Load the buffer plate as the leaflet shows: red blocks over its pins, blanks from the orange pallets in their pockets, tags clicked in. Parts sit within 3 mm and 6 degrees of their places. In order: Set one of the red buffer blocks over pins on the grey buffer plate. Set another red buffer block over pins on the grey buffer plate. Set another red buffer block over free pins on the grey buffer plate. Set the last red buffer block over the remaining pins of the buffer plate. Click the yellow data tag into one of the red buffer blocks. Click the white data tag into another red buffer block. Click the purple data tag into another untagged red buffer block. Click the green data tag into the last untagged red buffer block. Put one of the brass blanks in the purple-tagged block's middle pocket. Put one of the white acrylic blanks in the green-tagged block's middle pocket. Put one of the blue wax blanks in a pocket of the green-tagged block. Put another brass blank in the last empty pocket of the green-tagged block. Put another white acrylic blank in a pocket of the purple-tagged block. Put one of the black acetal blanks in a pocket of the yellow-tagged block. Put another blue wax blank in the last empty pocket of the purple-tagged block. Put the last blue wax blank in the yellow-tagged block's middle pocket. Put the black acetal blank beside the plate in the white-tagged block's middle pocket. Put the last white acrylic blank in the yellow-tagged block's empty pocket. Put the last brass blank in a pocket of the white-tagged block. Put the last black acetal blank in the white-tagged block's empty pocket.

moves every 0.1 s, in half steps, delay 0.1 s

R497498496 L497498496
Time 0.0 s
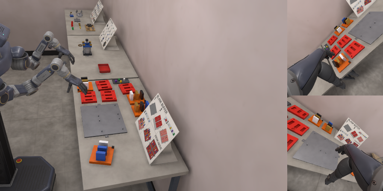C533 R405738604500600500599500511096t515488623i521606624m504606625r487607622l472604602e324739604 L359735702500600500401500489096t515512623i521394624m504394625r487393622l472396602e289746706

R497494496 L497494496
R498482499e500484500 L498482499e500484500
R498468499e500468500 L498466499e501468498
R497454496e500456500 L497454496e500456500
R497446496e503450502 L497446496e504450505
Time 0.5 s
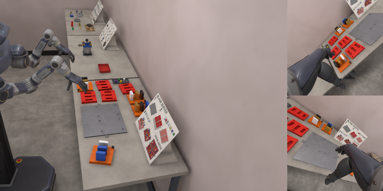C533 R405733604500600500599500511096t515488623i521606624m504606625r487607622l472604602e324735604 L359730702500600500401500489096t515512623i521394624m504394625r487393622l472396602e289742706

R497448496e503452502 L497446496e507454504
R498458499e500458500 L499456497e502458501
R498460499e500460500 L499460497e497460498
R499458497e500460500 L497458498e497460498
R497456496e500458500 L497456496e500460500
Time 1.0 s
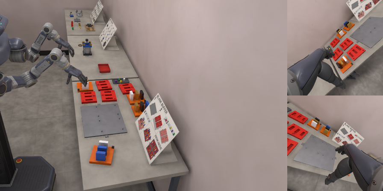C533 R405720604500600500599500511096t515488623i521606624m504606625r487607622l472604602e324723604 L359717702500600500401500489096t515512623i521394624m504394625r487393622l472396602e290729707

R497462496e498462499 L497462496e498462499
R497474496e497472498 L497474496e497474494
hold
hold
L498498499
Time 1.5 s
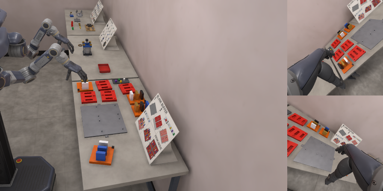C533 R405714604500600500599500511096t515488623i521606624m504606625r487607622l472604602e324715604 L359711701500600500401500489096t515512623i521394624m504394625r487393622l472396602e289722706

hold
hold
B501501500
B507504499
B516508497
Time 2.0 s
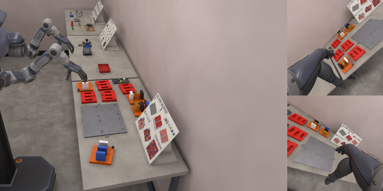C533 R405714604500600500599500511096t515488623i521606624m504606625r487607622l472604602e324715604 L359710702500600500401500489096t515512623i521394624m504394625r487393622l472396602e289722706

B527513495
B536519493
R510504503 B544523492
B550525491
B553527490
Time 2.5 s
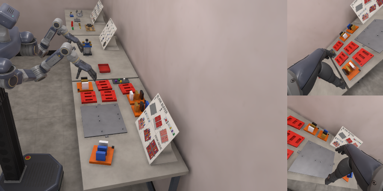C533 R423714613500600500600500509096t515488623i521606624m504606625r487607622l472604602e339715613 L379711711500600500400500491096t515512623i521394624m504394625r487393622l472396602e307722716

B555528490
B554528490
B552526490
B547524491
B541521493
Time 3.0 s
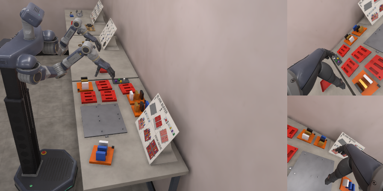C533 R452714625500600500600500505096t515488623i521606624m504606625r487607622l472604602e368715628 L412711726500600500400500495096t515512623i521394624m504394625r487393622l472396602e339721733

B533517494
B524512495
B514507497
hold
hold
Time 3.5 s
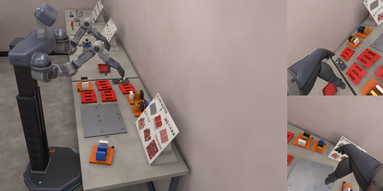C533 R465714631499600500600501503096t515488623i521606624m504606625r487607622l472604602e384715637 L428711732499600500400499496096t515512623i521394624m504394625r487393622l472396602e357721742

hold
hold
hold
hold
Lt500502500i500497499m500499500
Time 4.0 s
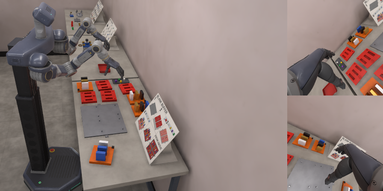C533 R465714631500600500600500503096t515488623i521606624m504606625r487607622l472604602e384715637 L427711731500600500400500497096t515512623i521394624m504394625r487393622l472396602e358721742

Lt500509496i500489495m500493497r500497498l500499499
Lt500517490i500481488m500485490r500489494l499493495
Lt501519487i500482487m500483488r500485491l499489492
L497498498t504516487i500486487m500484487r500484489l498482484
Lt500508492m500489491
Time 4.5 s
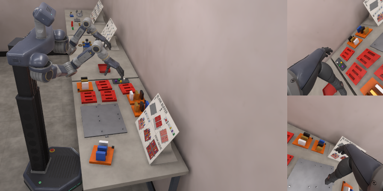C533 R464714630500600500600500503096t515488623i521606624m504606625r487607622l472604602e384715637 L427710731500600500400500496096t516531612i521376613m504378615r487381614l471388597e358721742

Lm500494495r500494494
Lr500494495
L497498496t499498502i500502502m500502502r500500499l499498497
L497510496500498500500i500502502m500501501r500501501e488504498
L500526496t500499501m500502501e471508495
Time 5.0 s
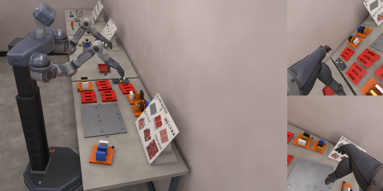C533 R465714631500600500600500503096t515488623i521606624m504606625r487607622l472604602e384715637 L427711731500600500400500496096t515535608i521371608m504371609r487372606l471380590e358721742

L502548497501494498500t500496503i500503502m500502501e457516487
L504566497501492498500t500489507i500507504m500504502e454534476
L504586497501490498500t500499501i500501501m500499500
L506600497501488498500t500495503i500503502m500501501
L509606496499488497500t500504498i500498499m500499500
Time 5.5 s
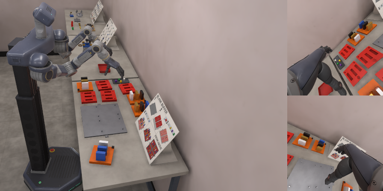C533 R465714631500600500600500503096t515488623i521606624m504606625r487607622l472604602e384715637 L428729731500600500401500489096t515529612i521376611m504373610r487373608l471380590e348729736

L507606495501488498500t500503498m500501501e479578422
L506606497501486498500e484574413
L506604497502486497500e485566409
L506606497502488497500t500501500e488558406
L506606497501488498500e496550401
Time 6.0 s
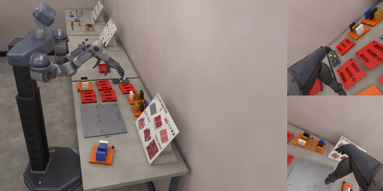C533 R465714631500600500600500503096t515488623i521606624m504606625r487607622l472604602e384715637 L431759731502600500403502477096t515532610i521375611m504373611r487373608l471380590e342749714

R497498498 L506606497501488498500
L506606497503488499500
L506596497503488499500
L506578497501490498500
L504556497501494498500
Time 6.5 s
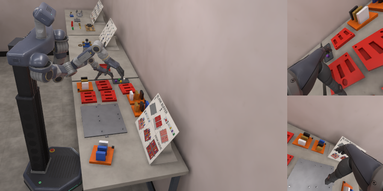C533 R465714631500600500600500503096t515488623i521606624m504606625r487607622l472604602e384715637 L434787731503600501406503466096t515532611i521375611m504374611r487373608l471380590e343760688

L499540497
L497524498500498500500
L497510498
hold
hold
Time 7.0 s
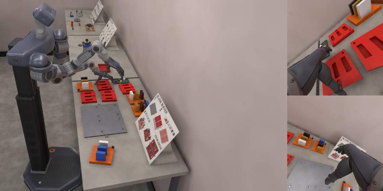C533 R464714631500600500600500503096t515488623i521606624m504606625r487607622l472604602e384715637 L434795731504600501407504464096t515532611i521375611m504374611r487373608l471380590e342760684

hold
hold
hold
L495498497
hold
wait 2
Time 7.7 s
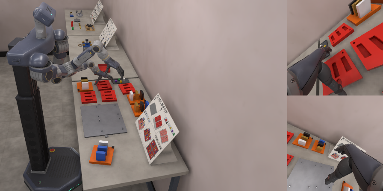C533 R464714631500600500600500503096t515488623i521606624m504606625r487607622l472604602e384715637 L434795730504600501407504464096t515532611i521375611m504374611r487373608l471380590e341760684

L497510496t500495503i500504503m500505504r500505504l501506505
L497522496t500495504
L498526499i500504503m500505504r500505504l501506505
L498524499t500498502i500503503m500505504r500505504l500506505
L499518497t500499501i500503503m500505504r500505504l500510507
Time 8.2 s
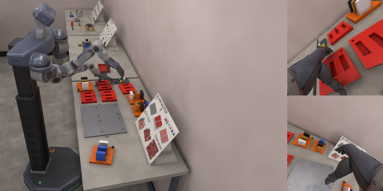C533 R464714631500600500600500503096t515488623i521606624m504606625r487607622l472604602e384715637 L434800731503600501407504464096t515527614i521379614m504379616r487378612l473390598e340760684

L499508497t500498501i500504503m500505504r500505504
Lt500497502i500505504m500505504r500505503l500505503
Lt500495502i500505503m500505503r500506503
Lt500495503i500502501m500502500r500505503l499493495
L497500498t500486505i500507502m500504500r500502501
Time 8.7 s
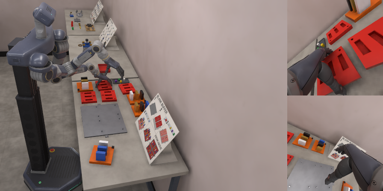C533 R464714631500600500600500503096t515488623i521606624m504606625r487607622l472604602e384715637 L434802730504600501407504464096t515523617i521383618m504385621r487385617l472398604e340760684

Lt500476507i500513504m500508501r500504502l500494496
Lt500472507i500515505m500510502r500506502
Li500517506m500513503r500507502l500501501
Lt499473506e518508476
Li500517506e531512458
Lt498473506r500505502e533510457
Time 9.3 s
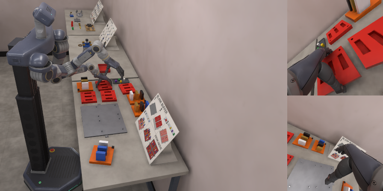C533 R464714631500600500600500503096t515488623i521606624m504606625r487607622l472604602e384715637 L434802730504600501407504464096t516520618i521384618m504385621r487385617l472393600e341760682

Le531508465
Le527506472
Le522504478
hold
Le515502485
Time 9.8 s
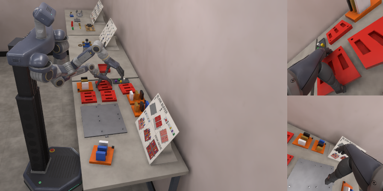C533 R464714631500600500600500503096t515488623i521606624m504606625r487607622l472604602e384715637 L434802730504600501407504464096t516520618i521384618m504385621r487385617l472393600e348762673

Lt497474506i500518506r501506502
Le513502489
hold
hold
Le511500492
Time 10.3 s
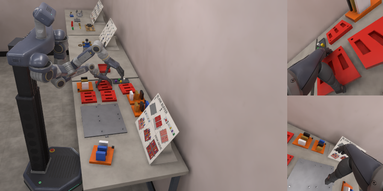C533 R464714631500600500600500503096t515488623i521606624m504606625r487607622l472604602e384715637 L434802730504600501407504464096t515520618i521384618m504385621r488385617l472393600e350762671

hold
hold
Lt497475506m501513503e507500495
hold
hold
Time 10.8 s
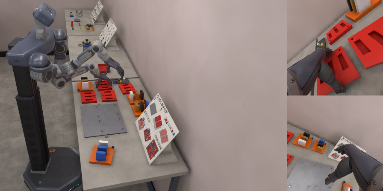C533 R464714631500600500600500503096t515488623i521606624m504606625r487607622l472604602e384715637 L434802730504600501407504464096t515520618i521384618m504385621r488385617l472393600e352762669

L499492497e509502496
L499484497
L501466489
L508454470
L514454442t498476506r500507502
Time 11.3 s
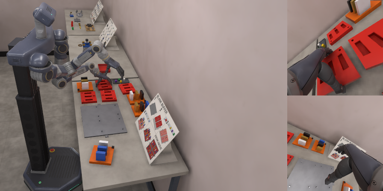C533 R465714631500600500600500503096t515488623i521606624m504606625r487607622l472604602e384715637 L434799729504600501407504464096t515520618i521384618m504385621r488385617l472393600e353763668

L521460418
L527470403502502501500
L530480398
L531486396500502500500
L528490397
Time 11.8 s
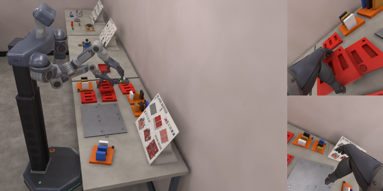C533 R464714630500600500600500503096t515488623i521606624m504606625r487607622l472604602e384715637 L441790708503600502406504465096t515521618i521384618m504385621r488385617l472393600e347762668

L528490397498502499500
L529490395
L530492393500502500500t499476506r500506502
L529492395500502500500
L529492395500502500500
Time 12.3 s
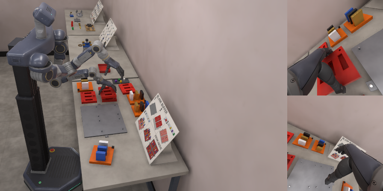C533 R464714631500600500600500503096t515488623i521606624m504606625r487607622l472604602e384715637 L449788680503600502406504466096t515521618i521384618m504385621r488385617l472393600e348762673

L529492395
L529492395498502499500
L529492395498504499500
L529492395
L529492395
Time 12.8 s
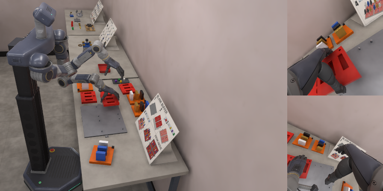C533 R465714631500600500600500503096t515488623i521606624m504606625r487607622l472604602e384715637 L458786651504600501405504468096t515521618i521384618m504386621r488385617l472393600e365763677

L529492395500502500500
L529492395t499477506
L526492396
L526494396500502500500
L529500395
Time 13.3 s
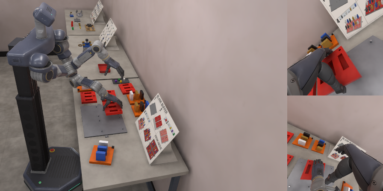C533 R465714631500600500600500503096t515488623i521606624m504606625r487607622l472604602e384715637 L466785623503600502405504469096t516521618i521385618m504386621r488385617l472393600e388757670

L529504399498502499500e563454441
L524512412t497478506r500507502
L517520432498502499500
L510524457
L505524480
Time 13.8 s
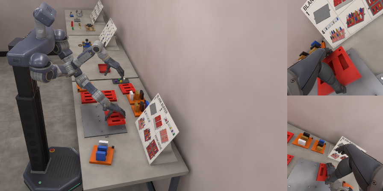C533 R465714630500600500600500503096t515488623i521606624m504606625r487607622l472604602e383715637 L473788598503600502405503470096t516521618i521385618m504386621r488386617l472393600e402746655

L500516496
L497508501
hold
hold
hold
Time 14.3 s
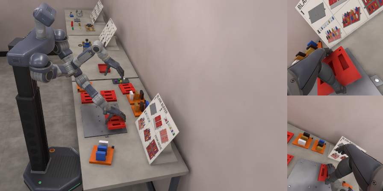C533 R465714630500600500600500503096t515488623i521606624m504606625r487607622l472604602e383715637 L474792595503600501404503471096t516521618i521385618m504386621r488386617l472393600e403745653

hold
hold
L499498502
hold
L499498502t496478505
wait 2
L496502500501502498500
L493506501501504498500
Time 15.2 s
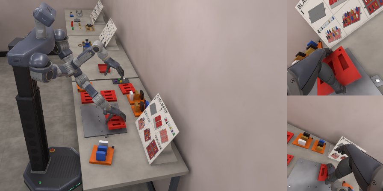C533 R465714630500600500600500503096t515488623i521606624m504606625r487607622l472604602e384715637 L474792595503600501404504471096t515521618i521385618m504386621r488386617l472393600e403746653

L495512502
L497516501
L498518499
L498516499
L498512499
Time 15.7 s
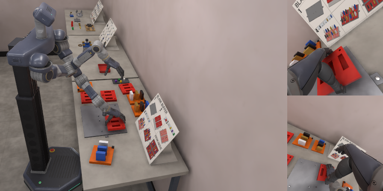C533 R465714630500600500600500503096t515488623i521606624m504606625r487607622l472604602e384715637 L474796596504600501404504473096t515521618i521385618m504386621r488386617l472393600e402747654

L497512501
L497510501
L498506499
L498502499
hold
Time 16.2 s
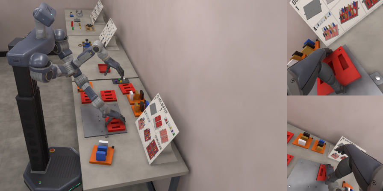C533 R464714630500600500600500503096t515488623i521606624m504606625r487607622l472604602e384715637 L474799596504600501404505472096t515521618i521385618m504386621r488386617l472393600e401747653

Lt496480505i500518506m500512502r501507503
hold
Lt498485505i500513505m500509502r500506502
Lt499495502i500504502m500503501r500502500
L497500501t500501500i500499500m500499500r500499499l500499499
L497498501t500501499i500498498m500498498r500498498l500498498
L499496502t504503498i500498498m500497498r500497498l500496497
L500486500t500503498i500497497m500496497r500496497l500495497
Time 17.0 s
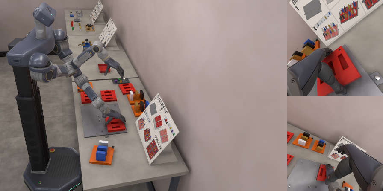C533 R465714630500600500600500503096t515488623i521606624m504606625r487607622l472604602e384715637 L474799596504600501404504472096t516523617i521382617m504384620r487384616l472392599e401747653

L499474502t500510492i500490492m500490491r500491493l500490492
L499456506t497508494i500493495m500492493r500492494l499491492
L499442518t499504496i500496497r500494496
L503440548500498500500t499500499l499496495
L505448576
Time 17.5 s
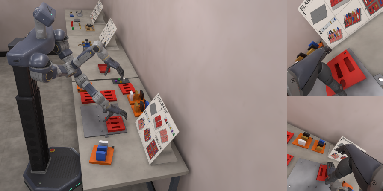C533 R465714630500600500600500503096t515488623i521606624m504606625r487607622l472604602e384715637 L474788599504600501404504473096t515533610i521374610m504374612r487374609l471380590e402747655

L509460594500498500500
L512474601
L511486603502498501500
L509492603502498501500e477518549
L510494604
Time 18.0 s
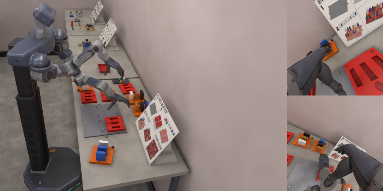C533 R465714631500600500600500503096t515488623i521606624m504606625r487607622l472604602e384715637 L477781625504600501404504471096t515533610i521374611m504374612r487374608l471380590e396753668

L511496603500498500500
L510496602500496500500
L509496603
L510496604
L511496603502498501500
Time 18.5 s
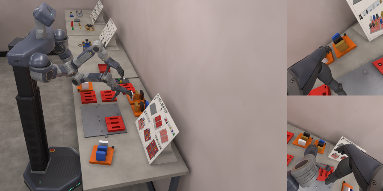C533 R464714631500600500600500503096t515488623i521606624m504606625r487607622l472604602e384715637 L480780654504600501405504469096t515533610i521374611m504374612r487374608l471380590e388757679

L511496603
L511496603500498500500
L509496603501496498500
L510496602
L510496602500498500500
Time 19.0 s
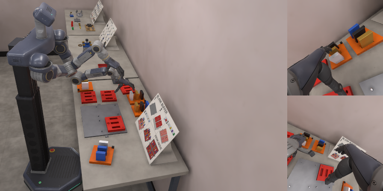C533 R465714631500600500600500503096t515488623i521606624m504606625r487607622l472604602e384715637 L484779683503600502406504467096t515533610i521374611m504374612r487374608l471380590e385758684

L511496603500498500500
L511502603e512488532
L510508602501498498500e511488534
L509520599501496498500
L508534592
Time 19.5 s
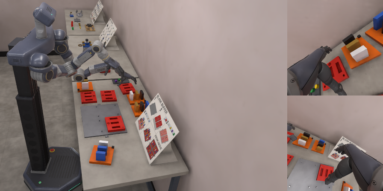C533 R465714631500600500600500503096t515488623i521606624m504606625r487607622l472604602e384715637 L487781712503600501406504465096t515533610i521374611m504374612r487374608l471380590e387756691

L507544570
L502550545502498501500
L500544521
L499532506
L498518499
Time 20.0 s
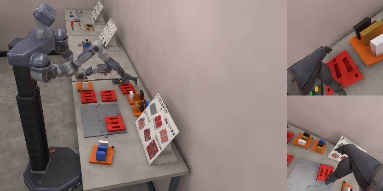C533 R465714631500600500600500503096t515488623i521606624m504606625r487607622l472604602e384715637 L489793726503600502407503464096t515533610i521374611m504374612r487374608l471380589e389754695

L497508496
L497502496
hold
hold
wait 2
L498496495
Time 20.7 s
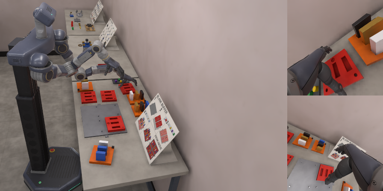C533 R465714631500600500600500503096t515488623i521606624m504606625r487607622l472604602e384715637 L489795726503600502407503464096t515533610i521374611m504374612r487374608l471380589e388754695

hold
hold
hold
L498510499498500499500t500496504i500505504m500505504r500505504l501505505
L498522499
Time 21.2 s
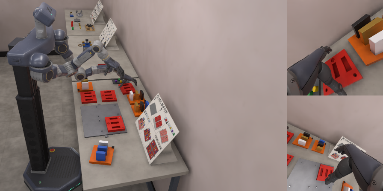C533 R465714631500600500600500503096t515488623i521606624m504606625r487607622l472604602e384715637 L489795725503600502407503464096t515533610i521374611m504374612r487374609l471380589e388754695

L498528499t500496503i500505504m500505504r500505504l501505505
L499526497t500497502i500505504m500505504r500505504l500505504
L497518496i500505504m500505504r500505504l500505504
L497508498t500498502i500506504m500506504r500506504l500505504
Lt500502499i500506504m500506504r500506504l500505504
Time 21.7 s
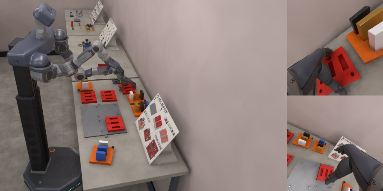C533 R465714631500600500600500503096t515488623i521606624m504606625r487607622l472604602e384715637 L489801725503600501407503464096t515527615i521383617m504383619r487382616l472389598e388755694

Lt500503498i500501500m500506503r500506503
Lt500500499i500503501m500501500r500506503l500503502
Lt500486506i500506502m500501499r500502501
L497500496t500474510i500513505m500504500r500502501
Lt500468510i500517505m500508501r500504501
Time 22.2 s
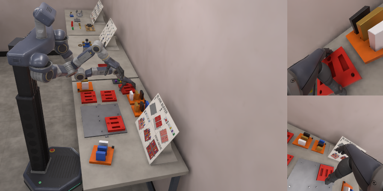C533 R464714631500600500600500503096t515488623i521606624m504606625r487607622l472604602e384715637 L489802726503600501407504464096t516525615i521386619m504386621r487387619l472394601e388755694

Li500518506m500509502r500506502
L499494497i500520506m500511502
L499486497
L496474495501506498500t498473506
L489466491501514498500
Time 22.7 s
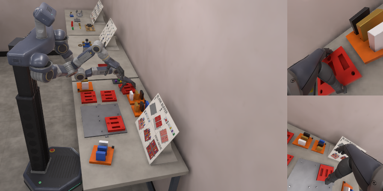C533 R465714631500600500600500503096t515488623i521606624m504606625r487607622l472604602e384715637 L489800725503600501407503465096t518521618i521385619m504386621r487386618l472394601e388755694

L480464482501524498500t496474506i500521506
L474468476500532500500
L470474472500536500500
L466480470500538500500t495475506m501512503r501507502
L466484467500538500500
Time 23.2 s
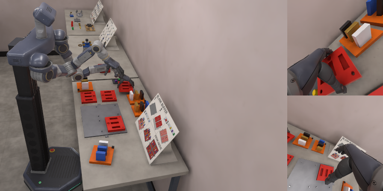C533 R464714631500600500600500503096t515488623i521606624m504606625r487607622l472604602e384715637 L483793720504600500401504491096t517521618i521385619m504386621r487386618l472394601e383756694

L464488466499538502500
L464490466499538502500
L465490464500538500500
L465492464500538500500
L465492464500538500500
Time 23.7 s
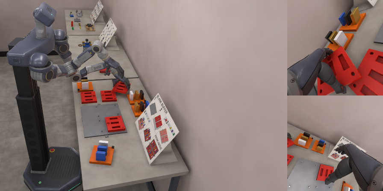C533 R465714631500600500600500503096t515488623i521606624m504606625r487607622l472604602e384715637 L474790711504600499404504527096t516522618i521385619m504386621r488386618l472394601e378758694

L465494464500536500500
L466496463499536502500t496476506i499522507r501506502
L468496464499538502500
L468494464500538500500
L467494461500538500500
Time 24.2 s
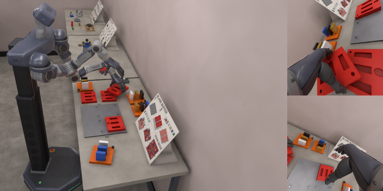C533 R465714631500600500600500503096t515488623i521606624m504606625r487607622l472604602e384715637 L465789701503600498419504559096t515522618i521385619m504386622r488386618l472394601e376759693

L467496461500538500500
L469496462500538500500
L469496462500538500500e500498509
L470496460500536500500
L469496462500536500500
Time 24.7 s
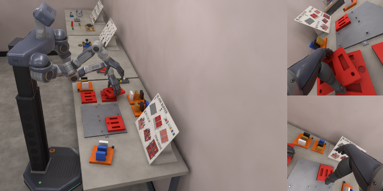C533 R465714631500600500600500503096t515488623i521606624m504606625r487607622l472604602e384715637 L457789691503600497446504584096t515522618i521385619m504386622r488386618l472394601e375759693

L470496460499538502500
L471496458499538502500t497477506r500506502
L471496458502538501500
L471496458500538500500
L471496458500538500500
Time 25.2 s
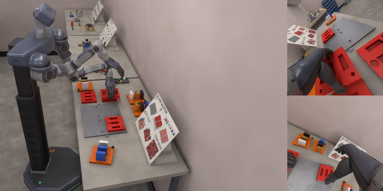C533 R465714631500600500600500503096t515488623i521606624m504606625r487607622l472604602e384715637 L449788680501600497479503598096t515522618i521385619m504387622r488386618l472394601e375759693

L470496460500538500500
L471496458500538500500
L472496459500536500500
L473496458500536500500
L473496458500538500500t497478505i499523506
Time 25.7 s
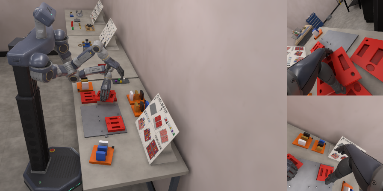C533 R465714631500600500600500503096t515488623i521606624m504606625r487607622l472604602e384715637 L441788670500600497514503599096t515522618i521385619m504387622r488386618l472394601e377759693

L473496458500538500500
L473496458500538500500
L474496456500538500500
L474496456500536500500e521490512
L476498457500536500500e524486523
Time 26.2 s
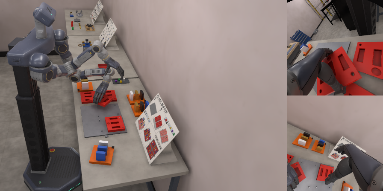C533 R465714631500600500600500503096t515488623i521606624m504606625r487607622l472604602e384715637 L434787658499600497549503587096t515522618i521386619m504387622r488386618l472394601e380758693

L476498457500538500500e531482526
L476498457500538500500e535478527
L476498457500536500500t497480505m500512502r500507502e539474524
L477500455499536502500e546472521
L475500454499538502500e551468515
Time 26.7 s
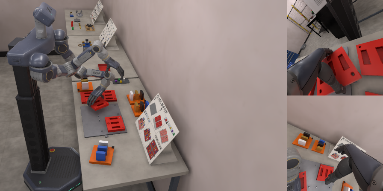C533 R465714631500600500600500503096t515488623i521606624m504606625r487607622l472604602e384715637 L428788647498600498576503565096t515522618i521386619m504387622r488387618l472394601e388753699

L477502455498538499500e557464509
L479502456498536499500e558462503
L482504462500532500500e551468494
L485506469500526500500e538478485
L490504481498514499500
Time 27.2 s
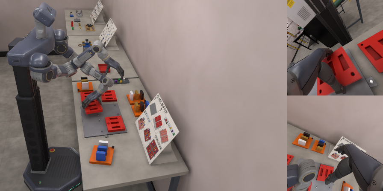C533 R465714631500600500600500503096t515488623i521606624m504606625r487607622l472604602e384715637 L423789636497600499593503536096t515522618i521386619m504387622r487387618l472394601e403744700

Lt497480505i500524506m501512502r501506502
hold
L498498499500500500500
L498498499
hold
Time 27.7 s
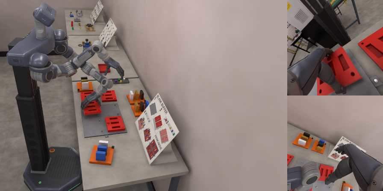C533 R464714631500600500600500503096t515488623i521606624m504606625r487607622l472604602e384715637 L422790634497600499595503532096t515522618i522386619m504387622r488387618l472394601e405743699

L497502494500504500500
L494508490500506500500
L495510493500504500500t497481505r500506502
L497506496
L498502499
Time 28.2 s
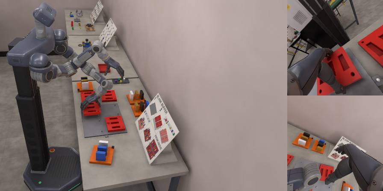C533 R465714631500600500600500503096t515488623i521606624m504606625r487607622l472604602e384715637 L422791633497600499596504529096t515522618i522386619m504387622r488387618l472394601e405743698

hold
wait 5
L498500499
hold
hold
hold
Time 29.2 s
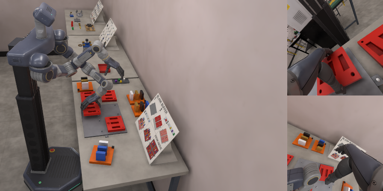C533 R465714631500600500600500503096t515488623i521606624m504606625r487607622l472604602e384715637 L422792633497600499596503529096t515522618i522386619m504387622r488387618l472394601e405743698

L498502499502502501500
L498506499506502501500
L498510499t498482505i499524506
L498514499
L498516499
L498516499
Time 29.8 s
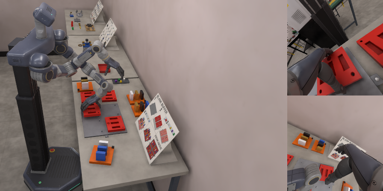C533 R465714631500600500600500503096t515488623i521606624m504606625r487607622l472604602e384715637 L422795634496600502596503529096t516522618i521386619m504387622r488387618l472394601e406743696

L499516497
L499514497
L498510499
L498506499
L498502499
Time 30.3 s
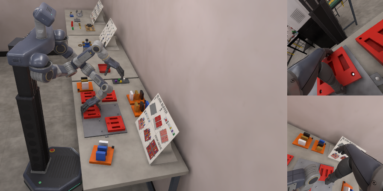C533 R465714631500600500600500503096t515488623i521606624m504606625r487607622l472604602e384715637 L422799634496600502596503528096t516522618i521386619m504387622r488387618l472394601e405744696

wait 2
Lt498490504i499512505m500506502r500503501
L498500499t501500500i500500501m500500501r500500501
L498498499t499501499i500499499m500499499r500498499l500499499
L498496499t501502498i500499498m500498498r500497498l500497498
L498488499t500504497i500498497m500497496r500497497l500495497
L497476501t500507495i500493494m500493494r500492494l500489491
L494464510t499507495i500491493m500489492r500489491l499487488
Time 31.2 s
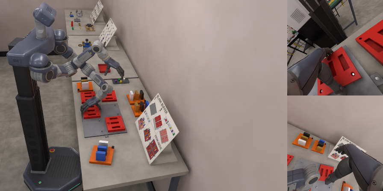C533 R465714631500600500600500503096t515488623i521606624m504606625r487607622l472604602e384715637 L422798634496600502596503528096t517526615i521383617m504384620r488383616l472391599e405744696

L491460525r500492494e503482531
L482468552t499502498r500496496e500468562
L476480576m500499499r500499499e489460585
L471490589497500501500e475462589
L470496591e467458584
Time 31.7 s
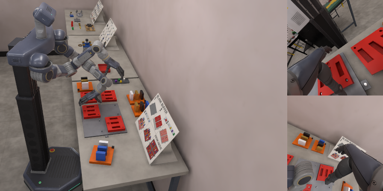C533 R465714630500600500600500503096t515488623i521606624m504606625r487607622l472604602e384715637 L419790645497600502596503529096t515533610i521374610m504373612r488373608l470378588e404738709

L471498589e456466574
L472502587500500500500e448474565
L472506587e451464562
L472508587e453460556
L476510576499500502500e452474542
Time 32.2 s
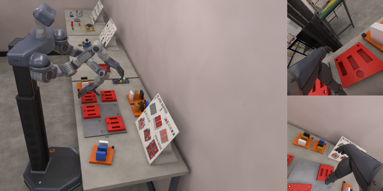C533 R464714631500600500600500503096t515488623i521606624m504606625r487607622l472604602e384715637 L411790669497600500596503528096t515533610i521374610m504374612r488373608l470378587e391728729

L480514560e458486527
L487518539
L494518519
L497512505
L498506499501500498500
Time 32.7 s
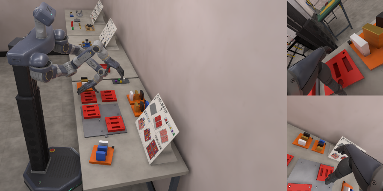C533 R464714631500600500600500503096t515488623i521606624m504606625r487607622l472604602e384715637 L407794684496600499596504528096t515533610i521374610m504374612r488373608l470378587e382725736

hold
L497500498
hold
hold
L499510497t500496503i500503503m500504504r500504503l501504504
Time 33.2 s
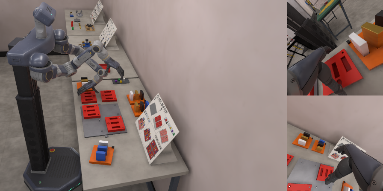C533 R464714631500600500600500503096t515488623i521606624m504606625r487607622l472604602e384715637 L407795684497600499596503528096t515533610i521374610m504374612r488373608l470378587e381725736

L499522497t500494504i500504503m500505504r500505504l501505505
L498528499i500504504m500506504r500505504l501505505
L498526499i500505504m500506504r500505504l500506505
L499518497i500505504m500505504r500505504l500505504
L499508497t500499501i500506504m500505503r500505504l500505504
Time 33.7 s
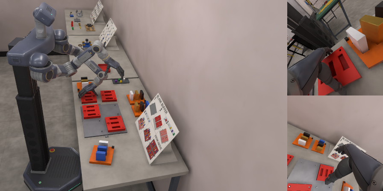C533 R465714631500600500600500503096t515488623i521606624m504606625r487607622l472604602e384715637 L407801684497600499596503528096t515527614i521380615m504381618r488380613l472388597e381727735

Lt500504498i500506504m500505504r500505503l500508505
Li500501500m500505503r500506503l500507505
Lm500505503r500506503l500505503
L498500499m500506503
Lt500490505i499506503m500503500r499500500l499495497
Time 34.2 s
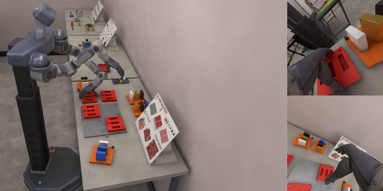C533 R464714631500600500600500503096t515488623i521606624m504606625r487607622l472604602e384715637 L407802684497600499596503528096t516531612i521383617m504387622r488387618l473399604e381728734

Lt500480509i499513505m500505500r500501500
L498498499t500471511i499517506m500508500r500503501
L498490499500498500500t500474510m500509502
L497480496500494500500t500475508i500517506m500513503r501505502l500501500
L499468493500484500500t498477507i500519506r501506502
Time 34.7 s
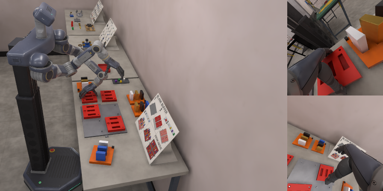C533 R465714631500600500600500503096t515488623i521606624m504606625r487607622l472604602e384715637 L407801684497600499596503529096t517523617i521386619m504387622r487387618l472395602e381727734

L502462488500472500500t496478506
L505462478500464500500
L506464469500462500500e485504503
L508470461500462500500t495479506i500520506m501514502e488506500
L510476457500462500500
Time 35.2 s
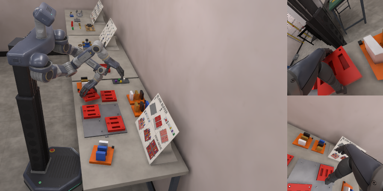C533 R464714631500600500600500503096t515488623i521606624m504606625r487607622l472604602e384715637 L409792679497600498583503556096t517522618i521385619m504387622r488387618l473399604e376728736

L511482456500462500500
L511486456500462500500t495480505r500506502
L511490456498462499500
L512492454498462499500
L512492454500462500500
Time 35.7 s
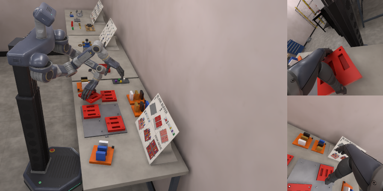C533 R465714631500600500600500503096t515488623i521606624m504606625r487607622l472604602e384715637 L413788667498600497558504582096t516523618i521386619m504387622r488387618l473399604e372732734

L510492453500462500500t495482505i500521506m500515502r501507502
L510494453501462498500
L511496451501462498500e486516488
L513498452498462499500e487518486
L512498454498462499500t495483505
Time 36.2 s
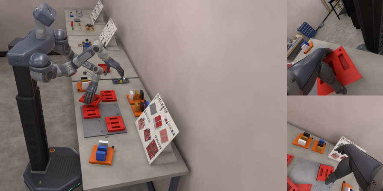C533 R465714631500600500600500503096t515488623i521606624m504606625r487607622l472604602e384715637 L416787655499600497524503597096t516523618i522386619m504387622r488387618l473399604e369738730

L510498453500462500500
L510496453501462498500
L512498454501462498500
L512496454498462499500t495484504i499521506
L510496453498462499500
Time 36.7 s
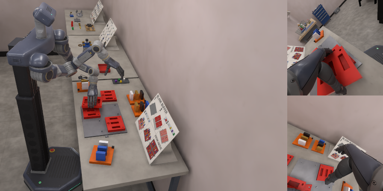C533 R465714631500600500600500503096t515488623i521606624m504606625r487607622l472604602e384715637 L420787643500600497488503599096t516523618i522386619m504387622r488387618l473399604e366744724

L510498453501462498500
L510498453500462500500
L511496451500462500500t495486504m501515503r500508503
L513498452501462498500
L510498453501462498500e483534436
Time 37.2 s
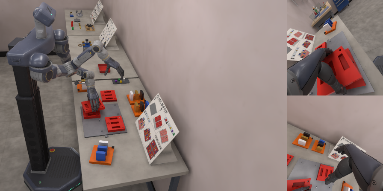C533 R465714631500600500600500503096t515488623i521606624m504606625r487607622l472604602e384715637 L424787630501600497453503588096t516523617i521386619m504388623r488387618l472399604e363752713

L510498453500462500500e483532431
L512498454500462500500e486528430
L512498454501462498500e487524429
L510498453501462498500e486520423
L511498451501462498500
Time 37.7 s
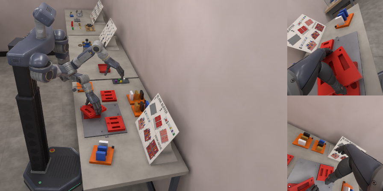C533 R465714631500600500600500503096t515488623i521606624m504606625r487607622l472604602e384715637 L428787618502600498425503566096t516524617i521386619m504388623r488388619l472398604e359760694

L512498454501462498500
L510498453501462498500i500522506r500509503
L512498454501462498500
L512500454501462498500
L512502454500462500500
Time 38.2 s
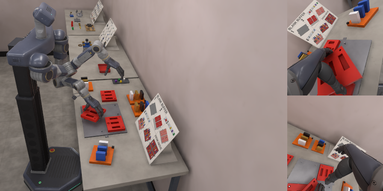C533 R465714630500600500600500503096t515488623i521606624m504606625r487607622l472604602e384715637 L432787605503600499406503535096t516524617i521387619m504388623r488388619l472398604e354763671

L512502454500462500500e487482413
L514500455501462498500e485474412
L513500457501462498500e481466407
L509504455501462498500
L509508455501462498500
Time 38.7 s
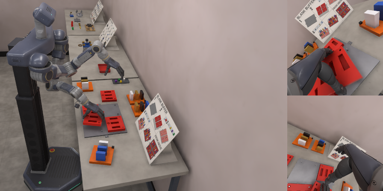C533 R465714630500600500600500503096t515488623i521606624m504606625r487607622l472604602e384715637 L435788593503600500400503499096t516524617i521387619m504388623r488388619l472398603e349757645

L510508457500464500500
L509510468500472500500
L505510482501480498500
L499510493501488498500
L498508499t496485504i499523506m500515502r501510503
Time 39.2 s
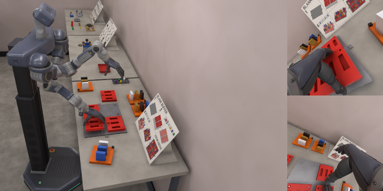C533 R465714630500600500600500503096t515488623i521606624m504606625r487607622l472604602e384715637 L438791584503600501404504472096t516524617i521387619m504388623r488388619l472398603e351748630

hold
hold
L498498499
hold
hold
L496502503497502501500
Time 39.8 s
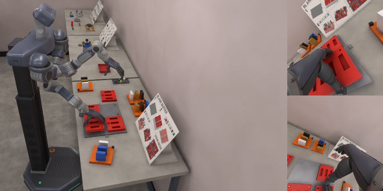C533 R465714630500600500600500503096t515488623i521606624m504606625r487607622l472604602e384715637 L438792584503600501404504471096t516524617i521387619m504388623r488388619l472397603e352748629

L497506505497504501500
L498512503
L497518501
L497520501
L497518501
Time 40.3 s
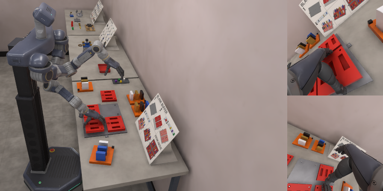C533 R465714630500600500600500503096t515488623i521606624m504606625r487607622l472604602e384715637 L438796585503600500404503473096t516524617i521387619m504388623r488388619l472397603e352749631

L498514499
L498512499
L497508501
L497506501
hold
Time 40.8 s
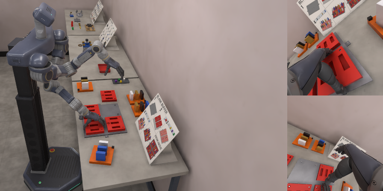C533 R464714630500600500600500503096t515488623i521606624m504606625r487607622l472604602e384715637 L438799585503600500404503473096t516524617i521387619m504388623r488388619l472397603e352749631

hold
L498498499500500500500
Lt494484505m501515503r500509503
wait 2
R499502486 L497500501t498488505i500514505m501509502r500505502
R502508467 Lt500498501i500502501m500501500r500501500l500499500
R508514445 Lt500500499i500498499m500498499r500499499
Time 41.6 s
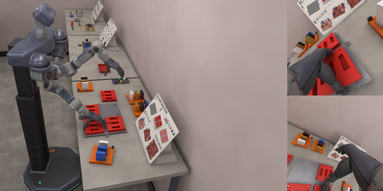C533 R465714628500600500600500503096t515488623i521606624m504606625r487607622l472604602e384715636 L438799585504600500404503473096t516526617i521387620m504388624r488388619l472397603e352749631

R511518426 Lt498501499i500498498m500497498r500497498l500498499
R514522409 Lt502503497i500497497m500497497r500497498l500497498
R518526398e541506480 Lt498504496i500495495m500493494r500496497l500493495
R518526393e548500476 Lt498508492i500488490m500488489r500492494l499484487
R518526393e553502470 Lt498506494i500492494m500490492r500492494l499485488
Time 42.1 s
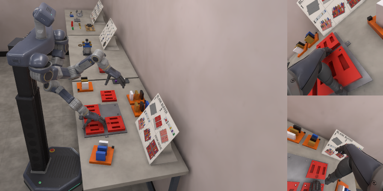C533 R469720605500600500600500503096t515488623i521606624m504606625r487607622l472604602e392718632 L438799585503600500404503473096t516530613i521381615m504381618r488383616l472393601e352749631

R517528392e557504463 Lt499502498i500496498r500492494
R517528392e556504461 Lt500499501r500495496l499495495
R518526393e559500455 Lt500498502l499497497
R517526395e558500450
R517526395e558500445
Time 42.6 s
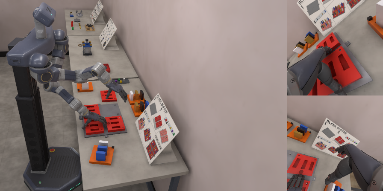C533 R475728576500600500600500504096t515488623i521606624m504606625r487607622l472604602e407718622 L438799585503600500404503473096t515533610i521374611m504373612r488373608l470378587e352749632

R517526395e556498440
R517526395e553496434 L497498501
R517526395e549496429 L497494501
R517528395e546496425 L497486501
R517526395e541494422 L498476503
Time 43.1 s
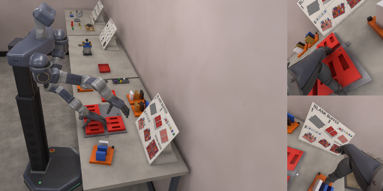C533 R480736546499600500600501504096t515488623i521606624m504606625r487607622l472604602e423717605 L438799585503600500404503473096t515533610i521374611m504373612r488373608l470378587e352749632

R517526395e536492419 L499464518
R517526395e531492416 L502460538
R516526397e526490412 L506468567
R516524397 L508480592
R519524396 L510490604
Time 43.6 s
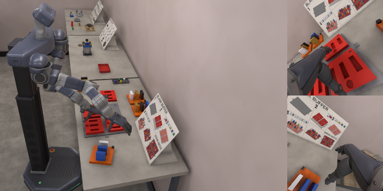C533 R486744516499600500600501504096t515488623i521606624m504606625r487607622l472604602e432715582 L439790595504600500404503473096t515533610i521374611m504373612r488373608l470378587e349751635

R518524398 L512494605e501530564
R516522410 L510498604e507530570
R511518426 L509500606502502501500e508528576
R509510448 L509500606e513526583
R506504469 L509500606e520522596
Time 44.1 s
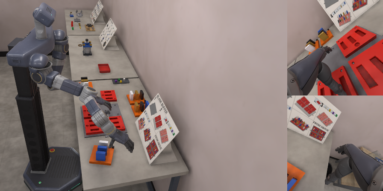C533 R490750492499600501600501504096t515488623i521606624m504606625r487607622l472604602e434711557 L442789623503600500404503474096t515533610i521374611m504373612r488373608l470378587e349760654

R502502485 L510502604e534516620
R501500494 L512500601e552502648
L511498603500500500500e551484655
L508500605e527472632
L507502607e501466604
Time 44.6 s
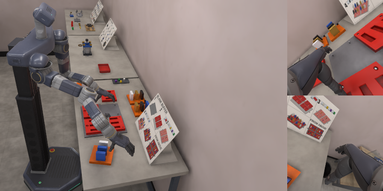C533 R492751488500600500600500503096t515488623i521606624m504606625r487607622l472604602e433710552 L446789651504600500403504474096t515533610i521374611m504373612r488373608l470378587e360761691

L509502603e485466583
L509504603e479466571
L510506602500502500500e476466560
R497498501 L508510592
L506514575
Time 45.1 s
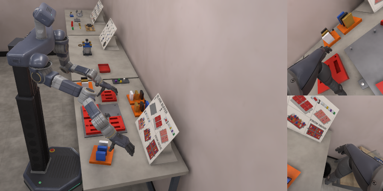C533 R491751488500600500600500503096t515488623i521606624m504606625r487607622l472604602e433710552 L449791679503600500403503475096t515533610i521374611m504373612r488373608l470378587e356752714

L504516550
L502516529
L499514513
L498510503
hold
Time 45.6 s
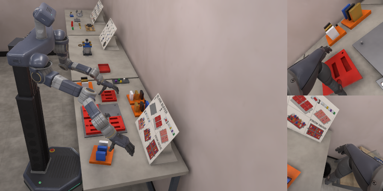C533 R491751488500600500600500503096t515488623i521606624m504606625r487607622l472604602e433710552 L450795689503600500403503475096t515533610i521374611m504373612r488373608l470378587e353748720

hold
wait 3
R496498503 L499498502
R496496503
L498500503
hold
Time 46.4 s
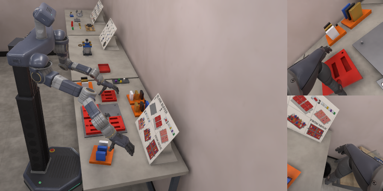C533 R491751488500600500600500503096t515488623i521606624m504606625r487607622l472604602e433710552 L450795689503600500403503475096t515533610i521374611m504373612r488373608l470378587e353748720

hold
L498510499t500498502i500504503m500504503r500504503l501503504
L497522498502500501500t500494504i500505504m500505504r500505504l501505505
L497526501i500505504m500505504r500505504
L497526501i500505504m500505504r500505504l501504504
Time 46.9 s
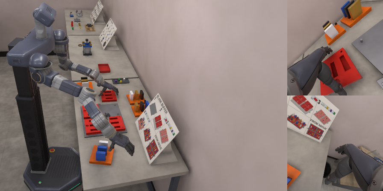C533 R491751488500600500600500503096t515488623i521606624m504606625r487607622l472604602e433710552 L450799689503600501403503475096t515529613i521378614m504377615r488377611l471382591e352748719

L497518501i500505504m500505504r500505504
L497508501i500506504m500505504r500505504l500504504
Lt500504498i500506504m500506504r500506504l500505504
Li500501500m500506503r500506504l500505504
Lt500503498m500506504r500506503l500505503
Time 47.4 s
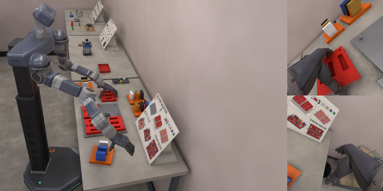C533 R491751488500600500600500503096t515488623i521606624m504606625r487607622l472604602e433710552 L450802689503600501403503475096t515529613i521384619m504385621r488385617l472388597e352749718

Lm500506503r500506503l500505503
Lt500494503i500505502m500501499r500502501l500504503
Lt500484508i500511505m500504499r500503501
Lt500474512i499516506m500506500r500505501
Lt500473510i499515505m500509501r500506502
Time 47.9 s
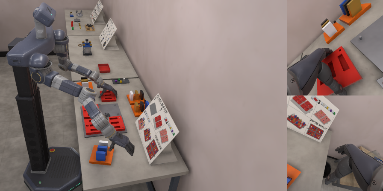C533 R491751488500600500600500503096t515488623i521606624m504606625r487607622l472604602e433710552 L450802689503600501403503475096t516526616i521386619m504388622r488388619l472394601e352749718

Lt499478507i500518505m500511502r500507502
L500496500t498479507
L500488500t497480506r501507502
L501470494t496480506
L502456480
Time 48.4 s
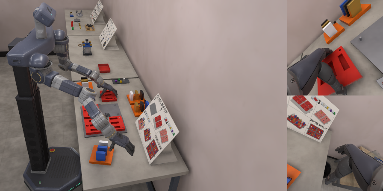C533 R491751488500600500600500503096t515488623i521606624m504606625r487607622l472604602e433710552 L450800689502600501403503475096t517524617i521387619m504388622r488388619l472394601e352749718

R496498500 L508452454501498498500
L514456430t495481506m501511502
L518468414500498500500
L519478408500498500500
L518486407e558524441
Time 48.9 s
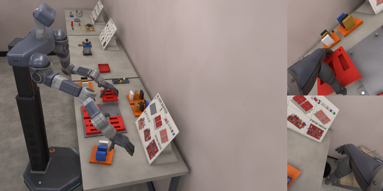C533 R491751488500600500600500503096t515488623i521606624m504606625r487607622l472604602e433710552 L454790672503600501404503474096t516524617i521387619m504388622r488388619l472394601e361754710

L516492410500498500500t496482506e564512455
L517494409e574500466
L518496407501498498500e583490471
L516500415t495483505r500507502e579486473
L512504429498500499500e564486476
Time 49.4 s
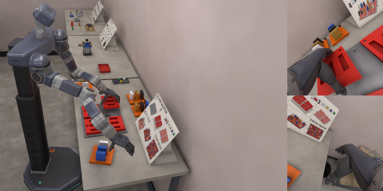C533 R491751488500600500600500503096t515488623i521606624m504606625r487607622l472604602e433710552 L459788647503600502404503471096t515525617i521387619m504388622r488388619l472394601e380756698

L508510452498500499500
L503514474
L499512490t496485505i499518506m500512502r501508502
L498506499
hold
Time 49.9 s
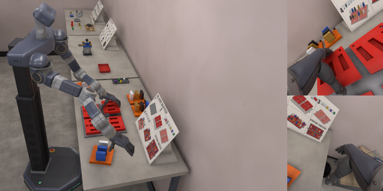C533 R491751488500600500600500503096t515488623i521606624m504606625r487607622l472604602e433710552 L461792637503600501404503471096t515524617i521387620m504388622r488388619l472394601e389755693

hold
Lt495486505r500507502
hold
L496498503
L497502505496500500500
L499506506491502500500
L498512503t496486504m501511502r501507502
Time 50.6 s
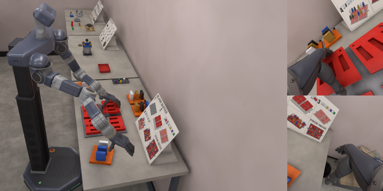C533 R491751488500600500600500503096t515488623i521606624m504606625r487607622l472604602e433710552 L461792638503600500404503471096t515526617i521387620m504389622r488389619l472394601e388755693

L496518503
L497520501
L497516501
L497514501
L498512503
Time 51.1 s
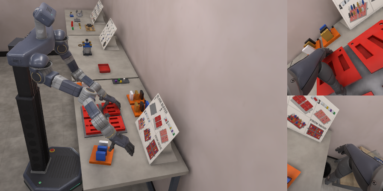C533 R491751488500600500600500503096t515488623i521606624m504606625r487607622l472604602e433710552 L461797638503600497404502472096t515524617i521387620m504388622r488388619l472394601e385756693

L497510501
L496506503
L496504503
Lt496488504i499520505m501513502r500509503
hold
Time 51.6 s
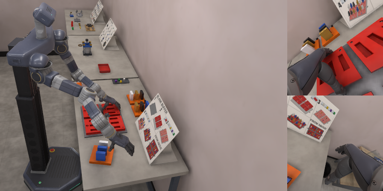C533 R491751488500600500600500503096t515488623i521606624m504606625r487607622l472604602e433710552 L461799638504600497404503472096t515524617i521387620m504388622r488388619l472394601e384757693

hold
L499502502t498492504i500510504m500507502r500505502
L499500502t500499500i500501500m500501500r500501500
L496498503t500500499i500498499m500498499r500498499l500499499
L496496503t498501499i500497498m500497498r500497498l500497498
L499486502t501503497i500497498m500497497r500497498l500496497
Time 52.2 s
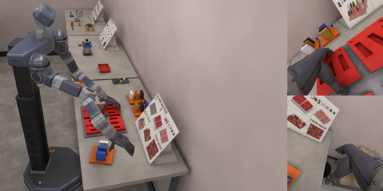C533 R491751488500600500600500503096t515488623i521606624m504606625r487607622l472604602e433710552 L461799638503600497404502472096t516526616i521385618m504386622r488386618l472394601e384757693

L500474504t500505495i500494495m500493494r500494495l500492494e514494508
L499462518t499506494i500491493m500489491r500489492l499489490e509494512
L500456537500498500500t499504496r500490492e497496517
L502458565500494500500r500494495e480498523
L504466592500494500500m500498499l499496496e467502527
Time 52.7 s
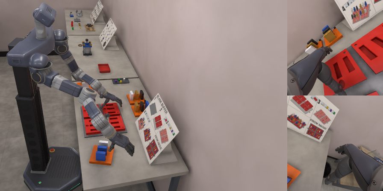C533 R491751488500600500600500503096t515488623i521606624m504606625r487607622l472604602e433710552 L462792641504600497404503471096t515533610i521375611m504375612r487375610l472384593e384756695

L505474601501494498500e459502528
L504480603503492499500l499496496
L505482606502492501500l499496496
L505484606502494501500t500500501
L506484604503494499500e477492528
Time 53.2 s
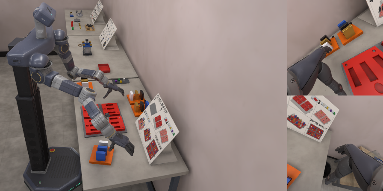C533 R491751488500600500600500503096t515488623i521606624m504606625r487607622l472604602e433710552 L464785668504600499406503465096t515533609i521374610m504373611r487373608l470379589e373757702

L508484605501492498500e484488532
L505486606500492500500e487486532
L505486606502492501500e490486531
L506484604503492499500e493484533
L506484604501494498500e495480534
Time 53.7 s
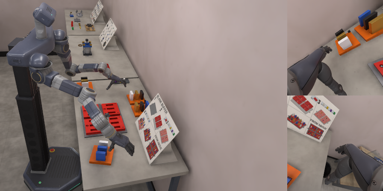C533 R491751488500600500600500503096t515488623i521606624m504606625r487607622l472604602e433710552 L466781697504600500409503459096t515533610i521374610m504373611r487373608l470378587e368754710

L506484604500494500500e497478535
L506484604501492498500e501476535
L506484604503492499500
L506484604503492499500
L506484604501492498500
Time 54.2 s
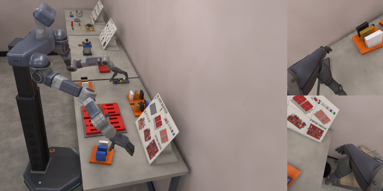C533 R491751488500600500600500503096t515488623i521606624m504606625r487607622l472604602e433710552 L468777725504600501412504453096t515533610i521374610m504373611r487373608l470378587e367748719

L505484601501494498500e509468537
L504484592503494499500
L504488575503494499500
L503492552
L499494534500498500500
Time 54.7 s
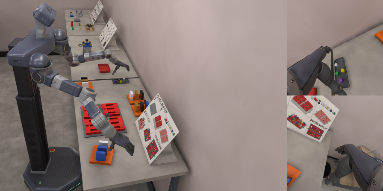C533 R491751488500600500600500503096t515488623i521606624m504606625r487607622l472604602e433710552 L470773751504600503415505448096t515533610i521374610m504373611r487373608l470378587e369741727

L498494520
L498496508
hold
hold
L498500499
Lt500498502i499503503m500508503r500501501
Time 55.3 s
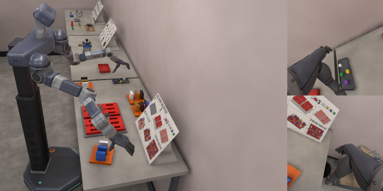C533 R491751488500600500600500503096t515488623i521606624m504606625r487607622l472604602e433710552 L470772756504600503415505447096t515533610i521374610m504373611r487373608l470378587e370739729

Lt501492506i497509508m500535505r499519507l501507507
Lt502486509i495515511m501569487r500565499l503539519
Lt501483510i495517510m502568468r502579473l507573503
Lt501487507m502543463r503559455l508572469
Ll505541457
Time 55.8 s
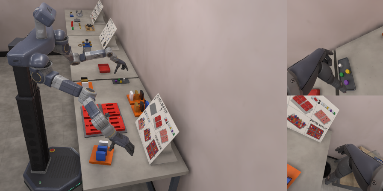C533 R491751488500600500600500503096t515488623i521606624m504606625r487607622l472604602e433710552 L470772756504600503415505447083t516517621i516391622m505448593r488449596l475438601e370739729

Lt499497501l501509471
Lm500502494l500501492
L497500501t499496501i500504501m500501496r501500495l501500495
L497510501t499488502i500512502
L498524499t500484501i500511501
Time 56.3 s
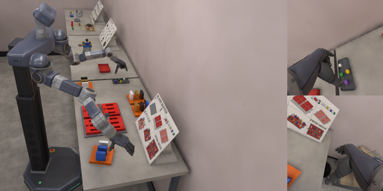C533 R491751488500600500600500503096t515488623i521606624m504606625r487607622l472604602e433710552 L470773756504600503415505447068t515510624i515397625m506457575r490460568l479461561e370739729

L498540499t500487500i500513500r500500499
L498554499t500490500i500512500e498510487
L498558499t500487500i500513500e498512487
L497556501t500486500i500513500e501512487
L498542499t500495500i500503500e503510490
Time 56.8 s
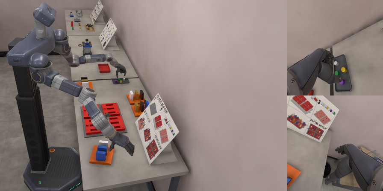C533 R491751488500600500600500503096t515488623i521606624m504606625r487607622l472604602e433710552 L470786756504600503415505447035t515488625i515419625m506457574r490460566l479461559e369742726

L499528497t501487498i501512498m500500497r500500498l500499498e504506493
L498514499t500498500i500503500m501500500r499500500l500499500
L498506499t500502500i500501500m500500501l500500501
Lt500492499i500509499m500499500r500500499l500501500
Lt499500500i500499500m500500501r501500500l500500501
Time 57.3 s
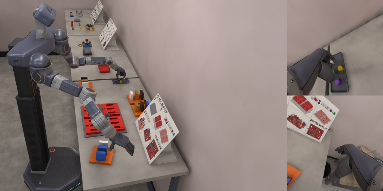C533 R491751488500600500600500503096t515488623i521606624m504606625r487607622l472604602e433710552 L471792756504600503415505447025t515481624i515426625m506457574r490460566l479461559e369744724

hold
Lt500505501m500500501r500500501
L497500501t500497500i499503500
L497512501t500495500i499504500
L498522499501500498500t500494500i500504500
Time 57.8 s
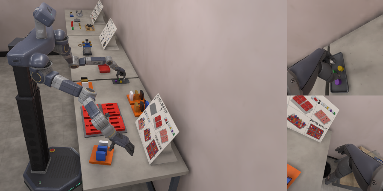C533 R491751488500600500600500503096t515488623i521606624m504606625r487607622l472604602e433710552 L471792756504600503415505447021t515478624i515428625m506456574r490460566l478461560e369744724

L498524499t500495500i500504500
L497518501t500496500i500504500
L498510499t500496500i500504500
Lt500496500i500504500
Lt500496500i500504500
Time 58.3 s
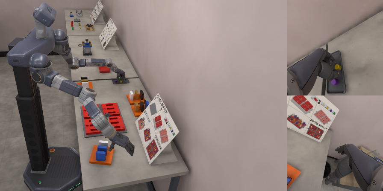C533 R491751488500600500600500503096t515488623i521606624m504606625r487607622l472604602e433710552 L471797756505600503415506447011t515471624i515433625m506456574r490460566l478461560e369745722

Lt500496500i500504500
Lt500496500i500504500
Lt500499499i500502499
Lt500495498i501506498m500500498r500500498l501500498
Lt501490497i502509497m500500497r500500497
Lt501489497i502510498m500500497r500500497l501500497
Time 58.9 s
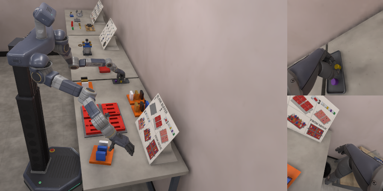C533 R491751488500600500600500503096t515488623i521606624m504606625r487607622l472604602e433710552 L471797756505600503415506447007t515468624i515437625m506456574r490460566l479461560e369745722

Lm500500497r500500497
Li501510497m500500497r500500497l500500497
Lm500500497r500500497
Lt501489497m500500497r500500497l500500498
Li501509497m500500497r500500497l500499498
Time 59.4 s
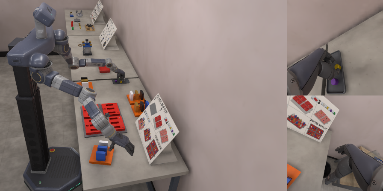C533 R491751488500600500600500503096t515488623i521606624m504606625r487607622l472604602e433710552 L471797756505600503415506447005t515468624i516438625m506456569r490460561l479460555e369745722

L497488501
L497478498m500500497r500499498l500499498
L495468481500502500500
L491462458500504500500
L486468430500508500500t501490497m500499498r499499499l500499498e482512488
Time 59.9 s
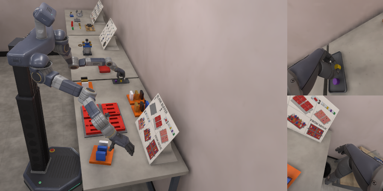C533 R491751488500600500600500503096t515488623i521606624m504606625r487607622l472604602e433710552 L470793755505600503415506448005t515467624i515437625m507456565r491459558l478459553e368745722

L480476409500512500500e477518480
L480484397499514502500
L479490394499514502500r500498499
L479494394500514500500
L479494394500514500500e485522462
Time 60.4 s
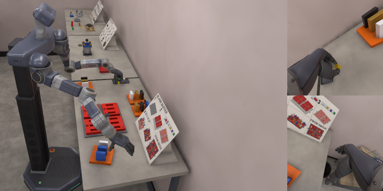C533 R491751488500600500600500503096t515488623i521606624m504606625r487607622l472604602e433710552 L466787731505600503410506457006t515467624i515437625m507455563r490458556l478458551e362751715

L478496396499514502500
L478496396499514502500
L480496397500514500500e492520457
L481496395500514500500e495516460
L478496396499512502500e495514460
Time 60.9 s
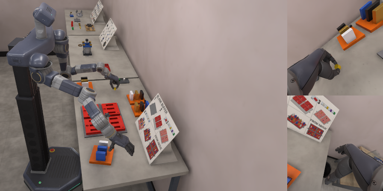C533 R491751488500600500600500503096t515488623i521606624m504606625r487607622l472604602e433710552 L461786702506600502405506469006t515467624i515437625m507455563r490457556l478458551e358758702

L478496396499512502500e496512461
L478496396500514500500e499510465
L478496396500514500500
L477496398498514499500
L477498398497514501500
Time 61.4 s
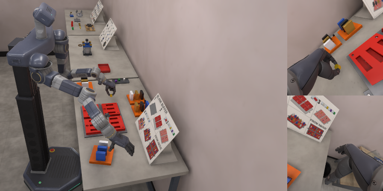C533 R491751488500600500600500503096t515488623i521606624m504606625r487607622l472604602e433710552 L456785673505600502402506481006t515467624i515437625m507455563r490457556l478458551e357761691

L477500398499514502500
L477502398500514500500
L479506410500512500500e479504415
L483510428500510500500
L490514453
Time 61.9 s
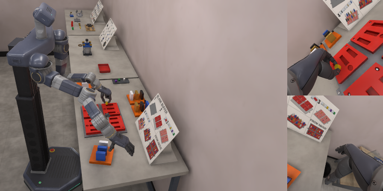C533 R491751488500600500600500503096t515488623i521606624m504606625r487607622l472604602e433710552 L450785645505600501400505493006t515467624i515437625m507455563r490457556l478458551e355763675

L492516473498504499500
L496514491
L497508501
hold
L496500503
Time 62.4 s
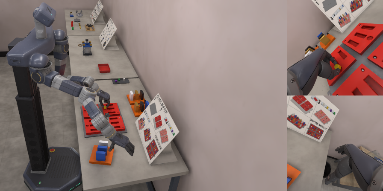C533 R491751488500600500600500503096t515488623i521606624m504606625r487607622l472604602e433710552 L449789637506600500400506497006t515467624i515437625m507455563r490457556l478458551e354763673

hold
hold
hold
hold
L497500505
hold
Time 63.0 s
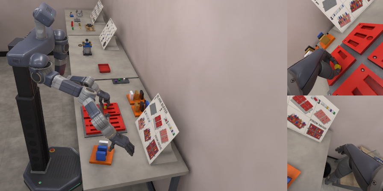C533 R491751488500600500600500503096t515488623i521606624m504606625r487607622l472604602e433710552 L449789637506600500400506497006t515467624i515437625m507455563r490457556l478458551e354763673

L495500504
hold
hold
L497498501500500500500
L495502502t502482494i503517494m500500501r500500501l500500501
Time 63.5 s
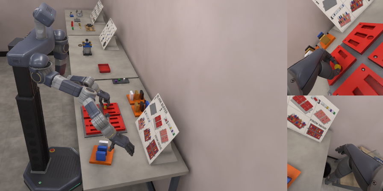C533 R491751488500600500600500503096t515488623i521606624m504606625r487607622l472604602e433710552 L449789638506600500400506497006t515467624i515437625m507455563r490457556l478458551e355763675

L492508502t504473489i505526489
L492510502t504471488i505527488
L494512503t504471487i506528487r500500499
L496512503m500500499
L496514503l501500499
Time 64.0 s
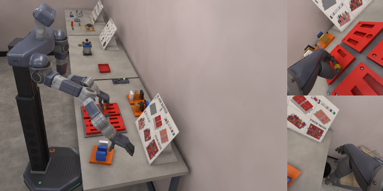C533 R491751488500600500600500503096t515488623i521606624m504606625r487607622l472604602e433710552 L448791638505600500400506497004t516466624i515438625m507455564r490457557l478458551e357763682

L496516503
L499516502
L499518502
L499520502
L499518502501500503500
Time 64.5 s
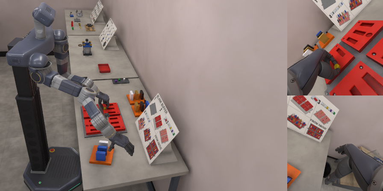C533 R491751488500600500600500503096t515488623i521606624m504606625r487607622l472604602e433710552 L448793638506600500400506497004t516466624i515438625m507455563r490457556l478458551e359762685

L499518502
hold
hold
L499510502t502478492i504521492
L499502502t500492498i501508498
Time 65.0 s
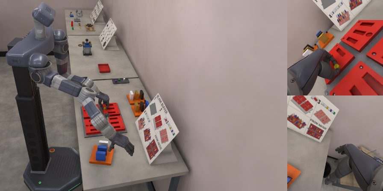C533 R491751488500600500600500503096t515488623i521606624m504606625r487607622l472604602e433710552 L448793638506600500400506497004t516466623i515438624m507455563r490457556l478458551e359762685

L499500502t500501500i500499500
L497498501t500502500i500498500
L497490501t500502500i500497500
L499478506t500503500i500496500
L501468523500498500500t500512500i500490500m500501505r500502504l500502504
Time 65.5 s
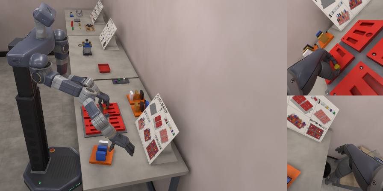C533 R491751488500600500600500503096t515488623i521606624m504606625r487607622l472604602e433710552 L448792638505600500400505496009t515469624i515435625m507455563r490457556l478458551e357763681

L506464547500494500500t500511500i500492500m500501506r500501504l500501503
L513472576500492500500m500500506r500502507l500502505e506498526
L517484597500490500500m500500506e515496563
L519494609500488500500m499500505r500500504l500500502e509494562
L519498609500488500500m499500504r500500502l500500502e501494544
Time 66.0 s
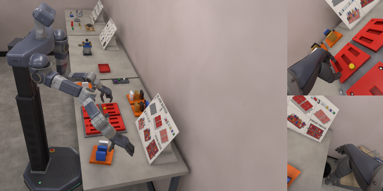C533 R491751488500600500600500503096t515488623i521606624m504606625r487607622l472604602e433710552 L452785653505600501401505491024t515480624i515426625m507456570r490460563l478461556e357762684

L520498607500488500500m500500502r500500502e498494529
L521500606500488500500e501496519
L521502606501486498500r500500501l501500502e505494528
L521502606501486498500r500500501e510488544
L521500606500488500500e514484553
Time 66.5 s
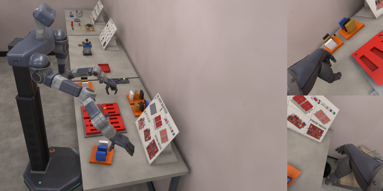C533 R491751488500600500600500503096t515488623i521606624m504606625r487607622l472604602e433710552 L458785682505600501402505479024t515481624i515426625m506456574r490460565l478461558e357761693

L521500606500488500500e515482554
L521500606501488498500e516480553
L521502606501488498500e516476550
L521502606500488500500e518474549
L521500606500488500500e521474548
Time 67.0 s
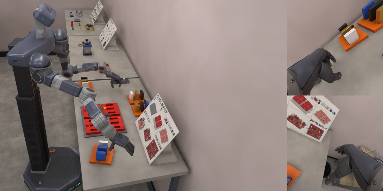C533 R491751488500600500600500503096t515488623i521606624m504606625r487607622l472604602e433710552 L465785711505600502405505468024t515481624i515426625m506456574r490460566l479461559e361756707

L521500606501488498500e522472547
L521500606501488498500e524470543
L521500606501488498500e528468541
L522502604501488498500e531466538
L522504604501486498500e535464536
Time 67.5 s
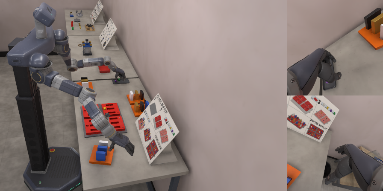C533 R491751488500600500600500503096t515488623i521606624m504606625r487607622l472604602e433710552 L471786740504600503409505458024t515481624i515426625m506456574r490460566l479461559e367748720

L520506600500488500500
L516510589500490500500
L515514572501492498500
L508516548501494498500
L501518526
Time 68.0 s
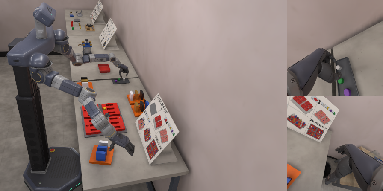C533 R491751488500600500600500503096t515488623i521606624m504606625r487607622l472604602e433710552 L477788765504600502414505449024t515481624i515426625m506456574r490460566l479461559e377738727

L500514509503498499500
L497508501
hold
L498500499
hold
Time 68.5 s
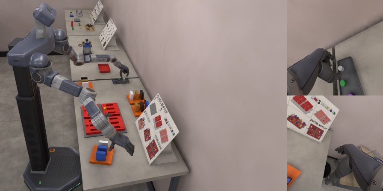C533 R491751488500600500600500503096t515488623i521606624m504606625r487607622l472604602e433710552 L477792769504600503415505447024t515481624i515426625m506456574r490460566l479461559e379738727

hold
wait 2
L497498496
L498498495
hold
hold
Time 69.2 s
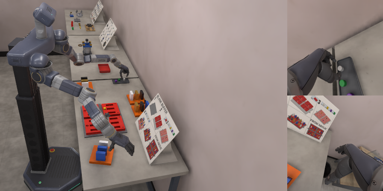C533 R491751488500600500600500503096t515488623i521606624m504606625r487607622l472604602e433710552 L478792768504600503415506447024t515481624i515426625m506456574r490460566l479461559e379738727

hold
L498510499498500499500t500496500i500503500
L498522499
L497524496t500496500i500503500
L497520498t500497500i500503500
L497512501t500497500
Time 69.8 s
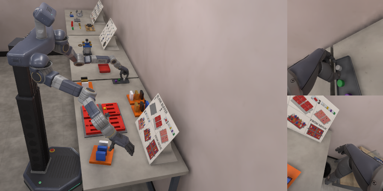C533 R491751488500600500600500503096t515488623i521606624m504606625r487607622l472604602e433710552 L478795768505600503415505447019t515477624i515429625m506456574r490460566l479461559e379739726

Lt500497500i500503500
L498498499t500497500i500503500
Lt500497500
Lt500497500i500503500
Lt499497500
Lt499497500i499503500
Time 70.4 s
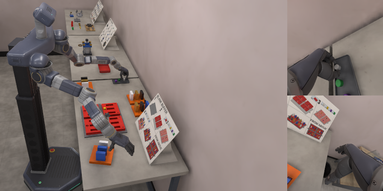C533 R491751488500600500600500503096t515488623i521606624m504606625r487607622l472604602e433710552 L478797768505600503415505447011t515472624i516434625m507456574r490460566l479461559e380739726

Lt500497500i500503500
Lt500497500i500503500
Lt500497500i500504500
Lt500499500i500501500
Lt501495499i501505499m500500499r500500499l500500499
Lt501491497i501509497m500500497r500500497l500500497
Lt501490497i501510497
Lt501489497i502511497m500500497r500500497l501500497
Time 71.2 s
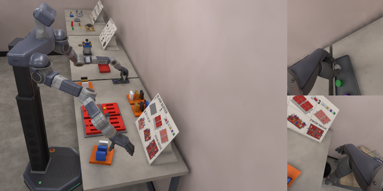C533 R491751488500600500600500503096t515488623i521606624m504606625r487607622l472604602e433710552 L478797768505600503415505447006t515468624i516437625m507456573r490460565l479461558e380739726

Lm500500497r500500497l501499498
L498496499m500500497r500500497l501499498
L498488499m500500497r500500497l500500498
L497478496
L489468482500502500500m500500497r500499497l500500498e484500507
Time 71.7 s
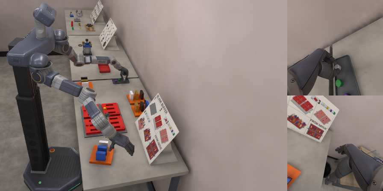C533 R491751488500600500600500503096t515488623i521606624m504606625r487607622l472604602e433710552 L478796768505600503415505447005t515467624i516438625m507456568r490460560l479460554e379739726

L479462463500504500500
L467468436500506500500m500500497l500499498
L457478412500510500500r499499498
L453486403499510502500
L454490401499510502500m500499499r499499499l500499499e453536460
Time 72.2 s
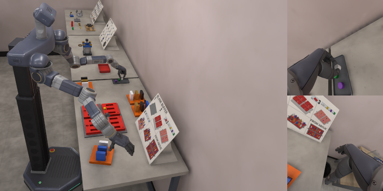C533 R491751488500600500600500503096t515488623i521606624m504606625r487607622l472604602e433710552 L472788755505600503413506451005t515467624i516438625m507456564r490459557l479459552e369745723

L454494401499512502500e455534454
L453498403499512502500e458536444
L452498402499510502500e461536435
L452498402499510502500e464534425
L452498402499512502500e468534409
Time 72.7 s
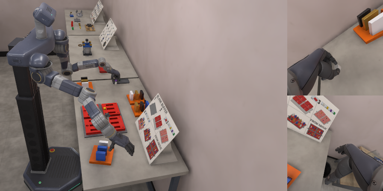C533 R491751488500600500600500503096t515488623i521606624m504606625r487607622l472604602e433710552 L459787728505600503409506460006t515467624i516438625m507455563r490458556l478458551e357755708

L455498404499512502500e471528404
L466494421500508500500e464502482
L473496441500506500500e457466586
L469504453499506502500e462456605
L469504448498508503500e479462575
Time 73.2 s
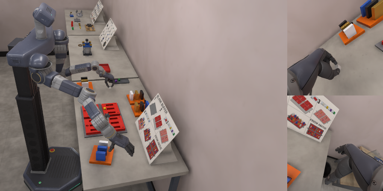C533 R491751488500600500600500503096t515488623i521606624m504606625r487607622l472604602e433710552 L450785705506600503406507467006t515467624i516438625m507455563r490458556l478458551e346758699

L464500429499508502500e488464562
L457498409499510502500e497464563
L452498402499512502500e512466560
L452496402499510502500e532472554
L452496405498510499500e552476543
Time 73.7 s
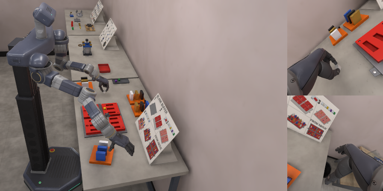C533 R491751488500600500600500503096t515488623i521606624m504606625r487607622l472604602e433710552 L440785685505600502403505475006t515467624i516438625m507455563r490458556l478458551e344747718

L454498406498510499500e568486531
L453498403499510502500e575500510
L453496403499510502500e563522478
L453496403500510500500e546536455
L453498403500510500500e554536448
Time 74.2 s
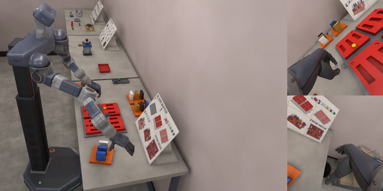C533 R491751488500600500600500503096t515488623i521606624m504606625r487607622l472604602e433710552 L427784658506600501401506485006t515467624i516438625m507455563r490458556l478458551e360746722

L453500403499512502500e567530446
L455504408499512502500e560528437
L460508420500508500500e530530434
L465510435500506500500
L476514457500506500500
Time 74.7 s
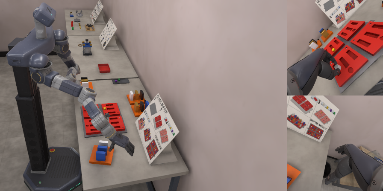C533 R491751488500600500600500503096t515488623i521606624m504606625r487607622l472604602e433710552 L416785633505600501400505494006t515467624i516438625m507455563r490458556l478458551e373755707

L486516476t502490497i501511497r500499500e504506484
L493512492e514498499
L498508499e514496503
L501504503
hold
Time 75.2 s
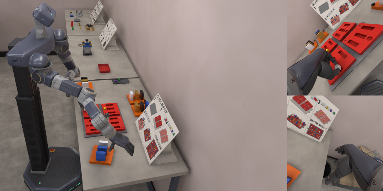C533 R491751488500600500600500503096t515488623i521606624m504606625r487607622l472604602e433710552 L412788626505600501400505496006t516467624i516438625m507455563r490457556l478458551e375756701

hold
hold
hold
hold
L498500503
hold
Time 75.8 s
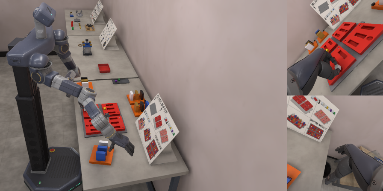C533 R491751488500600500600500503096t515488623i521606624m504606625r487607622l472604602e433710552 L413788626505600501400505496006t516467624i516438625m507455563r490457556l478458551e375756701

L498500503
hold
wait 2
L496504503t502482494i503518493l500500501
L495508504t503473489i505528488m500500501
L498512503t503471488i505529487
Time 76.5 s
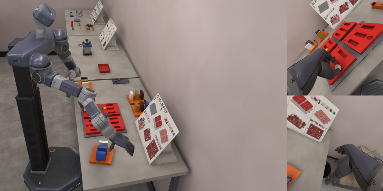C533 R491751488500600500600500503096t515488623i521606624m504606625r487607622l472604602e433710552 L412789627505600500400505496005t516467624i516438625m507455563r490457556l478458551e375756702

L499514502m499500500
L496516503t501484493i503514493m500500499
L496524503t499507503i499492503m500501510r500503510l501503508
L498530503t499503502i499496502m500502509r500503508l501503507
L498534503m500501506r500501505l501501504
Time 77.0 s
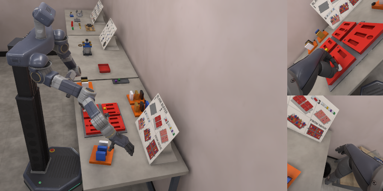C533 R491751488500600500600500503096t515488623i521606624m504606625r487607622l472604602e433710552 L412790626506600499400506496000t516456621i517447623m507456569r490459562l478460556e376755703

L500534504t500502501i500501500
L502534505r500499499
L502536505m500500499r500500499
hold
hold
L502526505t500503502i500501500
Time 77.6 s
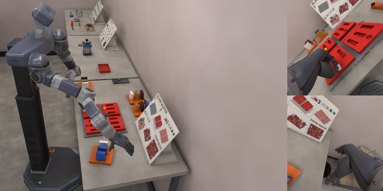C533 R490751488500600500600500503096t515488623i521606624m504606625r487607622l472604602e433710552 L412791626506600499400506496000t515458621i516444624m507457571r490459563l479460557e376755703

L502518505t500511503i499493501m500500501r500500501l500500501
L502508505502500501500t500519503i499485502m500500502r500500502l500500502
L500498504t500521503i499482502
L496486503t500517501i499487501m499500502r500500502
L495478502t500508500i500495500
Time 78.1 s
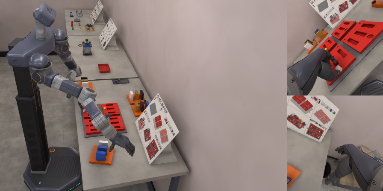C533 R491751488500600500600500503096t515488623i521606624m504606625r487607622l472604602e433710552 L413791627505600500400505497019t515477625i515428626m507457573r490459565l478460559e377755703

L495472502t500502500l500501501
L497470501m500500501
L499474502
L499478502
L497486501
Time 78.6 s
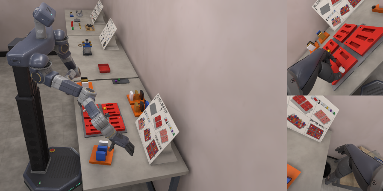C533 R491751488500600500600500503096t515488623i521606624m504606625r487607622l472604602e433710552 L412784627506600500400506497025t515481625i515426626m506457574r490459566l478461560e376756702

hold
L498500503
hold
hold
L499500502497504501500
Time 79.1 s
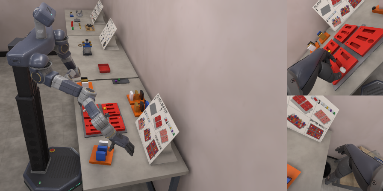C533 R491751488500600500600500503096t515488623i521606624m504606625r487607622l472604602e433710552 L412783627506600500400506497025t515481625i515426626m506457574r490459566l478461560e375757701

L499500502496510500500
L499502502493516501500
L498502503490520501500
L498502503487526502500e517462560
L498504503486532504500
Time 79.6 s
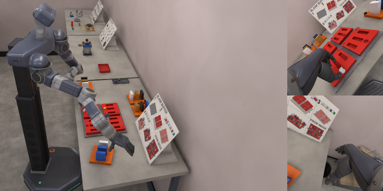C533 R491751488500600500600500503096t515488623i521606624m504606625r487607622l472604602e433710552 L413783627504600493401505510025t515481625i515426626m506457574r490459566l478461560e379752708

L499504506485532506500
L500502504484532507500
L500502504484534507500
L500504504484534507500
L501504503486532508500
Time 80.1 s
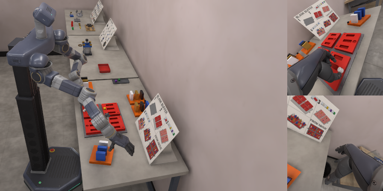C533 R491751488500600500600500503096t515488623i521606624m504606625r487607622l472604602e433710552 L412784627494598480408503540025t515481625i515426626m506457574r490459566l478461560e384738725

L501502503486532508500
L501504503486534508500
L501504503487534511500
L502504501489534512500
L503504499489532512500
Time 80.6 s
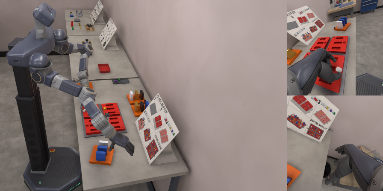C533 R491751488500600500600500503096t515488623i521606624m504606625r487607622l472604602e433710552 L412785627478594473425501566025t515481625i515426626m506457574r490459566l478461560e395717734

L501504498489532512500
L500502500490532513500
L503502499493528512500
L504500497494522510500
L501500498494516506500e533464445
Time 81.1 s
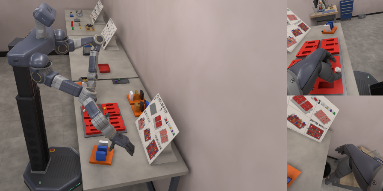C533 R491751488500600500600500503096t515488623i521606624m504606625r487607622l472604602e433710552 L413786627460588475447500585025t515481625i515426626m506457574r490459566l478461560e421688718

L499500502497512505500e511492481
hold
L495500504499504502500
hold
hold
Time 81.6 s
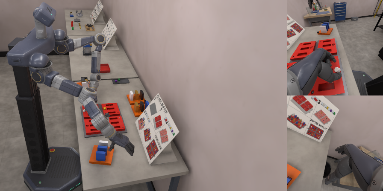C533 R491751488500600500600500503096t515488623i521606624m504606625r487607622l472604602e433710552 L413786627454586477454500589025t515481625i515426626m506457574r490459566l478461560e425683711

hold
hold
L499512502t500495500i500505500
L501526503503500499500t500494500i500506500
L499528502t500494500i500506500e502530501
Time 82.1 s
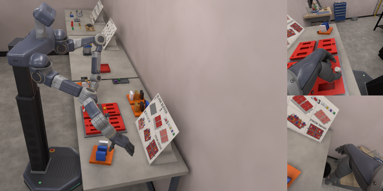C533 R491751488500600500600500503096t515488623i521606624m504606625r487607622l472604602e433710552 L413788627454586477454499589021t515479625i516428626m506457574r490459566l478461560e425684711

L499522502t500495500i500506500e497528505
L499512502t500495500i500506500e500514500
L497504501t500495500i500506500
L497500501t500495500i500507500
Lt500495500i500507500
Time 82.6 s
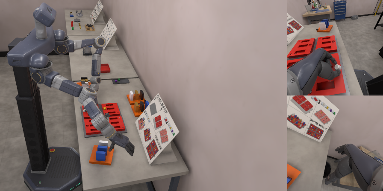C533 R491751488500600500600500503096t515488623i521606624m504606625r487607622l472604602e433710552 L413792627455586478454499589009t515471625i516437626m506457574r490459566l478461560e425689711

Lt500498499i500503499
Lt500494498i501507497m500500499r500500499l501500499
Lt501490497i502510496m500500497r500500497l501500497
L497498501501500498500t501487496i502512496
L497498501500500496500m500500497r500500497l501500497
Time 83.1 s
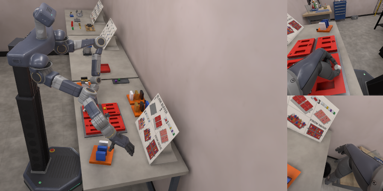C533 R491751488500600500600500503096t515488623i521606624m504606625r487607622l472604602e433710552 L413792627455586478454498589006t515470624i516440625m506457573r490460564l479461558e425689711

L496496500503500490500m500500497r500500497l501499497
L495496502506500485500m500500497
L493494501506500481500m500500497r500500497l500500498
L492492498508500477500m500500497l500500498
L492490498511500472500m500500497r500499497l500500498
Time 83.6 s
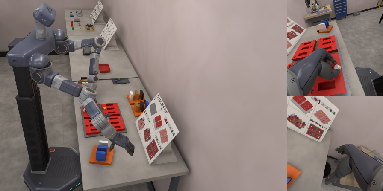C533 R491751488500600500600500503096t515488623i521606624m504606625r487607622l472604602e433710552 L413791627466592482454500589006t515469624i516440625m506456568r490460560l479461554e423691715

L491490500510500469500
L491490500510500469500m500500497r500499498l500499498
L494492499511500472500
L494494499509500475500
L494494499506500481500m500499498r499499499l500499499
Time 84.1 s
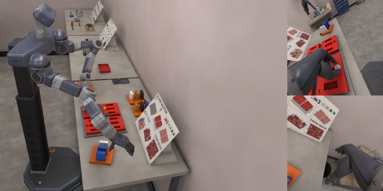C533 R491751488500600500600500503096t515488623i521606624m504606625r487607622l472604602e433710552 L412789627492599492454504589006t515469624i516440625m506456564r490459557l479460551e417700721

L496496500505500487500
L497498501503500490500
L497498501
L497500501501500498500
L497500501501500498500
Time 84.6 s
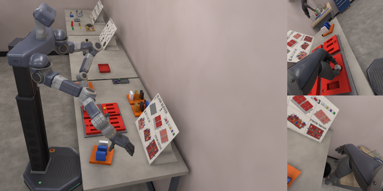C533 R491751488500600500600500503096t515488623i521606624m504606625r487607622l472604602e433710552 L412789627502600495455505589006t515469624i516440625m506455562r490458556l478459551e415705722

hold
hold
L497504501t501485496i502515495m500500501r500499500
L496508500t503476491i504524490l500500501
L497512501t504470487i506529486
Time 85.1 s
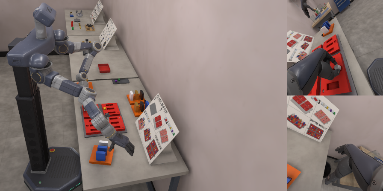C533 R491751488500600500600500503096t515488623i521606624m504606625r487607622l472604602e433710552 L412789627503600495455505589006t515469624i516440625m506455563r490457556l478459551e415706722

L499514502i505529486
L499516502t504470488i505530486l501500500
L497516501
L497516501m500500499
L498516503
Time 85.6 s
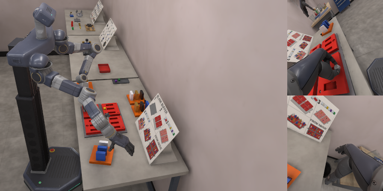C533 R491751488500600500600500503096t515488623i521606624m504606625r487607622l472604602e433710552 L412793626503600495455506589005t515468624i516440625m506455563r490457556l478459551e414709722

L499518502
L501518503
L501520503
hold
hold
L501510503t502484495i503516494
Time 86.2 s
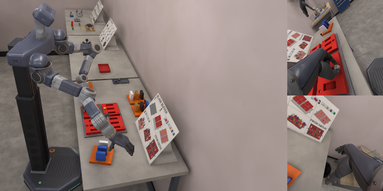C533 R491751488500600500600500503096t515488623i521606624m504606625r487607622l472604602e433710552 L412793626502600495455505589005t515468624i516440625m506455562r490457556l478459551e414709722

L499502502t500501500i500501500
L499498502t500502500i500499500
L499496502t500502500i499498500
L498486503t500503500i499497500
L499476506t500507500i500492500m500500502r500501502l500501502
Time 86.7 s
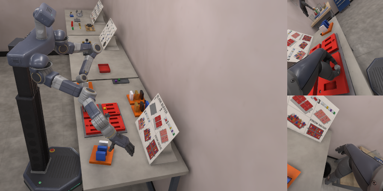C533 R491751488500600500600500503096t515488623i521606624m504606625r487607622l472604602e433710552 L412793626502600496455505589009t515471624i515438626m506455562r490457556l478459551e414709722

L506468522500496500500t500510500i500488499m500501507r500502504l500501504
L514466545500490500500m500501505r500501503l500501503e484444537
L523474574499486502500t500504500i500495500m500500506r500501506l501501505
L530484597500482500500m500500506
L534492606500480500500r500501505l501501504
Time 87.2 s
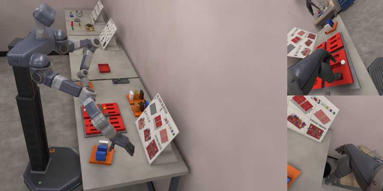C533 R491751488500600500600500503096t515488623i521606624m504606625r487607622l472604602e433710552 L416785636503600496449505586024t515481624i515425625m506456569r490459561l478460555e410698730

L534498606500480500500r500500502l500500502
L534502606500480500500m500500501l500500501
L535502605500480500500r500500501
L535502605500480500500
L535502605500480500500
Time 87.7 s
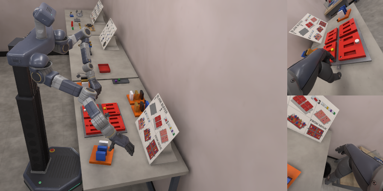C533 R491751488500600500600500503096t515488623i521606624m504606625r487607622l472604602e433710552 L426784665504600496434505575025t515481624i515425626m506456574r490459566l478461559e387685744

L535502605500480500500
L535502605500480500500
L535502605500480500500
L535502605500480500500
L535502605500480500500
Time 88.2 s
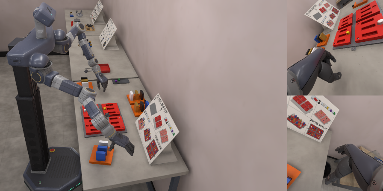C533 R491751488500600500600500503096t515488623i521606624m504606625r487607622l472604602e433710552 L436785694504600496421506561025t515481624i515425626m506456574r490460566l478461559e376678747

L535502605500480500500
L534502604503480499500
L534502604503480499500e502508501
L535502605500480500500e509512500
L535502605500478500500
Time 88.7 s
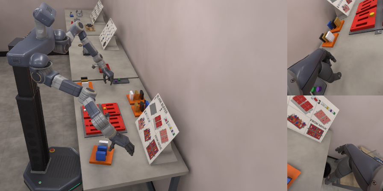C533 R491751488500600500600500503096t515488623i521606624m504606625r487607622l472604602e433710552 L446786723505600498411505545025t515481624i515425626m506456574r490460566l478461559e374676747

L535506602501480498500e513526501
L534508599501480498500e508536502
L531510588500482500500e503544502
L524514573500486500500e506548501
Re499500502 L515518547502490501500e504544500
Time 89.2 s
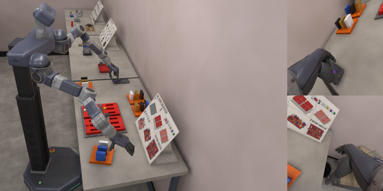C533 R491751488500600500600500503096t515488623i521606624m504606625r487607622l472604602e433710552 L456788750505600498404505527025t515481624i515425626m506456574r490460566l478461559e376684748

L509516525503494499500e503534499
L501512510e500526500
L499508502e498516499
Le500512500
hold
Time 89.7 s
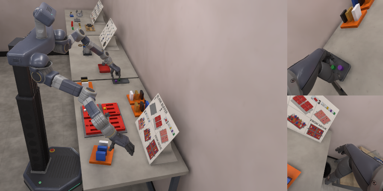C533 R491751488500600500600500503096t515488623i521606624m504606625r487607622l472604602e433710552 L458792757505600499403505522025t515481624i515425626m506456574r490460566l478461559e376692748

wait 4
L497498498
L497498496
hold
L497498498
hold
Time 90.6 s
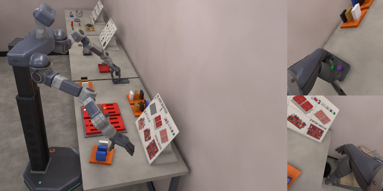C533 R491751488500600500600500503096t515488623i521606624m504606625r487607622l472604602e433710552 L458792757505600499403505522025t515481624i515425626m506456574r490460566l478461559e375692748

hold
L498510499t500495500i500506500
L501522498
L501524498i500506500e505528496
L498518499t500496500i500506500e499526497
L498508499i500506500e501516498
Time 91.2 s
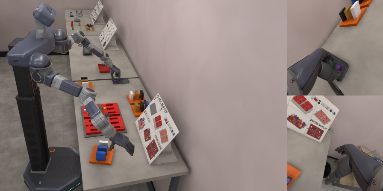C533 R491751488500600500600500503096t515488623i521606624m504606625r487607622l472604602e433710552 L459796757505600499403505523017t515476624i515431626m506456574r490460566l478461559e376696747

L498502499t500496500i500506500
Lt500496500i501506500
Lt500496500i501506500
Lt500496500i501506500
Lt500498499i500504498
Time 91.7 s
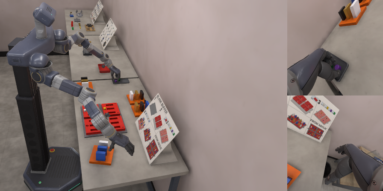C533 R491751488500600500600500503096t515488623i521606624m504606625r487607622l472604602e433710552 L459797757505600499403505522009t515472624i516439626m507456574r490460566l478461559e375698747

Lt501493498i501507497m500500499r500500498l500500499
Lt501488497i501511496m500500497r500500497l501500497
Lt501488497
Lt501488497m500500497r500500497l501499497
Li502511496m500500497r500500497
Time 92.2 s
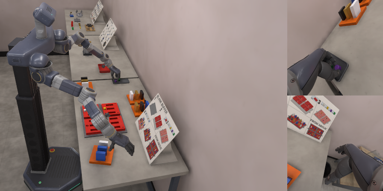C533 R491751488500600500600500503096t515488623i521606624m504606625r487607622l472604602e433710552 L459797757505600499403505522007t515471624i516441625m507456571r490460564l479461557e375698747

Lm500500497l500500498
Lm500500497r500500497l500500498
L498496499
L498488499m500500497r500499497l500499498
L496478495
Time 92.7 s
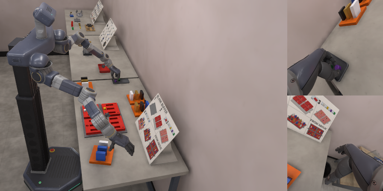C533 R491751488500600500600500503096t515488623i521606624m504606625r487607622l472604602e433710552 L459797757505600499403505522007t515471624i516441625m507456567r490460559l479460554e375698747

L493466480m500500497r500499498l500499498
L490462456
L485468425
L479476401m500499498r500499499l500499499
L476484391
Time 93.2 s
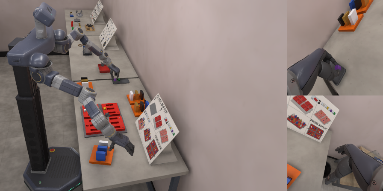C533 R491751488500600500600500503096t515488623i521606624m504606625r487607622l472604602e433710552 L457790748505600499403505522007t515471624i516441625m507456564r490459557l478459551e373688748

L477490389
L477494389
L476496391
L476496391
L477496389
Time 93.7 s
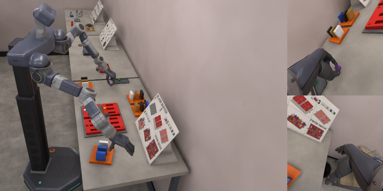C533 R491751488500600500600500503096t515488623i521606624m504606625r487607622l472604602e433710552 L451787718505600499403505522008t515471624i516441625m507455562r490458556l478458551e377679747

L477496389e559498480
L476496391e563504478
L476496391e555526480
L477496389e542550487
L476496391e549558477
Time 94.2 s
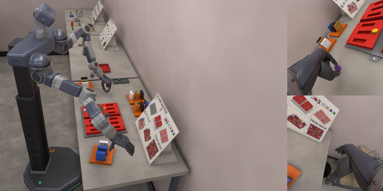C533 R491751488500600500600500503096t515488623i521606624m504606625r487607622l472604602e433710552 L445786688505600499403505522008t515471624i516441625m507455562r490458556l478458551e390680743

L476496391e566552464
L476496391e573554451
L476496391e571560443
L479496390e570562432
L479496390e568562419
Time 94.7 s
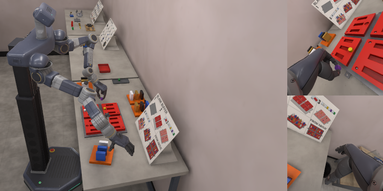C533 R491751488500600500600500503096t515488623i521606624m504606625r487607622l472604602e433710552 L439785657505600499403505522008t515471624i516441625m507455562r490458556l478458551e407696732

L478496392e562558413
L476494391e554558404
L476496391e546552397
L478496392e537546392
L477496393e527540389
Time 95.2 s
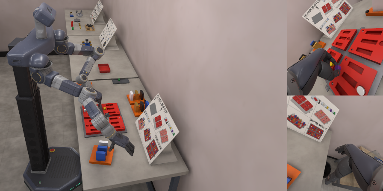C533 R491751488500600500600500503096t515488623i521606624m504606625r487607622l472604602e433710552 L434784627505600499403505522008t515471624i516441625m507455562r490458556l478458551e423712707

L475496392t502488497i501510497r499499499e519534389
L475498392e509528386
L474502394e501522391
L478506408e494516405
L483508424e490512423
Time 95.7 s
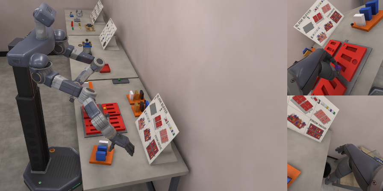C533 R491751488500600500600500503096t515488623i521606624m504606625r487607622l472604602e433710552 L428784597505600499403505522007t516471624i516441626m507455562r489457556l478458551e427721676

L489512450e491508451
L492516473
L495512488
L497506498
L499502502
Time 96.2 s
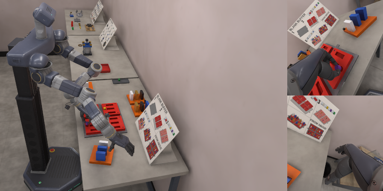C533 R491751488500600500600500503096t515488623i521606624m504606625r487607622l472604602e433710552 L425788584505600499403505522007t516471624i516441626m507455562r489457556l478458551e425724663

hold
hold
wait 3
L498498503
L497498505
hold
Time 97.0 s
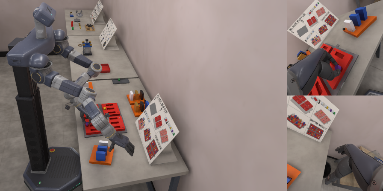C533 R491751488500600500600500503096t515488623i521606624m504606625r487607622l472604602e433710552 L425788584505600499403505522007t516471624i516441626m507455562r489457556l478458551e425724663

L499500502
L499500502
Lt501485495i502514495m500500501r500500501
L499504502t502476491i504523490l501501501
L499508502t503470488i506529486
L498512503
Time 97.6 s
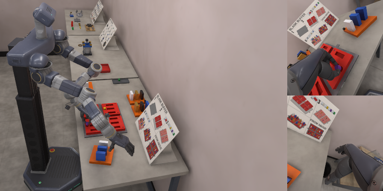C533 R491751488500600500600500503096t515488623i521606624m504606625r487607622l472604602e433710552 L426789584505600499403505522006t515469624i517441626m507455563r490457556l478458551e424724663

L496514503t505471488i502530485
L499516502t507471488r500499499
L499514502l500499499
L498514503
L497514501
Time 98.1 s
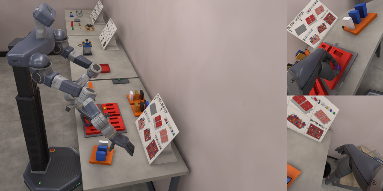C533 R491751488500600500600500503096t515488623i521606624m504606625r487607622l472604602e433710552 L426793585505600499403505522006t514469624i517441626m507455563r490457556l478458551e423726663

L499516502
L498516503
hold
Lt505472489
hold
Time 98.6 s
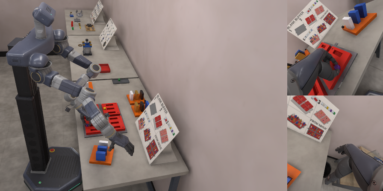C533 R491751488500600500600500503096t515488623i521606624m504606625r487607622l472604602e433710552 L425793584505600498403506522005t514468623i517441626m507455563r490457556l478458551e423727663

hold
L498508503t502485496i501516494e504496497
L498500503t501500500i500501500
L498498503t500501500i500499500
L498496503t501502500i501497500
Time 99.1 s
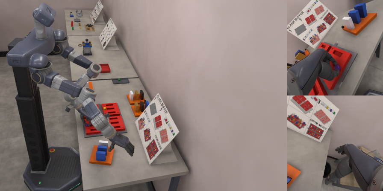C533 R491751488500600500600500503096t515488623i521606624m504606625r487607622l472604602e433710552 L425793584505600499403505522008t513471624i516440626m507455563r490457556l478458551e424726663

L498486503t500502500i500496500
L499474506t501507500i500490500m500501503r500501502l500501501
L502466524t501511500i499488500m500501506r500502506l501503503
L509466546500498500500t502507500m500502507r500501504l500502504e514482545
L515474575500496500500t501503500m499500506r500503504l501501506e515482572
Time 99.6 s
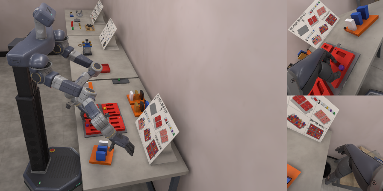C533 R491751488500600500600500503096t515488623i521606624m504606625r487607622l472604602e433710552 L426787588505600499403505522022t514480624i516428626m507456568r490458560l478460553e425724665

L521484599500496500500i499499500m499500505r500502504l501501505e508484596
L522492608500496500500e501482608
L521496610500496500500m500500502l500500502e492476608
L520498607500496500500r500500502e485470609
L523500607500496500500l500500501e477464606
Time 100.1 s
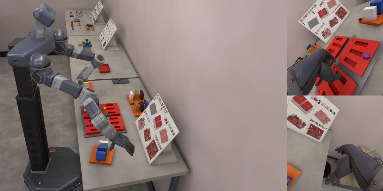C533 R491751488500600500600500503096t515488623i521606624m504606625r487607622l472604602e433710552 L432784615505600498402505518024t515481624i515426626m506457574r490460564l479461559e426719691

L523502607502494501500r500499501e470460602
L522502608502494501500r500499501e462456600
L522502608500496500500e454450595
L522502608500496500500e448446590
L522500608500496500500e442442580
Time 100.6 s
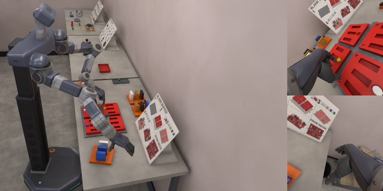C533 R491751488500600500600500503096t515488623i521606624m504606625r487607622l472604602e433710552 L439785644505600499401505514024t515481624i515426626m506457574r490460566l479461559e417708719

L522500608500496500500e438442571
L522500608500494500500e436444561
L522502608e438444550
L523500607500496500500e434452544
L523500607500496500500e427470540
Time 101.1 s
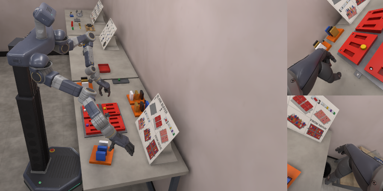C533 R491751488500600500600500503096t515488623i521606624m504606625r487607622l472604602e433710552 L445785673505600499401505510024t515481624i515426626m506457574r490460566l479461559e399692738

L523502607501494498500
L523500607501494498500
L522500608500496500500
L523500607500496500500
L521500606500496500500
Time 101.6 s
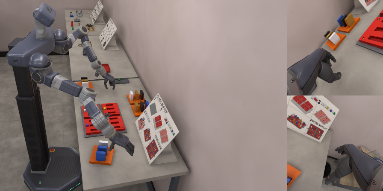C533 R491751488500600500600500503096t515488623i521606624m504606625r487607622l472604602e433710552 L452786703505600499400505506024t515481624i515426626m506457574r490460566l479461559e383684746

L521502606500494500500
L523502607
L523500607500496500500
L523500607500494500500
L522502604
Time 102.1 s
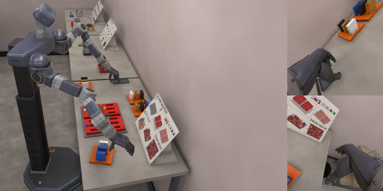C533 R491751488500600500600500503096t515488623i521606624m504606625r487607622l472604602e433710552 L459786732505600499400505501024t515481624i515426626m506457574r490460566l479461559e380678746

L522504604501496498500e515514497
L520506603501494498500e517526498
L517510592e520534497
L515514572e517542498
L510516547502498501500e510540499
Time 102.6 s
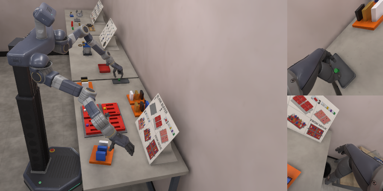C533 R491751488500600500600500503096t515488623i521606624m504606625r487607622l472604602e433710552 L465788759505600499400505498024t515481624i515426626m506457574r490460566l479461559e384682745

L503518527e502536501
L499514511501498498500e497528501
L498506503e497516501
Le503508499
hold
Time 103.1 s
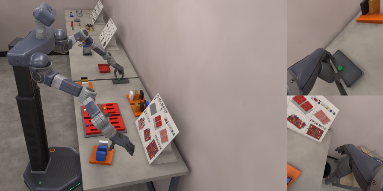C533 R491751488500600500600500503096t515488623i521606624m504606625r487607622l472604602e433710552 L466792765505600500400505497024t515481624i515426626m506457574r490460566l479461559e384690745

hold
hold
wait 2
L497498496
hold
hold
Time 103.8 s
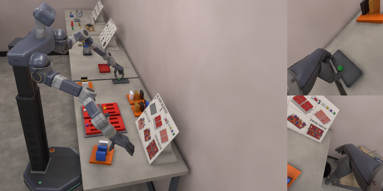C533 R491751488500600500600500503096t515488623i521606624m504606625r487607622l472604602e433710552 L466792765505600500400505497024t515481624i515426626m506457574r490460566l479461559e384690745

L498496499
hold
hold
L499510497t500496501i500506500
L499522497e505530498
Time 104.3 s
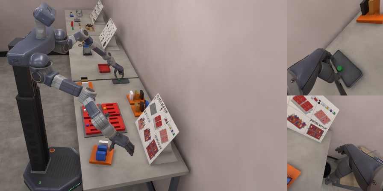C533 R491751488500600500600500503096t515488623i521606624m504606625r487607622l472604602e433710552 L466792765505600500400505496024t515481624i515426626m506457574r490460566l479461559e384690745

L498524499t500496500i500507499e501532498
L497518501t500494500i500507500e498528499
L498510499t500494500e501518498
Lt500495500i500505500e501508498
Lt500495500i500507500
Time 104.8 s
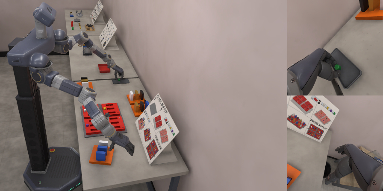C533 R491751488500600500600500503096t515488623i521606624m504606625r487607622l472604602e433710552 L466797764505600500400505497011t515472625i516436626m506457574r490460566l479461559e383696745

Lt500495500i500506500
Lt500499499i500502499
L498500499t500495498i501506498r500500499
L498498499t501490497i502510497m500500497r500500497l500499498
L498488499t501487496i502512496l501500497
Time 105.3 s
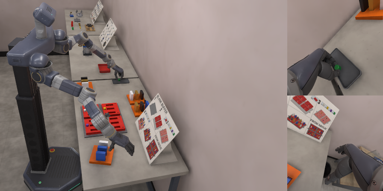C533 R491751488500600500600500503096t515488623i521606624m504606625r487607622l472604602e433710552 L466798764505600500400505497007t515471624i516440626m506456574r490460566l479461559e383696745

L497478496m500500497r500500497l501499497e496486503
L496468479500502500500t501487497m500500497r500500497l501499498e493474505
L496460459500504500500m500500497r500500497l501500498e495458504
Re501498498 L496466429500506500500m500500497r500500497l500500498e503452499
L496476404500508500500e509454496
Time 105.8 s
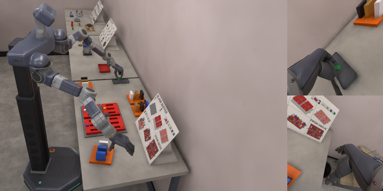C533 R491751488500600500600500503096t515488623i521606624m504606625r487607622l472604602e433710552 L466790758506600500400506498006t515470624i516440625m506456569r490460561l479460555e381690746

L496486392500510500500m500500497r500499497l500500498
L496490392500510500500
L494494391499510502500m500500497r500499498l500499498
L494494391499510502500
L496494392500510500500m500499497r500499498
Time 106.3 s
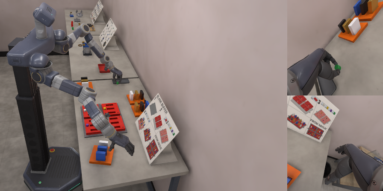C533 R491751488500600500600500503096t515488623i521606624m504606625r487607622l472604602e433710552 L465787729505600499400505508006t515470624i516440625m506456565r490459558l479459552e386679744

L496496392500510500500
L494496391500510500500r499499499l500499499
L494496391500510500500
L496496392500510500500
L496496392498510499500
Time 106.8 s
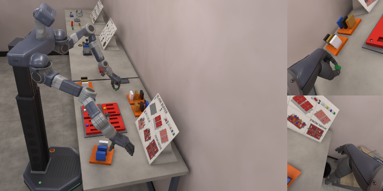C533 R491751488500600500600500503096t515488623i521606624m504606625r487607622l472604602e433710552 L464786699505600499402505517007t515470624i516440625m506455563r490458556l478458551e399675737

L496496392498510499500e544516470
L494496391500510500500e537530475
L493494393500510500500e534538476
L493494393500510500500e533548475
L495494394500510500500e537548466
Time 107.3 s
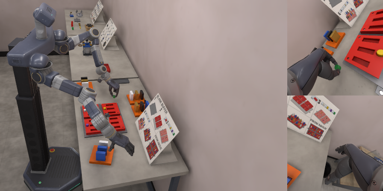C533 R491751488500600500600500503096t515488623i521606624m504606625r487607622l472604602e433710552 L464785670505600499403505526007t515470624i516440625m506455563r489458556l478458551e410680729

L496496392500510500500t503488496r500499500e549530449
L498496393498510499500e554518436
L496496392498508499500e554518427
L495496394500508500500e548518422
L493494393500510500500e543516419
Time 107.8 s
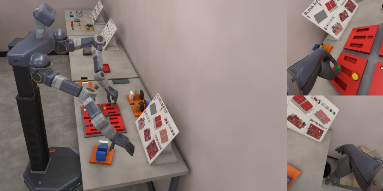C533 R491751488500600500600500503096t515488623i521606624m504606625r487607622l472604602e433710552 L463785640504600498406505534007t516470624i516440625m506455563r490457556l478458551e423688715

L495494394499510497500e538514416
L495496394499510497500t501488497e533512413
L495498394498510499500e526510412
L495502399500510500500
L495506410500508500500
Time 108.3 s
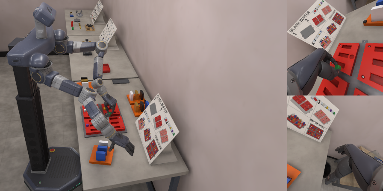C533 R491751488500600500600500503096t515488623i521606624m504606625r487607622l472604602e433710552 L462784610505600498410505543007t516470624i516440625m506455563r490457556l478458551e433691692

L495508426498506499500e507518435
L498512451498504499500
L497514473
L497512489
L498506499
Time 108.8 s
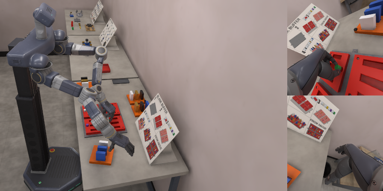C533 R491751488500600500600500503096t515488623i521606624m504606625r487607622l472604602e433710552 L462788595504600498412505546007t516470624i516440625m506455563r490457556l478458551e434696676

L498502503
hold
hold
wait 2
Lt500488497
L497500505
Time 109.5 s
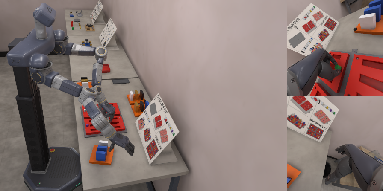C533 R491751488500600500600500503096t515488623i521606624m504606625r487607622l472604602e433710552 L462788595505600497412505546007t516470624i516440625m506455563r490457556l478458551e434697676

hold
L498498503
hold
hold
L498504503500502500500t501484496i502515495m500500501
L498508503t502475491i504524490r500500501l501500501
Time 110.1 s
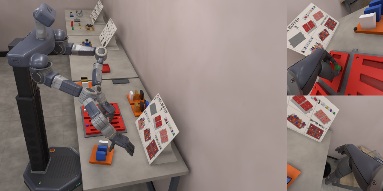C533 R491751488500600500600500503096t515488623i521606624m504606625r487607622l472604602e433710552 L462788595505600497412505546007t515470624i516440625m506455563r490457556l478458551e434697676

L498512503t504469487i506529486
L497514501i505530485r500500499
L497514501t505470487i504531485m500500499r500500499l500500499
L497514501
L497514501
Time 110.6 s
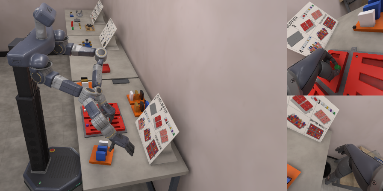C533 R491751488500600500600500503096t515488623i521606624m504606625r487607622l472604602e433710552 L462792596504600497412505547005t514468624i516441626m506455563r490457556l478458552e434699676

L498512503e500504488
L498516503e499508490
L498516503
L498516503
hold
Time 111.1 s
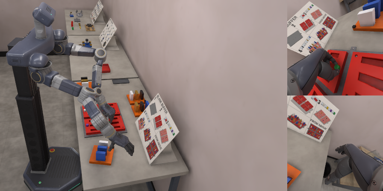C533 R491751488500600500600500503096t515488623i521606624m504606625r487607622l472604602e433710552 L462793595505600497412506547005t513468624i516441626m506455563r490457556l478458551e434700676

hold
L498508503t504477492i504524490
L498500503t501492498i501508497
L498498503t500501500i500499500
L498496503t500502500i500498500
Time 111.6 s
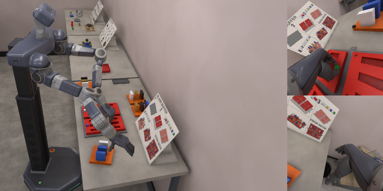C533 R491751488500600500600500503096t515488623i521606624m504606625r487607622l472604602e433710552 L462793595504600497412505547007t513470624i516440626m506455562r490457556l478458551e434700676

L498486503t500502500i500497500
L498472503t500503500i500496500
L497452501t502511500i500487500m500501505r500500503l500502504e504464505
L497436501t502509500m500501504r500501504l500501503e504452505
L497428501m500501508r500502507l501502505e503444506
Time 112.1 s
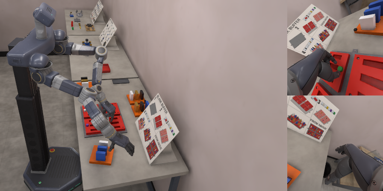C533 R491751488500600500600500503096t515488623i521606624m504606625r487607622l472604602e433710552 L462785595505600497412505547019t514478624i516430626m506456565r490457558l478459553e434696677

L496428503m500501507l501500503
L496442503i499500500m500500506r500500503l500500503
L498460503m500500503r500500502l500500502
L497478501r500500502
L497490501m500500501l501500501
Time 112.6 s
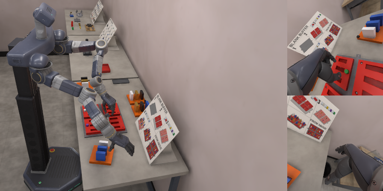C533 R491751488500600500600500503096t515488623i521606624m504606625r487607622l472604602e433710552 L462770596505600497412505547025t515481624i515425626m506457573r490459564l478460558e435684680

Ll501500501
Lr500501501
Ll500501501
L498498503
B500500499
B504499490
B511497473
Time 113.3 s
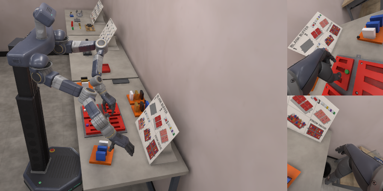C533 R491751487500600500600500503096t515488623i521606624m504606625r487607622l472604602e433710552 L462770595504600497412505547025t515481624i515425626m506457574r490460566l478461559e435683680

B517495456
B521493445
B523493441
B522493444
B518495453
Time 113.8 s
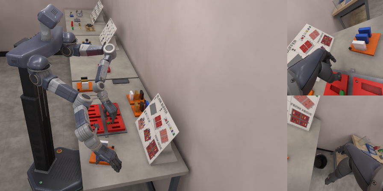C533 R474752459499600500599501485096t515488623i521606624m504606625r487607622l472604602e429710535 L466770570504600497422505563025t515481624i515425626m506457574r490460566l478461559e452683661

B512497469
hold
hold
hold
L499500502
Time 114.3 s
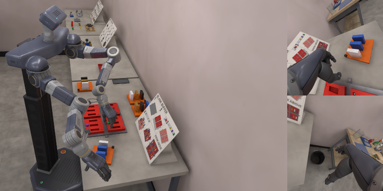C533 R466751449500600500597500477096t515488623i521606624m504606625r487607622l472604602e427710526 L465769561504600496427505568025t515481624i515425626m506457574r490460566l478461559e461683649

hold
hold
hold
hold
hold
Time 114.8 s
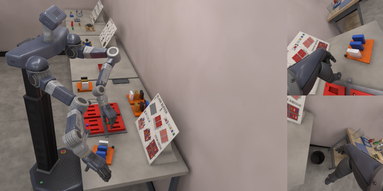C533 R466751448500600500597500477096t515488623i521606624m504606625r487607622l472604602e426710526 L465770560503600496427505568025t515481624i515425626m506457574r490460566l478461559e461683649

hold
hold
Le505536516
L497500501e506566531
Le501578531
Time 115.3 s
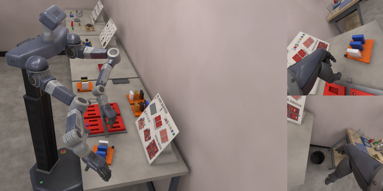C533 R466751449500600500597500477096t515488623i521606624m504606625r487607622l472604602e426710526 L465770560503600496427505568025t515481624i515425626m506457574r490460566l478461559e461686650

Le495584529
Le489584524
Le484580521
Le478580515
Le474580510
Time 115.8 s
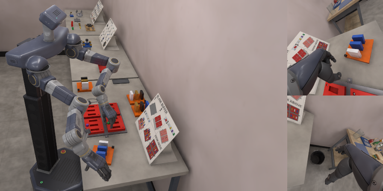C533 R466751449500600500597500477096t515488623i521606624m504606625r487607622l472604602e426710526 L465770560503600496427505568025t515481624i515425626m506457574r490460566l478461559e459708658

Le468578507
Le464574503
Le460570498
L497498501e456566493
Le453562490
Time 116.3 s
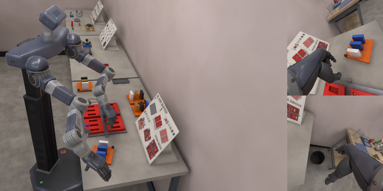C533 R466751449500600500597500477096t515488623i521606624m504606625r487607622l472604602e426710526 L465770560503600496427505568025t515481624i515425626m506457574r490460566l478461559e450729659

Le452558487
Le450552483
Le449546481
Le450540479
Le453536478
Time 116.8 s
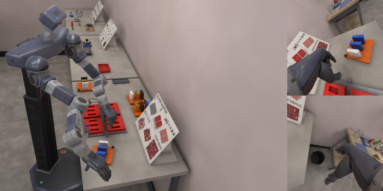C533 R466751449500600500597500477096t515488623i521606624m504606625r487607622l472604602e426710526 L465770560503600496427505568025t515481624i515425626m506457574r490460566l478461559e437744655

Le454532476
L501500507t500506501i500494500e459524484
L507500520500502500500t500515501i500485500e477514501
L515500534500506500500t500522500i500478499
L526500551500508500500i500483499
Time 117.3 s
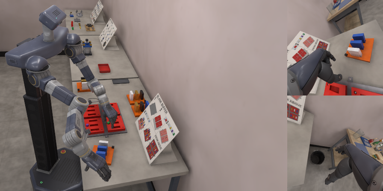C533 R466751449500600500597500477096t515488623i521606624m504606625r487607622l472604602e426710526 L466770563503600497428505569040t515491625i515415626m506457574r490460566l478461559e426751652

L533500569500512500500
L539500581500514500500
L543502588502514501500
L545502592502516501500
L545502592502516501500
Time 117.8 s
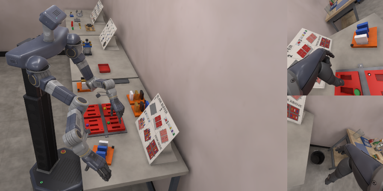C533 R466751449500600500597500477096t515488623i521606624m504606625r487607622l472604602e426710526 L477771583502600497437504577060t515504624i515402625m506457574r490460566l478461559e422755662

L545502592502516501500
L545502592502516501500
L547502593502514501500
L546502590502514501500
L546502590502516501500
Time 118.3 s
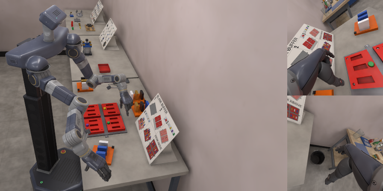C533 R466751449500600500597500477096t515488623i521606624m504606625r487607622l472604602e426710526 L490771607501600498449503586060t515504624i515402625m506457574r490460566l478461559e421755671

L545502592502516501500e526478535
L545502592502516501500
L545504592502516501500
L545506592502516501500
L543508586503514499500
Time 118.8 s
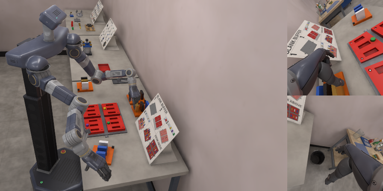C533 R466751449500600500597500477096t515488623i521606624m504606625r487607622l472604602e426710526 L503773632500600499463501593060t515504624i515402625m506457574r490460566l478461559e427749680

L537512573501512498500
L526516556500510500500
L514518536
L506516517501502498500
L501512507
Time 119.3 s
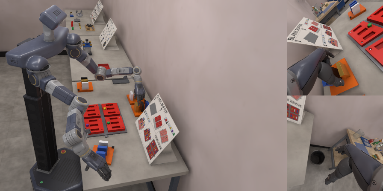C533 R466751449500600500597500477096t515488623i521606624m504606625r487607622l472604602e426710526 L511777647500600499471501596060t515504624i515402625m506457574r490460566l478461559e433744684

hold
hold
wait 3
L498500499
hold
hold
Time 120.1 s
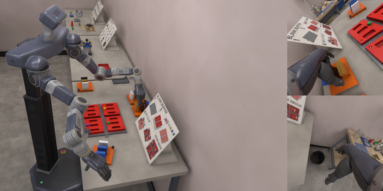C533 R466751449500600500597500477096t515488623i521606624m504606625r487607622l472604602e426710526 L511778647500600500471500596060t515504624i515402625m506457574r490460566l478461559e432744684

L497516498t500496500i500504500
L497534498502502501500t500488500i500512500
L498540499t500487500i500513500
L497534501500500500500t500488500i500513500
L497522501t500488500i500513500
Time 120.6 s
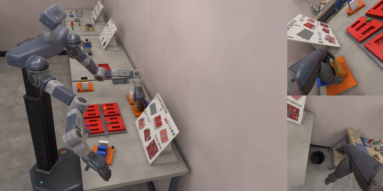C533 R466751449500600500597500477096t515488623i521606624m504606625r487607622l472604602e426710526 L511785647500600501472499596042t515493624i515414625m506457574r490460566l478461559e432745683

L497508501t500488500i500512500
Lt500501500i500501500
Lt501489499i502511499m500500498r500500499l500500499
Lt502476496i503523495m500500497r500500497l501500497
Lt503468493i504531492m500500497
Lm500500497r500500497l501499497
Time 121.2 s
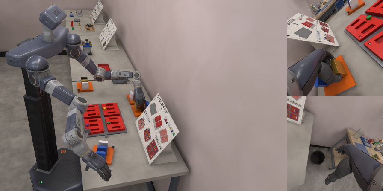C533 R466751449500600500597500477096t515488623i521606624m504606625r487607622l472604602e426710526 L511787647500600500472500596034t515488624i515421625m506456572r490460565l479461558e431745683

L497494501t502467492i503532491m500500497r500500497l501499497
L497486501m500500497
L491470495500496500500m500500497r500500497l500500498
L484454488498490499500
L465456473498480499500m500500497r500499497l500500498
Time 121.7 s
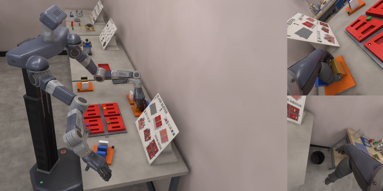C533 R466751449500600500597500477096t515488623i521606624m504606625r487607622l472604602e426710526 L510785647499600500470499596033t515487624i513422625m506456568r490460560l479460554e431746683

L448460462500470500500
L439470454500466500500m500500497r500499498l500499498
L438476451500464500500e442536481
L436482450500462500500e442532477
L436484450500462500500m500499499r499499499l500499499e442528472
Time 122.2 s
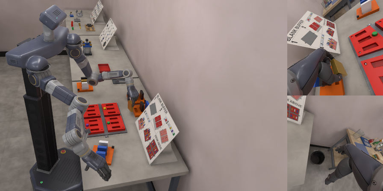C533 R466751449500600500597500477096t515488623i521606624m504606625r487607622l472604602e426710526 L497777636500600500446500584033t515487624i513422625m506456564r490459557l478459551e417755679

L436486450500464500500
L436486450500464500500
L436488450500462500500t501467492r500498499
L434488450500462500500
L435488452500462500500
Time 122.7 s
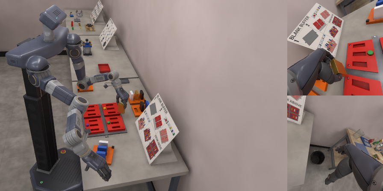C533 R466751449500600500597500477096t515488623i521606624m504606625r487607622l472604602e426710526 L480775623500600500420500560033t515487624i513422625m506455563r490458556l478458551e401761671

L437488453500464500500
L437488453500464500500
L435488452500462500500
L435488452500462500500
L437490453500462500500
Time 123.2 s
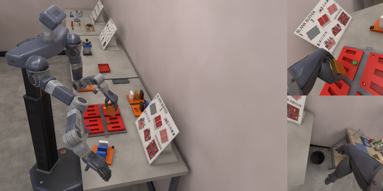C533 R466751449500600500597500477096t515488623i521606624m504606625r487607622l472604602e426710526 L463773609500600500404500528033t515487624i513422625m506455563r490457556l478458550e394763667

L439492454499462502500
L437496453499462502500
L437500453502462501500
L440502455500464500500
L453506462499470502500e507494447
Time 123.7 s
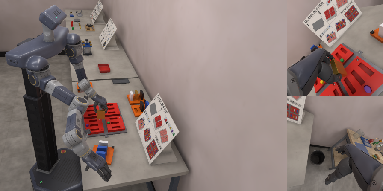C533 R466751449500600500597500477096t515488623i521606624m504606625r487607622l472604602e426710526 L446772595500600500400500493033t514487624i513422625m506455563r490457556l478458550e406761660

L465510473499476502500e463506452
L471516486501482503500t500467492e451508465
L481518494500488500500e470504483
L490516497500494500500
L496508500
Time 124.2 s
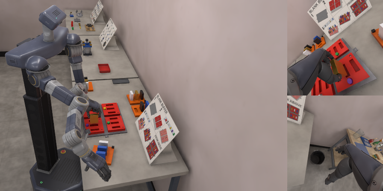C533 R466751449500600500597500477096t515488623i521606624m504606625r487607622l472604602e426710526 L436777588500600500404500472033t513487624i513422625m506455563r490457556l478458550e401761650

L499502502
L499498502500500500500
hold
hold
hold
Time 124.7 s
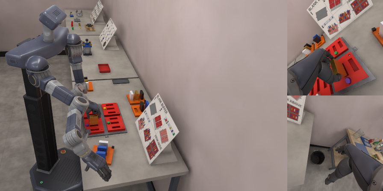C533 R466751449500600500597500477096t515488623i521606624m504606625r487607622l472604602e426710526 L436779588499600500404500471033t513487624i513422625m506455563r490457556l478458550e401761650

hold
hold
L498494503
hold
L498496503
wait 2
L501500503498498499500
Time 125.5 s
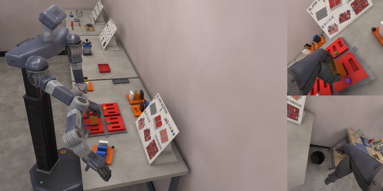C533 R466751449500600500597500477096t515488623i521606624m504606625r487607622l472604602e426710526 L436779588499600500404500471033t513487624i513422625m506455563r490457556l478458550e400761650

L502504501496498500500t503468492i506533491
L501506503496498500500
L499508502
L496512503
L496514503
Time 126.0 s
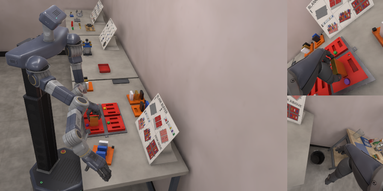C533 R466751449500600500597500477096t515488623i521606624m504606625r487607622l472604602e426710526 L437781588500600498405499470033t512487624i517422625m506455563r490457556l478458550e399761652

L497518501t505467493i502532492
L497522501
Lt508467493
Lt507467493i503532491
hold
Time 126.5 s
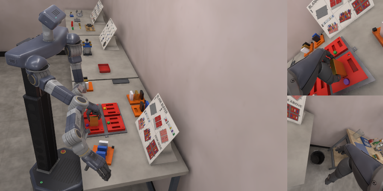C533 R465751449500600500597500477096t515488623i521606624m504606625r487607622l472604602e426710526 L437782588501600497405500469033t510487624i516422625m506455563r490457556l478458550e399761652

hold
L497508501
L497498501
L497490501
L496482503
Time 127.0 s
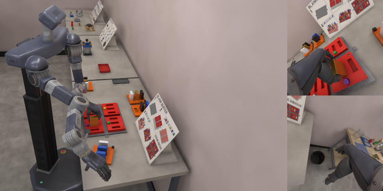C533 R466751449500600500597500477096t515488623i521606624m504606625r487607622l472604602e426710526 L437782588500600498405499470033t511487624i515422625m506455563r490457556l478458550e399761652

L496478503t503467493
L496480503
L498488503
hold
L499494502
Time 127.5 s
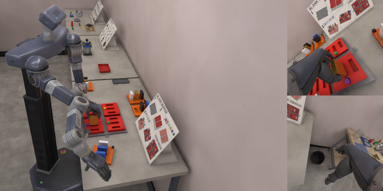C533 R466751449500600500597500477096t515488623i521606624m504606625r487607622l472604602e426710526 L437779587500600498405499470034t513488624i515422625m506455563r490457556l478458550e400761650

L499494502
Lt502466493
hold
L498496503
L498500503504498500500
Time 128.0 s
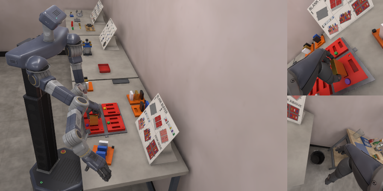C533 R466751449500600500597500477096t515488623i521606624m504606625r487607622l472604602e426710526 L437779587500600498405499470033t511488624i515422625m506455563r490457556l478458550e400761650

L501504503509494500500
L499510502
L499514502
L498514503
L498514503
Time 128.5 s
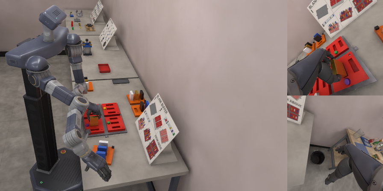C533 R466751449500600500597500477096t515488623i521606624m504606625r487607622l472604602e426710526 L437782588499600502406500467033t511488624i515422625m506455563r490457556l478458550e401761649

L498510503
L499506502
L499502502
hold
hold
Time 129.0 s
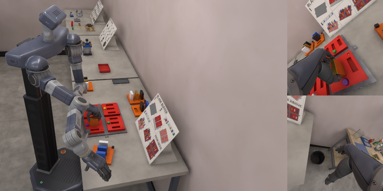C533 R466751449500600500597500477096t515488623i521606624m504606625r487607622l472604602e426710526 L437785588499600502406500467033t511488624i515422625m506455563r490457556l478458550e400761651

L498500503t501483498i502517498
L498498503t499500500i500501500
Lt500501500i500499500
L498494503t500502500i500498500
L498486503t500503500i500497500
L498474503t501507500i500492500m500501503r500501502l500501501
L502458508500502500500t503513500i500484500m500501506r500504503l500501503e494498485
L508446518500508500500t503513500i500485500m500500506r500501505l501502506e473502487
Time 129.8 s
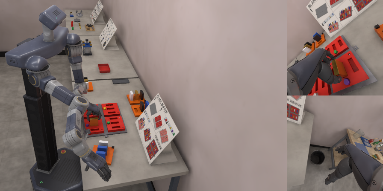C533 R466751449500600500597500477096t515488623i521606624m504606625r487607622l472604602e426710526 L437782588499600502406500467041t511493624i515417625m506456563r490457556l478459551e401761650

L523456545500520500500m500500506r500501504l501501504e466510520
L541474571500532500500t502503500m500500506r500499505
L549486585500536500500t501500500r500501505l500500502
L550492587498538499500
L549496585499538497500r500500502
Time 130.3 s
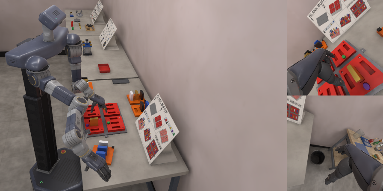C533 R466751449500600500597500477096t515488623i521606624m504606625r487607622l472604602e426710526 L445772601499600502401499488061t515505624i515402625m506456573r490459563l478460556e392763658

L548498582501538498500r500500501l500500502
L548498582500538500500
L549500585498538499500
L551500586499540497500l501500501
L549500585501540498500
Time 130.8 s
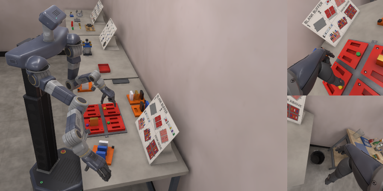C533 R466751449500600500597500477096t515488623i521606624m504606625r487607622l472604602e426710526 L459772624500600501403499524061t515505624i515402625m506456574r490460566l478461559e380763667

L549500585500538500500
L549500585500538500500
L550500583498540499500
L550500583498540499500
L549500585501538498500
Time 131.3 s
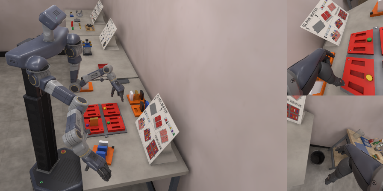C533 R466751449500600500597500477096t515488623i521606624m504606625r487607622l472604602e426710526 L473772646500600500418500557061t515505624i515402625m506456574r490460566l479461559e390763660

L549500585501538498500
L547500584500540500500
L549500585502540501500
L550504583502538501500
L546506581500536500500
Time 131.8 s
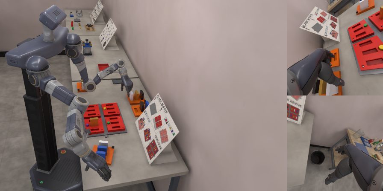C533 R466751449500600500597500477096t515488623i521606624m504606625r487607622l472604602e426710526 L487773669500600500444500583061t515505624i515402625m506456574r490460566l479461559e417757662

L540510573500532500500
L533512560501528498500
L522516538501518498500
L512516520501510498500
L502512508
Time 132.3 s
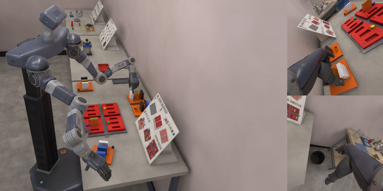C533 R466751449500600500597500477096t515488623i521606624m504606625r487607622l472604602e426710526 L498776686500600499469501595061t515505624i515402625m506456574r490460566l479461559e433747674

L499508502
hold
hold
hold
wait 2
L497500498
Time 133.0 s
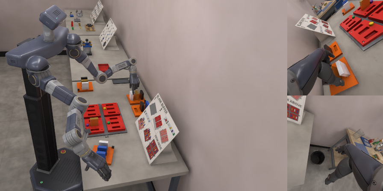C533 R466751449500600500597500477096t515488623i521606624m504606625r487607622l472604602e426710526 L499778687500600500471500596061t515505624i515402625m506456574r490460566l479461559e433746675

hold
hold
hold
L498516499t500492500i499509500
L498534499502502501500t500488500i499512500
L497540501t500489500i500511500
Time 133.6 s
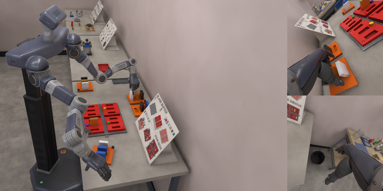C533 R466751449500600500597500477096t515488623i521606624m504606625r487607622l472604602e426710526 L499779687500600500470500596058t515503625i515404626m506456574r490460566l479461559e433747674

L499534502t500489500i500511500
L499522502t500489500i500512500
L497508501t500490500i500512500
L497502501t500501500i500501500
Lt501490499i502512499m500500499r500500499l500500499
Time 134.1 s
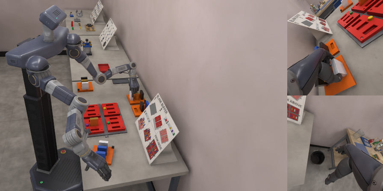C533 R466751449500600500597500477096t515488623i521606624m504606625r487607622l472604602e426710526 L499787687500600500471500596035t515488625i514420626m506456574r490460566l479461559e431748674

Lt502477496i503523495m500500497r500500497l500500497
Lt503469493i504531492
L497498501m500500497r500500497l501500497
L497490501t502467492i504533491m500500497r500500497l501499498
L497478498m500500497l501499498
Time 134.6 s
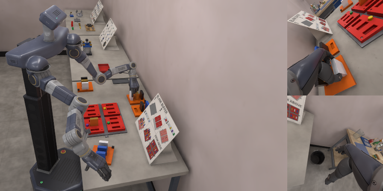C533 R466751449500600500597500477096t515488623i521606624m504606625r487607622l472604602e426710526 L498787687500600500471500596033t515487624i515421625m506456570r490460562l479460556e431748674

L495466488498494499500m500500497r500500497l500500498
L491462475500486500500e494508474
L484468455500476500500m500500497r500499497l500500498e480520459
L480476438500468500500
L476484432500464500500t503468493m500500497r500499498l500499498
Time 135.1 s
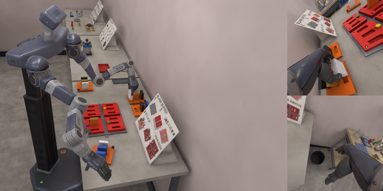C533 R466751449500600500597500477096t515488623i521606624m504606625r487607622l472604602e426710526 L496779679500600500459500591033t515487624i516421625m506456566r490460558l479460553e429750669

L477488430500464500500
L477492430498464499500m500499498r499499499l500499499
L477494430498464499500
L477494430499464502500
L477494430499464502500t504467492r500498499
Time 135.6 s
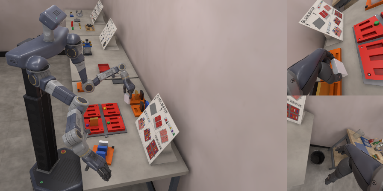C533 R466751449500600500597500477096t515488623i521606624m504606625r487607622l472604602e426710526 L491777660500600500430500572033t515487624i516421625m506455563r490458557l478459551e412759659

L477496430498464499500
L477496430498462499500
L476494432500462500500
L476494432500464500500
L477496430498464499500
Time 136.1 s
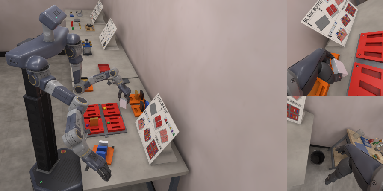C533 R466751449500600500597500477096t515488623i521606624m504606625r487607622l472604602e426710526 L485775640500600501410500543033t516487624i516421625m506455563r490457556l478458551e397762657

L479496431498462499500
L479496431500462500500
L477496430499464502500
L477498430499464502500
L476498432500462500500
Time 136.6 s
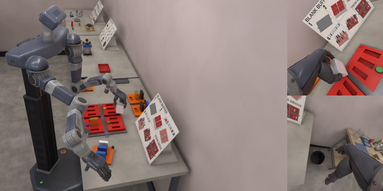C533 R466751449500600500597500477096t515488623i521606624m504606625r487607622l472604602e426710526 L479775621500600500401500510033t516487624i516421625m506455563r490457556l478458551e393763657

L476500432500462500500
L478502433500464500500
L482504442500468500500
L483508452498474499500
L488512468497482501500
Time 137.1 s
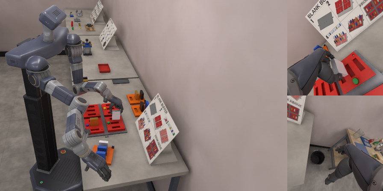C533 R466751449500600500597500477096t515488623i521606624m504606625r487607622l472604602e426710526 L474776603500600501403500478033t516487624i516421625m506455563r490457556l478458551e399761649

L493512484499490502500
L496510495
L498506499
L499502502
hold
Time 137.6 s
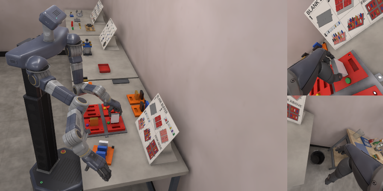C533 R466751449500600500597500477096t515488623i521606624m504606625r487607622l472604602e426710526 L473779599500600500404500471033t516487624i516421625m506455563r490457556l478458551e400760646

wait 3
L498500503
L497500505
hold
hold
L499498502
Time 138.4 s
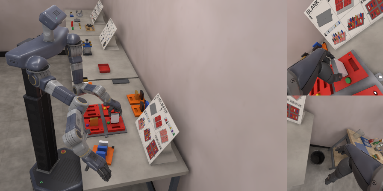C533 R466751449500600500597500477096t515488623i521606624m504606625r487607622l472604602e426710526 L473779599500600500404500471033t516487624i516421625m506455563r490457556l478458551e400760646

hold
L500500504
L500504504
L500510504502500501500
L500514504
L498514503
L498516503
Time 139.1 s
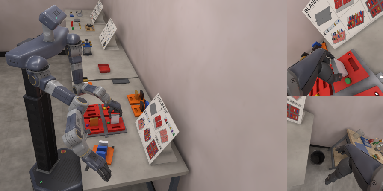C533 R466751449500600500597500477096t515488623i521606624m504606625r487607622l472604602e426710526 L473782600499600501404499471033t516487624i516421625m506455563r490457556l478458551e400760647

L499516502
L499512502
L499506502
hold
hold
Lt501483498i501517497
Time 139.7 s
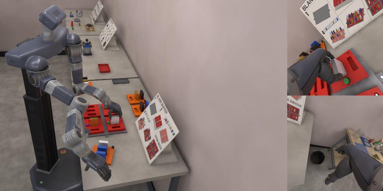C533 R466751449500600500597500477096t515488623i521606624m504606625r487607622l472604602e426710526 L473785600499600501404500471033t516487624i516421625m506455563r490457556l478458551e399761648

L499498502t500501500i500501500
L498496503t500502500i500499500
L498494503t500502500i500497500
L497486501t500502500i500496500
L499474502t500507500i500492500m500501503r500501502l500501501
L501458507498502499500t500513499i500485500m500501506r500500504l500501504
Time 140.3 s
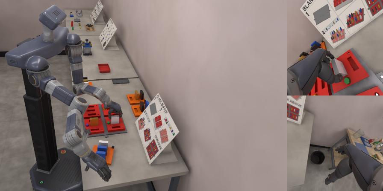C533 R466751449500600500597500477096t515488623i521606624m504606625r487607622l472604602e426710526 L473783600499600501404499471038t516490625i515418625m506455563r490457556l478458551e399761647

L505448519500506500500t500514500i500486500r500501504l500501503
L515456543500518500500t500509500m500500506r500503505l501501505
L523472566500532500500m500500506r500503504l501501504
L526486576500536500500t499500500r500501505l501501504
L528492577498536499500r500500502l500500502
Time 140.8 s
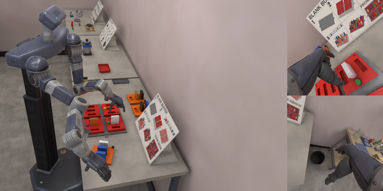C533 R466751449500600500597500477096t515488623i521606624m504606625r487607622l472604602e426710526 L476773608499600501401499485061t516506624i515402625m506456572r490460563l479460557e400761649

L528494577498538499500r500500502l500500502
L530496578501538498500r500500501l500500501
L530498577501538498500
L529500576500538500500
L528500577500538500500
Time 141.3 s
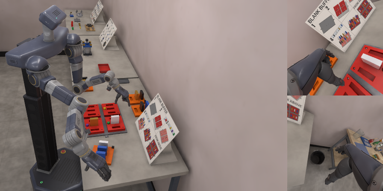C533 R466751449500600500597500477096t515488623i521606624m504606625r487607622l472604602e426710526 L484772628500600501402500520061t515505624i515402626m506456574r490460566l479461560e398762656

L530500578500538500500
L530500578498538499500e544490495
L528500577498538499500e552486497
L528500577501538498500
L530500578501536498500
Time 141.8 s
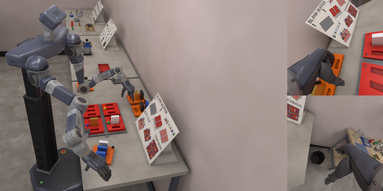C533 R466751449500600500597500477096t515488623i521606624m504606625r487607622l472604602e426710526 L493772649500600500415500553061t515505624i515402626m506456574r490460566l479461560e408760655

L528502577500536500500
L529502576502538501500
L529502576502538501500
L528502577500538500500
L528504577501538498500
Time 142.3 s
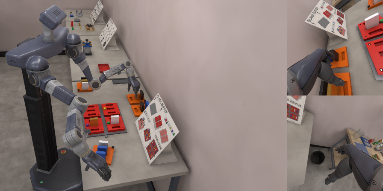C533 R466751449500600500597500477096t515488623i521606624m504606625r487607622l472604602e426710526 L501773670500600500439500579061t515505624i515402626m506456574r490460566l479461560e426752663

L528506573501536498500
L524508564500532500500
L518512554500526500500
L512514536501518498500
L505516519501510498500
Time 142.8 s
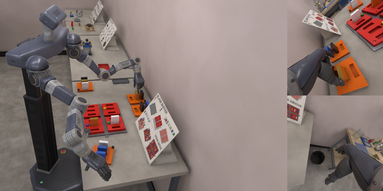C533 R466751449500600500597500477096t515488623i521606624m504606625r487607622l472604602e426710526 L509775688499600500467500594061t515505624i515402626m506456574r490460566l479461560e440739677

L501512507
L499506502
L497502501
hold
hold
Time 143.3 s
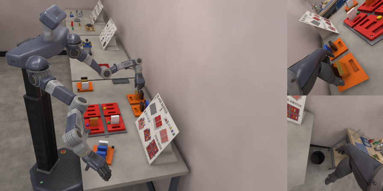C533 R466751449500600500597500477096t515488623i521606624m504606625r487607622l472604602e426710526 L510778691500600500471500596061t515505624i515402626m506456574r490460566l479461560e441737680

hold
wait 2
L497500496
hold
hold
L497498501
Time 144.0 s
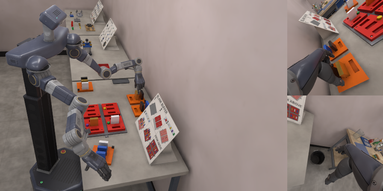C533 R466751449500600500597500477096t515488623i521606624m504606625r487607622l472604602e426710526 L510778690500600500471500596061t515505624i515402626m506456574r490460566l479461560e441738679

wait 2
Ri499500500m500493500r500499500
Ri497500500m500467494r500480501l501492504
Ri495500500m501445473r501448487l503463506
Ri495500500m502450457r502438457l507439486
Rm502473461r502459447l506447460
Rl504474456
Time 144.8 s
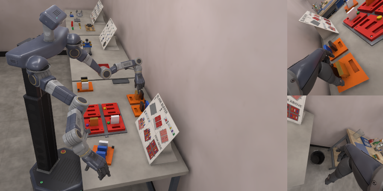C533 R466751449500600500597500477075t515488623i516605624m505552599r488553606l475564607e426710526 L510778690500600500471500596061t515505624i515402626m506456574r490460566l479461560e441738679

Rm500498493r501499488l500497474
Rm500499495r500500498l500500492
Rr500500498l501500498
Rr500500496l501500496
Rr500500498l500501497
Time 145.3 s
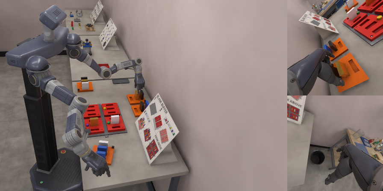C533 R466751449500600500597500477071t515488623i515605624m506543575r490540569l479538563e426710526 L510778690500600500471500596061t515505624i515402626m506456574r490460566l479461560e441738679

Rr500500498l500500498
Rl500500499
R497498498
R492494493498502499500
R486490488496506500500
R481486480495508502500e491510491
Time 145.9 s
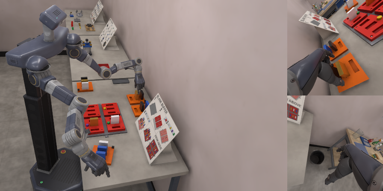C533 R465750448500600499597500476071t515488623i515605624m506543575r490540566l479539560e426710525 L510778690500600500471500596061t515505624i515402626m506456574r490460566l479461560e441738679

R476482473493510501500e487514486
R468478466491512500500e485514485
R464474462488514500500e485514485
R462468458488516500500e479518479
R460462457487516499500e476520477
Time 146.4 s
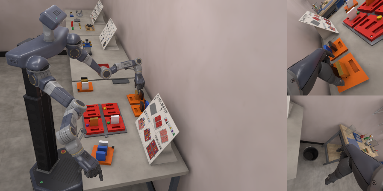C533 R458745439498600491594498466071t515488623i515605624m506543575r490540566l479539560e423713523 L510778690500600500471500596061t515505624i515402626m506456574r490460566l479461560e441738679

R457458458484516500500e475520479
R458454460482516499500e472522480
R461448462480516498500e469524478
R467448468480514498500e464526478
R472446475479512497500e463526477
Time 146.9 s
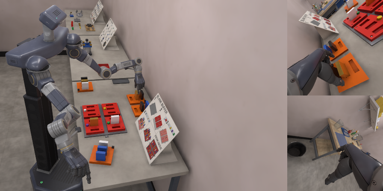C533 R447732427497597475588491453071t515488623i515605624m506543575r490540566l479539560e416719516 L510778690500600500471500596061t515505624i515402626m506456574r490460566l479461560e441738680

R479448484479510497500e462526479
R488452493481506496500e459526479
R496458503481502496500e454526479
R507466513483500497500e452526483
R515476522485496498500e451526484
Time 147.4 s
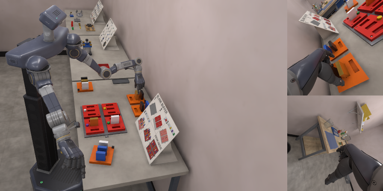C533 R444719423497590458584480450071t515488623i515605624m506543575r490540566l479539560e404726510 L510778690500600500471500596061t515505624i515402626m506456574r490460566l479461560e441738680

R523488533488492498500e451526486
R530502544491490500500e450524488
R536514554496486500500e450522491
R538528563500484500500e451520493
R538542572503482502500e452520496
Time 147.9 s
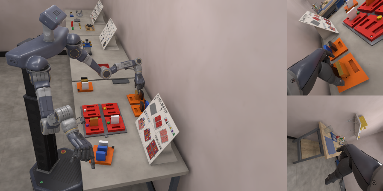C533 R453719434501586450588475460071t515488623i515605624m506543575r490540566l479539560e391733507 L510778690500600500471500596061t515505624i515402626m506456574r490460566l479461560e441738680

R536554580507480504500e454518497
R532562587511480504500e454518500
R529568592514480503500e458516502
R523572598519482504500e460514503
R515574600520482505500e463512505
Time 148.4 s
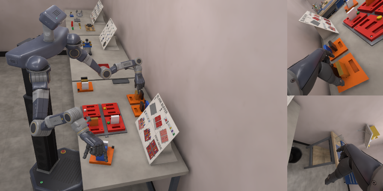C533 R463736458507591458595481474071t515488623i515605624m506543575r490540566l479539560e377739507 L510778690500600500471500596061t515505624i515402626m506456574r490460566l479461560e441738680

R510574602522482505500e467512507
R503572600522484505500e469510506
R498568598521484507500e472508505
R493560595523486508500e476508505
R490552588524488506500e481506505
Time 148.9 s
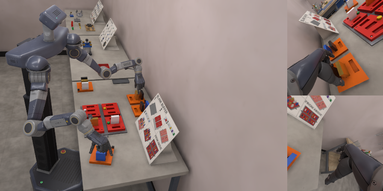C533 R465756486506597478599491487071t515488623i515605624m506543575r490540566l479539560e368742509 L510778690500600500471500596061t515505624i515402626m506456574r490460566l479461560e441738680

R486546582521490507500e483506506
R485540572518490505500e485504506
R486532561516492504500e488504505
R488524550513494505500e492502502
R489518540511496504500e496500500
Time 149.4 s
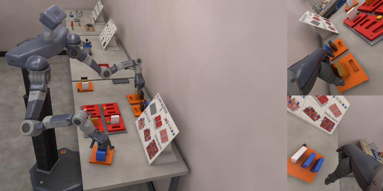C533 R461767507502600495600498494071t515488623i515605624m506543575r490540566l479539560e362744511 L510778690500600500471500596061t515505624i515402626m506456574r490460566l479461560e441738680

R492512527508498502500e497500501
R494506515503498502500
hold
hold
hold
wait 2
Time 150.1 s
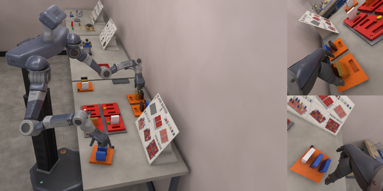C533 R460770512500600500600500496071t515488623i515605624m506543575r490540566l479539560e361745511 L510778690500600500471500596061t515505624i515402626m506456574r490460566l479461560e441738680

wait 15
R498514499t500502501i500494502
R498530499501500498500t500505502i500493502
R498534499
R497530498t500505501
R497522501i500498501m500500499
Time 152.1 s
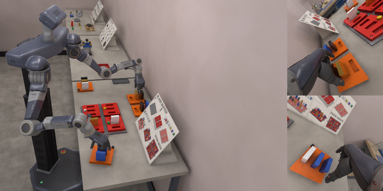C533 R460775512500600500600500496064t515492624i515599626m506543575r490540566l479539560e360747514 L510778690500600500471500596061t515505624i515402626m506456574r490460566l479461560e441738680

R497512501t500508502i500492502m500500498r500500499l500500499
Rt500502500i500498500m500500499r500501500l501500500
Rt500507501i500494501m500500499r500501499l500500499
Rt500513501i500488501m500500497r500500497l500500497
Rt500517501i501483501r500500497l501500497
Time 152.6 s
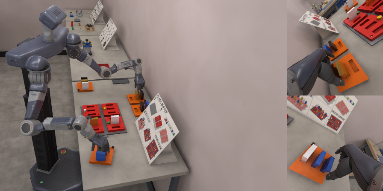C533 R460778512500600500600500496054t515499626i515594627m506543573r490541565l479539559e359748515 L510778690500600500471500596061t515505624i515402626m506456574r490460566l479461560e441738680

R497502501t500496498i500506498m500500502r500500502l500500501
R499516502t500498498i500505498l500500503
R499532502t499500498i499503498r500500503
R499538502t500508499i500494499
R498536499t500511499i500492499
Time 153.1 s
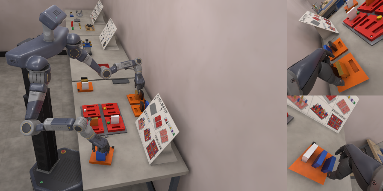C533 R460782512500600500600500496043t515507625i515587626m506543574r490540566l478539560e359749517 L510778690500600500471500596061t515505624i515402626m506456574r490460566l479461560e441738680

R498522499t500512500i500490500e499502502
R498508499t500499500i500496500
R497504501t501510499i501489499m500500498r500500499l501500499
Rt501523496i502478496m500500497r500500497l501500497
Rt502532493i503470493m500500497
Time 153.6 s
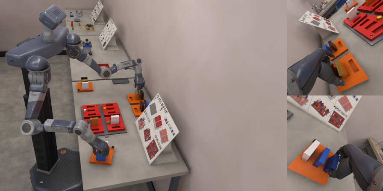C533 R460787512500600500600500496034t515513624i515581625m506543574r490540566l479539560e358750519 L509778690500600500471500596061t515505624i515402626m506456574r490460566l479461560e441738680

Rm500500497r500500497l501500497
R497500501t503534492i504468492m500500497r500500497l501500497
R497492501m500500497r500500497
R498480499m500500497r500500497l500500498
R499456502m500500497r500500497l500500498
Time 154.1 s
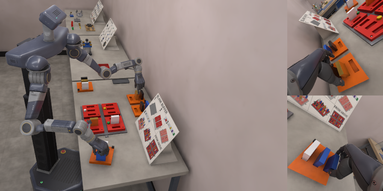C533 R460787512500600500600500496032t515514624i516580625m506543569r490540561l479539555e358750519 L510778690500600500471500596061t515505624i515402626m506456574r490460566l479461560e441738680

R499438506500496500500
R500420516500492500500m500500497r500501498l500501498
R504408530500490500500e527464456
R510416552500490500500e536466460
R515436572500490500500m500501498r499501499l500501499e544476474
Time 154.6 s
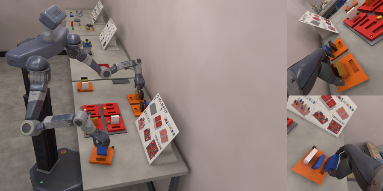C533 R461769516500600500600500501032t515514624i516580625m506544564r491541558l479540552e362745511 L510778690500600500471500596061t515505624i515402626m506456574r490460566l479461560e441738680

R516464589500490500500e549488491
R517486597500490500500e549496502
R518506599500488500500m500501500r500501499l500501499e549504511
R518518599500488500500e548508517
R518522599500490500500e547508522
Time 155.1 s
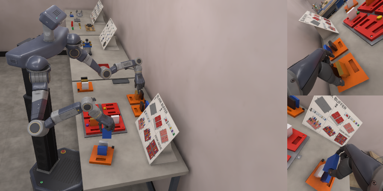C533 R466761539500600500599500511033t515514624i516580625m506545562r490542557l478541551e374742509 L510778690500600500471500596061t515505624i515402626m506456574r490460566l479461560e441738680

R519524598501490498500e548506525
R519528598501488498500e547506526
R520528596501490498500e550504530
R517530597500490500500e550502533
R516530594500490500500e549502535
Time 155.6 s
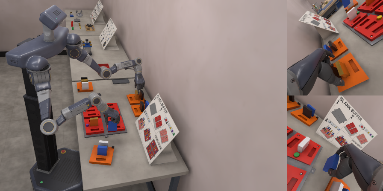C533 R472768566500600500598500521033t515514624i516580625m506545563r490542556l478542550e387744516 L510778690500600500471500596061t515505624i515402626m506456574r490460566l479461560e441738679

R514530581501490498500e541502532
R512530564501492498500e531502526
R507526541
R502520522501498498500
R499514506501498498500
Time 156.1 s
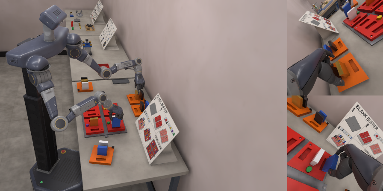C533 R476777586500600499596500528033t515514624i516580625m506545563r490542556l478542550e397744524 L510778690500600500471500596061t515505624i515402626m506456574r490460566l479461560e441738680

R497508501
Rt504533491r500501500
hold
hold
R497498496501502498500 L497516498t500492500i499508500
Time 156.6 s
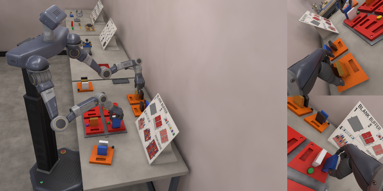C533 R476779587500600500596500529033t516515624i516580625m506545563r490543556l478542550e397745525 L510778690500600500471500596061t515505624i515402626m506456574r490460566l479461560e441738680

R496498495499502497500 L497532498t500488500i499512500
R495502497 L497538498t500489500i500511500
R496508500 L498534499t500490500i500510500
R498514499 L498522499t500489500i500511500
R498516499 L498508499t500490500i500511500
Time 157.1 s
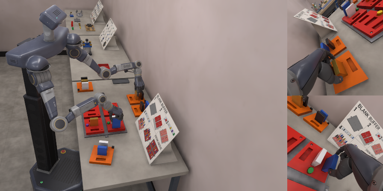C533 R476780587502600499596499528033t516515624i516580625m506545563r490543556l478542550e396746525 L510786690500600500471500596041t515492625i515415626m506456574r490460566l479461560e440739680

R497516498 Lt500496500i500499500
R497512498 Lt500492499i501511499m500500499r500500499l500500499
Lt501480497i502523496m500500497r500500497l501500497
Lt502470494i504533492
Lm500500497r500500497l501499497
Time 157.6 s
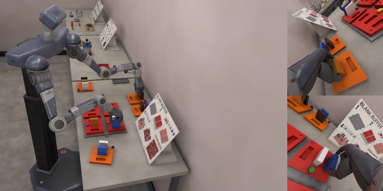C533 R476783587502600499596498528033t516515624i516580625m506545563r490543556l478542550e394747526 L510787690500600500471500596033t515487625i515420626m506456573r490460565l479461559e440739680

Lt502468492i504534490m500500497r500500497l501500498
Rt502525495i501476495 Lm500500497l500500498
R498502499t500509499i500492499 L496492500t503468492i504533491m500500497r500500497l500500498
R498498499t500499500i500501500 L497484498m500500497l500500498
Rt500498500i501502500 L495468493500498500500m500500497r500499497l500499498
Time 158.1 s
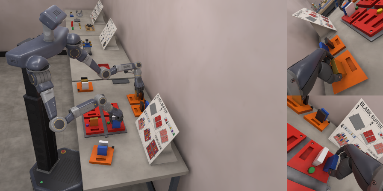C533 R476783587502600499596499528034t516514624i515581625m506545563r490543556l478542550e394747526 L509787690500600500471500596033t515487625i515421625m506456567r490460560l479460554e440739680

R497494498t500497500i501503500 L490454481500492500500
R495486497t500497500i500504500 L480454461500480500500m500499497l500499498
R496474495t500488499i500511500m500499505r500498503l500498504 L469464444498470499500
R495458493500502500500t500483500i500516500m500498507r500498506l500499503 L464474437500464500500r500499499l500499499
R493448484500504500500t499487500i499511500m500498507r500500505l501498506e515482485 L463480436500462500500
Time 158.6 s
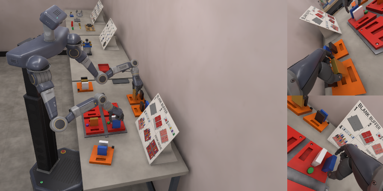C533 R476779587501600499596499528048t516504624i516590625m506544566r490542558l478541552e395746525 L505779681500600500455500589033t515486625i516421626m507455563r490459557l478459552e434746672

R485456453500508500500m500500506r500500503l501499503e490490474 L465484435500462500500
R474472419500514500500m500500504r500500502l500500502e458502469 L465486435500464500500r499499499
R469488405502516501500m500500503r500500502l500500502e439510473 L464488434500464500500
R468496402502516501500r500500502e435512477 L462488433500462500500
R468502402499516502500r500500502e435510484 L464490434500462500500
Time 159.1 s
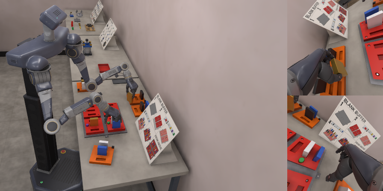C533 R471771569501600500598499517061t515495624i515598625m506543574r490541563l478540557e388746519 L496777664499600500427500568033t515486625i516421626m507455563r490458556l478458551e417757660

R470504403499518502500l500500502e437508490 L465490435498462499500
R470508406501518503500r500499501e438508493 L465490435498462499500
R471512408501516503500r500499501e443506496 L465492435500464500500
R474514419500514500500e450506499 L465490435500464500500
R480516434500512500500 L465490435500462500500
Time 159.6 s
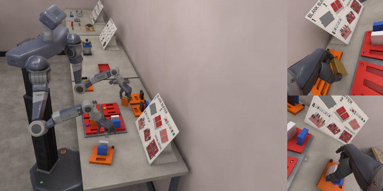C533 R464773543500600500600500502061t515495624i515598625m506543574r490540565l478540559e370749517 L487775646500600500408500538033t515486625i516421626m507455563r490458556l478458551e398762658

R485518457499508502500 L465492435500462500500
R492518477 L464494437498462499500
R496514491500502500500 L464494437498462499500
R497508501 L464494437500462500500
L464496437499462502500
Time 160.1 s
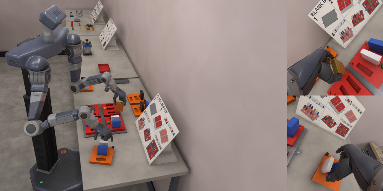C533 R461778535500600501600500496061t515495624i515598625m506543574r490540566l478540559e363750518 L477775627501600500400501504033t515486625i516421626m507455563r490458556l478458551e391763659

R497500501 L466498438499464502500
L469500444500468500500
L474504456500472500500
L483508470500482500500
L489510482499490502500t504468492r500499500
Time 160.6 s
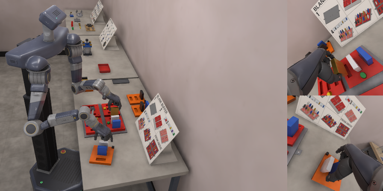C533 R461778535500600501600500496061t515495624i515598625m506543574r490540566l478540559e362750518 L470776612500600500403500474033t515487625i516421626m507455563r490458556l478458551e394763655

L494508494
L497502501
hold
hold
hold
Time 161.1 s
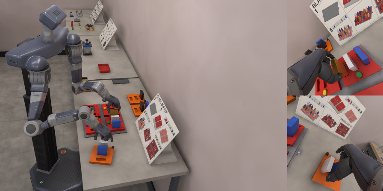C533 R461778535500600501600500496061t515495624i515598625m506543574r490540566l478540559e362750518 L469779611499600500404499471033t517486625i516421626m507455563r490457556l478458551e395762654

hold
L498496503
R498498503
hold
hold
hold
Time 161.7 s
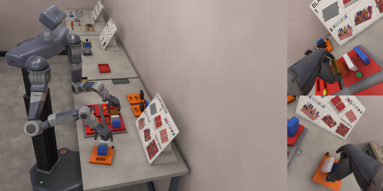C533 R461778535500600501600500496061t515495624i515598625m506543574r490540566l478540559e363750518 L469779611499600500404499471033t517486625i516421626m507455563r490457556l478458551e395762655

R496516503498500499500t500509500i500491500 L498500503501500498500
R495534502t500513500i500488500 L499504506503500499500
R496540503t500512500i500489500 L497508505
R497534501t500512500i500489500 L498508503
R497522501t500512500i500488500 L499510502
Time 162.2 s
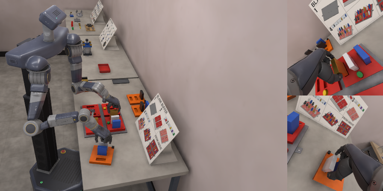C533 R461784535500600500600500496044t515506624i515587625m506543574r490540566l478540559e360752521 L469781612499600501404500471033t517486625i516421626m507455563r490457556l478458551e394763655

R497508501t500511500i500488500 L499512502501500498500t501468492
Rt501503500i501495500 L497512501
Rt501515498i502484498m500500498r500500498l501500498 L497508501
Rt502527495i503472494m500500497r500500497
Rt502531493i503469492m500500497l501500497
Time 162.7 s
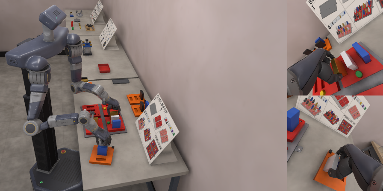C533 R461787535500600500600500496034t515513625i515580626m506543573r490540565l478540559e360753523 L469785612500600502404501471033t516486625i516421626m507455563r490457556l478458551e393763657

Rt502533492i504467491m500500497r500500497
Rm500500497r500500497l501500498
Ri505467491m500500497l500500498 L497502501t501475495i502526494
R499492502m500500497r500500497l500500498 L497500501t500492499i500509499
R497480505 L497496501t500501500i500499500
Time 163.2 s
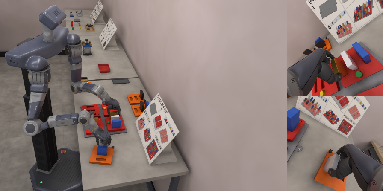C533 R461787535500600500600500496032t515514624i515580625m506543568r490540561l479540555e360753523 L469785612500600502404501471033t516487624i516421626m507455563r490457556l478458551e393763657

R492464514500496500500m500500497r500501497l500501498e506490485 L499496502t500502500i500498500
R483456530500492500500e503490486 L499494502t500503500i500497500
R469460556500486500500e497500498 L496486503t501503500i501496500
R458468580500482500500t503532492m500501498r499501499l500501498e490508510 L498474503t500511500i500489500m500501505r500501502l500501501
R455478589500480500500e488508516 L502460505500504500500t499516500i499484500m500502507r500502506l501502505
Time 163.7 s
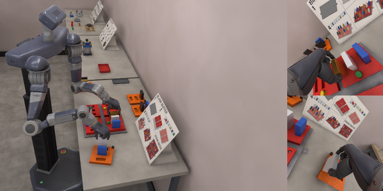C533 R458779541500600500600500502032t515514625i516579626m506543565r491541557l479541553e360752521 L469783611500600502404501471039t516490624i516417626m507455563r490457556l478458551e393763656

R454486591500480500500e488506516 L508450511500508500500t499512500i499488500m500501508r500501504l500501504
R453490593500480500500m500501499r500501499e490506513 L522460519500518500500m500500506l500501503
R453494588500480500500 L535476528500530500500m500499504r500500502l500500502
R459500578499482502500 L541486532500536500500
R466506566499484502500 L541490534500538500500m500500501r500500502l501500502
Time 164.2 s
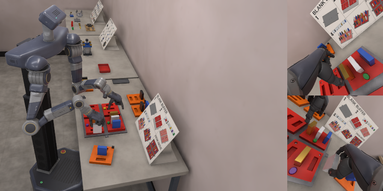C533 R445775566501600500598499521033t515514624i516579626m506545562r490542556l478541551e356754525 L474773615500600502401501485061t515505625i515402626m507457573r490459561l478460556e396762654

R476512546502490501500 L541492534498538499500r500500502
R486516524502494501500 L541494534498538499500r500500502l500500502
R492514509 L541496532500536500500r500500502
R496506503 L543498533500536500500l500500501
R498502499 L542498535498538499500r500501501
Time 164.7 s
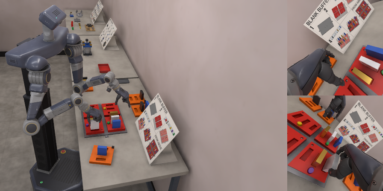C533 R440779576500600500596500529033t515514624i516579626m506545562r490542556l478541551e356753524 L486772624500600501402500520061t515505625i515402626m507457574r490459565l478460559e399762655

L541498534499538497500r500501501
L541500534501538498500e543488489
L541500534500536500500
L541500532500536500500
L541500532500538500500
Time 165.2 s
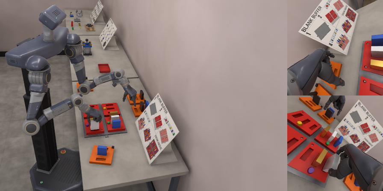C533 R440779576500600500596500529033t515514624i516579626m506545562r490542556l478541551e356753524 L498772633501600501415500553061t515505625i515402626m507457574r490460566l478460559e410759653

L542500535498538499500
L542500535498538499500
Rt504532492r500501500 L541502534500536500500
L540504531500536500500
L540504531501538498500
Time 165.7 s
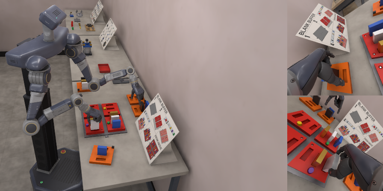C533 R440779576500600500596500529033t515514625i516579626m506545562r490543556l478541551e356753524 L510773642500600500439500579061t515505625i515402626m507457574r490460566l478460559e427751656

L539506533501536498500
L535508528500532500500
L528510523500526500500
R497498501 L517512514500516500500
L509514509501508498500
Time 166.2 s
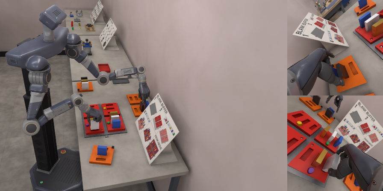C533 R440779576500600500596500529033t516514625i516579626m506545562r490543556l478541551e356753524 L520775650500600500467500594061t515505625i515402626m507457574r490460566l478460559e442739663

L503510504501504498500
L499506502
hold
hold
hold
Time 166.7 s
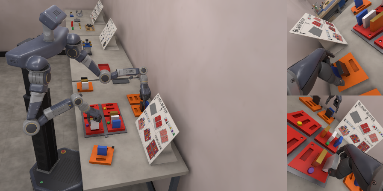C533 R440779576500600500596500529033t516514625i516579626m506545562r490543556l478541551e356753524 L522778651500600500471500596061t515505625i515402626m507457574r490460566l478460559e444738664

L497498498
hold
R498500499
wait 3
R497504498499500497500 L498516499t500492500i500507500
R497508496497498496500 L498534499t500489500i500511500
R497512496498498499500 L496542500t500490500i500510500
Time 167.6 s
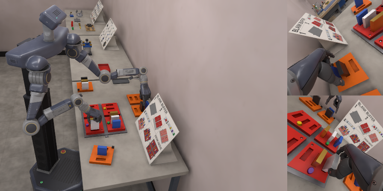C533 R440780576500600500596500529033t516514625i516579626m506545562r490543556l478541551e355753523 L522779651500600500471500596058t515503625i515404626m507457574r490460566l478460559e443738664

R498514499 L497536501t500490499i500509499
R497516501 L497522501t500490500i500510500
R497516501 L500508500t500489500i500511500
R498514499 Lt500489500i500503500
R498510499 Lt500491499i501510499m500500499r500500499l501500499
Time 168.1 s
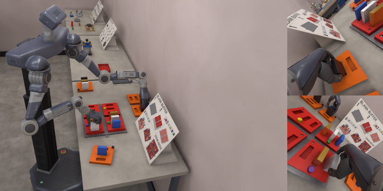C533 R440784576500600499595500530033t516514625i516579626m506545562r490543556l478541551e354752522 L522787651500600500471500596035t515488625i515419626m507457574r490460566l478460559e443739664

R497506501 Lt501479497i502522496m500500497r500500497l501500498
Rt501532492 Lt502471493i503533492l501500497
Lm500500497r500500497
Lt502468492i504534491m500500497r500500497l500500498
L497498501m500500497r500500497l500500498
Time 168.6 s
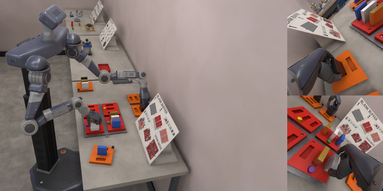C533 R440785576501600499595500530033t516514624i515579625m506545562r490543556l478541551e354751521 L522787651500600500471500596032t515485624i514420625m507456570r490460562l479460556e443739664

Lm500500497r500500497l500499498
R498504499t500517498i501483498 L497494501
R498502499t500501500i500500501 L498484499m500500497r500499497l500499498
R498500499t500499500i500502500 L495472497500496500500
R498498499t500498500i500502500 L485464494500490500500m500500497r500499498l500499498
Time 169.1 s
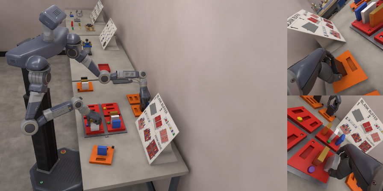C533 R440785576501600499595500530035t516512625i515581626m506545562r490543556l478541551e354752521 L522785651500600500470500596032t515485624i515420625m507456566r490460558l478459553e443739664

R497492498t500497500i500503500 L474468490500482500500
R496482500t500492500i500507500m500499503r500499502l500499501 L462476486500472500500
R497468498t499485500i500515500m500499506r500500504l501497503e507508513 L453482485500466500500m500499499r500499499l500500499
R501450494500502500500t499486500i500514500m500500507r500498506l501498505e512514520 L450486483499464502500
R509448471500506500500i500508499m500500506r500499503e514512517 L452488483499464502500
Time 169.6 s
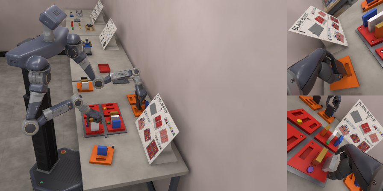C533 R440779575501600499595500530054t515500625i515594626m506544567r490543559l479539553e355752522 L513779648500600500449500586032t515485624i515420625m507456563r490458557l478458551e432748660

R523464438500512500500m500500505r500497504l500500502 L452490483500464500500r499499499
R533480413500516500500m500499504r500498503l500501503 L452492483500464500500
R536490403500518500500t500501500r500499503 L451492482500464500500
R538494404501518498500r500500502 L451494482500464500500
R537498406501518498500m500500501l500500501 L451494484500464500500
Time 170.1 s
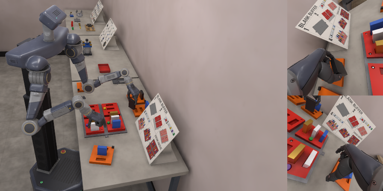C533 R448772555500600499599500517060t515495625i515598625m506543574r490540565l479540558e357753523 L500776643500600500423500563032t515485624i515420625m507455563r490458556l478458551e415758656

R535502405500518500500r500501501 L451494484500464500500
R537506406500520500500l500499501 L450496483499464502500
R534508414498518499500 L451496482499464502500
R528512426498514499500 L452496483500464500500
R519516446499510497500 L451496484500464500500
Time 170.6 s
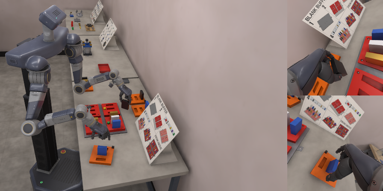C533 R458774530500600500600500501060t515496625i515598625m506543574r490540566l478539559e360749517 L487775638500600500406500533032t515485624i515420625m507455563r490458556l478458551e398762657

R511520467499508497500 L451498484500464500500
R503516486 L451498484499464502500
R499510497 L451498484499464502500
L451500484500462500500
R499500502 L452502483500462500500
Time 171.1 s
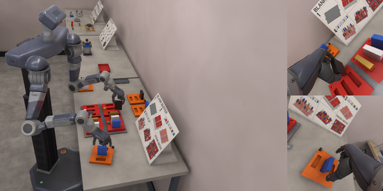C533 R461778523501600500600499496060t515496625i515598625m506543574r490540566l478539559e360749517 L474775633500600500400500499032t515485624i515420625m507455563r490458556l478458551e387763662

L456504485500466500500
L461506487500470500500
L470508492499478502500
L480512495499488502500
L489512499500494500500
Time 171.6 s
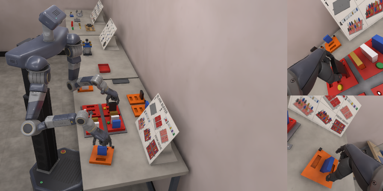C533 R461778523501600500600499496060t515496625i515598625m506543574r490540566l478539559e360749517 L464777630500600500404500472032t515485624i515420625m507455563r490458556l478458551e384763665

L496508500500498500500
L497504501
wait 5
R498498503
hold
hold
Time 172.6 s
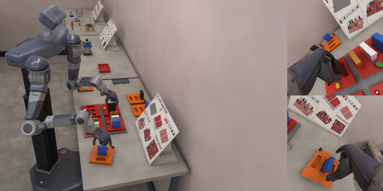C533 R461778524501600500600499496060t515496625i515598625m506543574r490540566l478539559e360749517 L463779629500600500404500471032t515485624i515420625m507455563r490458556l478458551e383763666

hold
L499504502
L499510502499500502500
L499512502
L499514502
L497516501
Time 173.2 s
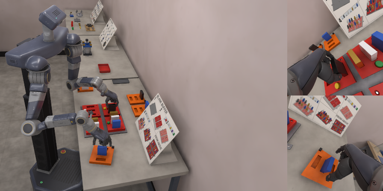C533 R461778524501600500600499496060t515496625i515598625m506543574r490540566l478539559e360749517 L463781629499600500404499471032t515485624i515420625m507455563r490458556l478458551e383763666

L497516501
L497514501
L499510502
L499504502
hold
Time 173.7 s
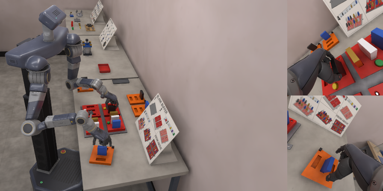C533 R461778524501600500600499496060t515496625i515598625m506543574r490540566l478539559e360749517 L463785629500600499404500471032t515486624i515420625m507455563r490458556l478458551e381763668

hold
Lt501484498i502517498
L499500502t500499500i500500501
L499498502t500501500i500499500
L499496502t500502500i500498500
L496486503t500503500i500497500
L498474503t500509500i500493500m500501503r500501502l500501501
L503458506500502500500t500515500i500485500m500501506r500502506l501503503
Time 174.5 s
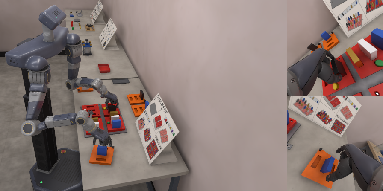C533 R461778524501600500600499496060t515496625i515598625m506543574r490540566l478539559e360749517 L463783629499600500404499471037t515489625i515417626m507455563r490458556l478458551e381763667

L508448514502506501500t500515500i500486500m500500506r500501505l500501504
L523458529506520501500t500509499i500492499m500500506l501501503
L537474544509532500500m500500506r500500502l500499504
L544486552509536500500r500500502
L546490553509536500500r500500502
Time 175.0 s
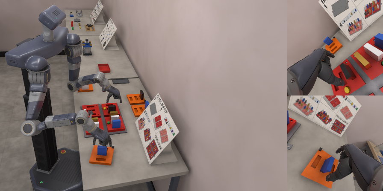C533 R461778524501600500600499496060t515496625i515598625m506543574r490540566l478539559e360749517 L468773635499600504401500485061t515505624i515402625m507456572r490459561l478460556e386763663

L546494553510538499500r500500502l501500502
L543498554510538499500t500499500r500500502
L543498554511538497500r500500502
L543498554511538497500l500501501
L543500554509538496500r500501501
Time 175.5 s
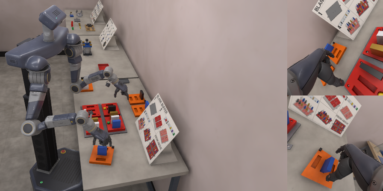C533 R461778524501600500600499496060t515496625i515598625m506543574r490540566l478539559e360749517 L481772649502599513402500520060t515505624i515401625m507456574r490459565l479460559e392763660

L543500554509538496500
L543500554510538494500
L543500554510538494500l501500500
L543502554508536493500
L541502553508536493500e556484502
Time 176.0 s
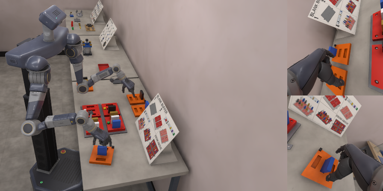C533 R461778524501600500600499496060t515496625i515598625m506543574r490540566l478539559e360749517 L494772664511598519415499553060t515504624i515401625m507456574r490460566l478461560e404761658

L540500555507538492500
L543500554508538491500
L542502556508538491500
L542504556507538492500
L542504556505536491500
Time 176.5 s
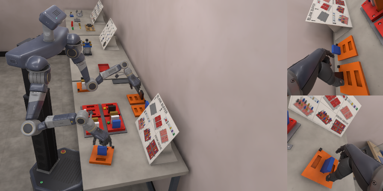C533 R461778524501600500600499496060t515496625i515598625m506543574r490540566l478539559e360749517 L507773679525595519439500579060t515504624i515401625m507456574r490460566l479461560e420756662

L541506553506536490500
L534510546505532491500
L527512538504526493500
L519514524503518495500
L510514515500510496500
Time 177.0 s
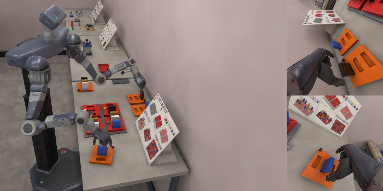C533 R461778524501600500600499496060t515496625i515598625m506543574r490540566l478539559e360749517 L518776692537592513466500594060t515504624i515401625m507456574r490460566l479461560e433747672

L503510506
L499506502
hold
hold
L498500499
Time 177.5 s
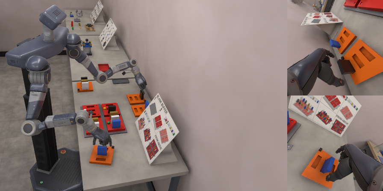C533 R461778524501600500600499496060t515496625i515598625m506543574r490540566l478539559e360749517 L520778694539591511471501596060t515504624i515401625m507456574r490460566l479461560e434746674

hold
hold
L497498501
hold
L496498500
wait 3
L498516499t500490500i500510500
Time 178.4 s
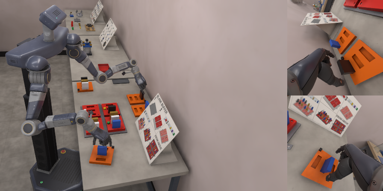C533 R461778524501600500600499496060t515496625i515598625m506543574r490540566l478539559e360749517 L520778694539591512470500596060t515504624i515401625m507456574r490460566l479461560e434746674

L498534499502502501500t500486500i500513500
L497540501t500486500i500513500
L497534501t500487500i500513500
L498522499t500487500i500513500
L498508499t500497500i500503500
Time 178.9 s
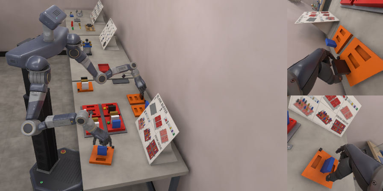C533 R461778524501600500600499496060t515496625i515598625m506543574r490540566l478539559e360749517 L520786693538592512471500596036t515489624i515417625m507456574r490460566l479461560e432747674

Lt502486499i502513499m500500498r500499498l500500498
Lt503474495i503525495m500500497r500500497
Lt503468493i504531493m500500497l501500497
Lt503469493m500500497r500500497
L497500501t503467492i504532492m500500497r500500497l501499497
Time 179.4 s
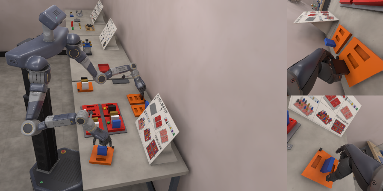C533 R461778524501600500600499496060t515496625i515598625m506543574r490540566l478539559e360749517 L520787693539591512471500596032t515486624i515420625m507456571r490460563l479461558e432747674

L497492501m500500497
L497482498500498500500m500500497r500500497l500500498
L487466490500494500500m500500497l500500498
L470460481500488500500
L444464464500476500500m500500497r500499498l500499498
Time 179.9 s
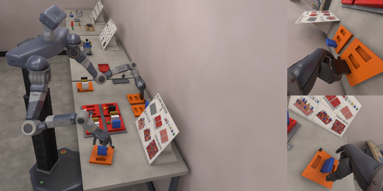C533 R461778524501600500600499496060t515496625i515598625m506543574r490540566l478539559e360749517 L519784693538591513469500595032t515485624i516420625m507456566r490460559l479460554e431748673

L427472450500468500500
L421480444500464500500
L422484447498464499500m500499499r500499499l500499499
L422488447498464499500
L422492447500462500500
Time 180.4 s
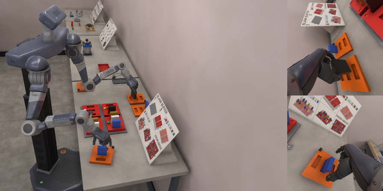C533 R461778524501600500600499496060t515496625i515598625m506543574r490540566l478539559e360749517 L501777681533591523443500582032t515485624i516420625m507456563r490459557l478459552e410760662

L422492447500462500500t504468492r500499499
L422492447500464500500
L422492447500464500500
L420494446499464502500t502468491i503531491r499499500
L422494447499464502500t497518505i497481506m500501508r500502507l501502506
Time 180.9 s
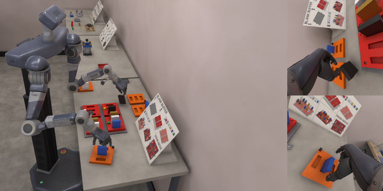C533 R461778524501600500600499496060t515496625i515598625m506543574r490540566l478539559e360749517 L479775666524591534419500558000t518460619i518447619m507455563r490458556l478458551e380763663

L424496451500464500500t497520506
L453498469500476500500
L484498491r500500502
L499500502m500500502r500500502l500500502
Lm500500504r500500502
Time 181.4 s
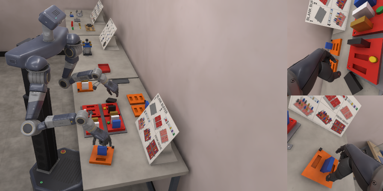C533 R461778524501600500600499496060t515496625i515598625m506543574r490540566l478539559e360749517 L464773656515591539407500537020t515478624i515428625m507456571r490460563l479460557e368760670

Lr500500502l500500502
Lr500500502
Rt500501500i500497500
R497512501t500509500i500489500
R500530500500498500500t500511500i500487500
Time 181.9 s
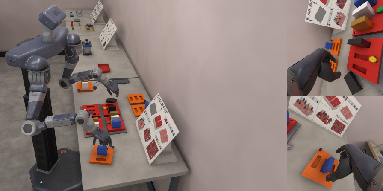C533 R461778524501600500600499496059t515496625i515597625m506543574r490540566l478539559e360749517 L464774656515591538407499537021t515479625i515428625m507456575r490460566l479461559e368761670

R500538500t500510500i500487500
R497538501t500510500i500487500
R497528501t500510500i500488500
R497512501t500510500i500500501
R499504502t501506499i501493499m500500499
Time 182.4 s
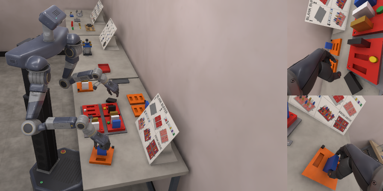C533 R461787523501600500600499497036t515510625i515578625m506543574r490540566l478539559e358752521 L464774656515591538407499537021t515479625i515428625m507456575r490460566l479461560e368761670

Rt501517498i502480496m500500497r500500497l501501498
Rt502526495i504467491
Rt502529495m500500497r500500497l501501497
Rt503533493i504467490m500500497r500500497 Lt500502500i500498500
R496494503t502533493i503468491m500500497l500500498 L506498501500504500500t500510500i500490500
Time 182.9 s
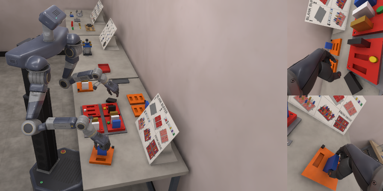C533 R461787523501600500600499497034t515511624i516577625m506543571r490541563l479540557e358752521 L464774656515591538407499537021t515479625i515428625m507456575r490460566l479461560e368761669

R496482503m500500497r500500497l500500498 L519498499500508500500t500518500i500482500
R497462505500498500500m500500497r500500497l500500498 L537498500501514498500t500523500i500477500
R495444513500496500500 L553498500500520500500
R487434536500494500500m500500497r500501497l500501498e510486478 L569498500498526499500
R475434566500492500500e508490486 L581498499498532499500
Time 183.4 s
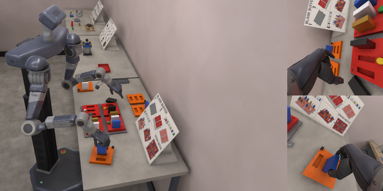C533 R460780525501600500600499498033t515512624i515577625m506544566r490540559l479540554e360750519 L472773656519591537411499546057t515502625i515404626m507456575r490460566l479461560e375762666

R467442584500490500500 L584498501500534500500
R463454594500490500500m500501498r499501499l500501498 L584496501500534500500
R463464599499490502500 L585496499499534497500
R461470602501488503500 L586496498499534497500
R461474602502488501500 L587498500498534499500
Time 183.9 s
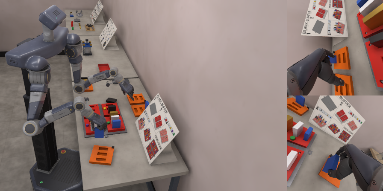C533 R452766547501600499600499507034t515512624i515577625m506544563r490542556l478542551e362751519 L496773655529591529430499572060t515504625i515402625m507456575r490460566l479460560e399762659

R461476599500490500500e532508513 L587500500498534499500
R460480601500490500500e541506514 L585502499501534498500
R461482602500490500500e548506520 L583502498501534498500
R461490602500490500500e551508528 L576506499498532499500
R461500602500490500500r500501499e547510535 L564510499498526499500
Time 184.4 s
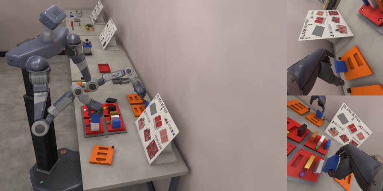C533 R442760574501600500599499517034t515512624i515577625m506545563r490542556l478542551e371753524 L521774654536591518457499590060t515504625i515402625m507456575r490460566l479460560e424754660

R462524596502488501500e526514535 L544514499501518498500
R465548583502488501500e500512525 L523516499501510498500
R473562561500490500500e485506506 L507514499
R483566534500492500500e485494482 L501506498500502500500
R492558514
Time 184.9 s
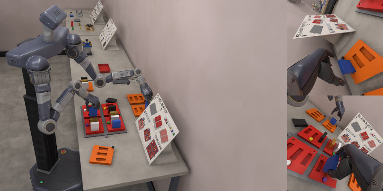C533 R433769598500600499596500527034t515512624i515577625m506545563r490543556l478542551e376756531 L532778654539591512470500596060t515504625i515402625m507456575r490460566l479460560e435746662

R496542503502498501500
R497526501
R498512499
R497504501
hold
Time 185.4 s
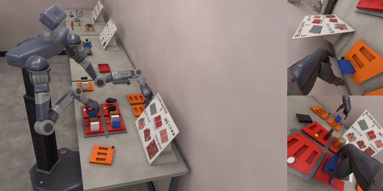C533 R433779600500600500596500529034t515512624i515577625m506545563r490543556l478542551e374754526 L532778654539591512471500596060t515504625i515402625m507456575r490460566l479460560e435746662

hold
R498498499
L498500499
hold
R498498499
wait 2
R499504497 L496516500t500499500i500502500
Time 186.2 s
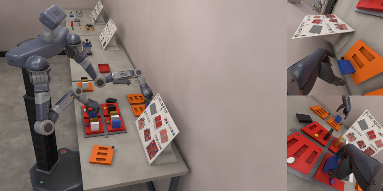C533 R433779600500600500596500529034t515512624i515577625m506545563r490543556l478542551e374754526 L532778654539592512471500596060t515504625i515402625m507456575r490460566l479460560e435746662

R501510498499498497500 L496534500499500497500t500491500i500510500
R500512500 L496540500t500489500i500512500
R498512499 L498534499t500490500i500511500
R498514499500500500500 L498522499t500491500i500512500
R497516501 L497508501t500490500i500512500
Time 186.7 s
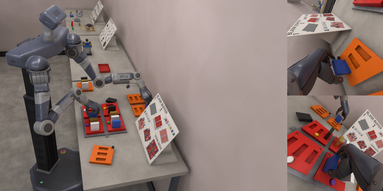C533 R433782600501600500596499530034t515512624i515577625m506545563r490543556l478542551e374753524 L532786654539591511471500596044t515494625i515414625m507456575r490460566l479460560e433748662

R497514501 Lt500491500i500510500
R498510499 Lt500498500i500505500m500500499
R498506499 Lt502486498i502516497m500500497r500500498l500500498
L498500499t502474495i503527493r500500497
Lt502469494i504531492m500500497l501500497
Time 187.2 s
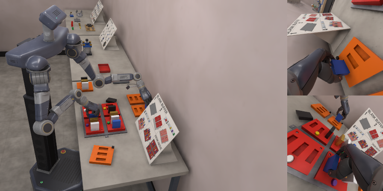C533 R433785600501600500596499530034t515512624i515577625m506545563r490543556l478542551e374752523 L532787654540591511471500596035t515489625i515422626m507456574r490460566l479460559e433748662

Lt502466493i504532491m500500497r500500497
Rt502524496i503475494 L498496499i504532491m500500497r500500497l501499498
R498502499t501508499i501491499 L498488499m500500497r500500497l500500498
R498500499t500499500i500501500 L496478500m500500497r500500497l500500498
Rt500498500i500502500 L488468498500494500500
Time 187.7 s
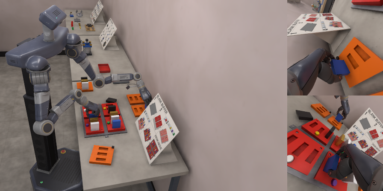C533 R433785600501600500596499530035t515511624i515577625m506545563r490543556l478542551e374753523 L532787654539591511471500596034t515489625i516423625m507456569r490460561l479460555e433748662

R496496500t500498500i500503500 L475464495500486500500m500500497r500499497l500499498
R496486500t500497500i500504500 L461468492500476500500
R497474498t500491500i500512500m500499505r500498504l500498504 L449478490500468500500t503467493m500500497l500499498
R497458494t500486500i500517500m500498507r500499504l500499503 L443484487500464500500m500499498r499499498l500499498
R497446480500504500500t500489500i500514500m500498507r500498507l501498506 L442488486500464500500
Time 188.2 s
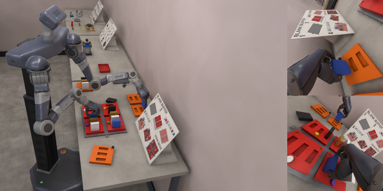C533 R433782600501600500596499530044t515505624i515584625m506544564r490542557l478541551e374753524 L524779652537591518455501590034t515489625i516423625m507456564r491459558l479459552e424754659

R497452448500512500500t500495500m500500506l501499503 L441490487500464500500
R498464414500520500500m500501504r500500504l500500503 L442492488500462500500r500498499
R498476398500522500500m500501503r500500502l500500502 L442492486500462500500
R497484395500522500500r500500502l501499502 L442494486501464503500
R498488393500522500500r500500502l501499502 L442494488501464503500
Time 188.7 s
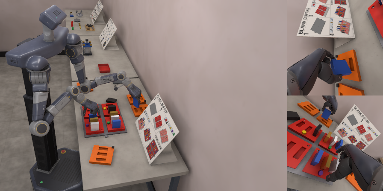C533 R433771583501600500598499517061t515495624i515599625m506543573r490541564l478540557e369748515 L508777649529591529427501569034t515488625i516423625m507455563r490457556l478458551e407761657

R497488395500524500500e426458461 L442496488500464500500
R497490395499524502500r500500501e424462471 L442496488500462500500t504467493
R499490396500522500500 L441496490500462500500
R499492396500522500500 L441496490500464500500
R498492398500522500500 L442498488499464502500
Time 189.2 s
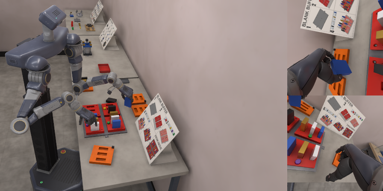C533 R433768554501600500600499496061t515495624i515598625m506543574r490540566l479539559e348736505 L492776646517591538408501540034t516488625i516423625m507455563r490457556l478458551e394763659

R498492409500520500500 L444498489499462502500
R498492426498516499500 L444498489500462500500
R500494447498512499500 L443500491500464500500
R499496465500508500500 L443500491499464502500
R499498481 L443502491499462502500
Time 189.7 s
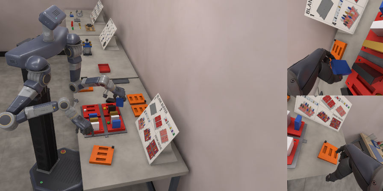C533 R433766531501600500598499479061t515495624i515598625m506543574r490540566l479539559e336729503 L476775643504591541400501506034t516488625i516423625m507455563r490457556l478458551e389763661

R498498492 L443504491501464503500
L449506492501468503500
R499498502 L459508495499474502500
L471512498499482502500
L482514499502490501500
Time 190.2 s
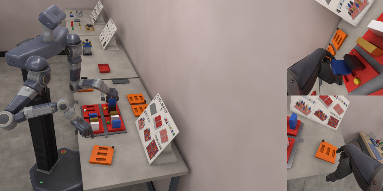C533 R433766528501600500597499478061t515495624i515598625m506543574r490540566l479539559e335728503 L462776641491592539403501475034t516488625i516423625m507455563r490457556l478458551e389763661

L491512500502496501500
L497508501
hold
hold
hold
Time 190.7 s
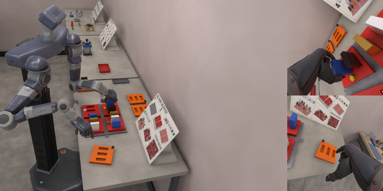C533 R433766528501600500597499478061t515495624i515598625m506543574r490540566l479539559e335728503 L460779640488591539404501471034t516488625i516423625m507455563r490457556l478458551e388763662

hold
hold
R498500503 L498500503
hold
R498498503
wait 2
L503504504
L503510506
L502512505
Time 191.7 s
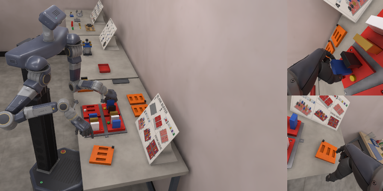C533 R433766528501600500597499478061t515495624i515598625m506543574r490540566l479539559e335728503 L460780641488591539404500471034t516488625i516423625m507455563r490457556l478458551e388763662

L500512504
L498516503
L499518502
L499514502
L497510501
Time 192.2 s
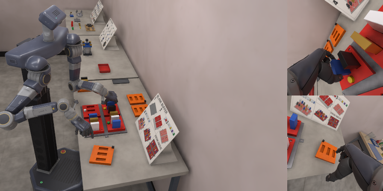C533 R433766528501600500597499478061t515495624i515598625m506543574r490540566l479539559e335728503 L461784641488591539404500471034t516488625i516423625m507455563r490457556l478458551e387763663

L497506501
hold
hold
L498502503502500501500t502483498i501517497
L498500503t501500500i500500501
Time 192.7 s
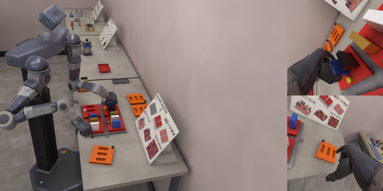C533 R433766528501600500597499478061t515495624i515598625m506543574r490540566l479539559e335728503 L461785641489591539404501471034t515488625i516423625m507455563r490457556l478458551e387763663

Lt500501500i500498500
L498496503t500502500i501498500
L498488503t500503500i501497500
L499474502t500507500i500492500m500501503r500501502l500501501
L497454501t500513500i499484500m500501506r500504503l501503503
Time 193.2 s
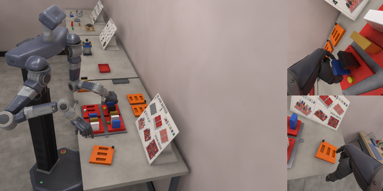C533 R433766528501600500597499478061t515495624i515598625m506543574r490540566l479539559e335728503 L461783641488591540404500471040t515492625i517419626m507455563r490457556l478458551e387763663

L497438501t500512500i499485500m500500506r500501505l500502505
L499446502m500500506r500501504l500501503
L499462502m500500505r500499505l500500502
L498478503r500501505l501500502
L498488503t500499500m500500502
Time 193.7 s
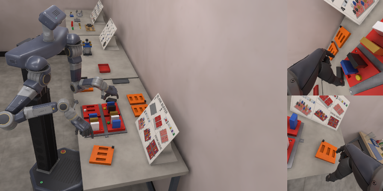C533 R433766528501600500597499478061t515495624i515598625m506543574r490540566l479539559e335728503 L460771641488591540404501471061t515505625i516402626m507456573r490459563l478461556e392763659

Lr500500502
Lr500500501l500500502
L499500502
Ll500500502
B499500501
B494496508
B485490520
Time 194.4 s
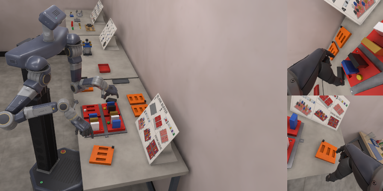C533 R433766528501600500598499478061t515495624i515598625m506543574r490540566l479539559e335728503 L460770641488591540404501471060t515504625i516402626m507456574r490460566l479461559e392763658

B475483535
B466477548
B458471558
B452466566
B449464571
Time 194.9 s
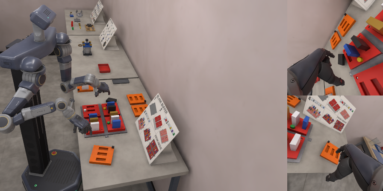C533 R428766534501600500600499492061t515495624i515598625m506543574r490540566l479539559e334728495 L439770650482591538410500457060t515504625i516402626m507456574r490460566l479461559e369763657

B449463572
B451464570
B454466566
B459471559
B466477548
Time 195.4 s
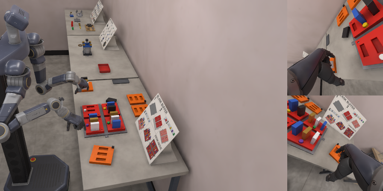C533 R417766540501600501598499519061t515495624i515598625m506543574r490540566l479539559e338728478 L397770655473591532424501435060t515504625i516402626m507456574r490460566l479461559e329763643

B474483535
B484490521
hold
hold
L515504511497498498500t500499500 B500500500
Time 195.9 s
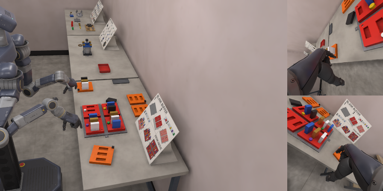C533 R412766542501600501595499530061t515495624i515598625m506543574r490540566l479539559e341728472 L379769653470591529432501427060t515504625i516402626m507456574r490460566l479461559e312763635

L525506512492494493500t500496500i500504500
L537506512486492488500
L548506517484490484500t500496500
L563510526479486479500t499500500i500499500
L576516531477484476500t500492501i500507501m500500499r500500499l500500499
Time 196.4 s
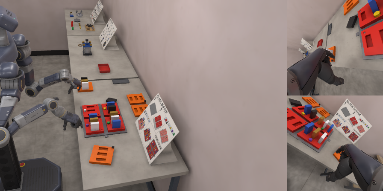C533 R412766542500600501595499530061t515495624i515598625m506543574r490540566l479539559e341728472 L388772657475595519436499423054t515500625i516406626m507456574r490460566l479461559e317762634

L580516533478484474500t500499500i500502500m500500501r500500501l501500500
L578516532478484474500t500494500i500505500m499500500r500500499
L577516530479484472500t500485500i500514500m500500497r500500498l500500498
L576516529480482470500t500499500i499500500m499500500r499500500l500500501
L576516529480482470500t500507499i500494499m500500501r500500501l500500501
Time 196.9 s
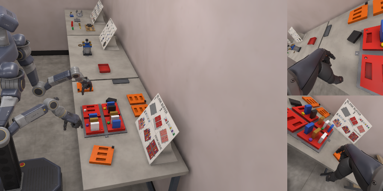C533 R413766543500600501595499530061t515495624i515598625m506543574r490540566l479539559e341728472 L411776664497600496448495415041t515492625i516414626m506456573r490460565l479461559e329759634

L576518531483484470500i500490499
L579518531483484470500
L577520530484482468500
L576522529484482468500
L572524527485484469500
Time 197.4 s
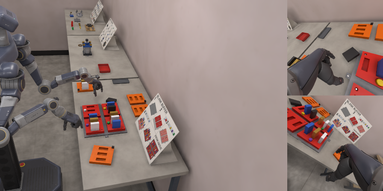C533 R413766543500600501595499530061t515495624i515598625m506543574r490540566l479539559e341728472 L434781671525595480461491408051t515498624i515408626m506456574r490460566l479461560e338756636

L563526522489486471500
L549526518491488475500
L532524513495490484500
L517520507499494490500
L505516503
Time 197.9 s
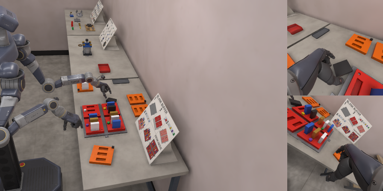C533 R412766543500600501595499530061t515495624i515598625m506543574r490540566l479539559e340728472 L451788677548584475470489405051t515499624i515408626m506456574r490460566l479461560e344753638

L499510502
hold
hold
hold
L495508497
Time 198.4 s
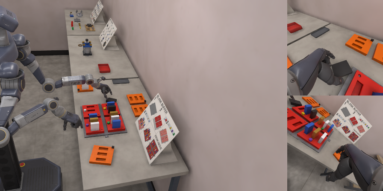C533 R412766543500600501595499530061t515495624i515598625m506543574r490540566l479539559e340728472 L452790677550583476471490405051t515499624i515408626m506456574r490460566l479461560e344753638

L493520496
L495526497
L496526500
L497524501
L497520501
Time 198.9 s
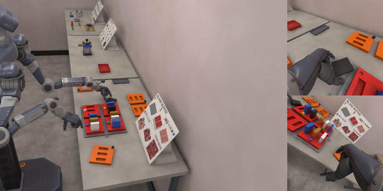C533 R412766543500600501595499530061t515495624i515598625m506543574r490540566l479539559e341728472 L451796676550583476471490405051t515499624i515408626m506456574r490460566l479461560e343753638

L497512501
L497508501
hold
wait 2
Lt500490500i500507500
Lt500487500i500511500
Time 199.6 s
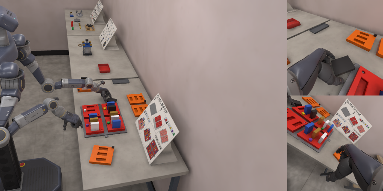C533 R412766543500600501595499530061t515495624i515598625m506543574r490540566l479539559e341728472 L451799676550583476471490405051t515499624i515408626m506456574r490460566l479461560e342753638

Lt500487500i500510500
Lt500489500i500510500
Lt500501500i500500499
Lt501491499i501511499m500500499r500500499l500500499
Lt502478496i502523496m500500497r500500497l500500497
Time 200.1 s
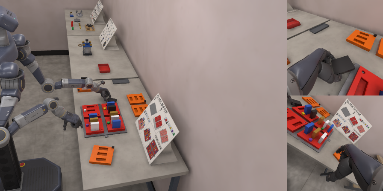C533 R412766543500600501595499530061t515495624i515598625m506543574r490540566l479539559e341728472 L451799676550583476471490405034t515487624i515418626m506456574r490460566l479461560e342753638

Lt502469493i503531493
Lm500500497r500500497l501499497
Lt502468492i503533492m500500497r500500497l501499498
Lm500500497r500500497l501499498
Lm500500497r500500497l500500498
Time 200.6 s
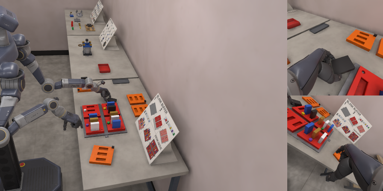C533 R412766543500600501595499530061t515495624i515598625m506543574r490540566l479539559e341728472 L451799676550583476471490405032t515485624i515420625m506456570r490460562l479460556e342753638

hold
L498496503499502502500m500500497r500499497l500500498
L496490507502506505500
L495480509505510512500m500500497l500499498
L493470508508514518500m500499498r499499498
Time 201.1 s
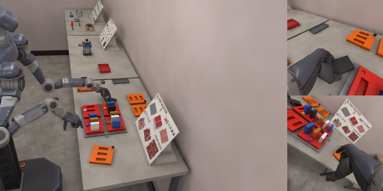C533 R412766543500600501595499530061t515495624i515598625m506543574r490540566l479539559e341728472 L451799677548584475469490405032t515485624i514420625m506456565r491459558l479460553e343753638

L492462502510516524500
L490460497510518526500
L487462490512520527500i505533492m500500499r500498499l500499499
L485464482515520527500
L483464477517520528500
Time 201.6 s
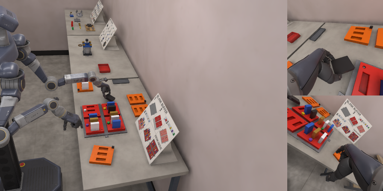C533 R412766543500600501595499530061t515495624i515598625m506543574r490540566l479539559e340728472 L448790677525594478457490410032t515485624i514420625m506455563r490458556l478459551e349749640

L482466471518522526500
L480468466516520525500
L478472462518520526500
L478472458519520524500
L477474455520520522500
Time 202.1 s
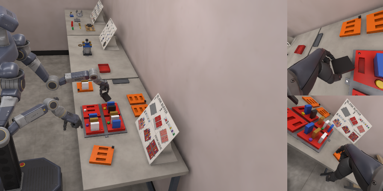C533 R412766543500600501595499530061t515495624i515598625m506543574r490540566l479539559e340728472 L442782669497600492442492419032t515485624i515420625m506455563r490457556l478458551e352747638

L474478451520520522500
L474480451521520521500
L474482449522520522500
L475484447523520520500t501468492
L476486448524520518500
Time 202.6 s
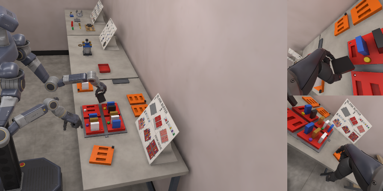C533 R412766543500600501595499530061t515495624i515598625m506543574r490540566l479539559e340728472 L435776656477596514429494429032t515485624i515420625m506455563r490457556l478458551e352747634

L475488447524520518500
L476492448524520518500
L477494451525520516500
L479498452525520516500
L480500454526520515500
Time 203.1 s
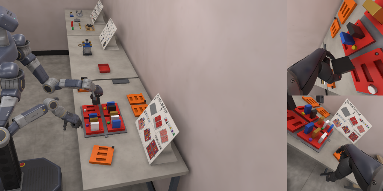C533 R412766543500600501595499530061t515495624i515598625m506543574r490540566l479539559e341728472 L429773643467585542418496443032t514485624i515420625m506455563r490457556l478458551e351747629

L480502457527520513500
L483506461527520513500
L486508464528520511500
L487508470529518509500
L490508476525516509500
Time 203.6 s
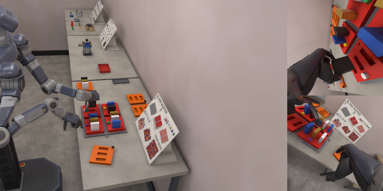C533 R412766543500600501595499530061t515495624i515598625m506543574r490540566l479539559e341728472 L425774632468566568409499459032t514485624i515420625m506455563r490457556l478458551e350748625

L495508484519514506500
L498506492514510503500
L496504495510508503500
hold
L497500501503502499500
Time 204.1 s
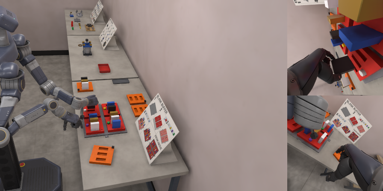C533 R412766543500600501595499530061t515495624i515598625m506543574r490540566l479539559e341728472 L424775628474551582405499470032t514485624i515420625m506455563r490457556l478458551e348748623

hold
hold
hold
L496502503499498497500
L494510503501498494500
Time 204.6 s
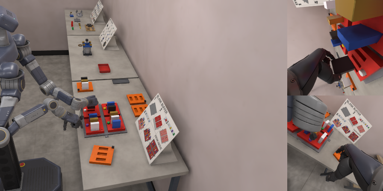C533 R412766543500600501595499530061t515495624i515598625m506543574r490540566l479539559e341728472 L424776628475550583404500471032t514485624i515420625m506455563r490457556l478458551e348748623

L494526503502498497500
L496538503t504468492
L497532501
L497522501
L497514501
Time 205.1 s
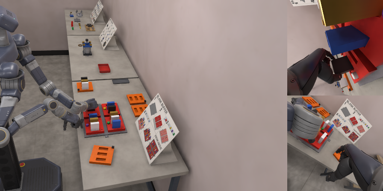C533 R412766543500600501595499530061t515495624i515598625m506543574r490540566l479539559e341728472 L424783628475550583405502469032t515485624i515420625m506455563r490457556l478458551e348749623

L497510501
L497506501
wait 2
L496502503t502483498i502517498
L496500503t501500500i501500500
L496498503t500501500i500499500
L496496503t500502500i500498500
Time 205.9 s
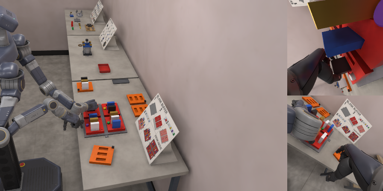C533 R412766543500600501595499530061t515495624i515598625m506543574r490540566l479539559e341728472 L424785628475550583405503470034t513486624i515419625m506455563r490457556l478458551e348748622

L496488503t500503500i500497500
L496476503t500509500i500493500m500501503r500501502l500501501
L494458506498500499500t501516500i500485500m500501507r500504504l501503503
L493446517495500497500t501515500i500486500m500501508r500501505l500501504
L482454549484500496500i500493500m500500506r500501503l500501503
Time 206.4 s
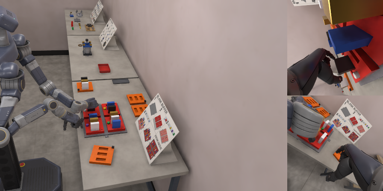C533 R412766543500600501595499530061t515495624i515598625m506543574r490540566l479539559e341728472 L424780629475550583405502470048t514496625i515409626m506456566r490459557l478459552e347749623

L471468580474500493500t501503500m500500505r500499505l501501506
L464480597469500490500
L463486599467500489500
L463492599467502489500m500500501r500500502
L466494598467502489500
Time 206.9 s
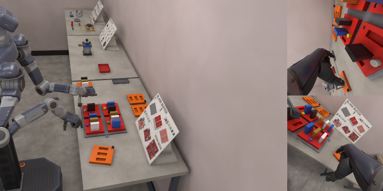C533 R412766543500600501595499530061t515495624i515598625m506543574r490540566l479539559e341728472 L417772648480570568405502469061t515505625i515402626m506457574r490459564l479461559e334758635

L466496598466500490500r500501501
L464498597468500491500r500501501
L463500599469500490500
L465500600467500489500
L465500600466502490500
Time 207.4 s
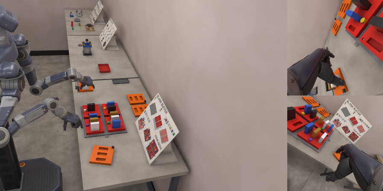C533 R412766543500600501595499530061t515495624i515598625m506543574r490540566l479539559e341728472 L408772674488589543405501470061t515505625i515402626m506457574r490460566l479461559e321762640

L465500600466502490500
L465502600466500490500
L465508595466500490500
L469510584471502491500
L474512568476502494500
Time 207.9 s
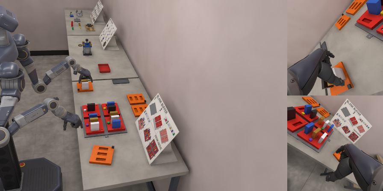C533 R412766543500600501595499530061t515495624i515598625m506543574r490540566l479539559e341728472 L399774700496599513405500470061t515505625i515402626m506457574r490460566l479461559e324760646

L482516545484500496500
L489518524492500498500
L495514509
L497506501
L498502499
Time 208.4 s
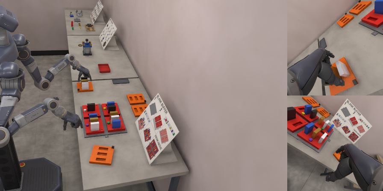C533 R412766543500600501595499530061t515495624i515598625m506543574r490540566l479539559e341728472 L396778710500600499404500471061t515505625i515402626m506457574r490460566l479461559e327759651

hold
hold
hold
L498518499t500492500i500508500
L499534497t500489500i500511500
L497540496t500490500i500510500
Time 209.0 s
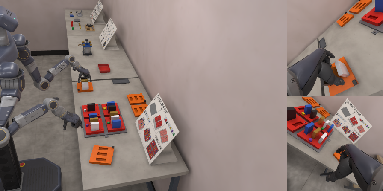C533 R412766543500600501595499530061t515495624i515598625m506543574r490540566l479539559e341728472 L396781710500600500404500471054t515501625i515407626m506457574r490460566l479461559e326759651

L498534499t500490500i500510500
L497522501t500490500i500511500
L497508501t500490500i500510500
Lt500491500i500502500
Lt500492499i501510499m500500499r500500499l500500499
L498502499t501481497i503523496m500500497r500500497l500500498
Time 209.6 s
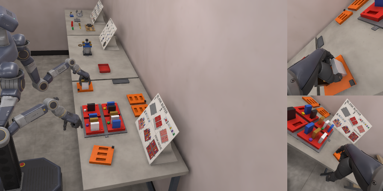C533 R412766543500600501595499530061t515495624i515598625m506543574r490540566l479539559e341728472 L396787710500600500404500471034t515487625i514419626m506457574r490460566l479461559e324760649

Lt502471494i504533492l501500497
L498498499m500500497r500500497
L498490499t503468492i504534490m500500497r500500497l501499497
L499480497i504533491m500500497r500500497
L510466490m500500497r500500497l500500498
L525458475m500500497r500500497l500500498
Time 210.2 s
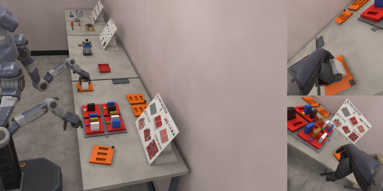C533 R412766543500600501595499530061t515495624i515598625m506543574r490540566l479539559e341728472 L396786710500600500404500471033t515487624i515422626m506457569r490460561l479460555e324760649

L546464455
L565472438m500500497r500499498l500499498
L574480429
L575486427
L574490429m500499498r499499499l500499499
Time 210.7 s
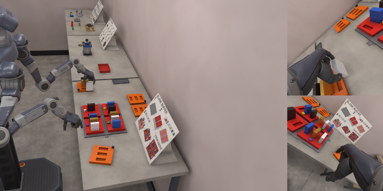C533 R412766543500600501595499530061t515495624i515598625m506543574r490540566l479539559e341728472 L410778697500600500404500471033t515487624i516422626m506456565r491459558l479460552e329758649

L574492429
L574492429
L573492431r500499499
L572494428
L572494428
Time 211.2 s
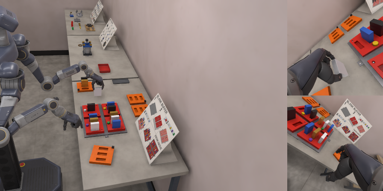C533 R412766543500600501595499530061t515495624i515598625m506543574r490540566l479539559e341728472 L431776677499600500404499471033t515487624i516422626m506455563r490458557l478459551e339754646

L572496428
L572498433
L564502439
L551506450
L532510467
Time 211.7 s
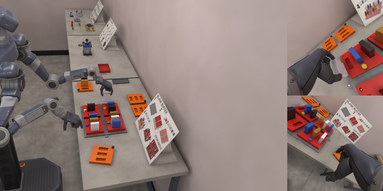C533 R413766543500600501595499530061t515495624i515598625m506543574r490540566l479539559e340728472 L451776658499600500404499471033t515487624i516422626m506455563r490458556l478459551e352747643

L517514482
L505512491t504468493r500499499l500499500
L498506499
hold
hold
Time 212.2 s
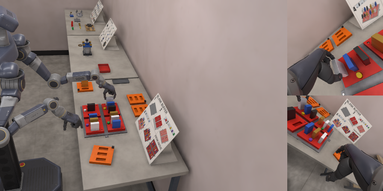C533 R412766543500600501595499530061t515495624i515598625m506543574r490540566l479539559e340728472 L456779653500600500404500471033t516487624i516422626m506455563r490457556l478458551e355744641

hold
L498498503501498498500
L498498503502498497500
L496502503
L496508503
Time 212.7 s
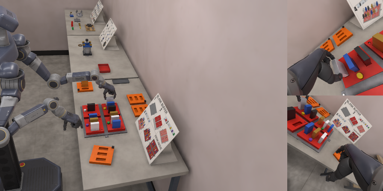C533 R412766543500600501595499530061t515495624i515598625m506543574r490540566l479539559e340728472 L456779653501600501405501470033t517487624i516422626m506455563r490457556l478458551e354745641

L497514501
L499516502
L499514502
L496510503
hold
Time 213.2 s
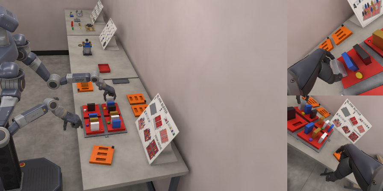C533 R412766543500600501595499530061t515495624i515598625m506543574r490540566l479539559e340728472 L457783654501600501405501470033t517487624i516422626m506455563r490457556l478458551e354745641

hold
L497504501
hold
Lt501475495i502525494
L497502501t500491499i500509499
L497500501t500501500i500499500
L497498501t500502500i500498500
L496494503t501503500i501497500
L496486503t501504500i501496500
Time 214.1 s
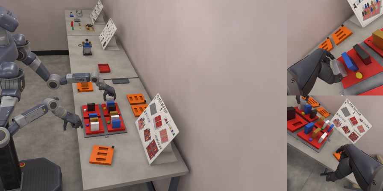C533 R413766543500600501595499530061t515495624i515598625m506543574r490540566l479539559e341728472 L457783653501600501405501470037t516490624i515419626m506455563r490457556l478458551e354745641

L495474502t499510500i500489500m500501505r500502504l501502503
L493458505t499515500i500483500m500502507l500501503
L484446516t498511500i499487500m500502507r500502507l500501504
L460456542m500500506l500501502
L437474563m500499505r500500504l501502504
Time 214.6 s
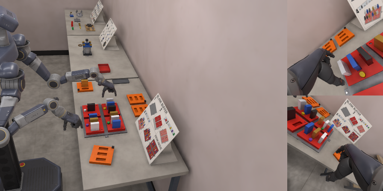C533 R412766543500600501595499530061t515495624i515598625m506543574r490540566l479539559e340728472 L454773656502600501405502470060t515505624i515401626m506458570r490460561l478459555e354745642

L425488577r500500502
L424494579r500500502l501501503
L424498579r500500502l500500502
L425502577
L425504577499500502500
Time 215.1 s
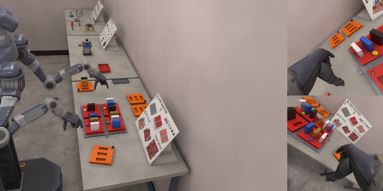C533 R412766543500600501595499530061t515495624i515598625m506543574r490540566l479539559e340728472 L434771677502600501405502470061t515505624i515401626m506457574r490460566l479461559e343752647

L425502577
L425502577
L425504577
L425504577
L426502575
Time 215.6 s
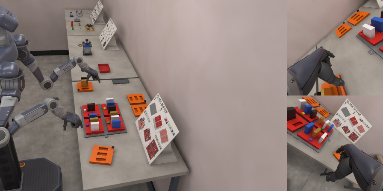C533 R412766543500600501595499530061t515495624i515598625m506543574r490540566l479539559e341728472 L414772698501600500405501470061t515505624i515401626m506457574r490460566l479461559e334756651

L426506575499500502500
L429510575
L435512567
L446514555
L464518535
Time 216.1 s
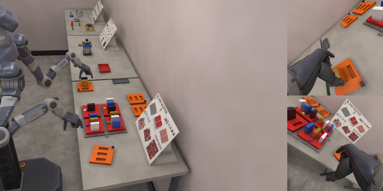C533 R412766543500600501595499530061t515495624i515598625m506543574r490540566l479539559e341728472 L396775717501600500404501470061t515505624i515401626m506457574r490460566l479461559e330756656

L480518519
L492514507
L497508501
hold
L498500499
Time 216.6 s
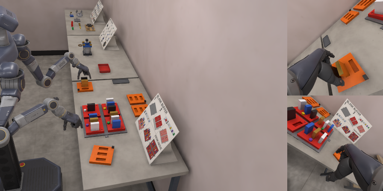C533 R412766543500600501595499530061t515495624i515598625m506543574r490540566l479539559e341728472 L392779721500600500404500470061t515505624i515401626m506457574r490460566l479461559e328757657

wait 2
L498516499t500492500i500508500
L498534499t500488500i500511500
L498540499t500489500i500510500
L498534499t500490500i500509500
L498522499t500489500i500510500
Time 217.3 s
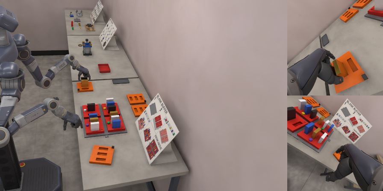C533 R412766543500600501595499530061t515495624i515598625m506543574r490540566l479539559e341728472 L392784721500600500405500470045t515495625i515412626m506457574r490460566l479461559e327757655

L498508499t500490500i500509500
Lt500491500i500501500
Lt501492499i501509499m500500499r500500499l500500499
Lt502481497i502522496m500500497r500500497l501500498
Lt503471493i504532492l501500497
Li503531493m500500497r500500497
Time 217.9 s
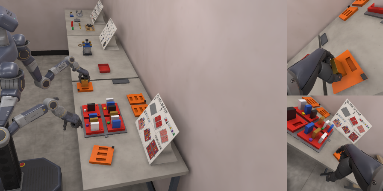C533 R412766543500600501595499530061t515495624i515598625m506543574r490540566l479539559e341728472 L392787721500600500405500470033t515486625i515420625m506456572r490459564l479461558e326758654

L498492499t502468492i503533491m500500497r500500497l501500497
L497482498m500500497r500500497
L501462494m500500497r500500497l500499498
L505442482m500500497r500500497l500500498
L515432453
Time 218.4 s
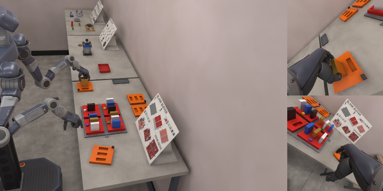C533 R412766543500600500595500530061t515495624i515598625m506543574r490540566l479539559e341728472 L393783720500600500405500470032t515486625i514420625m506456568r490460560l479460554e327758655

L523436426m500500497r500499498l500499498
L530448405
L532458398
L533466397m500499498r499499499l500499499
L533472397
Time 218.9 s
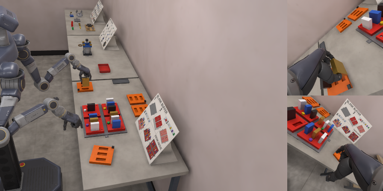C533 R412766543500600501595500530061t515495624i515598625m506543574r490540566l479539559e341728472 L400770698500600500405500470032t515486625i514420625m506456564r491459558l479459552e326759649

L533474395
L533474395r500499499l500499500
L533472395
L533474397
L533474397
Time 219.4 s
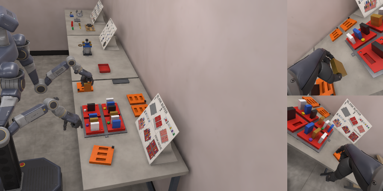C533 R412766543500600501595500530061t515495624i515598625m506543574r490540566l479539559e341728472 L410764669500600500405500470033t515486625i514420625m506455563r490458556l478458551e326760643

L533474397e531492481
L533476397e535488478
L533478395
L533488395
L532502398500502500500
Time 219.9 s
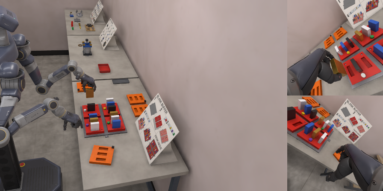C533 R413766543500600501595499530061t515495624i515598625m506543574r490540566l479539559e341728472 L420759640500600500405500470033t515486625i514420625m506455563r490457556l478458551e333758638

L529526406
L525548418
L515562444
L507564472
L500552491t501468492
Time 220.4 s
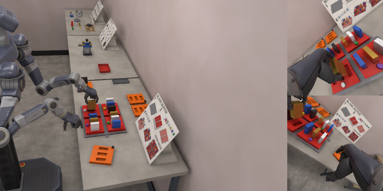C533 R413766542500600501595500530061t515495624i515598625m506543574r490540566l479539559e340728472 L427772619500600500404500471033t515486625i514420625m506455563r490457556l478458551e336756633

L498532499
L496514503
L497506501
hold
hold
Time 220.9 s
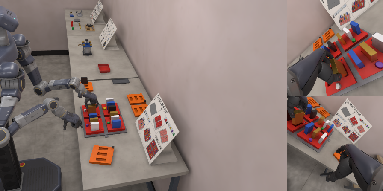C533 R412766543500600501595499530061t515495624i515598625m506543574r490540566l479539559e340728472 L427779618500600500404500471033t514486625i514420625m506455563r490457556l478458551e333758633

hold
hold
L496494503
hold
L495492504
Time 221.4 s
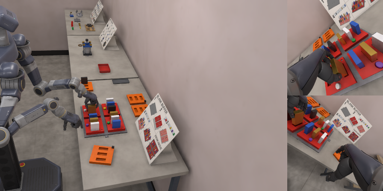C533 R413766543500600501595499530061t515495624i515598625m506543574r490540566l479539559e340728472 L427779618500600500404500471033t514486625i514420625m506455563r490457556l478458551e333758633

hold
hold
hold
L498500499
L497504498497498501500
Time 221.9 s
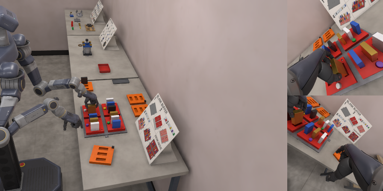C533 R413766543500600501595499530061t515495624i515598625m506543574r490540566l479539559e340728472 L427779618500600500404500471033t514486625i514420625m506455563r490457556l478458551e332758633

L496508500
L497510501
L497512501
L497512501
L497510501
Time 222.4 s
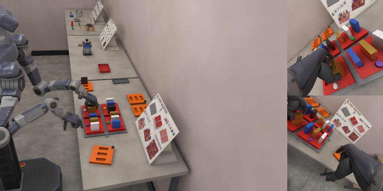C533 R413766543500600501595499530061t515495624i515598625m506543574r490540566l479539559e340728472 L427783618500600499405499470033t514486625i514420625m506455563r490457556l478458551e331758634

L497506501
hold
hold
hold
L496502503t501475495i504525495
L496498503t500492499i501509499
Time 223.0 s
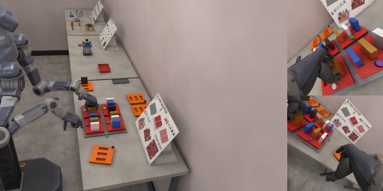C533 R412766543500600501595499530061t515495624i515598625m506543574r490540566l479539559e340728472 L427785618500600499405499470033t514486625i514420625m506455563r490457556l478458551e331759634

Lt500501500i500499500
L497494501t500502500i499498500
L497486501t500503500i499497500
L496474503t500504500i500497500
L495456509t500512500i500489500m500501505r500501502l501502502
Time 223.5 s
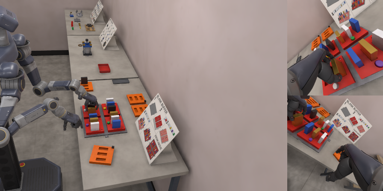C533 R412766543500600501595499530061t515495624i515598625m506543574r490540566l479539559e341728472 L427783618500600499405499470038t514489625i514417625m506455563r490457556l478458551e331759634

L490446522t501516500i501484500m500502507r500502506l500501503
L480456556i501489500m500502508r500500505l501502505
L469472588m500500506r500501503l500501503
L463484603t500501500m500499504r500500502l501502503
L462492605m500499503r500500502l500501503
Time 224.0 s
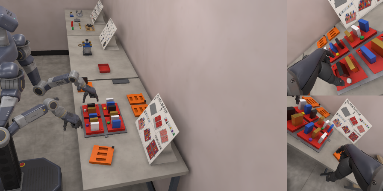C533 R413766543500600501595499530061t515495624i515598625m506543574r490540566l479539559e341728472 L422773632500600499405500470060t515505625i515402626m506457572r490459562l479460556e330759636

L462496605r500500502
L463498603r500500502
L463500603r500500502l500500501
L463500603r500500502
L462500605503500499500r500501501
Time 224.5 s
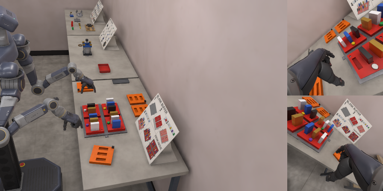C533 R412766543500600501595499530061t515495624i515598625m506543574r490540566l479539559e341728472 L413772660500600499405499470060t514505625i515402626m506457574r490459565l478461559e323761640

L462500605
L462500605
L465500604
L465500604
L463500603
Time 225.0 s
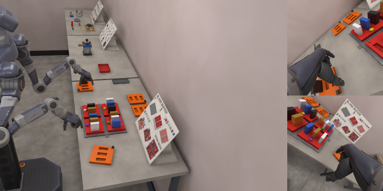C533 R412766543500600501595499530061t515495624i515598625m506543574r490540566l479539559e341728472 L403772689500600500404500470060t514505625i515402626m506457574r490460566l478461559e324760644

L463500603
L463500603
L463502603
L462506600
L467510587
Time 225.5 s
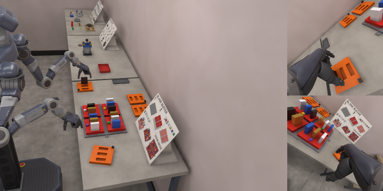C533 R412766543500600501595499530061t515495624i515598625m506543574r490540566l479539559e341728472 L393773717500600499404500470060t514505625i515402626m506457574r490460566l478461559e329757655

L473514572
L483516548
L490516526
L494512510
L497508501
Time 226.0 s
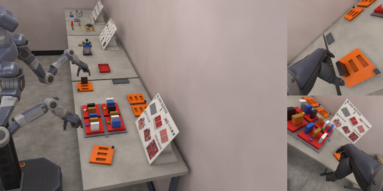C533 R412766543500600501595499530061t515495624i515598625m506543574r490540566l479539559e340728472 L389777732500600500404500470060t514505625i515402626m506457574r490460566l478461559e331753663

hold
hold
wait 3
L499498497
hold
L499500497
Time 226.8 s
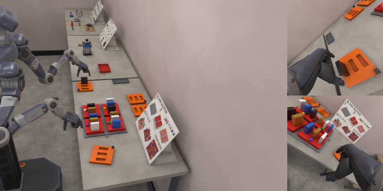C533 R412766543500600501595499530061t515495624i515598625m506543574r490540566l479539559e341728472 L389778732500600500405500470060t514505625i515402626m506457574r490460566l478461559e331753663

hold
hold
L498516499500502500500t501497500i500504500
L498534499t501489500i500512500
L498540499i500511500
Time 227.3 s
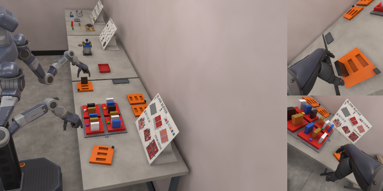C533 R412766543500600501595499530061t515495624i515598625m506543574r490540566l479539559e341728472 L389781731500600500404500471057t515503625i515405626m506457574r490460566l478461559e331753662

L498534499t500490500i500511500
L498522499t500490500i500511500
Lt500490500i500511500
L497502501t500491500i500498500
L497500501t500498499i501506499
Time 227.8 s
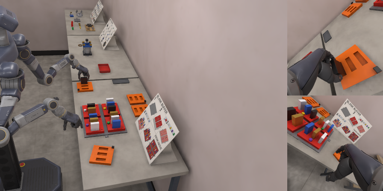C533 R412766543500600501595499530061t515495624i515598625m506543574r490540566l479539559e341728472 L389787731500600500404500471035t515488625i515419626m506457574r490460566l478461559e330755661

Lt501486498i502518497m500500497r500499498l501499498
Lt501476496i503532493r500500497
L498498499t502470494i503531492m500500497r500500497l501499497
L498488499t502467493i503533491m500500497r500500497
L499478497m500500497r500500497l500500498
L504464484m500500497r500500497l500500498
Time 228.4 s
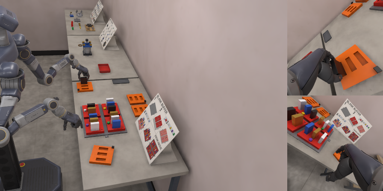C533 R412766543500600501595499530061t515495624i515598625m506543574r490540566l479539559e341728472 L389787731500600500404500471033t515488624i515423625m506456570r490460562l479460556e330755661

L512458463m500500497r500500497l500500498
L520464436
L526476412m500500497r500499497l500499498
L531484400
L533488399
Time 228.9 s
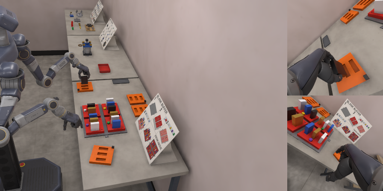C533 R412766543500600500595499530061t515495624i515598625m506543574r490540566l479539559e341728472 L393778719500600500404500471033t515488625i513423625m506456566r490460558l479460553e328757655

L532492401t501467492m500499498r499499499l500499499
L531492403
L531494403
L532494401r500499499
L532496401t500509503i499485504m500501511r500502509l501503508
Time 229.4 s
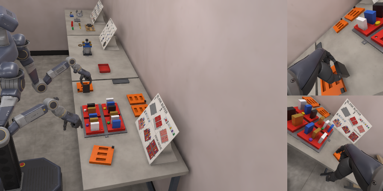C533 R412766543500600501595499530061t515495624i515598625m506543574r490540566l479539559e341728472 L403776691500600500404500471006t515470622i516442621m506455563r490458557l478458551e323761645

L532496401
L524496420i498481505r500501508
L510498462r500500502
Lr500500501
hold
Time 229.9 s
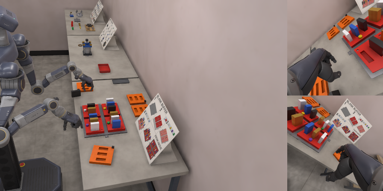C533 R412766543500600501595499530061t515495624i515598625m506543574r490540566l479539559e341728472 L410775670500600500404500471021t515478625i515428625m506457574r490460566l479461559e321761641

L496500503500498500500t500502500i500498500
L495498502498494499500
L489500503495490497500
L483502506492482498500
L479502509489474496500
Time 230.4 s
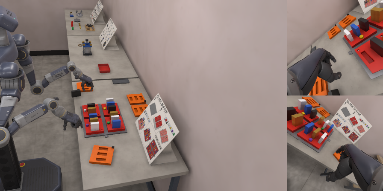C533 R412766543500600501595499530061t515495624i515598625m506543574r490540566l479539559e341728472 L409775670501600498406500467024t515480625i515426625m506456574r490460566l479461559e320762640

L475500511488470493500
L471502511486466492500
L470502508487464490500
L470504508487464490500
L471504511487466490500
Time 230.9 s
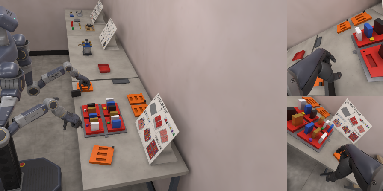C533 R412766543500600501595499530061t515495624i515598625m506543574r490540566l479539559e341728472 L403776672509599488419500441024t515480625i515426625m506456574r490460566l479461559e313763638

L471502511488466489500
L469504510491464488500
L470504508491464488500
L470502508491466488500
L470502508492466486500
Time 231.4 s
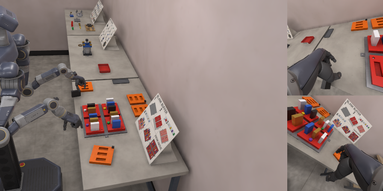C533 R412766543500600501595499530061t515495624i515598625m506543574r490540566l479539559e341728472 L396777675525595483443500418024t515480625i515426625m506456574r490460566l479461559e303763634

L468504507493466484500
L468506507494464485500
L471504507494464485500
L471504507495466484500
L471506507497466485500
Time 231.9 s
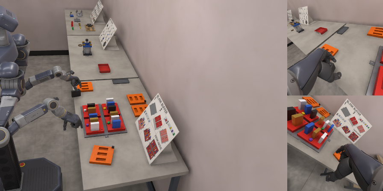C533 R412766543500600501595499530061t515495624i515598625m506543574r490540566l479539559e341728472 L389778677543590488474500404024t515480625i515426625m506456574r490460566l479461559e291762631

L471506507497464485500
L469506506498464483500
L469508506500464484500
L472508505502464485500
L472508505503464483500
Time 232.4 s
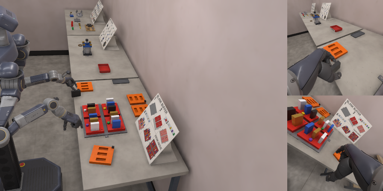C533 R412766543500600501595499530061t515495624i515598625m506543574r490540566l479539559e341728472 L382779679557582504507500400024t515480625i515426625m506456574r490460566l479461559e281759629

L474512506503464483500
L475514504503466486500
L480512503505470487500
L485512503504476489500
L490514501501484494500
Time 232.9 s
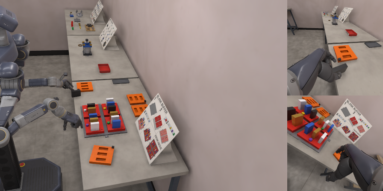C533 R412766543500600501595499530061t515495624i515598625m506543574r490540566l479539559e341728472 L376782681563573526538500407024t515480625i515426625m506456574r490460566l479461559e277757628

L493514501500492496500
L496512503
L497508501500500500500
hold
hold
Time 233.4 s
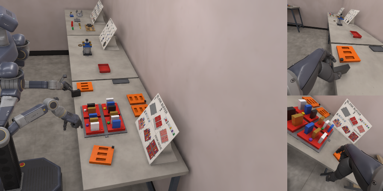C533 R412766543500600501595499530061t515495624i515598625m506543574r490540566l479539559e341728472 L374785681564570532545500411024t515480625i515426625m506456574r490460566l479461559e277757628

L497512501
L498524499
L497532501
L497534501
L497530501
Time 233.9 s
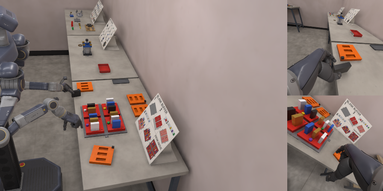C533 R412766543500600501595499530061t515495624i515598625m506543574r490540566l479539559e341728472 L374790681564570532545500410024t515480625i515426625m506456574r490460566l479461559e277757628

L498526499
L497518501
L497510501
L497504501
hold
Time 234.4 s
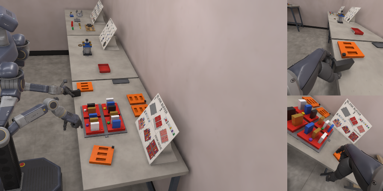C533 R412766543500600501595499530061t515495624i515598625m506543574r490540566l479539559e341728472 L374796681564570532545500410024t515480625i515426625m506456574r490460566l479461559e277757628

hold
Lt500494500i500504500
hold
Lt500494500i500504500
Lt500495500i500504500
Lt500495500i500504500
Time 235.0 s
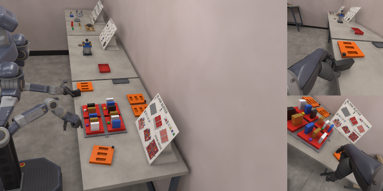C533 R412766543500600501595499530061t515495624i515598625m506543574r490540566l479539559e341728472 L374796681564570532545500410016t515474625i516430625m506456574r490460566l479461559e277757628

Lt500495500i500504500
Lt500495500i500504500
Lt500495500i500504500
Lt500495500i500505500
Lt500499500i500505500
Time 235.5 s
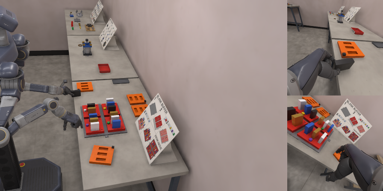C533 R412766543500600501595499530061t515495624i515598625m506543574r490540566l479539559e341728472 L374796681564570532545500410006t515468625i516435626m506456574r490460566l479461559e277757628

Lt500493498i500506498
Lt501482493i502517494m500500497r500499498l500499498
Lt503471487i505526488r500500497l501500497
Lt503470486i505528487m500500497r500500497l501500497
Lt504470487i506529487m500500497r500500497l501500497
Lm500500497r500500497
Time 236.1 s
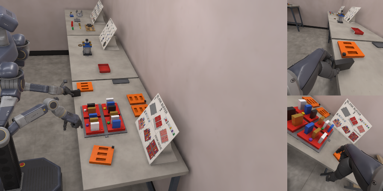C533 R412766543500600501595499530061t515495624i515598625m506543574r490540566l479539559e341728472 L374796681564570532545500410003t515465624i515438625m506456571r490460563l479461557e277757628

Lm500500497r500500497l500500498
Lm500500497r500499497l500500498
hold
L503496502503504502500m500500497r500499497l500499498
L510490503507510504500
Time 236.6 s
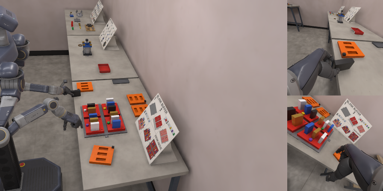C533 R412766543500600501595499530061t515495624i515598625m506543574r490540566l479539559e341728472 L374796681564570532544500410003t515465624i515438625m507456566r490459559l479461553e277757628

L526484507512516507500m500500497r500499498
L547480515520522509500m500499498l500499499
L563478519522526510500
L570476518524528511500r499499499l500499499
L571476517524528511500
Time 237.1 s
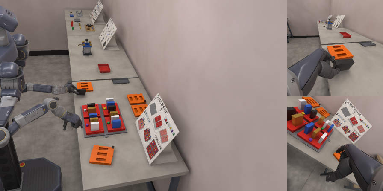C533 R412766543500600501595499530061t515495624i515598625m506543574r490540566l479539559e341728472 L386792685564571530526518405003t515465624i515438625m507455563r490458557l478459551e282759630

L567478515522528510500
L562478512523528508500
L558480507525528509500
L553482504525528509500
L549482502523528508500
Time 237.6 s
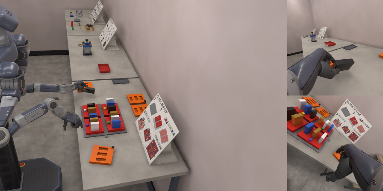C533 R412766543500600501595499530061t515495624i515598625m506543574r490540566l479539559e341728472 L405786687564571529497540408003t515465624i515438625m507455563r489458556l478459551e293762633

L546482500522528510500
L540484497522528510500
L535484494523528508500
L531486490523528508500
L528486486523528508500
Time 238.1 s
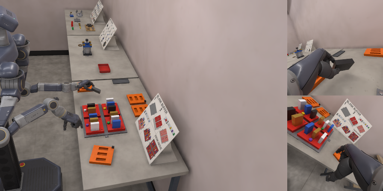C533 R412766543500600501595499530061t515495624i515598625m506543574r490540566l479539559e341728472 L417782687565571527470557424003t515465624i515438625m507455563r489458556l478459551e299763634

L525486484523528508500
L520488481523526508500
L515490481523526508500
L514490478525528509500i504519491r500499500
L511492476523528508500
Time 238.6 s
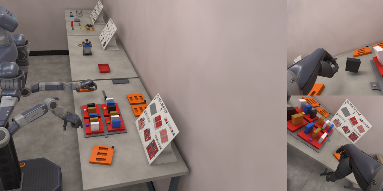C533 R412766543500600501595499530061t515495624i515598625m506543574r490540566l479539559e341728472 L424780682566571526447568448000t516456622i517447622m507455563r489458556l478459551e301763634

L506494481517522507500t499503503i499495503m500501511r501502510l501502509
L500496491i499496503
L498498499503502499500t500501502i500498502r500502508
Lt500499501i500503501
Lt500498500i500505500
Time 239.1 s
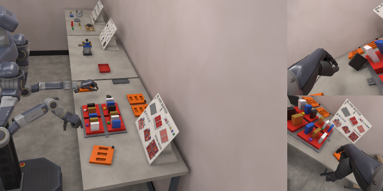C533 R412766543500600501595499530061t515495624i515598625m506543574r490540566l479539559e341728472 L425779678566571525439570463000t515458624i516444626m507456574r490460566l479461560e301763634

Lt500502500i500503500
L500490500t500512499i499491499
L504480500500500504500t500520500i498479501
L514476496498498512500t500519500i499481500
L525478491497498521500i500489499
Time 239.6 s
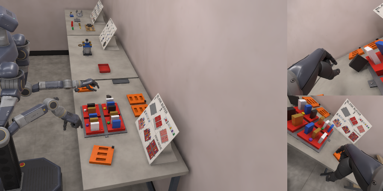C533 R412766543500600501595499530061t515495624i515598625m506543574r490540566l479539559e341728472 L426776678564572525438568462013t515472625i515432627m507456574r490460566l479461560e301763634

L538480485495500529500
L547486481494500536500
L551490478496500537500i500499500
L550490480496498537500
L551494483493498537500
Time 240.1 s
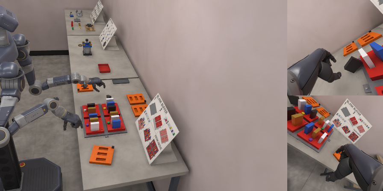C533 R413766543500600501595499530061t515495624i515598625m506543574r490540566l479539559e341728472 L438773673540589522421546459024t515480625i515426625m507456574r490460566l479461560e319762640

L552496481493498537500
L552498481496498537500
L551500483496498537500
L545506484493498533500
L537510486494498527500
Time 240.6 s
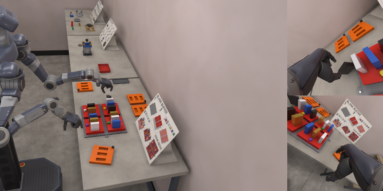C533 R412766543500600501595499530061t515495624i515598625m506543574r490540566l479539559e340728472 L451773668506598517411513456024t515480625i515426625m507456574r490460566l479461560e346750644

L523514492496498519500
L509514496499500511500
L501512498500500504500
L500508500
L499504502
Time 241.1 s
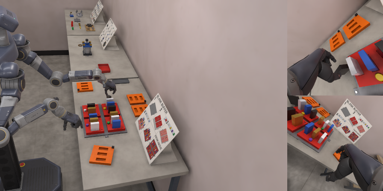C533 R412766543500600501595499530061t515495624i515598625m506543574r490540566l479539559e340728472 L455777666493599515411500455024t515480625i515426625m507456574r490460566l479461560e358741644

hold
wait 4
L496498503
hold
hold
L497512501
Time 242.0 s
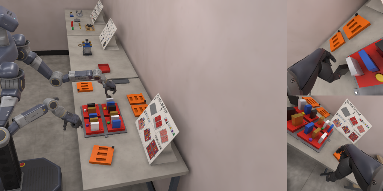C533 R412766543500600501595499530061t515495624i515598625m506543574r490540566l479539559e340728472 L456778666493599515411501455024t515480625i515426625m507456574r490460566l479461560e358741644

L496526500
L496532500
L497532501
L497530501
L497526501
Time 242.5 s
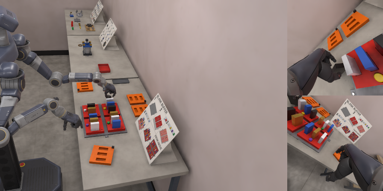C533 R412766543500600501595499530061t515495624i515598625m506543574r490540566l479539559e340728472 L455785666493599515411501455024t515480625i515426625m507456574r490460566l479461560e357742644

L497516501
L497510501
hold
hold
hold
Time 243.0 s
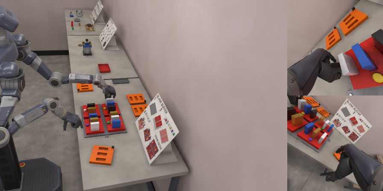C533 R412766543500600501595499530061t515495624i515598625m506543574r490540566l479539559e340728472 L455789666493599515411501455024t515480625i515426625m507456574r490460566l479461560e356742644

Lt501494500i500505500
hold
Lt500494500i500505500
Lt500495500i500505500
Lt500496500i500505500
Lt500495500i500505500
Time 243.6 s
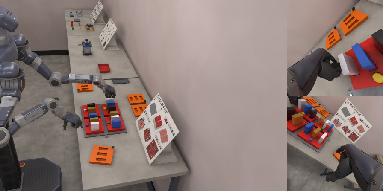C533 R412766543500600501595499530061t515495624i515598625m506543574r490540566l479539559e340728472 L455789666493599515411501455013t515473625i515433625m507456574r490460566l479461560e356742644

Lt500495500i500505500
Li500505500
Lt499495500i500505500
Lt500494498i501505498l500500499
Lt501485495i502514495m500500497r500500498l500500498
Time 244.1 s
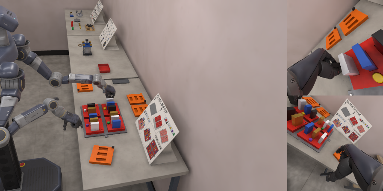C533 R412766543500600501595499530061t515495624i515598625m506543574r490540566l479539559e340728472 L455789666493599515411501455006t515468625i515438626m507456574r490460566l479461560e356742644

Lt503477491i504522491r500500497l501500497
Lt503477491i504523491m500500497r500500497
Lt502477491i504524491m500500497r500500497l501500497
Lm500500497r500500497
Lm500500497r500500497l500500498
Li504523490m500500497r500500497l500500498
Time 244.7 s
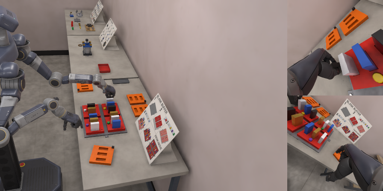C533 R412766543500600501595499530061t515495624i515598625m506543574r490540566l479539559e340728472 L455789666493599515411501455004t515467624i515439625m507456569r490460561l479461555e356742644

L496496503498500499500
L494494506493498496500m500500497r500499497l500499498
L491492511488494493500
L487488516483490490500t503476491m500500497l500499498
L481486517477488487500
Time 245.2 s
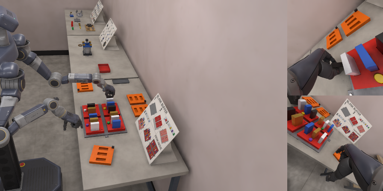C533 R412766543500600501595499530061t515495624i515598625m506543574r490540566l479539559e340728472 L455788667496600509412501452004t515467624i515439625m507456565r490460557l479460552e355743644

L473486519474486485500m500499498r500499499l500499499
L467488518473486483500
L461488517475486484500
L456490517475486484500r499498499
L453494515476486482500
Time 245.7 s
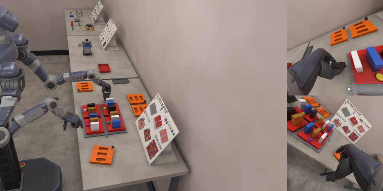C533 R412766543500600501595499530061t515495624i515598625m506543574r490540566l479539559e340728472 L447785671511598485419501441005t515467624i516439625m507455562r490459556l478459551e346750645

L450496516476486482500
L449498513477486480500
L448500512477486480500
L446502511477488480500
L446504511478488478500
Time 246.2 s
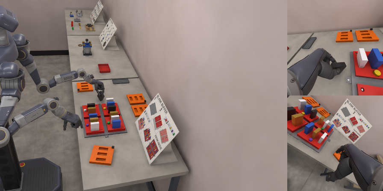C533 R412766543500600501595499530061t515495624i515598625m506543574r490540566l479539559e340728472 L435784674532589467428500430005t515467624i516439625m507455562r490457556l478458551e331758642

L447506509479486477500
L449508508479486477500
L452510508479486477500
L457512508480486478500
L462514506483488477500
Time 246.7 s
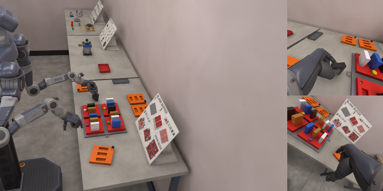C533 R412766543500600501595499530061t515495624i515598625m506543574r490540566l479539559e341728472 L422786676555571457438500422005t515467624i516439625m507455562r490457556l478458551e313763637

L471512507485488478500
L479510504488490484500
L487506502491494491500
L490504501495496493500
hold
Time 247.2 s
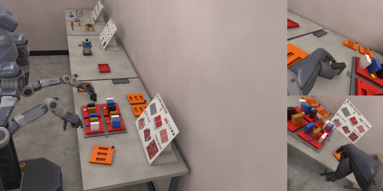C533 R412766543500600501595499530061t515495624i515598625m506543574r490540566l479539559e341728472 L417788677569557455445500416005t515467624i516439625m507455562r490457556l478458551e303763634

L496504500498500499500
hold
L497502501
hold
L497498501500500500500
hold
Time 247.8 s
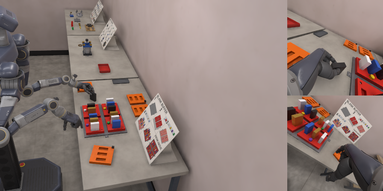C533 R412766543500600501595499530061t515495624i515598625m506543574r490540566l479539559e341728472 L417788677570556455446500416005t516467624i516439625m507455562r490457556l478458551e302763633

hold
hold
L500500500t502485495i502514495
L498502499t500497499i500502499
Lt500501500i500499500
Lt500503500i500498500
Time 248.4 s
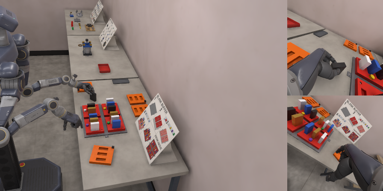C533 R412766543500600501595499530061t515495624i515598625m506543574r490540566l479539559e341728472 L417788677570556455446500416006t516468624i516438625m507455562r490457556l478458551e302763633

Lt500504500i500497500
Lt500507500i500495500m500500502r500501501l500501501
Lt500514500i500486500m500501505r500501502l500500503
Lt500520500i500480500m499501506r500502506l500501503
Lt500524500i500475500m499500506r500501504l501502506
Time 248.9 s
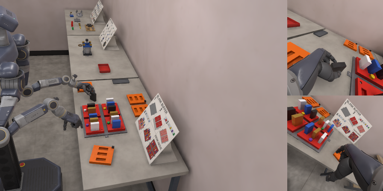C533 R412766543500600501595499530061t515495624i515598625m506543574r490540566l479539559e341728472 L417788677570556455446500416023t515479625i516427626m507455566r490458558l478459553e302763633

Lt500522500i500479500m499500506r501502504
Lm500501505r500502503l500500503
Lr500501503l500500502
hold
Lm500500501
L499494502r500499501l501500501
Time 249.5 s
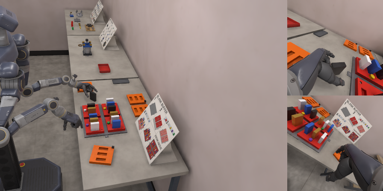C533 R412766543500600501595499530061t515495624i515598625m506543574r490540566l479539559e341728472 L417788677570556455446500416060t515505625i515402626m506457574r490461564l478461559e302763633

L497488501r500499501
L497480501500502500500r500499501
L498474499503506504500
L502470501505512507500r500500501
L503472502507520508500
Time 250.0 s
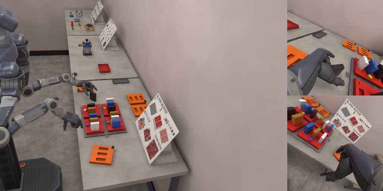C533 R412766543500600501595499530061t515495624i515598625m506543574r490540566l479539559e341728472 L417784677567558453443500418060t515505625i515402626m506457574r490460566l479461560e303763634

L503476504509524512500
L501484503511528513500
L502490501514530512500
L503494499514532512500
L503494499514532512500
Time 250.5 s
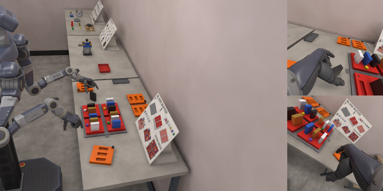C533 R412766543500600501595499530061t515495624i515598625m506543574r490540566l479539559e341728472 L417780677547569446425500434060t515505625i515402626m506457574r490460566l479461560e313763638

L502496501515530511500
L503496499516530509500
L503496499516530509500
L503496499518530508500
L503498499518530508500
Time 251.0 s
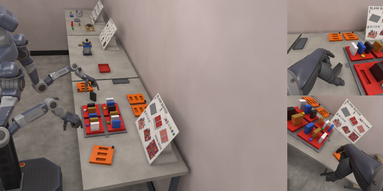C533 R412766543500600501595499530061t515495624i515598625m506543574r490540566l479539559e341728472 L418779676524581446409500459060t515505625i515402626m506457574r490460566l479461560e324760645

L503498499518530505500
L504496497518532505500
L502496497519530504500
L502498497517530503500
L501498498518530501500
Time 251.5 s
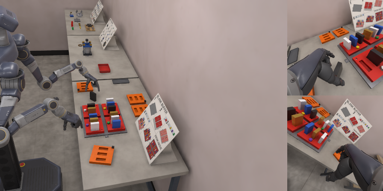C533 R412766543500600501595499530061t515495624i515598625m506543574r490540566l479539559e340728472 L418779676506590457401500487060t515505625i515402626m506457574r490460566l479461560e331757651

L501496498519530499500
L500498496519530499500
L500498496519530499500
L500498496519530499500
L499496497518530496500
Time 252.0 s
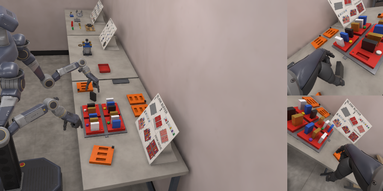C533 R412766543500600501595499530061t515495624i515598625m506543574r490540566l479539559e340728472 L418779676496596474401500516060t515505625i515402626m506457574r490460566l479461560e335754655

L499498497517530494500
L499498497517530494500
L497498496517530494500
L497500496516530493500
L497502496514526492500
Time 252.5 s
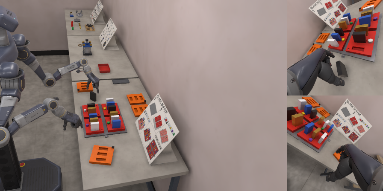C533 R412766543500600501595499530061t515495624i515598625m506543574r490540566l479539559e340728472 L419779676496600492410500544060t515505625i515402626m506457574r490460566l479461560e337753657

L499502497510520494500
L498502499507514495500
L498500499505508496500
L497500498501506498500
hold
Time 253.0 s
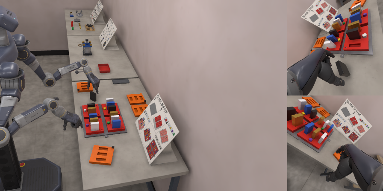C533 R412766543500600501595499530061t515495624i515598625m506543574r490540566l479539559e340728472 L419780676500600500417500556060t515505625i515402626m506457574r490460566l479461560e337753657

L497500501500500500500
hold
hold
L498516499t500494500i500506500
L499534497t500489500i500512500
L498540499t499489500i499511500
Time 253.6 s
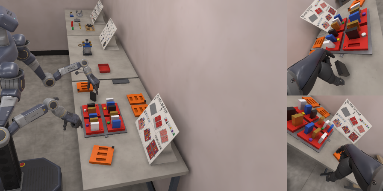C533 R412766543500600501595499530061t515495624i515598625m506543574r490540566l479539559e340728472 L419782675500600500418500557055t516501625i516406626m506457574r490460566l479461560e337753657

L498536499t499490500i499510500
L497522501t500490500i500511500
L497508501t500491500i500510500
Lt500491500i500502500
Lt500492499i501510499m500500499r500500499l500500499
Lt501481497i502522496m500500497r500500497l500500497
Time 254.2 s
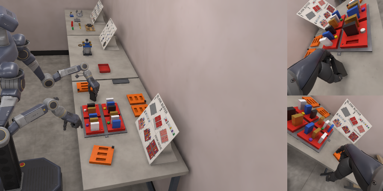C533 R412766543500600501595499530061t515495624i515598625m506543574r490540566l479539559e340728472 L419789675500600500418500557034t515487625i515419626m506457574r490460566l479461560e335754656

Lt503472494i504533492
L498500499t503471494i504531492m500500497r500500497l501500497
Lt503468493i504533491m500500497r500500497l501499497
L498500499t502467492m500500497r500500497
L499500497m500500497r500500497l500500498
Lm500500497r500499497l500500498
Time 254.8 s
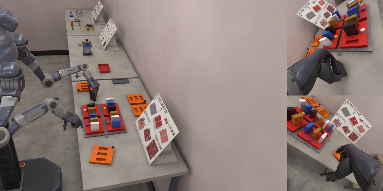C533 R412766543500600501595499530061t515495624i515598625m506543574r490540566l479539559e340728472 L419789675500600500418500557033t515487625i515422625m506456569r490460561l479460555e335754656

hold
Lm500500497r500499498l500499498
hold
L497496501
L497486501m500499498r499499499l500499499
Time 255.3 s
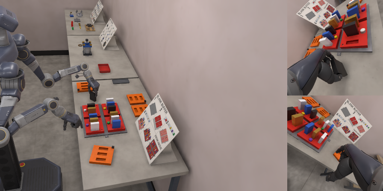C533 R412766543500600501595499530061t515495624i515598625m506543574r490540566l479539559e341728472 L419789675500600500418500557033t515487624i515421625m506456564r490459557l478459552e335754656

L499472497501496498500
L499462490501490498500
L498462478500480500500r500498499
L498468467500470500500
L499474456500464500500
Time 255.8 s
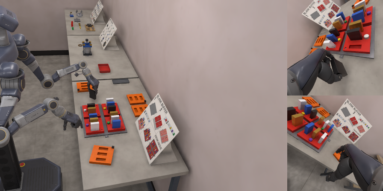C533 R412766543500600501595499530061t515495624i515598625m506543574r490540566l479539559e340728472 L419781672500600500412500547033t515487624i515421625m506455563r490457556l478458551e334755654

L500480452500464500500
L500484452500464500500
L498488451500462500500
L498490451500462500500
L499490449500462500500
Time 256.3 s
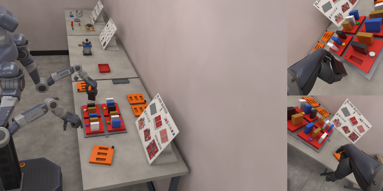C533 R412766543500600501595500530061t515495624i515598625m506543574r490540566l479539559e341728472 L419777659500600500401500514033t515487624i515421625m506455563r490457556l478458551e328759646

L501492450500462500500
L499496449500464500500
L499498453500466500500
L498504462500470500500
L499508472500478500500
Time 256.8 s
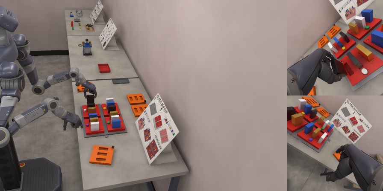C533 R412766543500600501595499530061t515495624i515598625m506543574r490540566l479539559e341728472 L420776645500600501402500480033t515487624i515421625m506455563r490457556l478458551e325760641

L498512483500486500500
L498512492500492500500
L497510498
L497504501
L497500501498500499500
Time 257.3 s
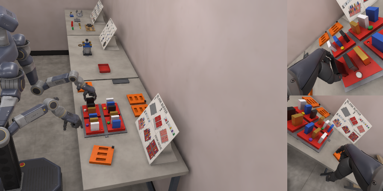C533 R412766543500600501595499530061t515495624i515598625m506543574r490540566l479539559e341728472 L420779642500600501404500471033t515487624i515421625m506455563r490457556l478458551e324761639

hold
hold
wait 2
L498498503
hold
hold
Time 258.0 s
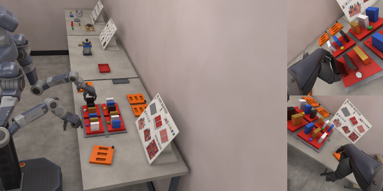C533 R412766543500600501595499530061t515495624i515598625m506543574r490540566l479539559e341728472 L420779642500600500404500471033t515487624i515421625m506455563r490457556l478458551e324761639

hold
L498502503
L498508503
L496512503
L497514501
L499516502
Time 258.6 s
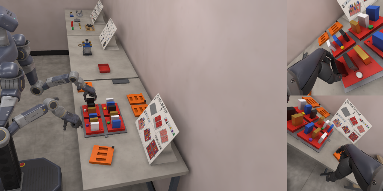C533 R412766543500600501595499530061t515495624i515598625m506543574r490540566l479539559e341728472 L420781642500600500404500471033t515487624i515421625m506455563r490457556l478458551e323761639

L497516501
L497512501
L497510501
hold
hold
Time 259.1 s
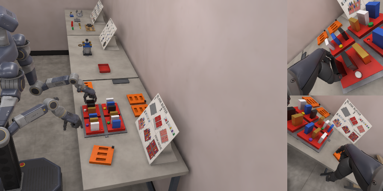C533 R412766543500600501595499530061t515495624i515598625m506543574r490540566l479539559e341728472 L420785642500600500404500471033t515487624i515422625m506455563r490457556l478458551e321761639

hold
L497502501t502475495i502526494
L497500501t501491499i501509499
L497498501t500501500i500499500
L496496503t500502500i501498500
L497488501t500503500i500497500
L497476501t500503500i500496500
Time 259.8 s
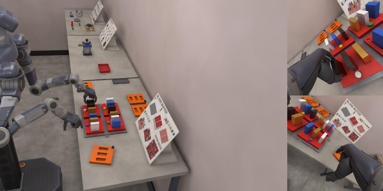C533 R413766543500600501595499530061t515495624i515598625m506543574r490540566l479539559e341728472 L420785642500600500404500471037t515489624i515419625m506455563r490457556l478458551e322761639

L497460501t500510500i500489500m500501505r500502503l501502502
L494446506t500515500i500484500m500502507l500501503
L478438522t500512500m500501509r500502507l500502506
L461436540m500500506r500500504
L449440550m500499504r500500503l500500503
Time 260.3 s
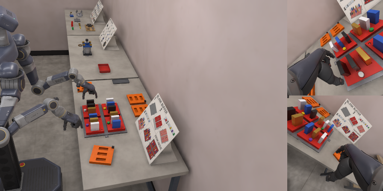C533 R413766543500600501595499530061t515495624i515598625m506543574r490540566l479539559e341728472 L418773644500600500404500471059t515504625i515402626m506457570r490459560l478460555e325760640

L444448556r500500502l501500502
L443454557r500500502
L445456557m500500501r500500502
L450462552r500500502l500500501
L458468543
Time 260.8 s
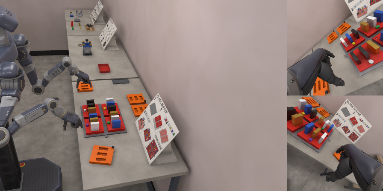C533 R412766543500600501595499530061t515495624i515598625m506543574r490540566l479539559e341728472 L404759659501600500404500471061t515505624i515401625m506456574r490459564l479461559e323761642

L469476531r500501501
L479484521
L489492512
L494496506
L496498503
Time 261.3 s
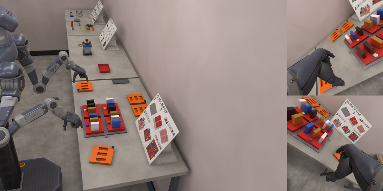C533 R412766543500600501595499530061t515495624i515598625m506543574r490540566l479539559e341728472 L397754666500600500404500471061t515505624i515401625m506456574r490460566l478461559e324760643

hold
hold
hold
hold
hold
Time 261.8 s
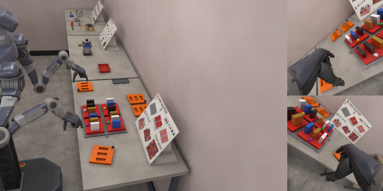C533 R412766543500600501595499530061t515495624i515598625m506543574r490540566l479539559e341728472 L397754666500600500404500471061t515505624i515401625m506456574r490460566l478461559e325760644

hold
hold
hold
hold
hold
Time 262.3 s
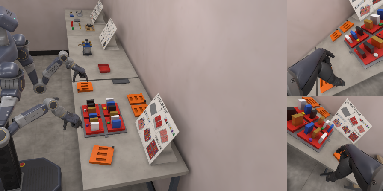C533 R412766543500600501595499530061t515495624i515598625m506543574r490540566l479539559e341728472 L397754666500600500404500471061t515505624i515401625m506456574r490460566l478461559e325760644

done
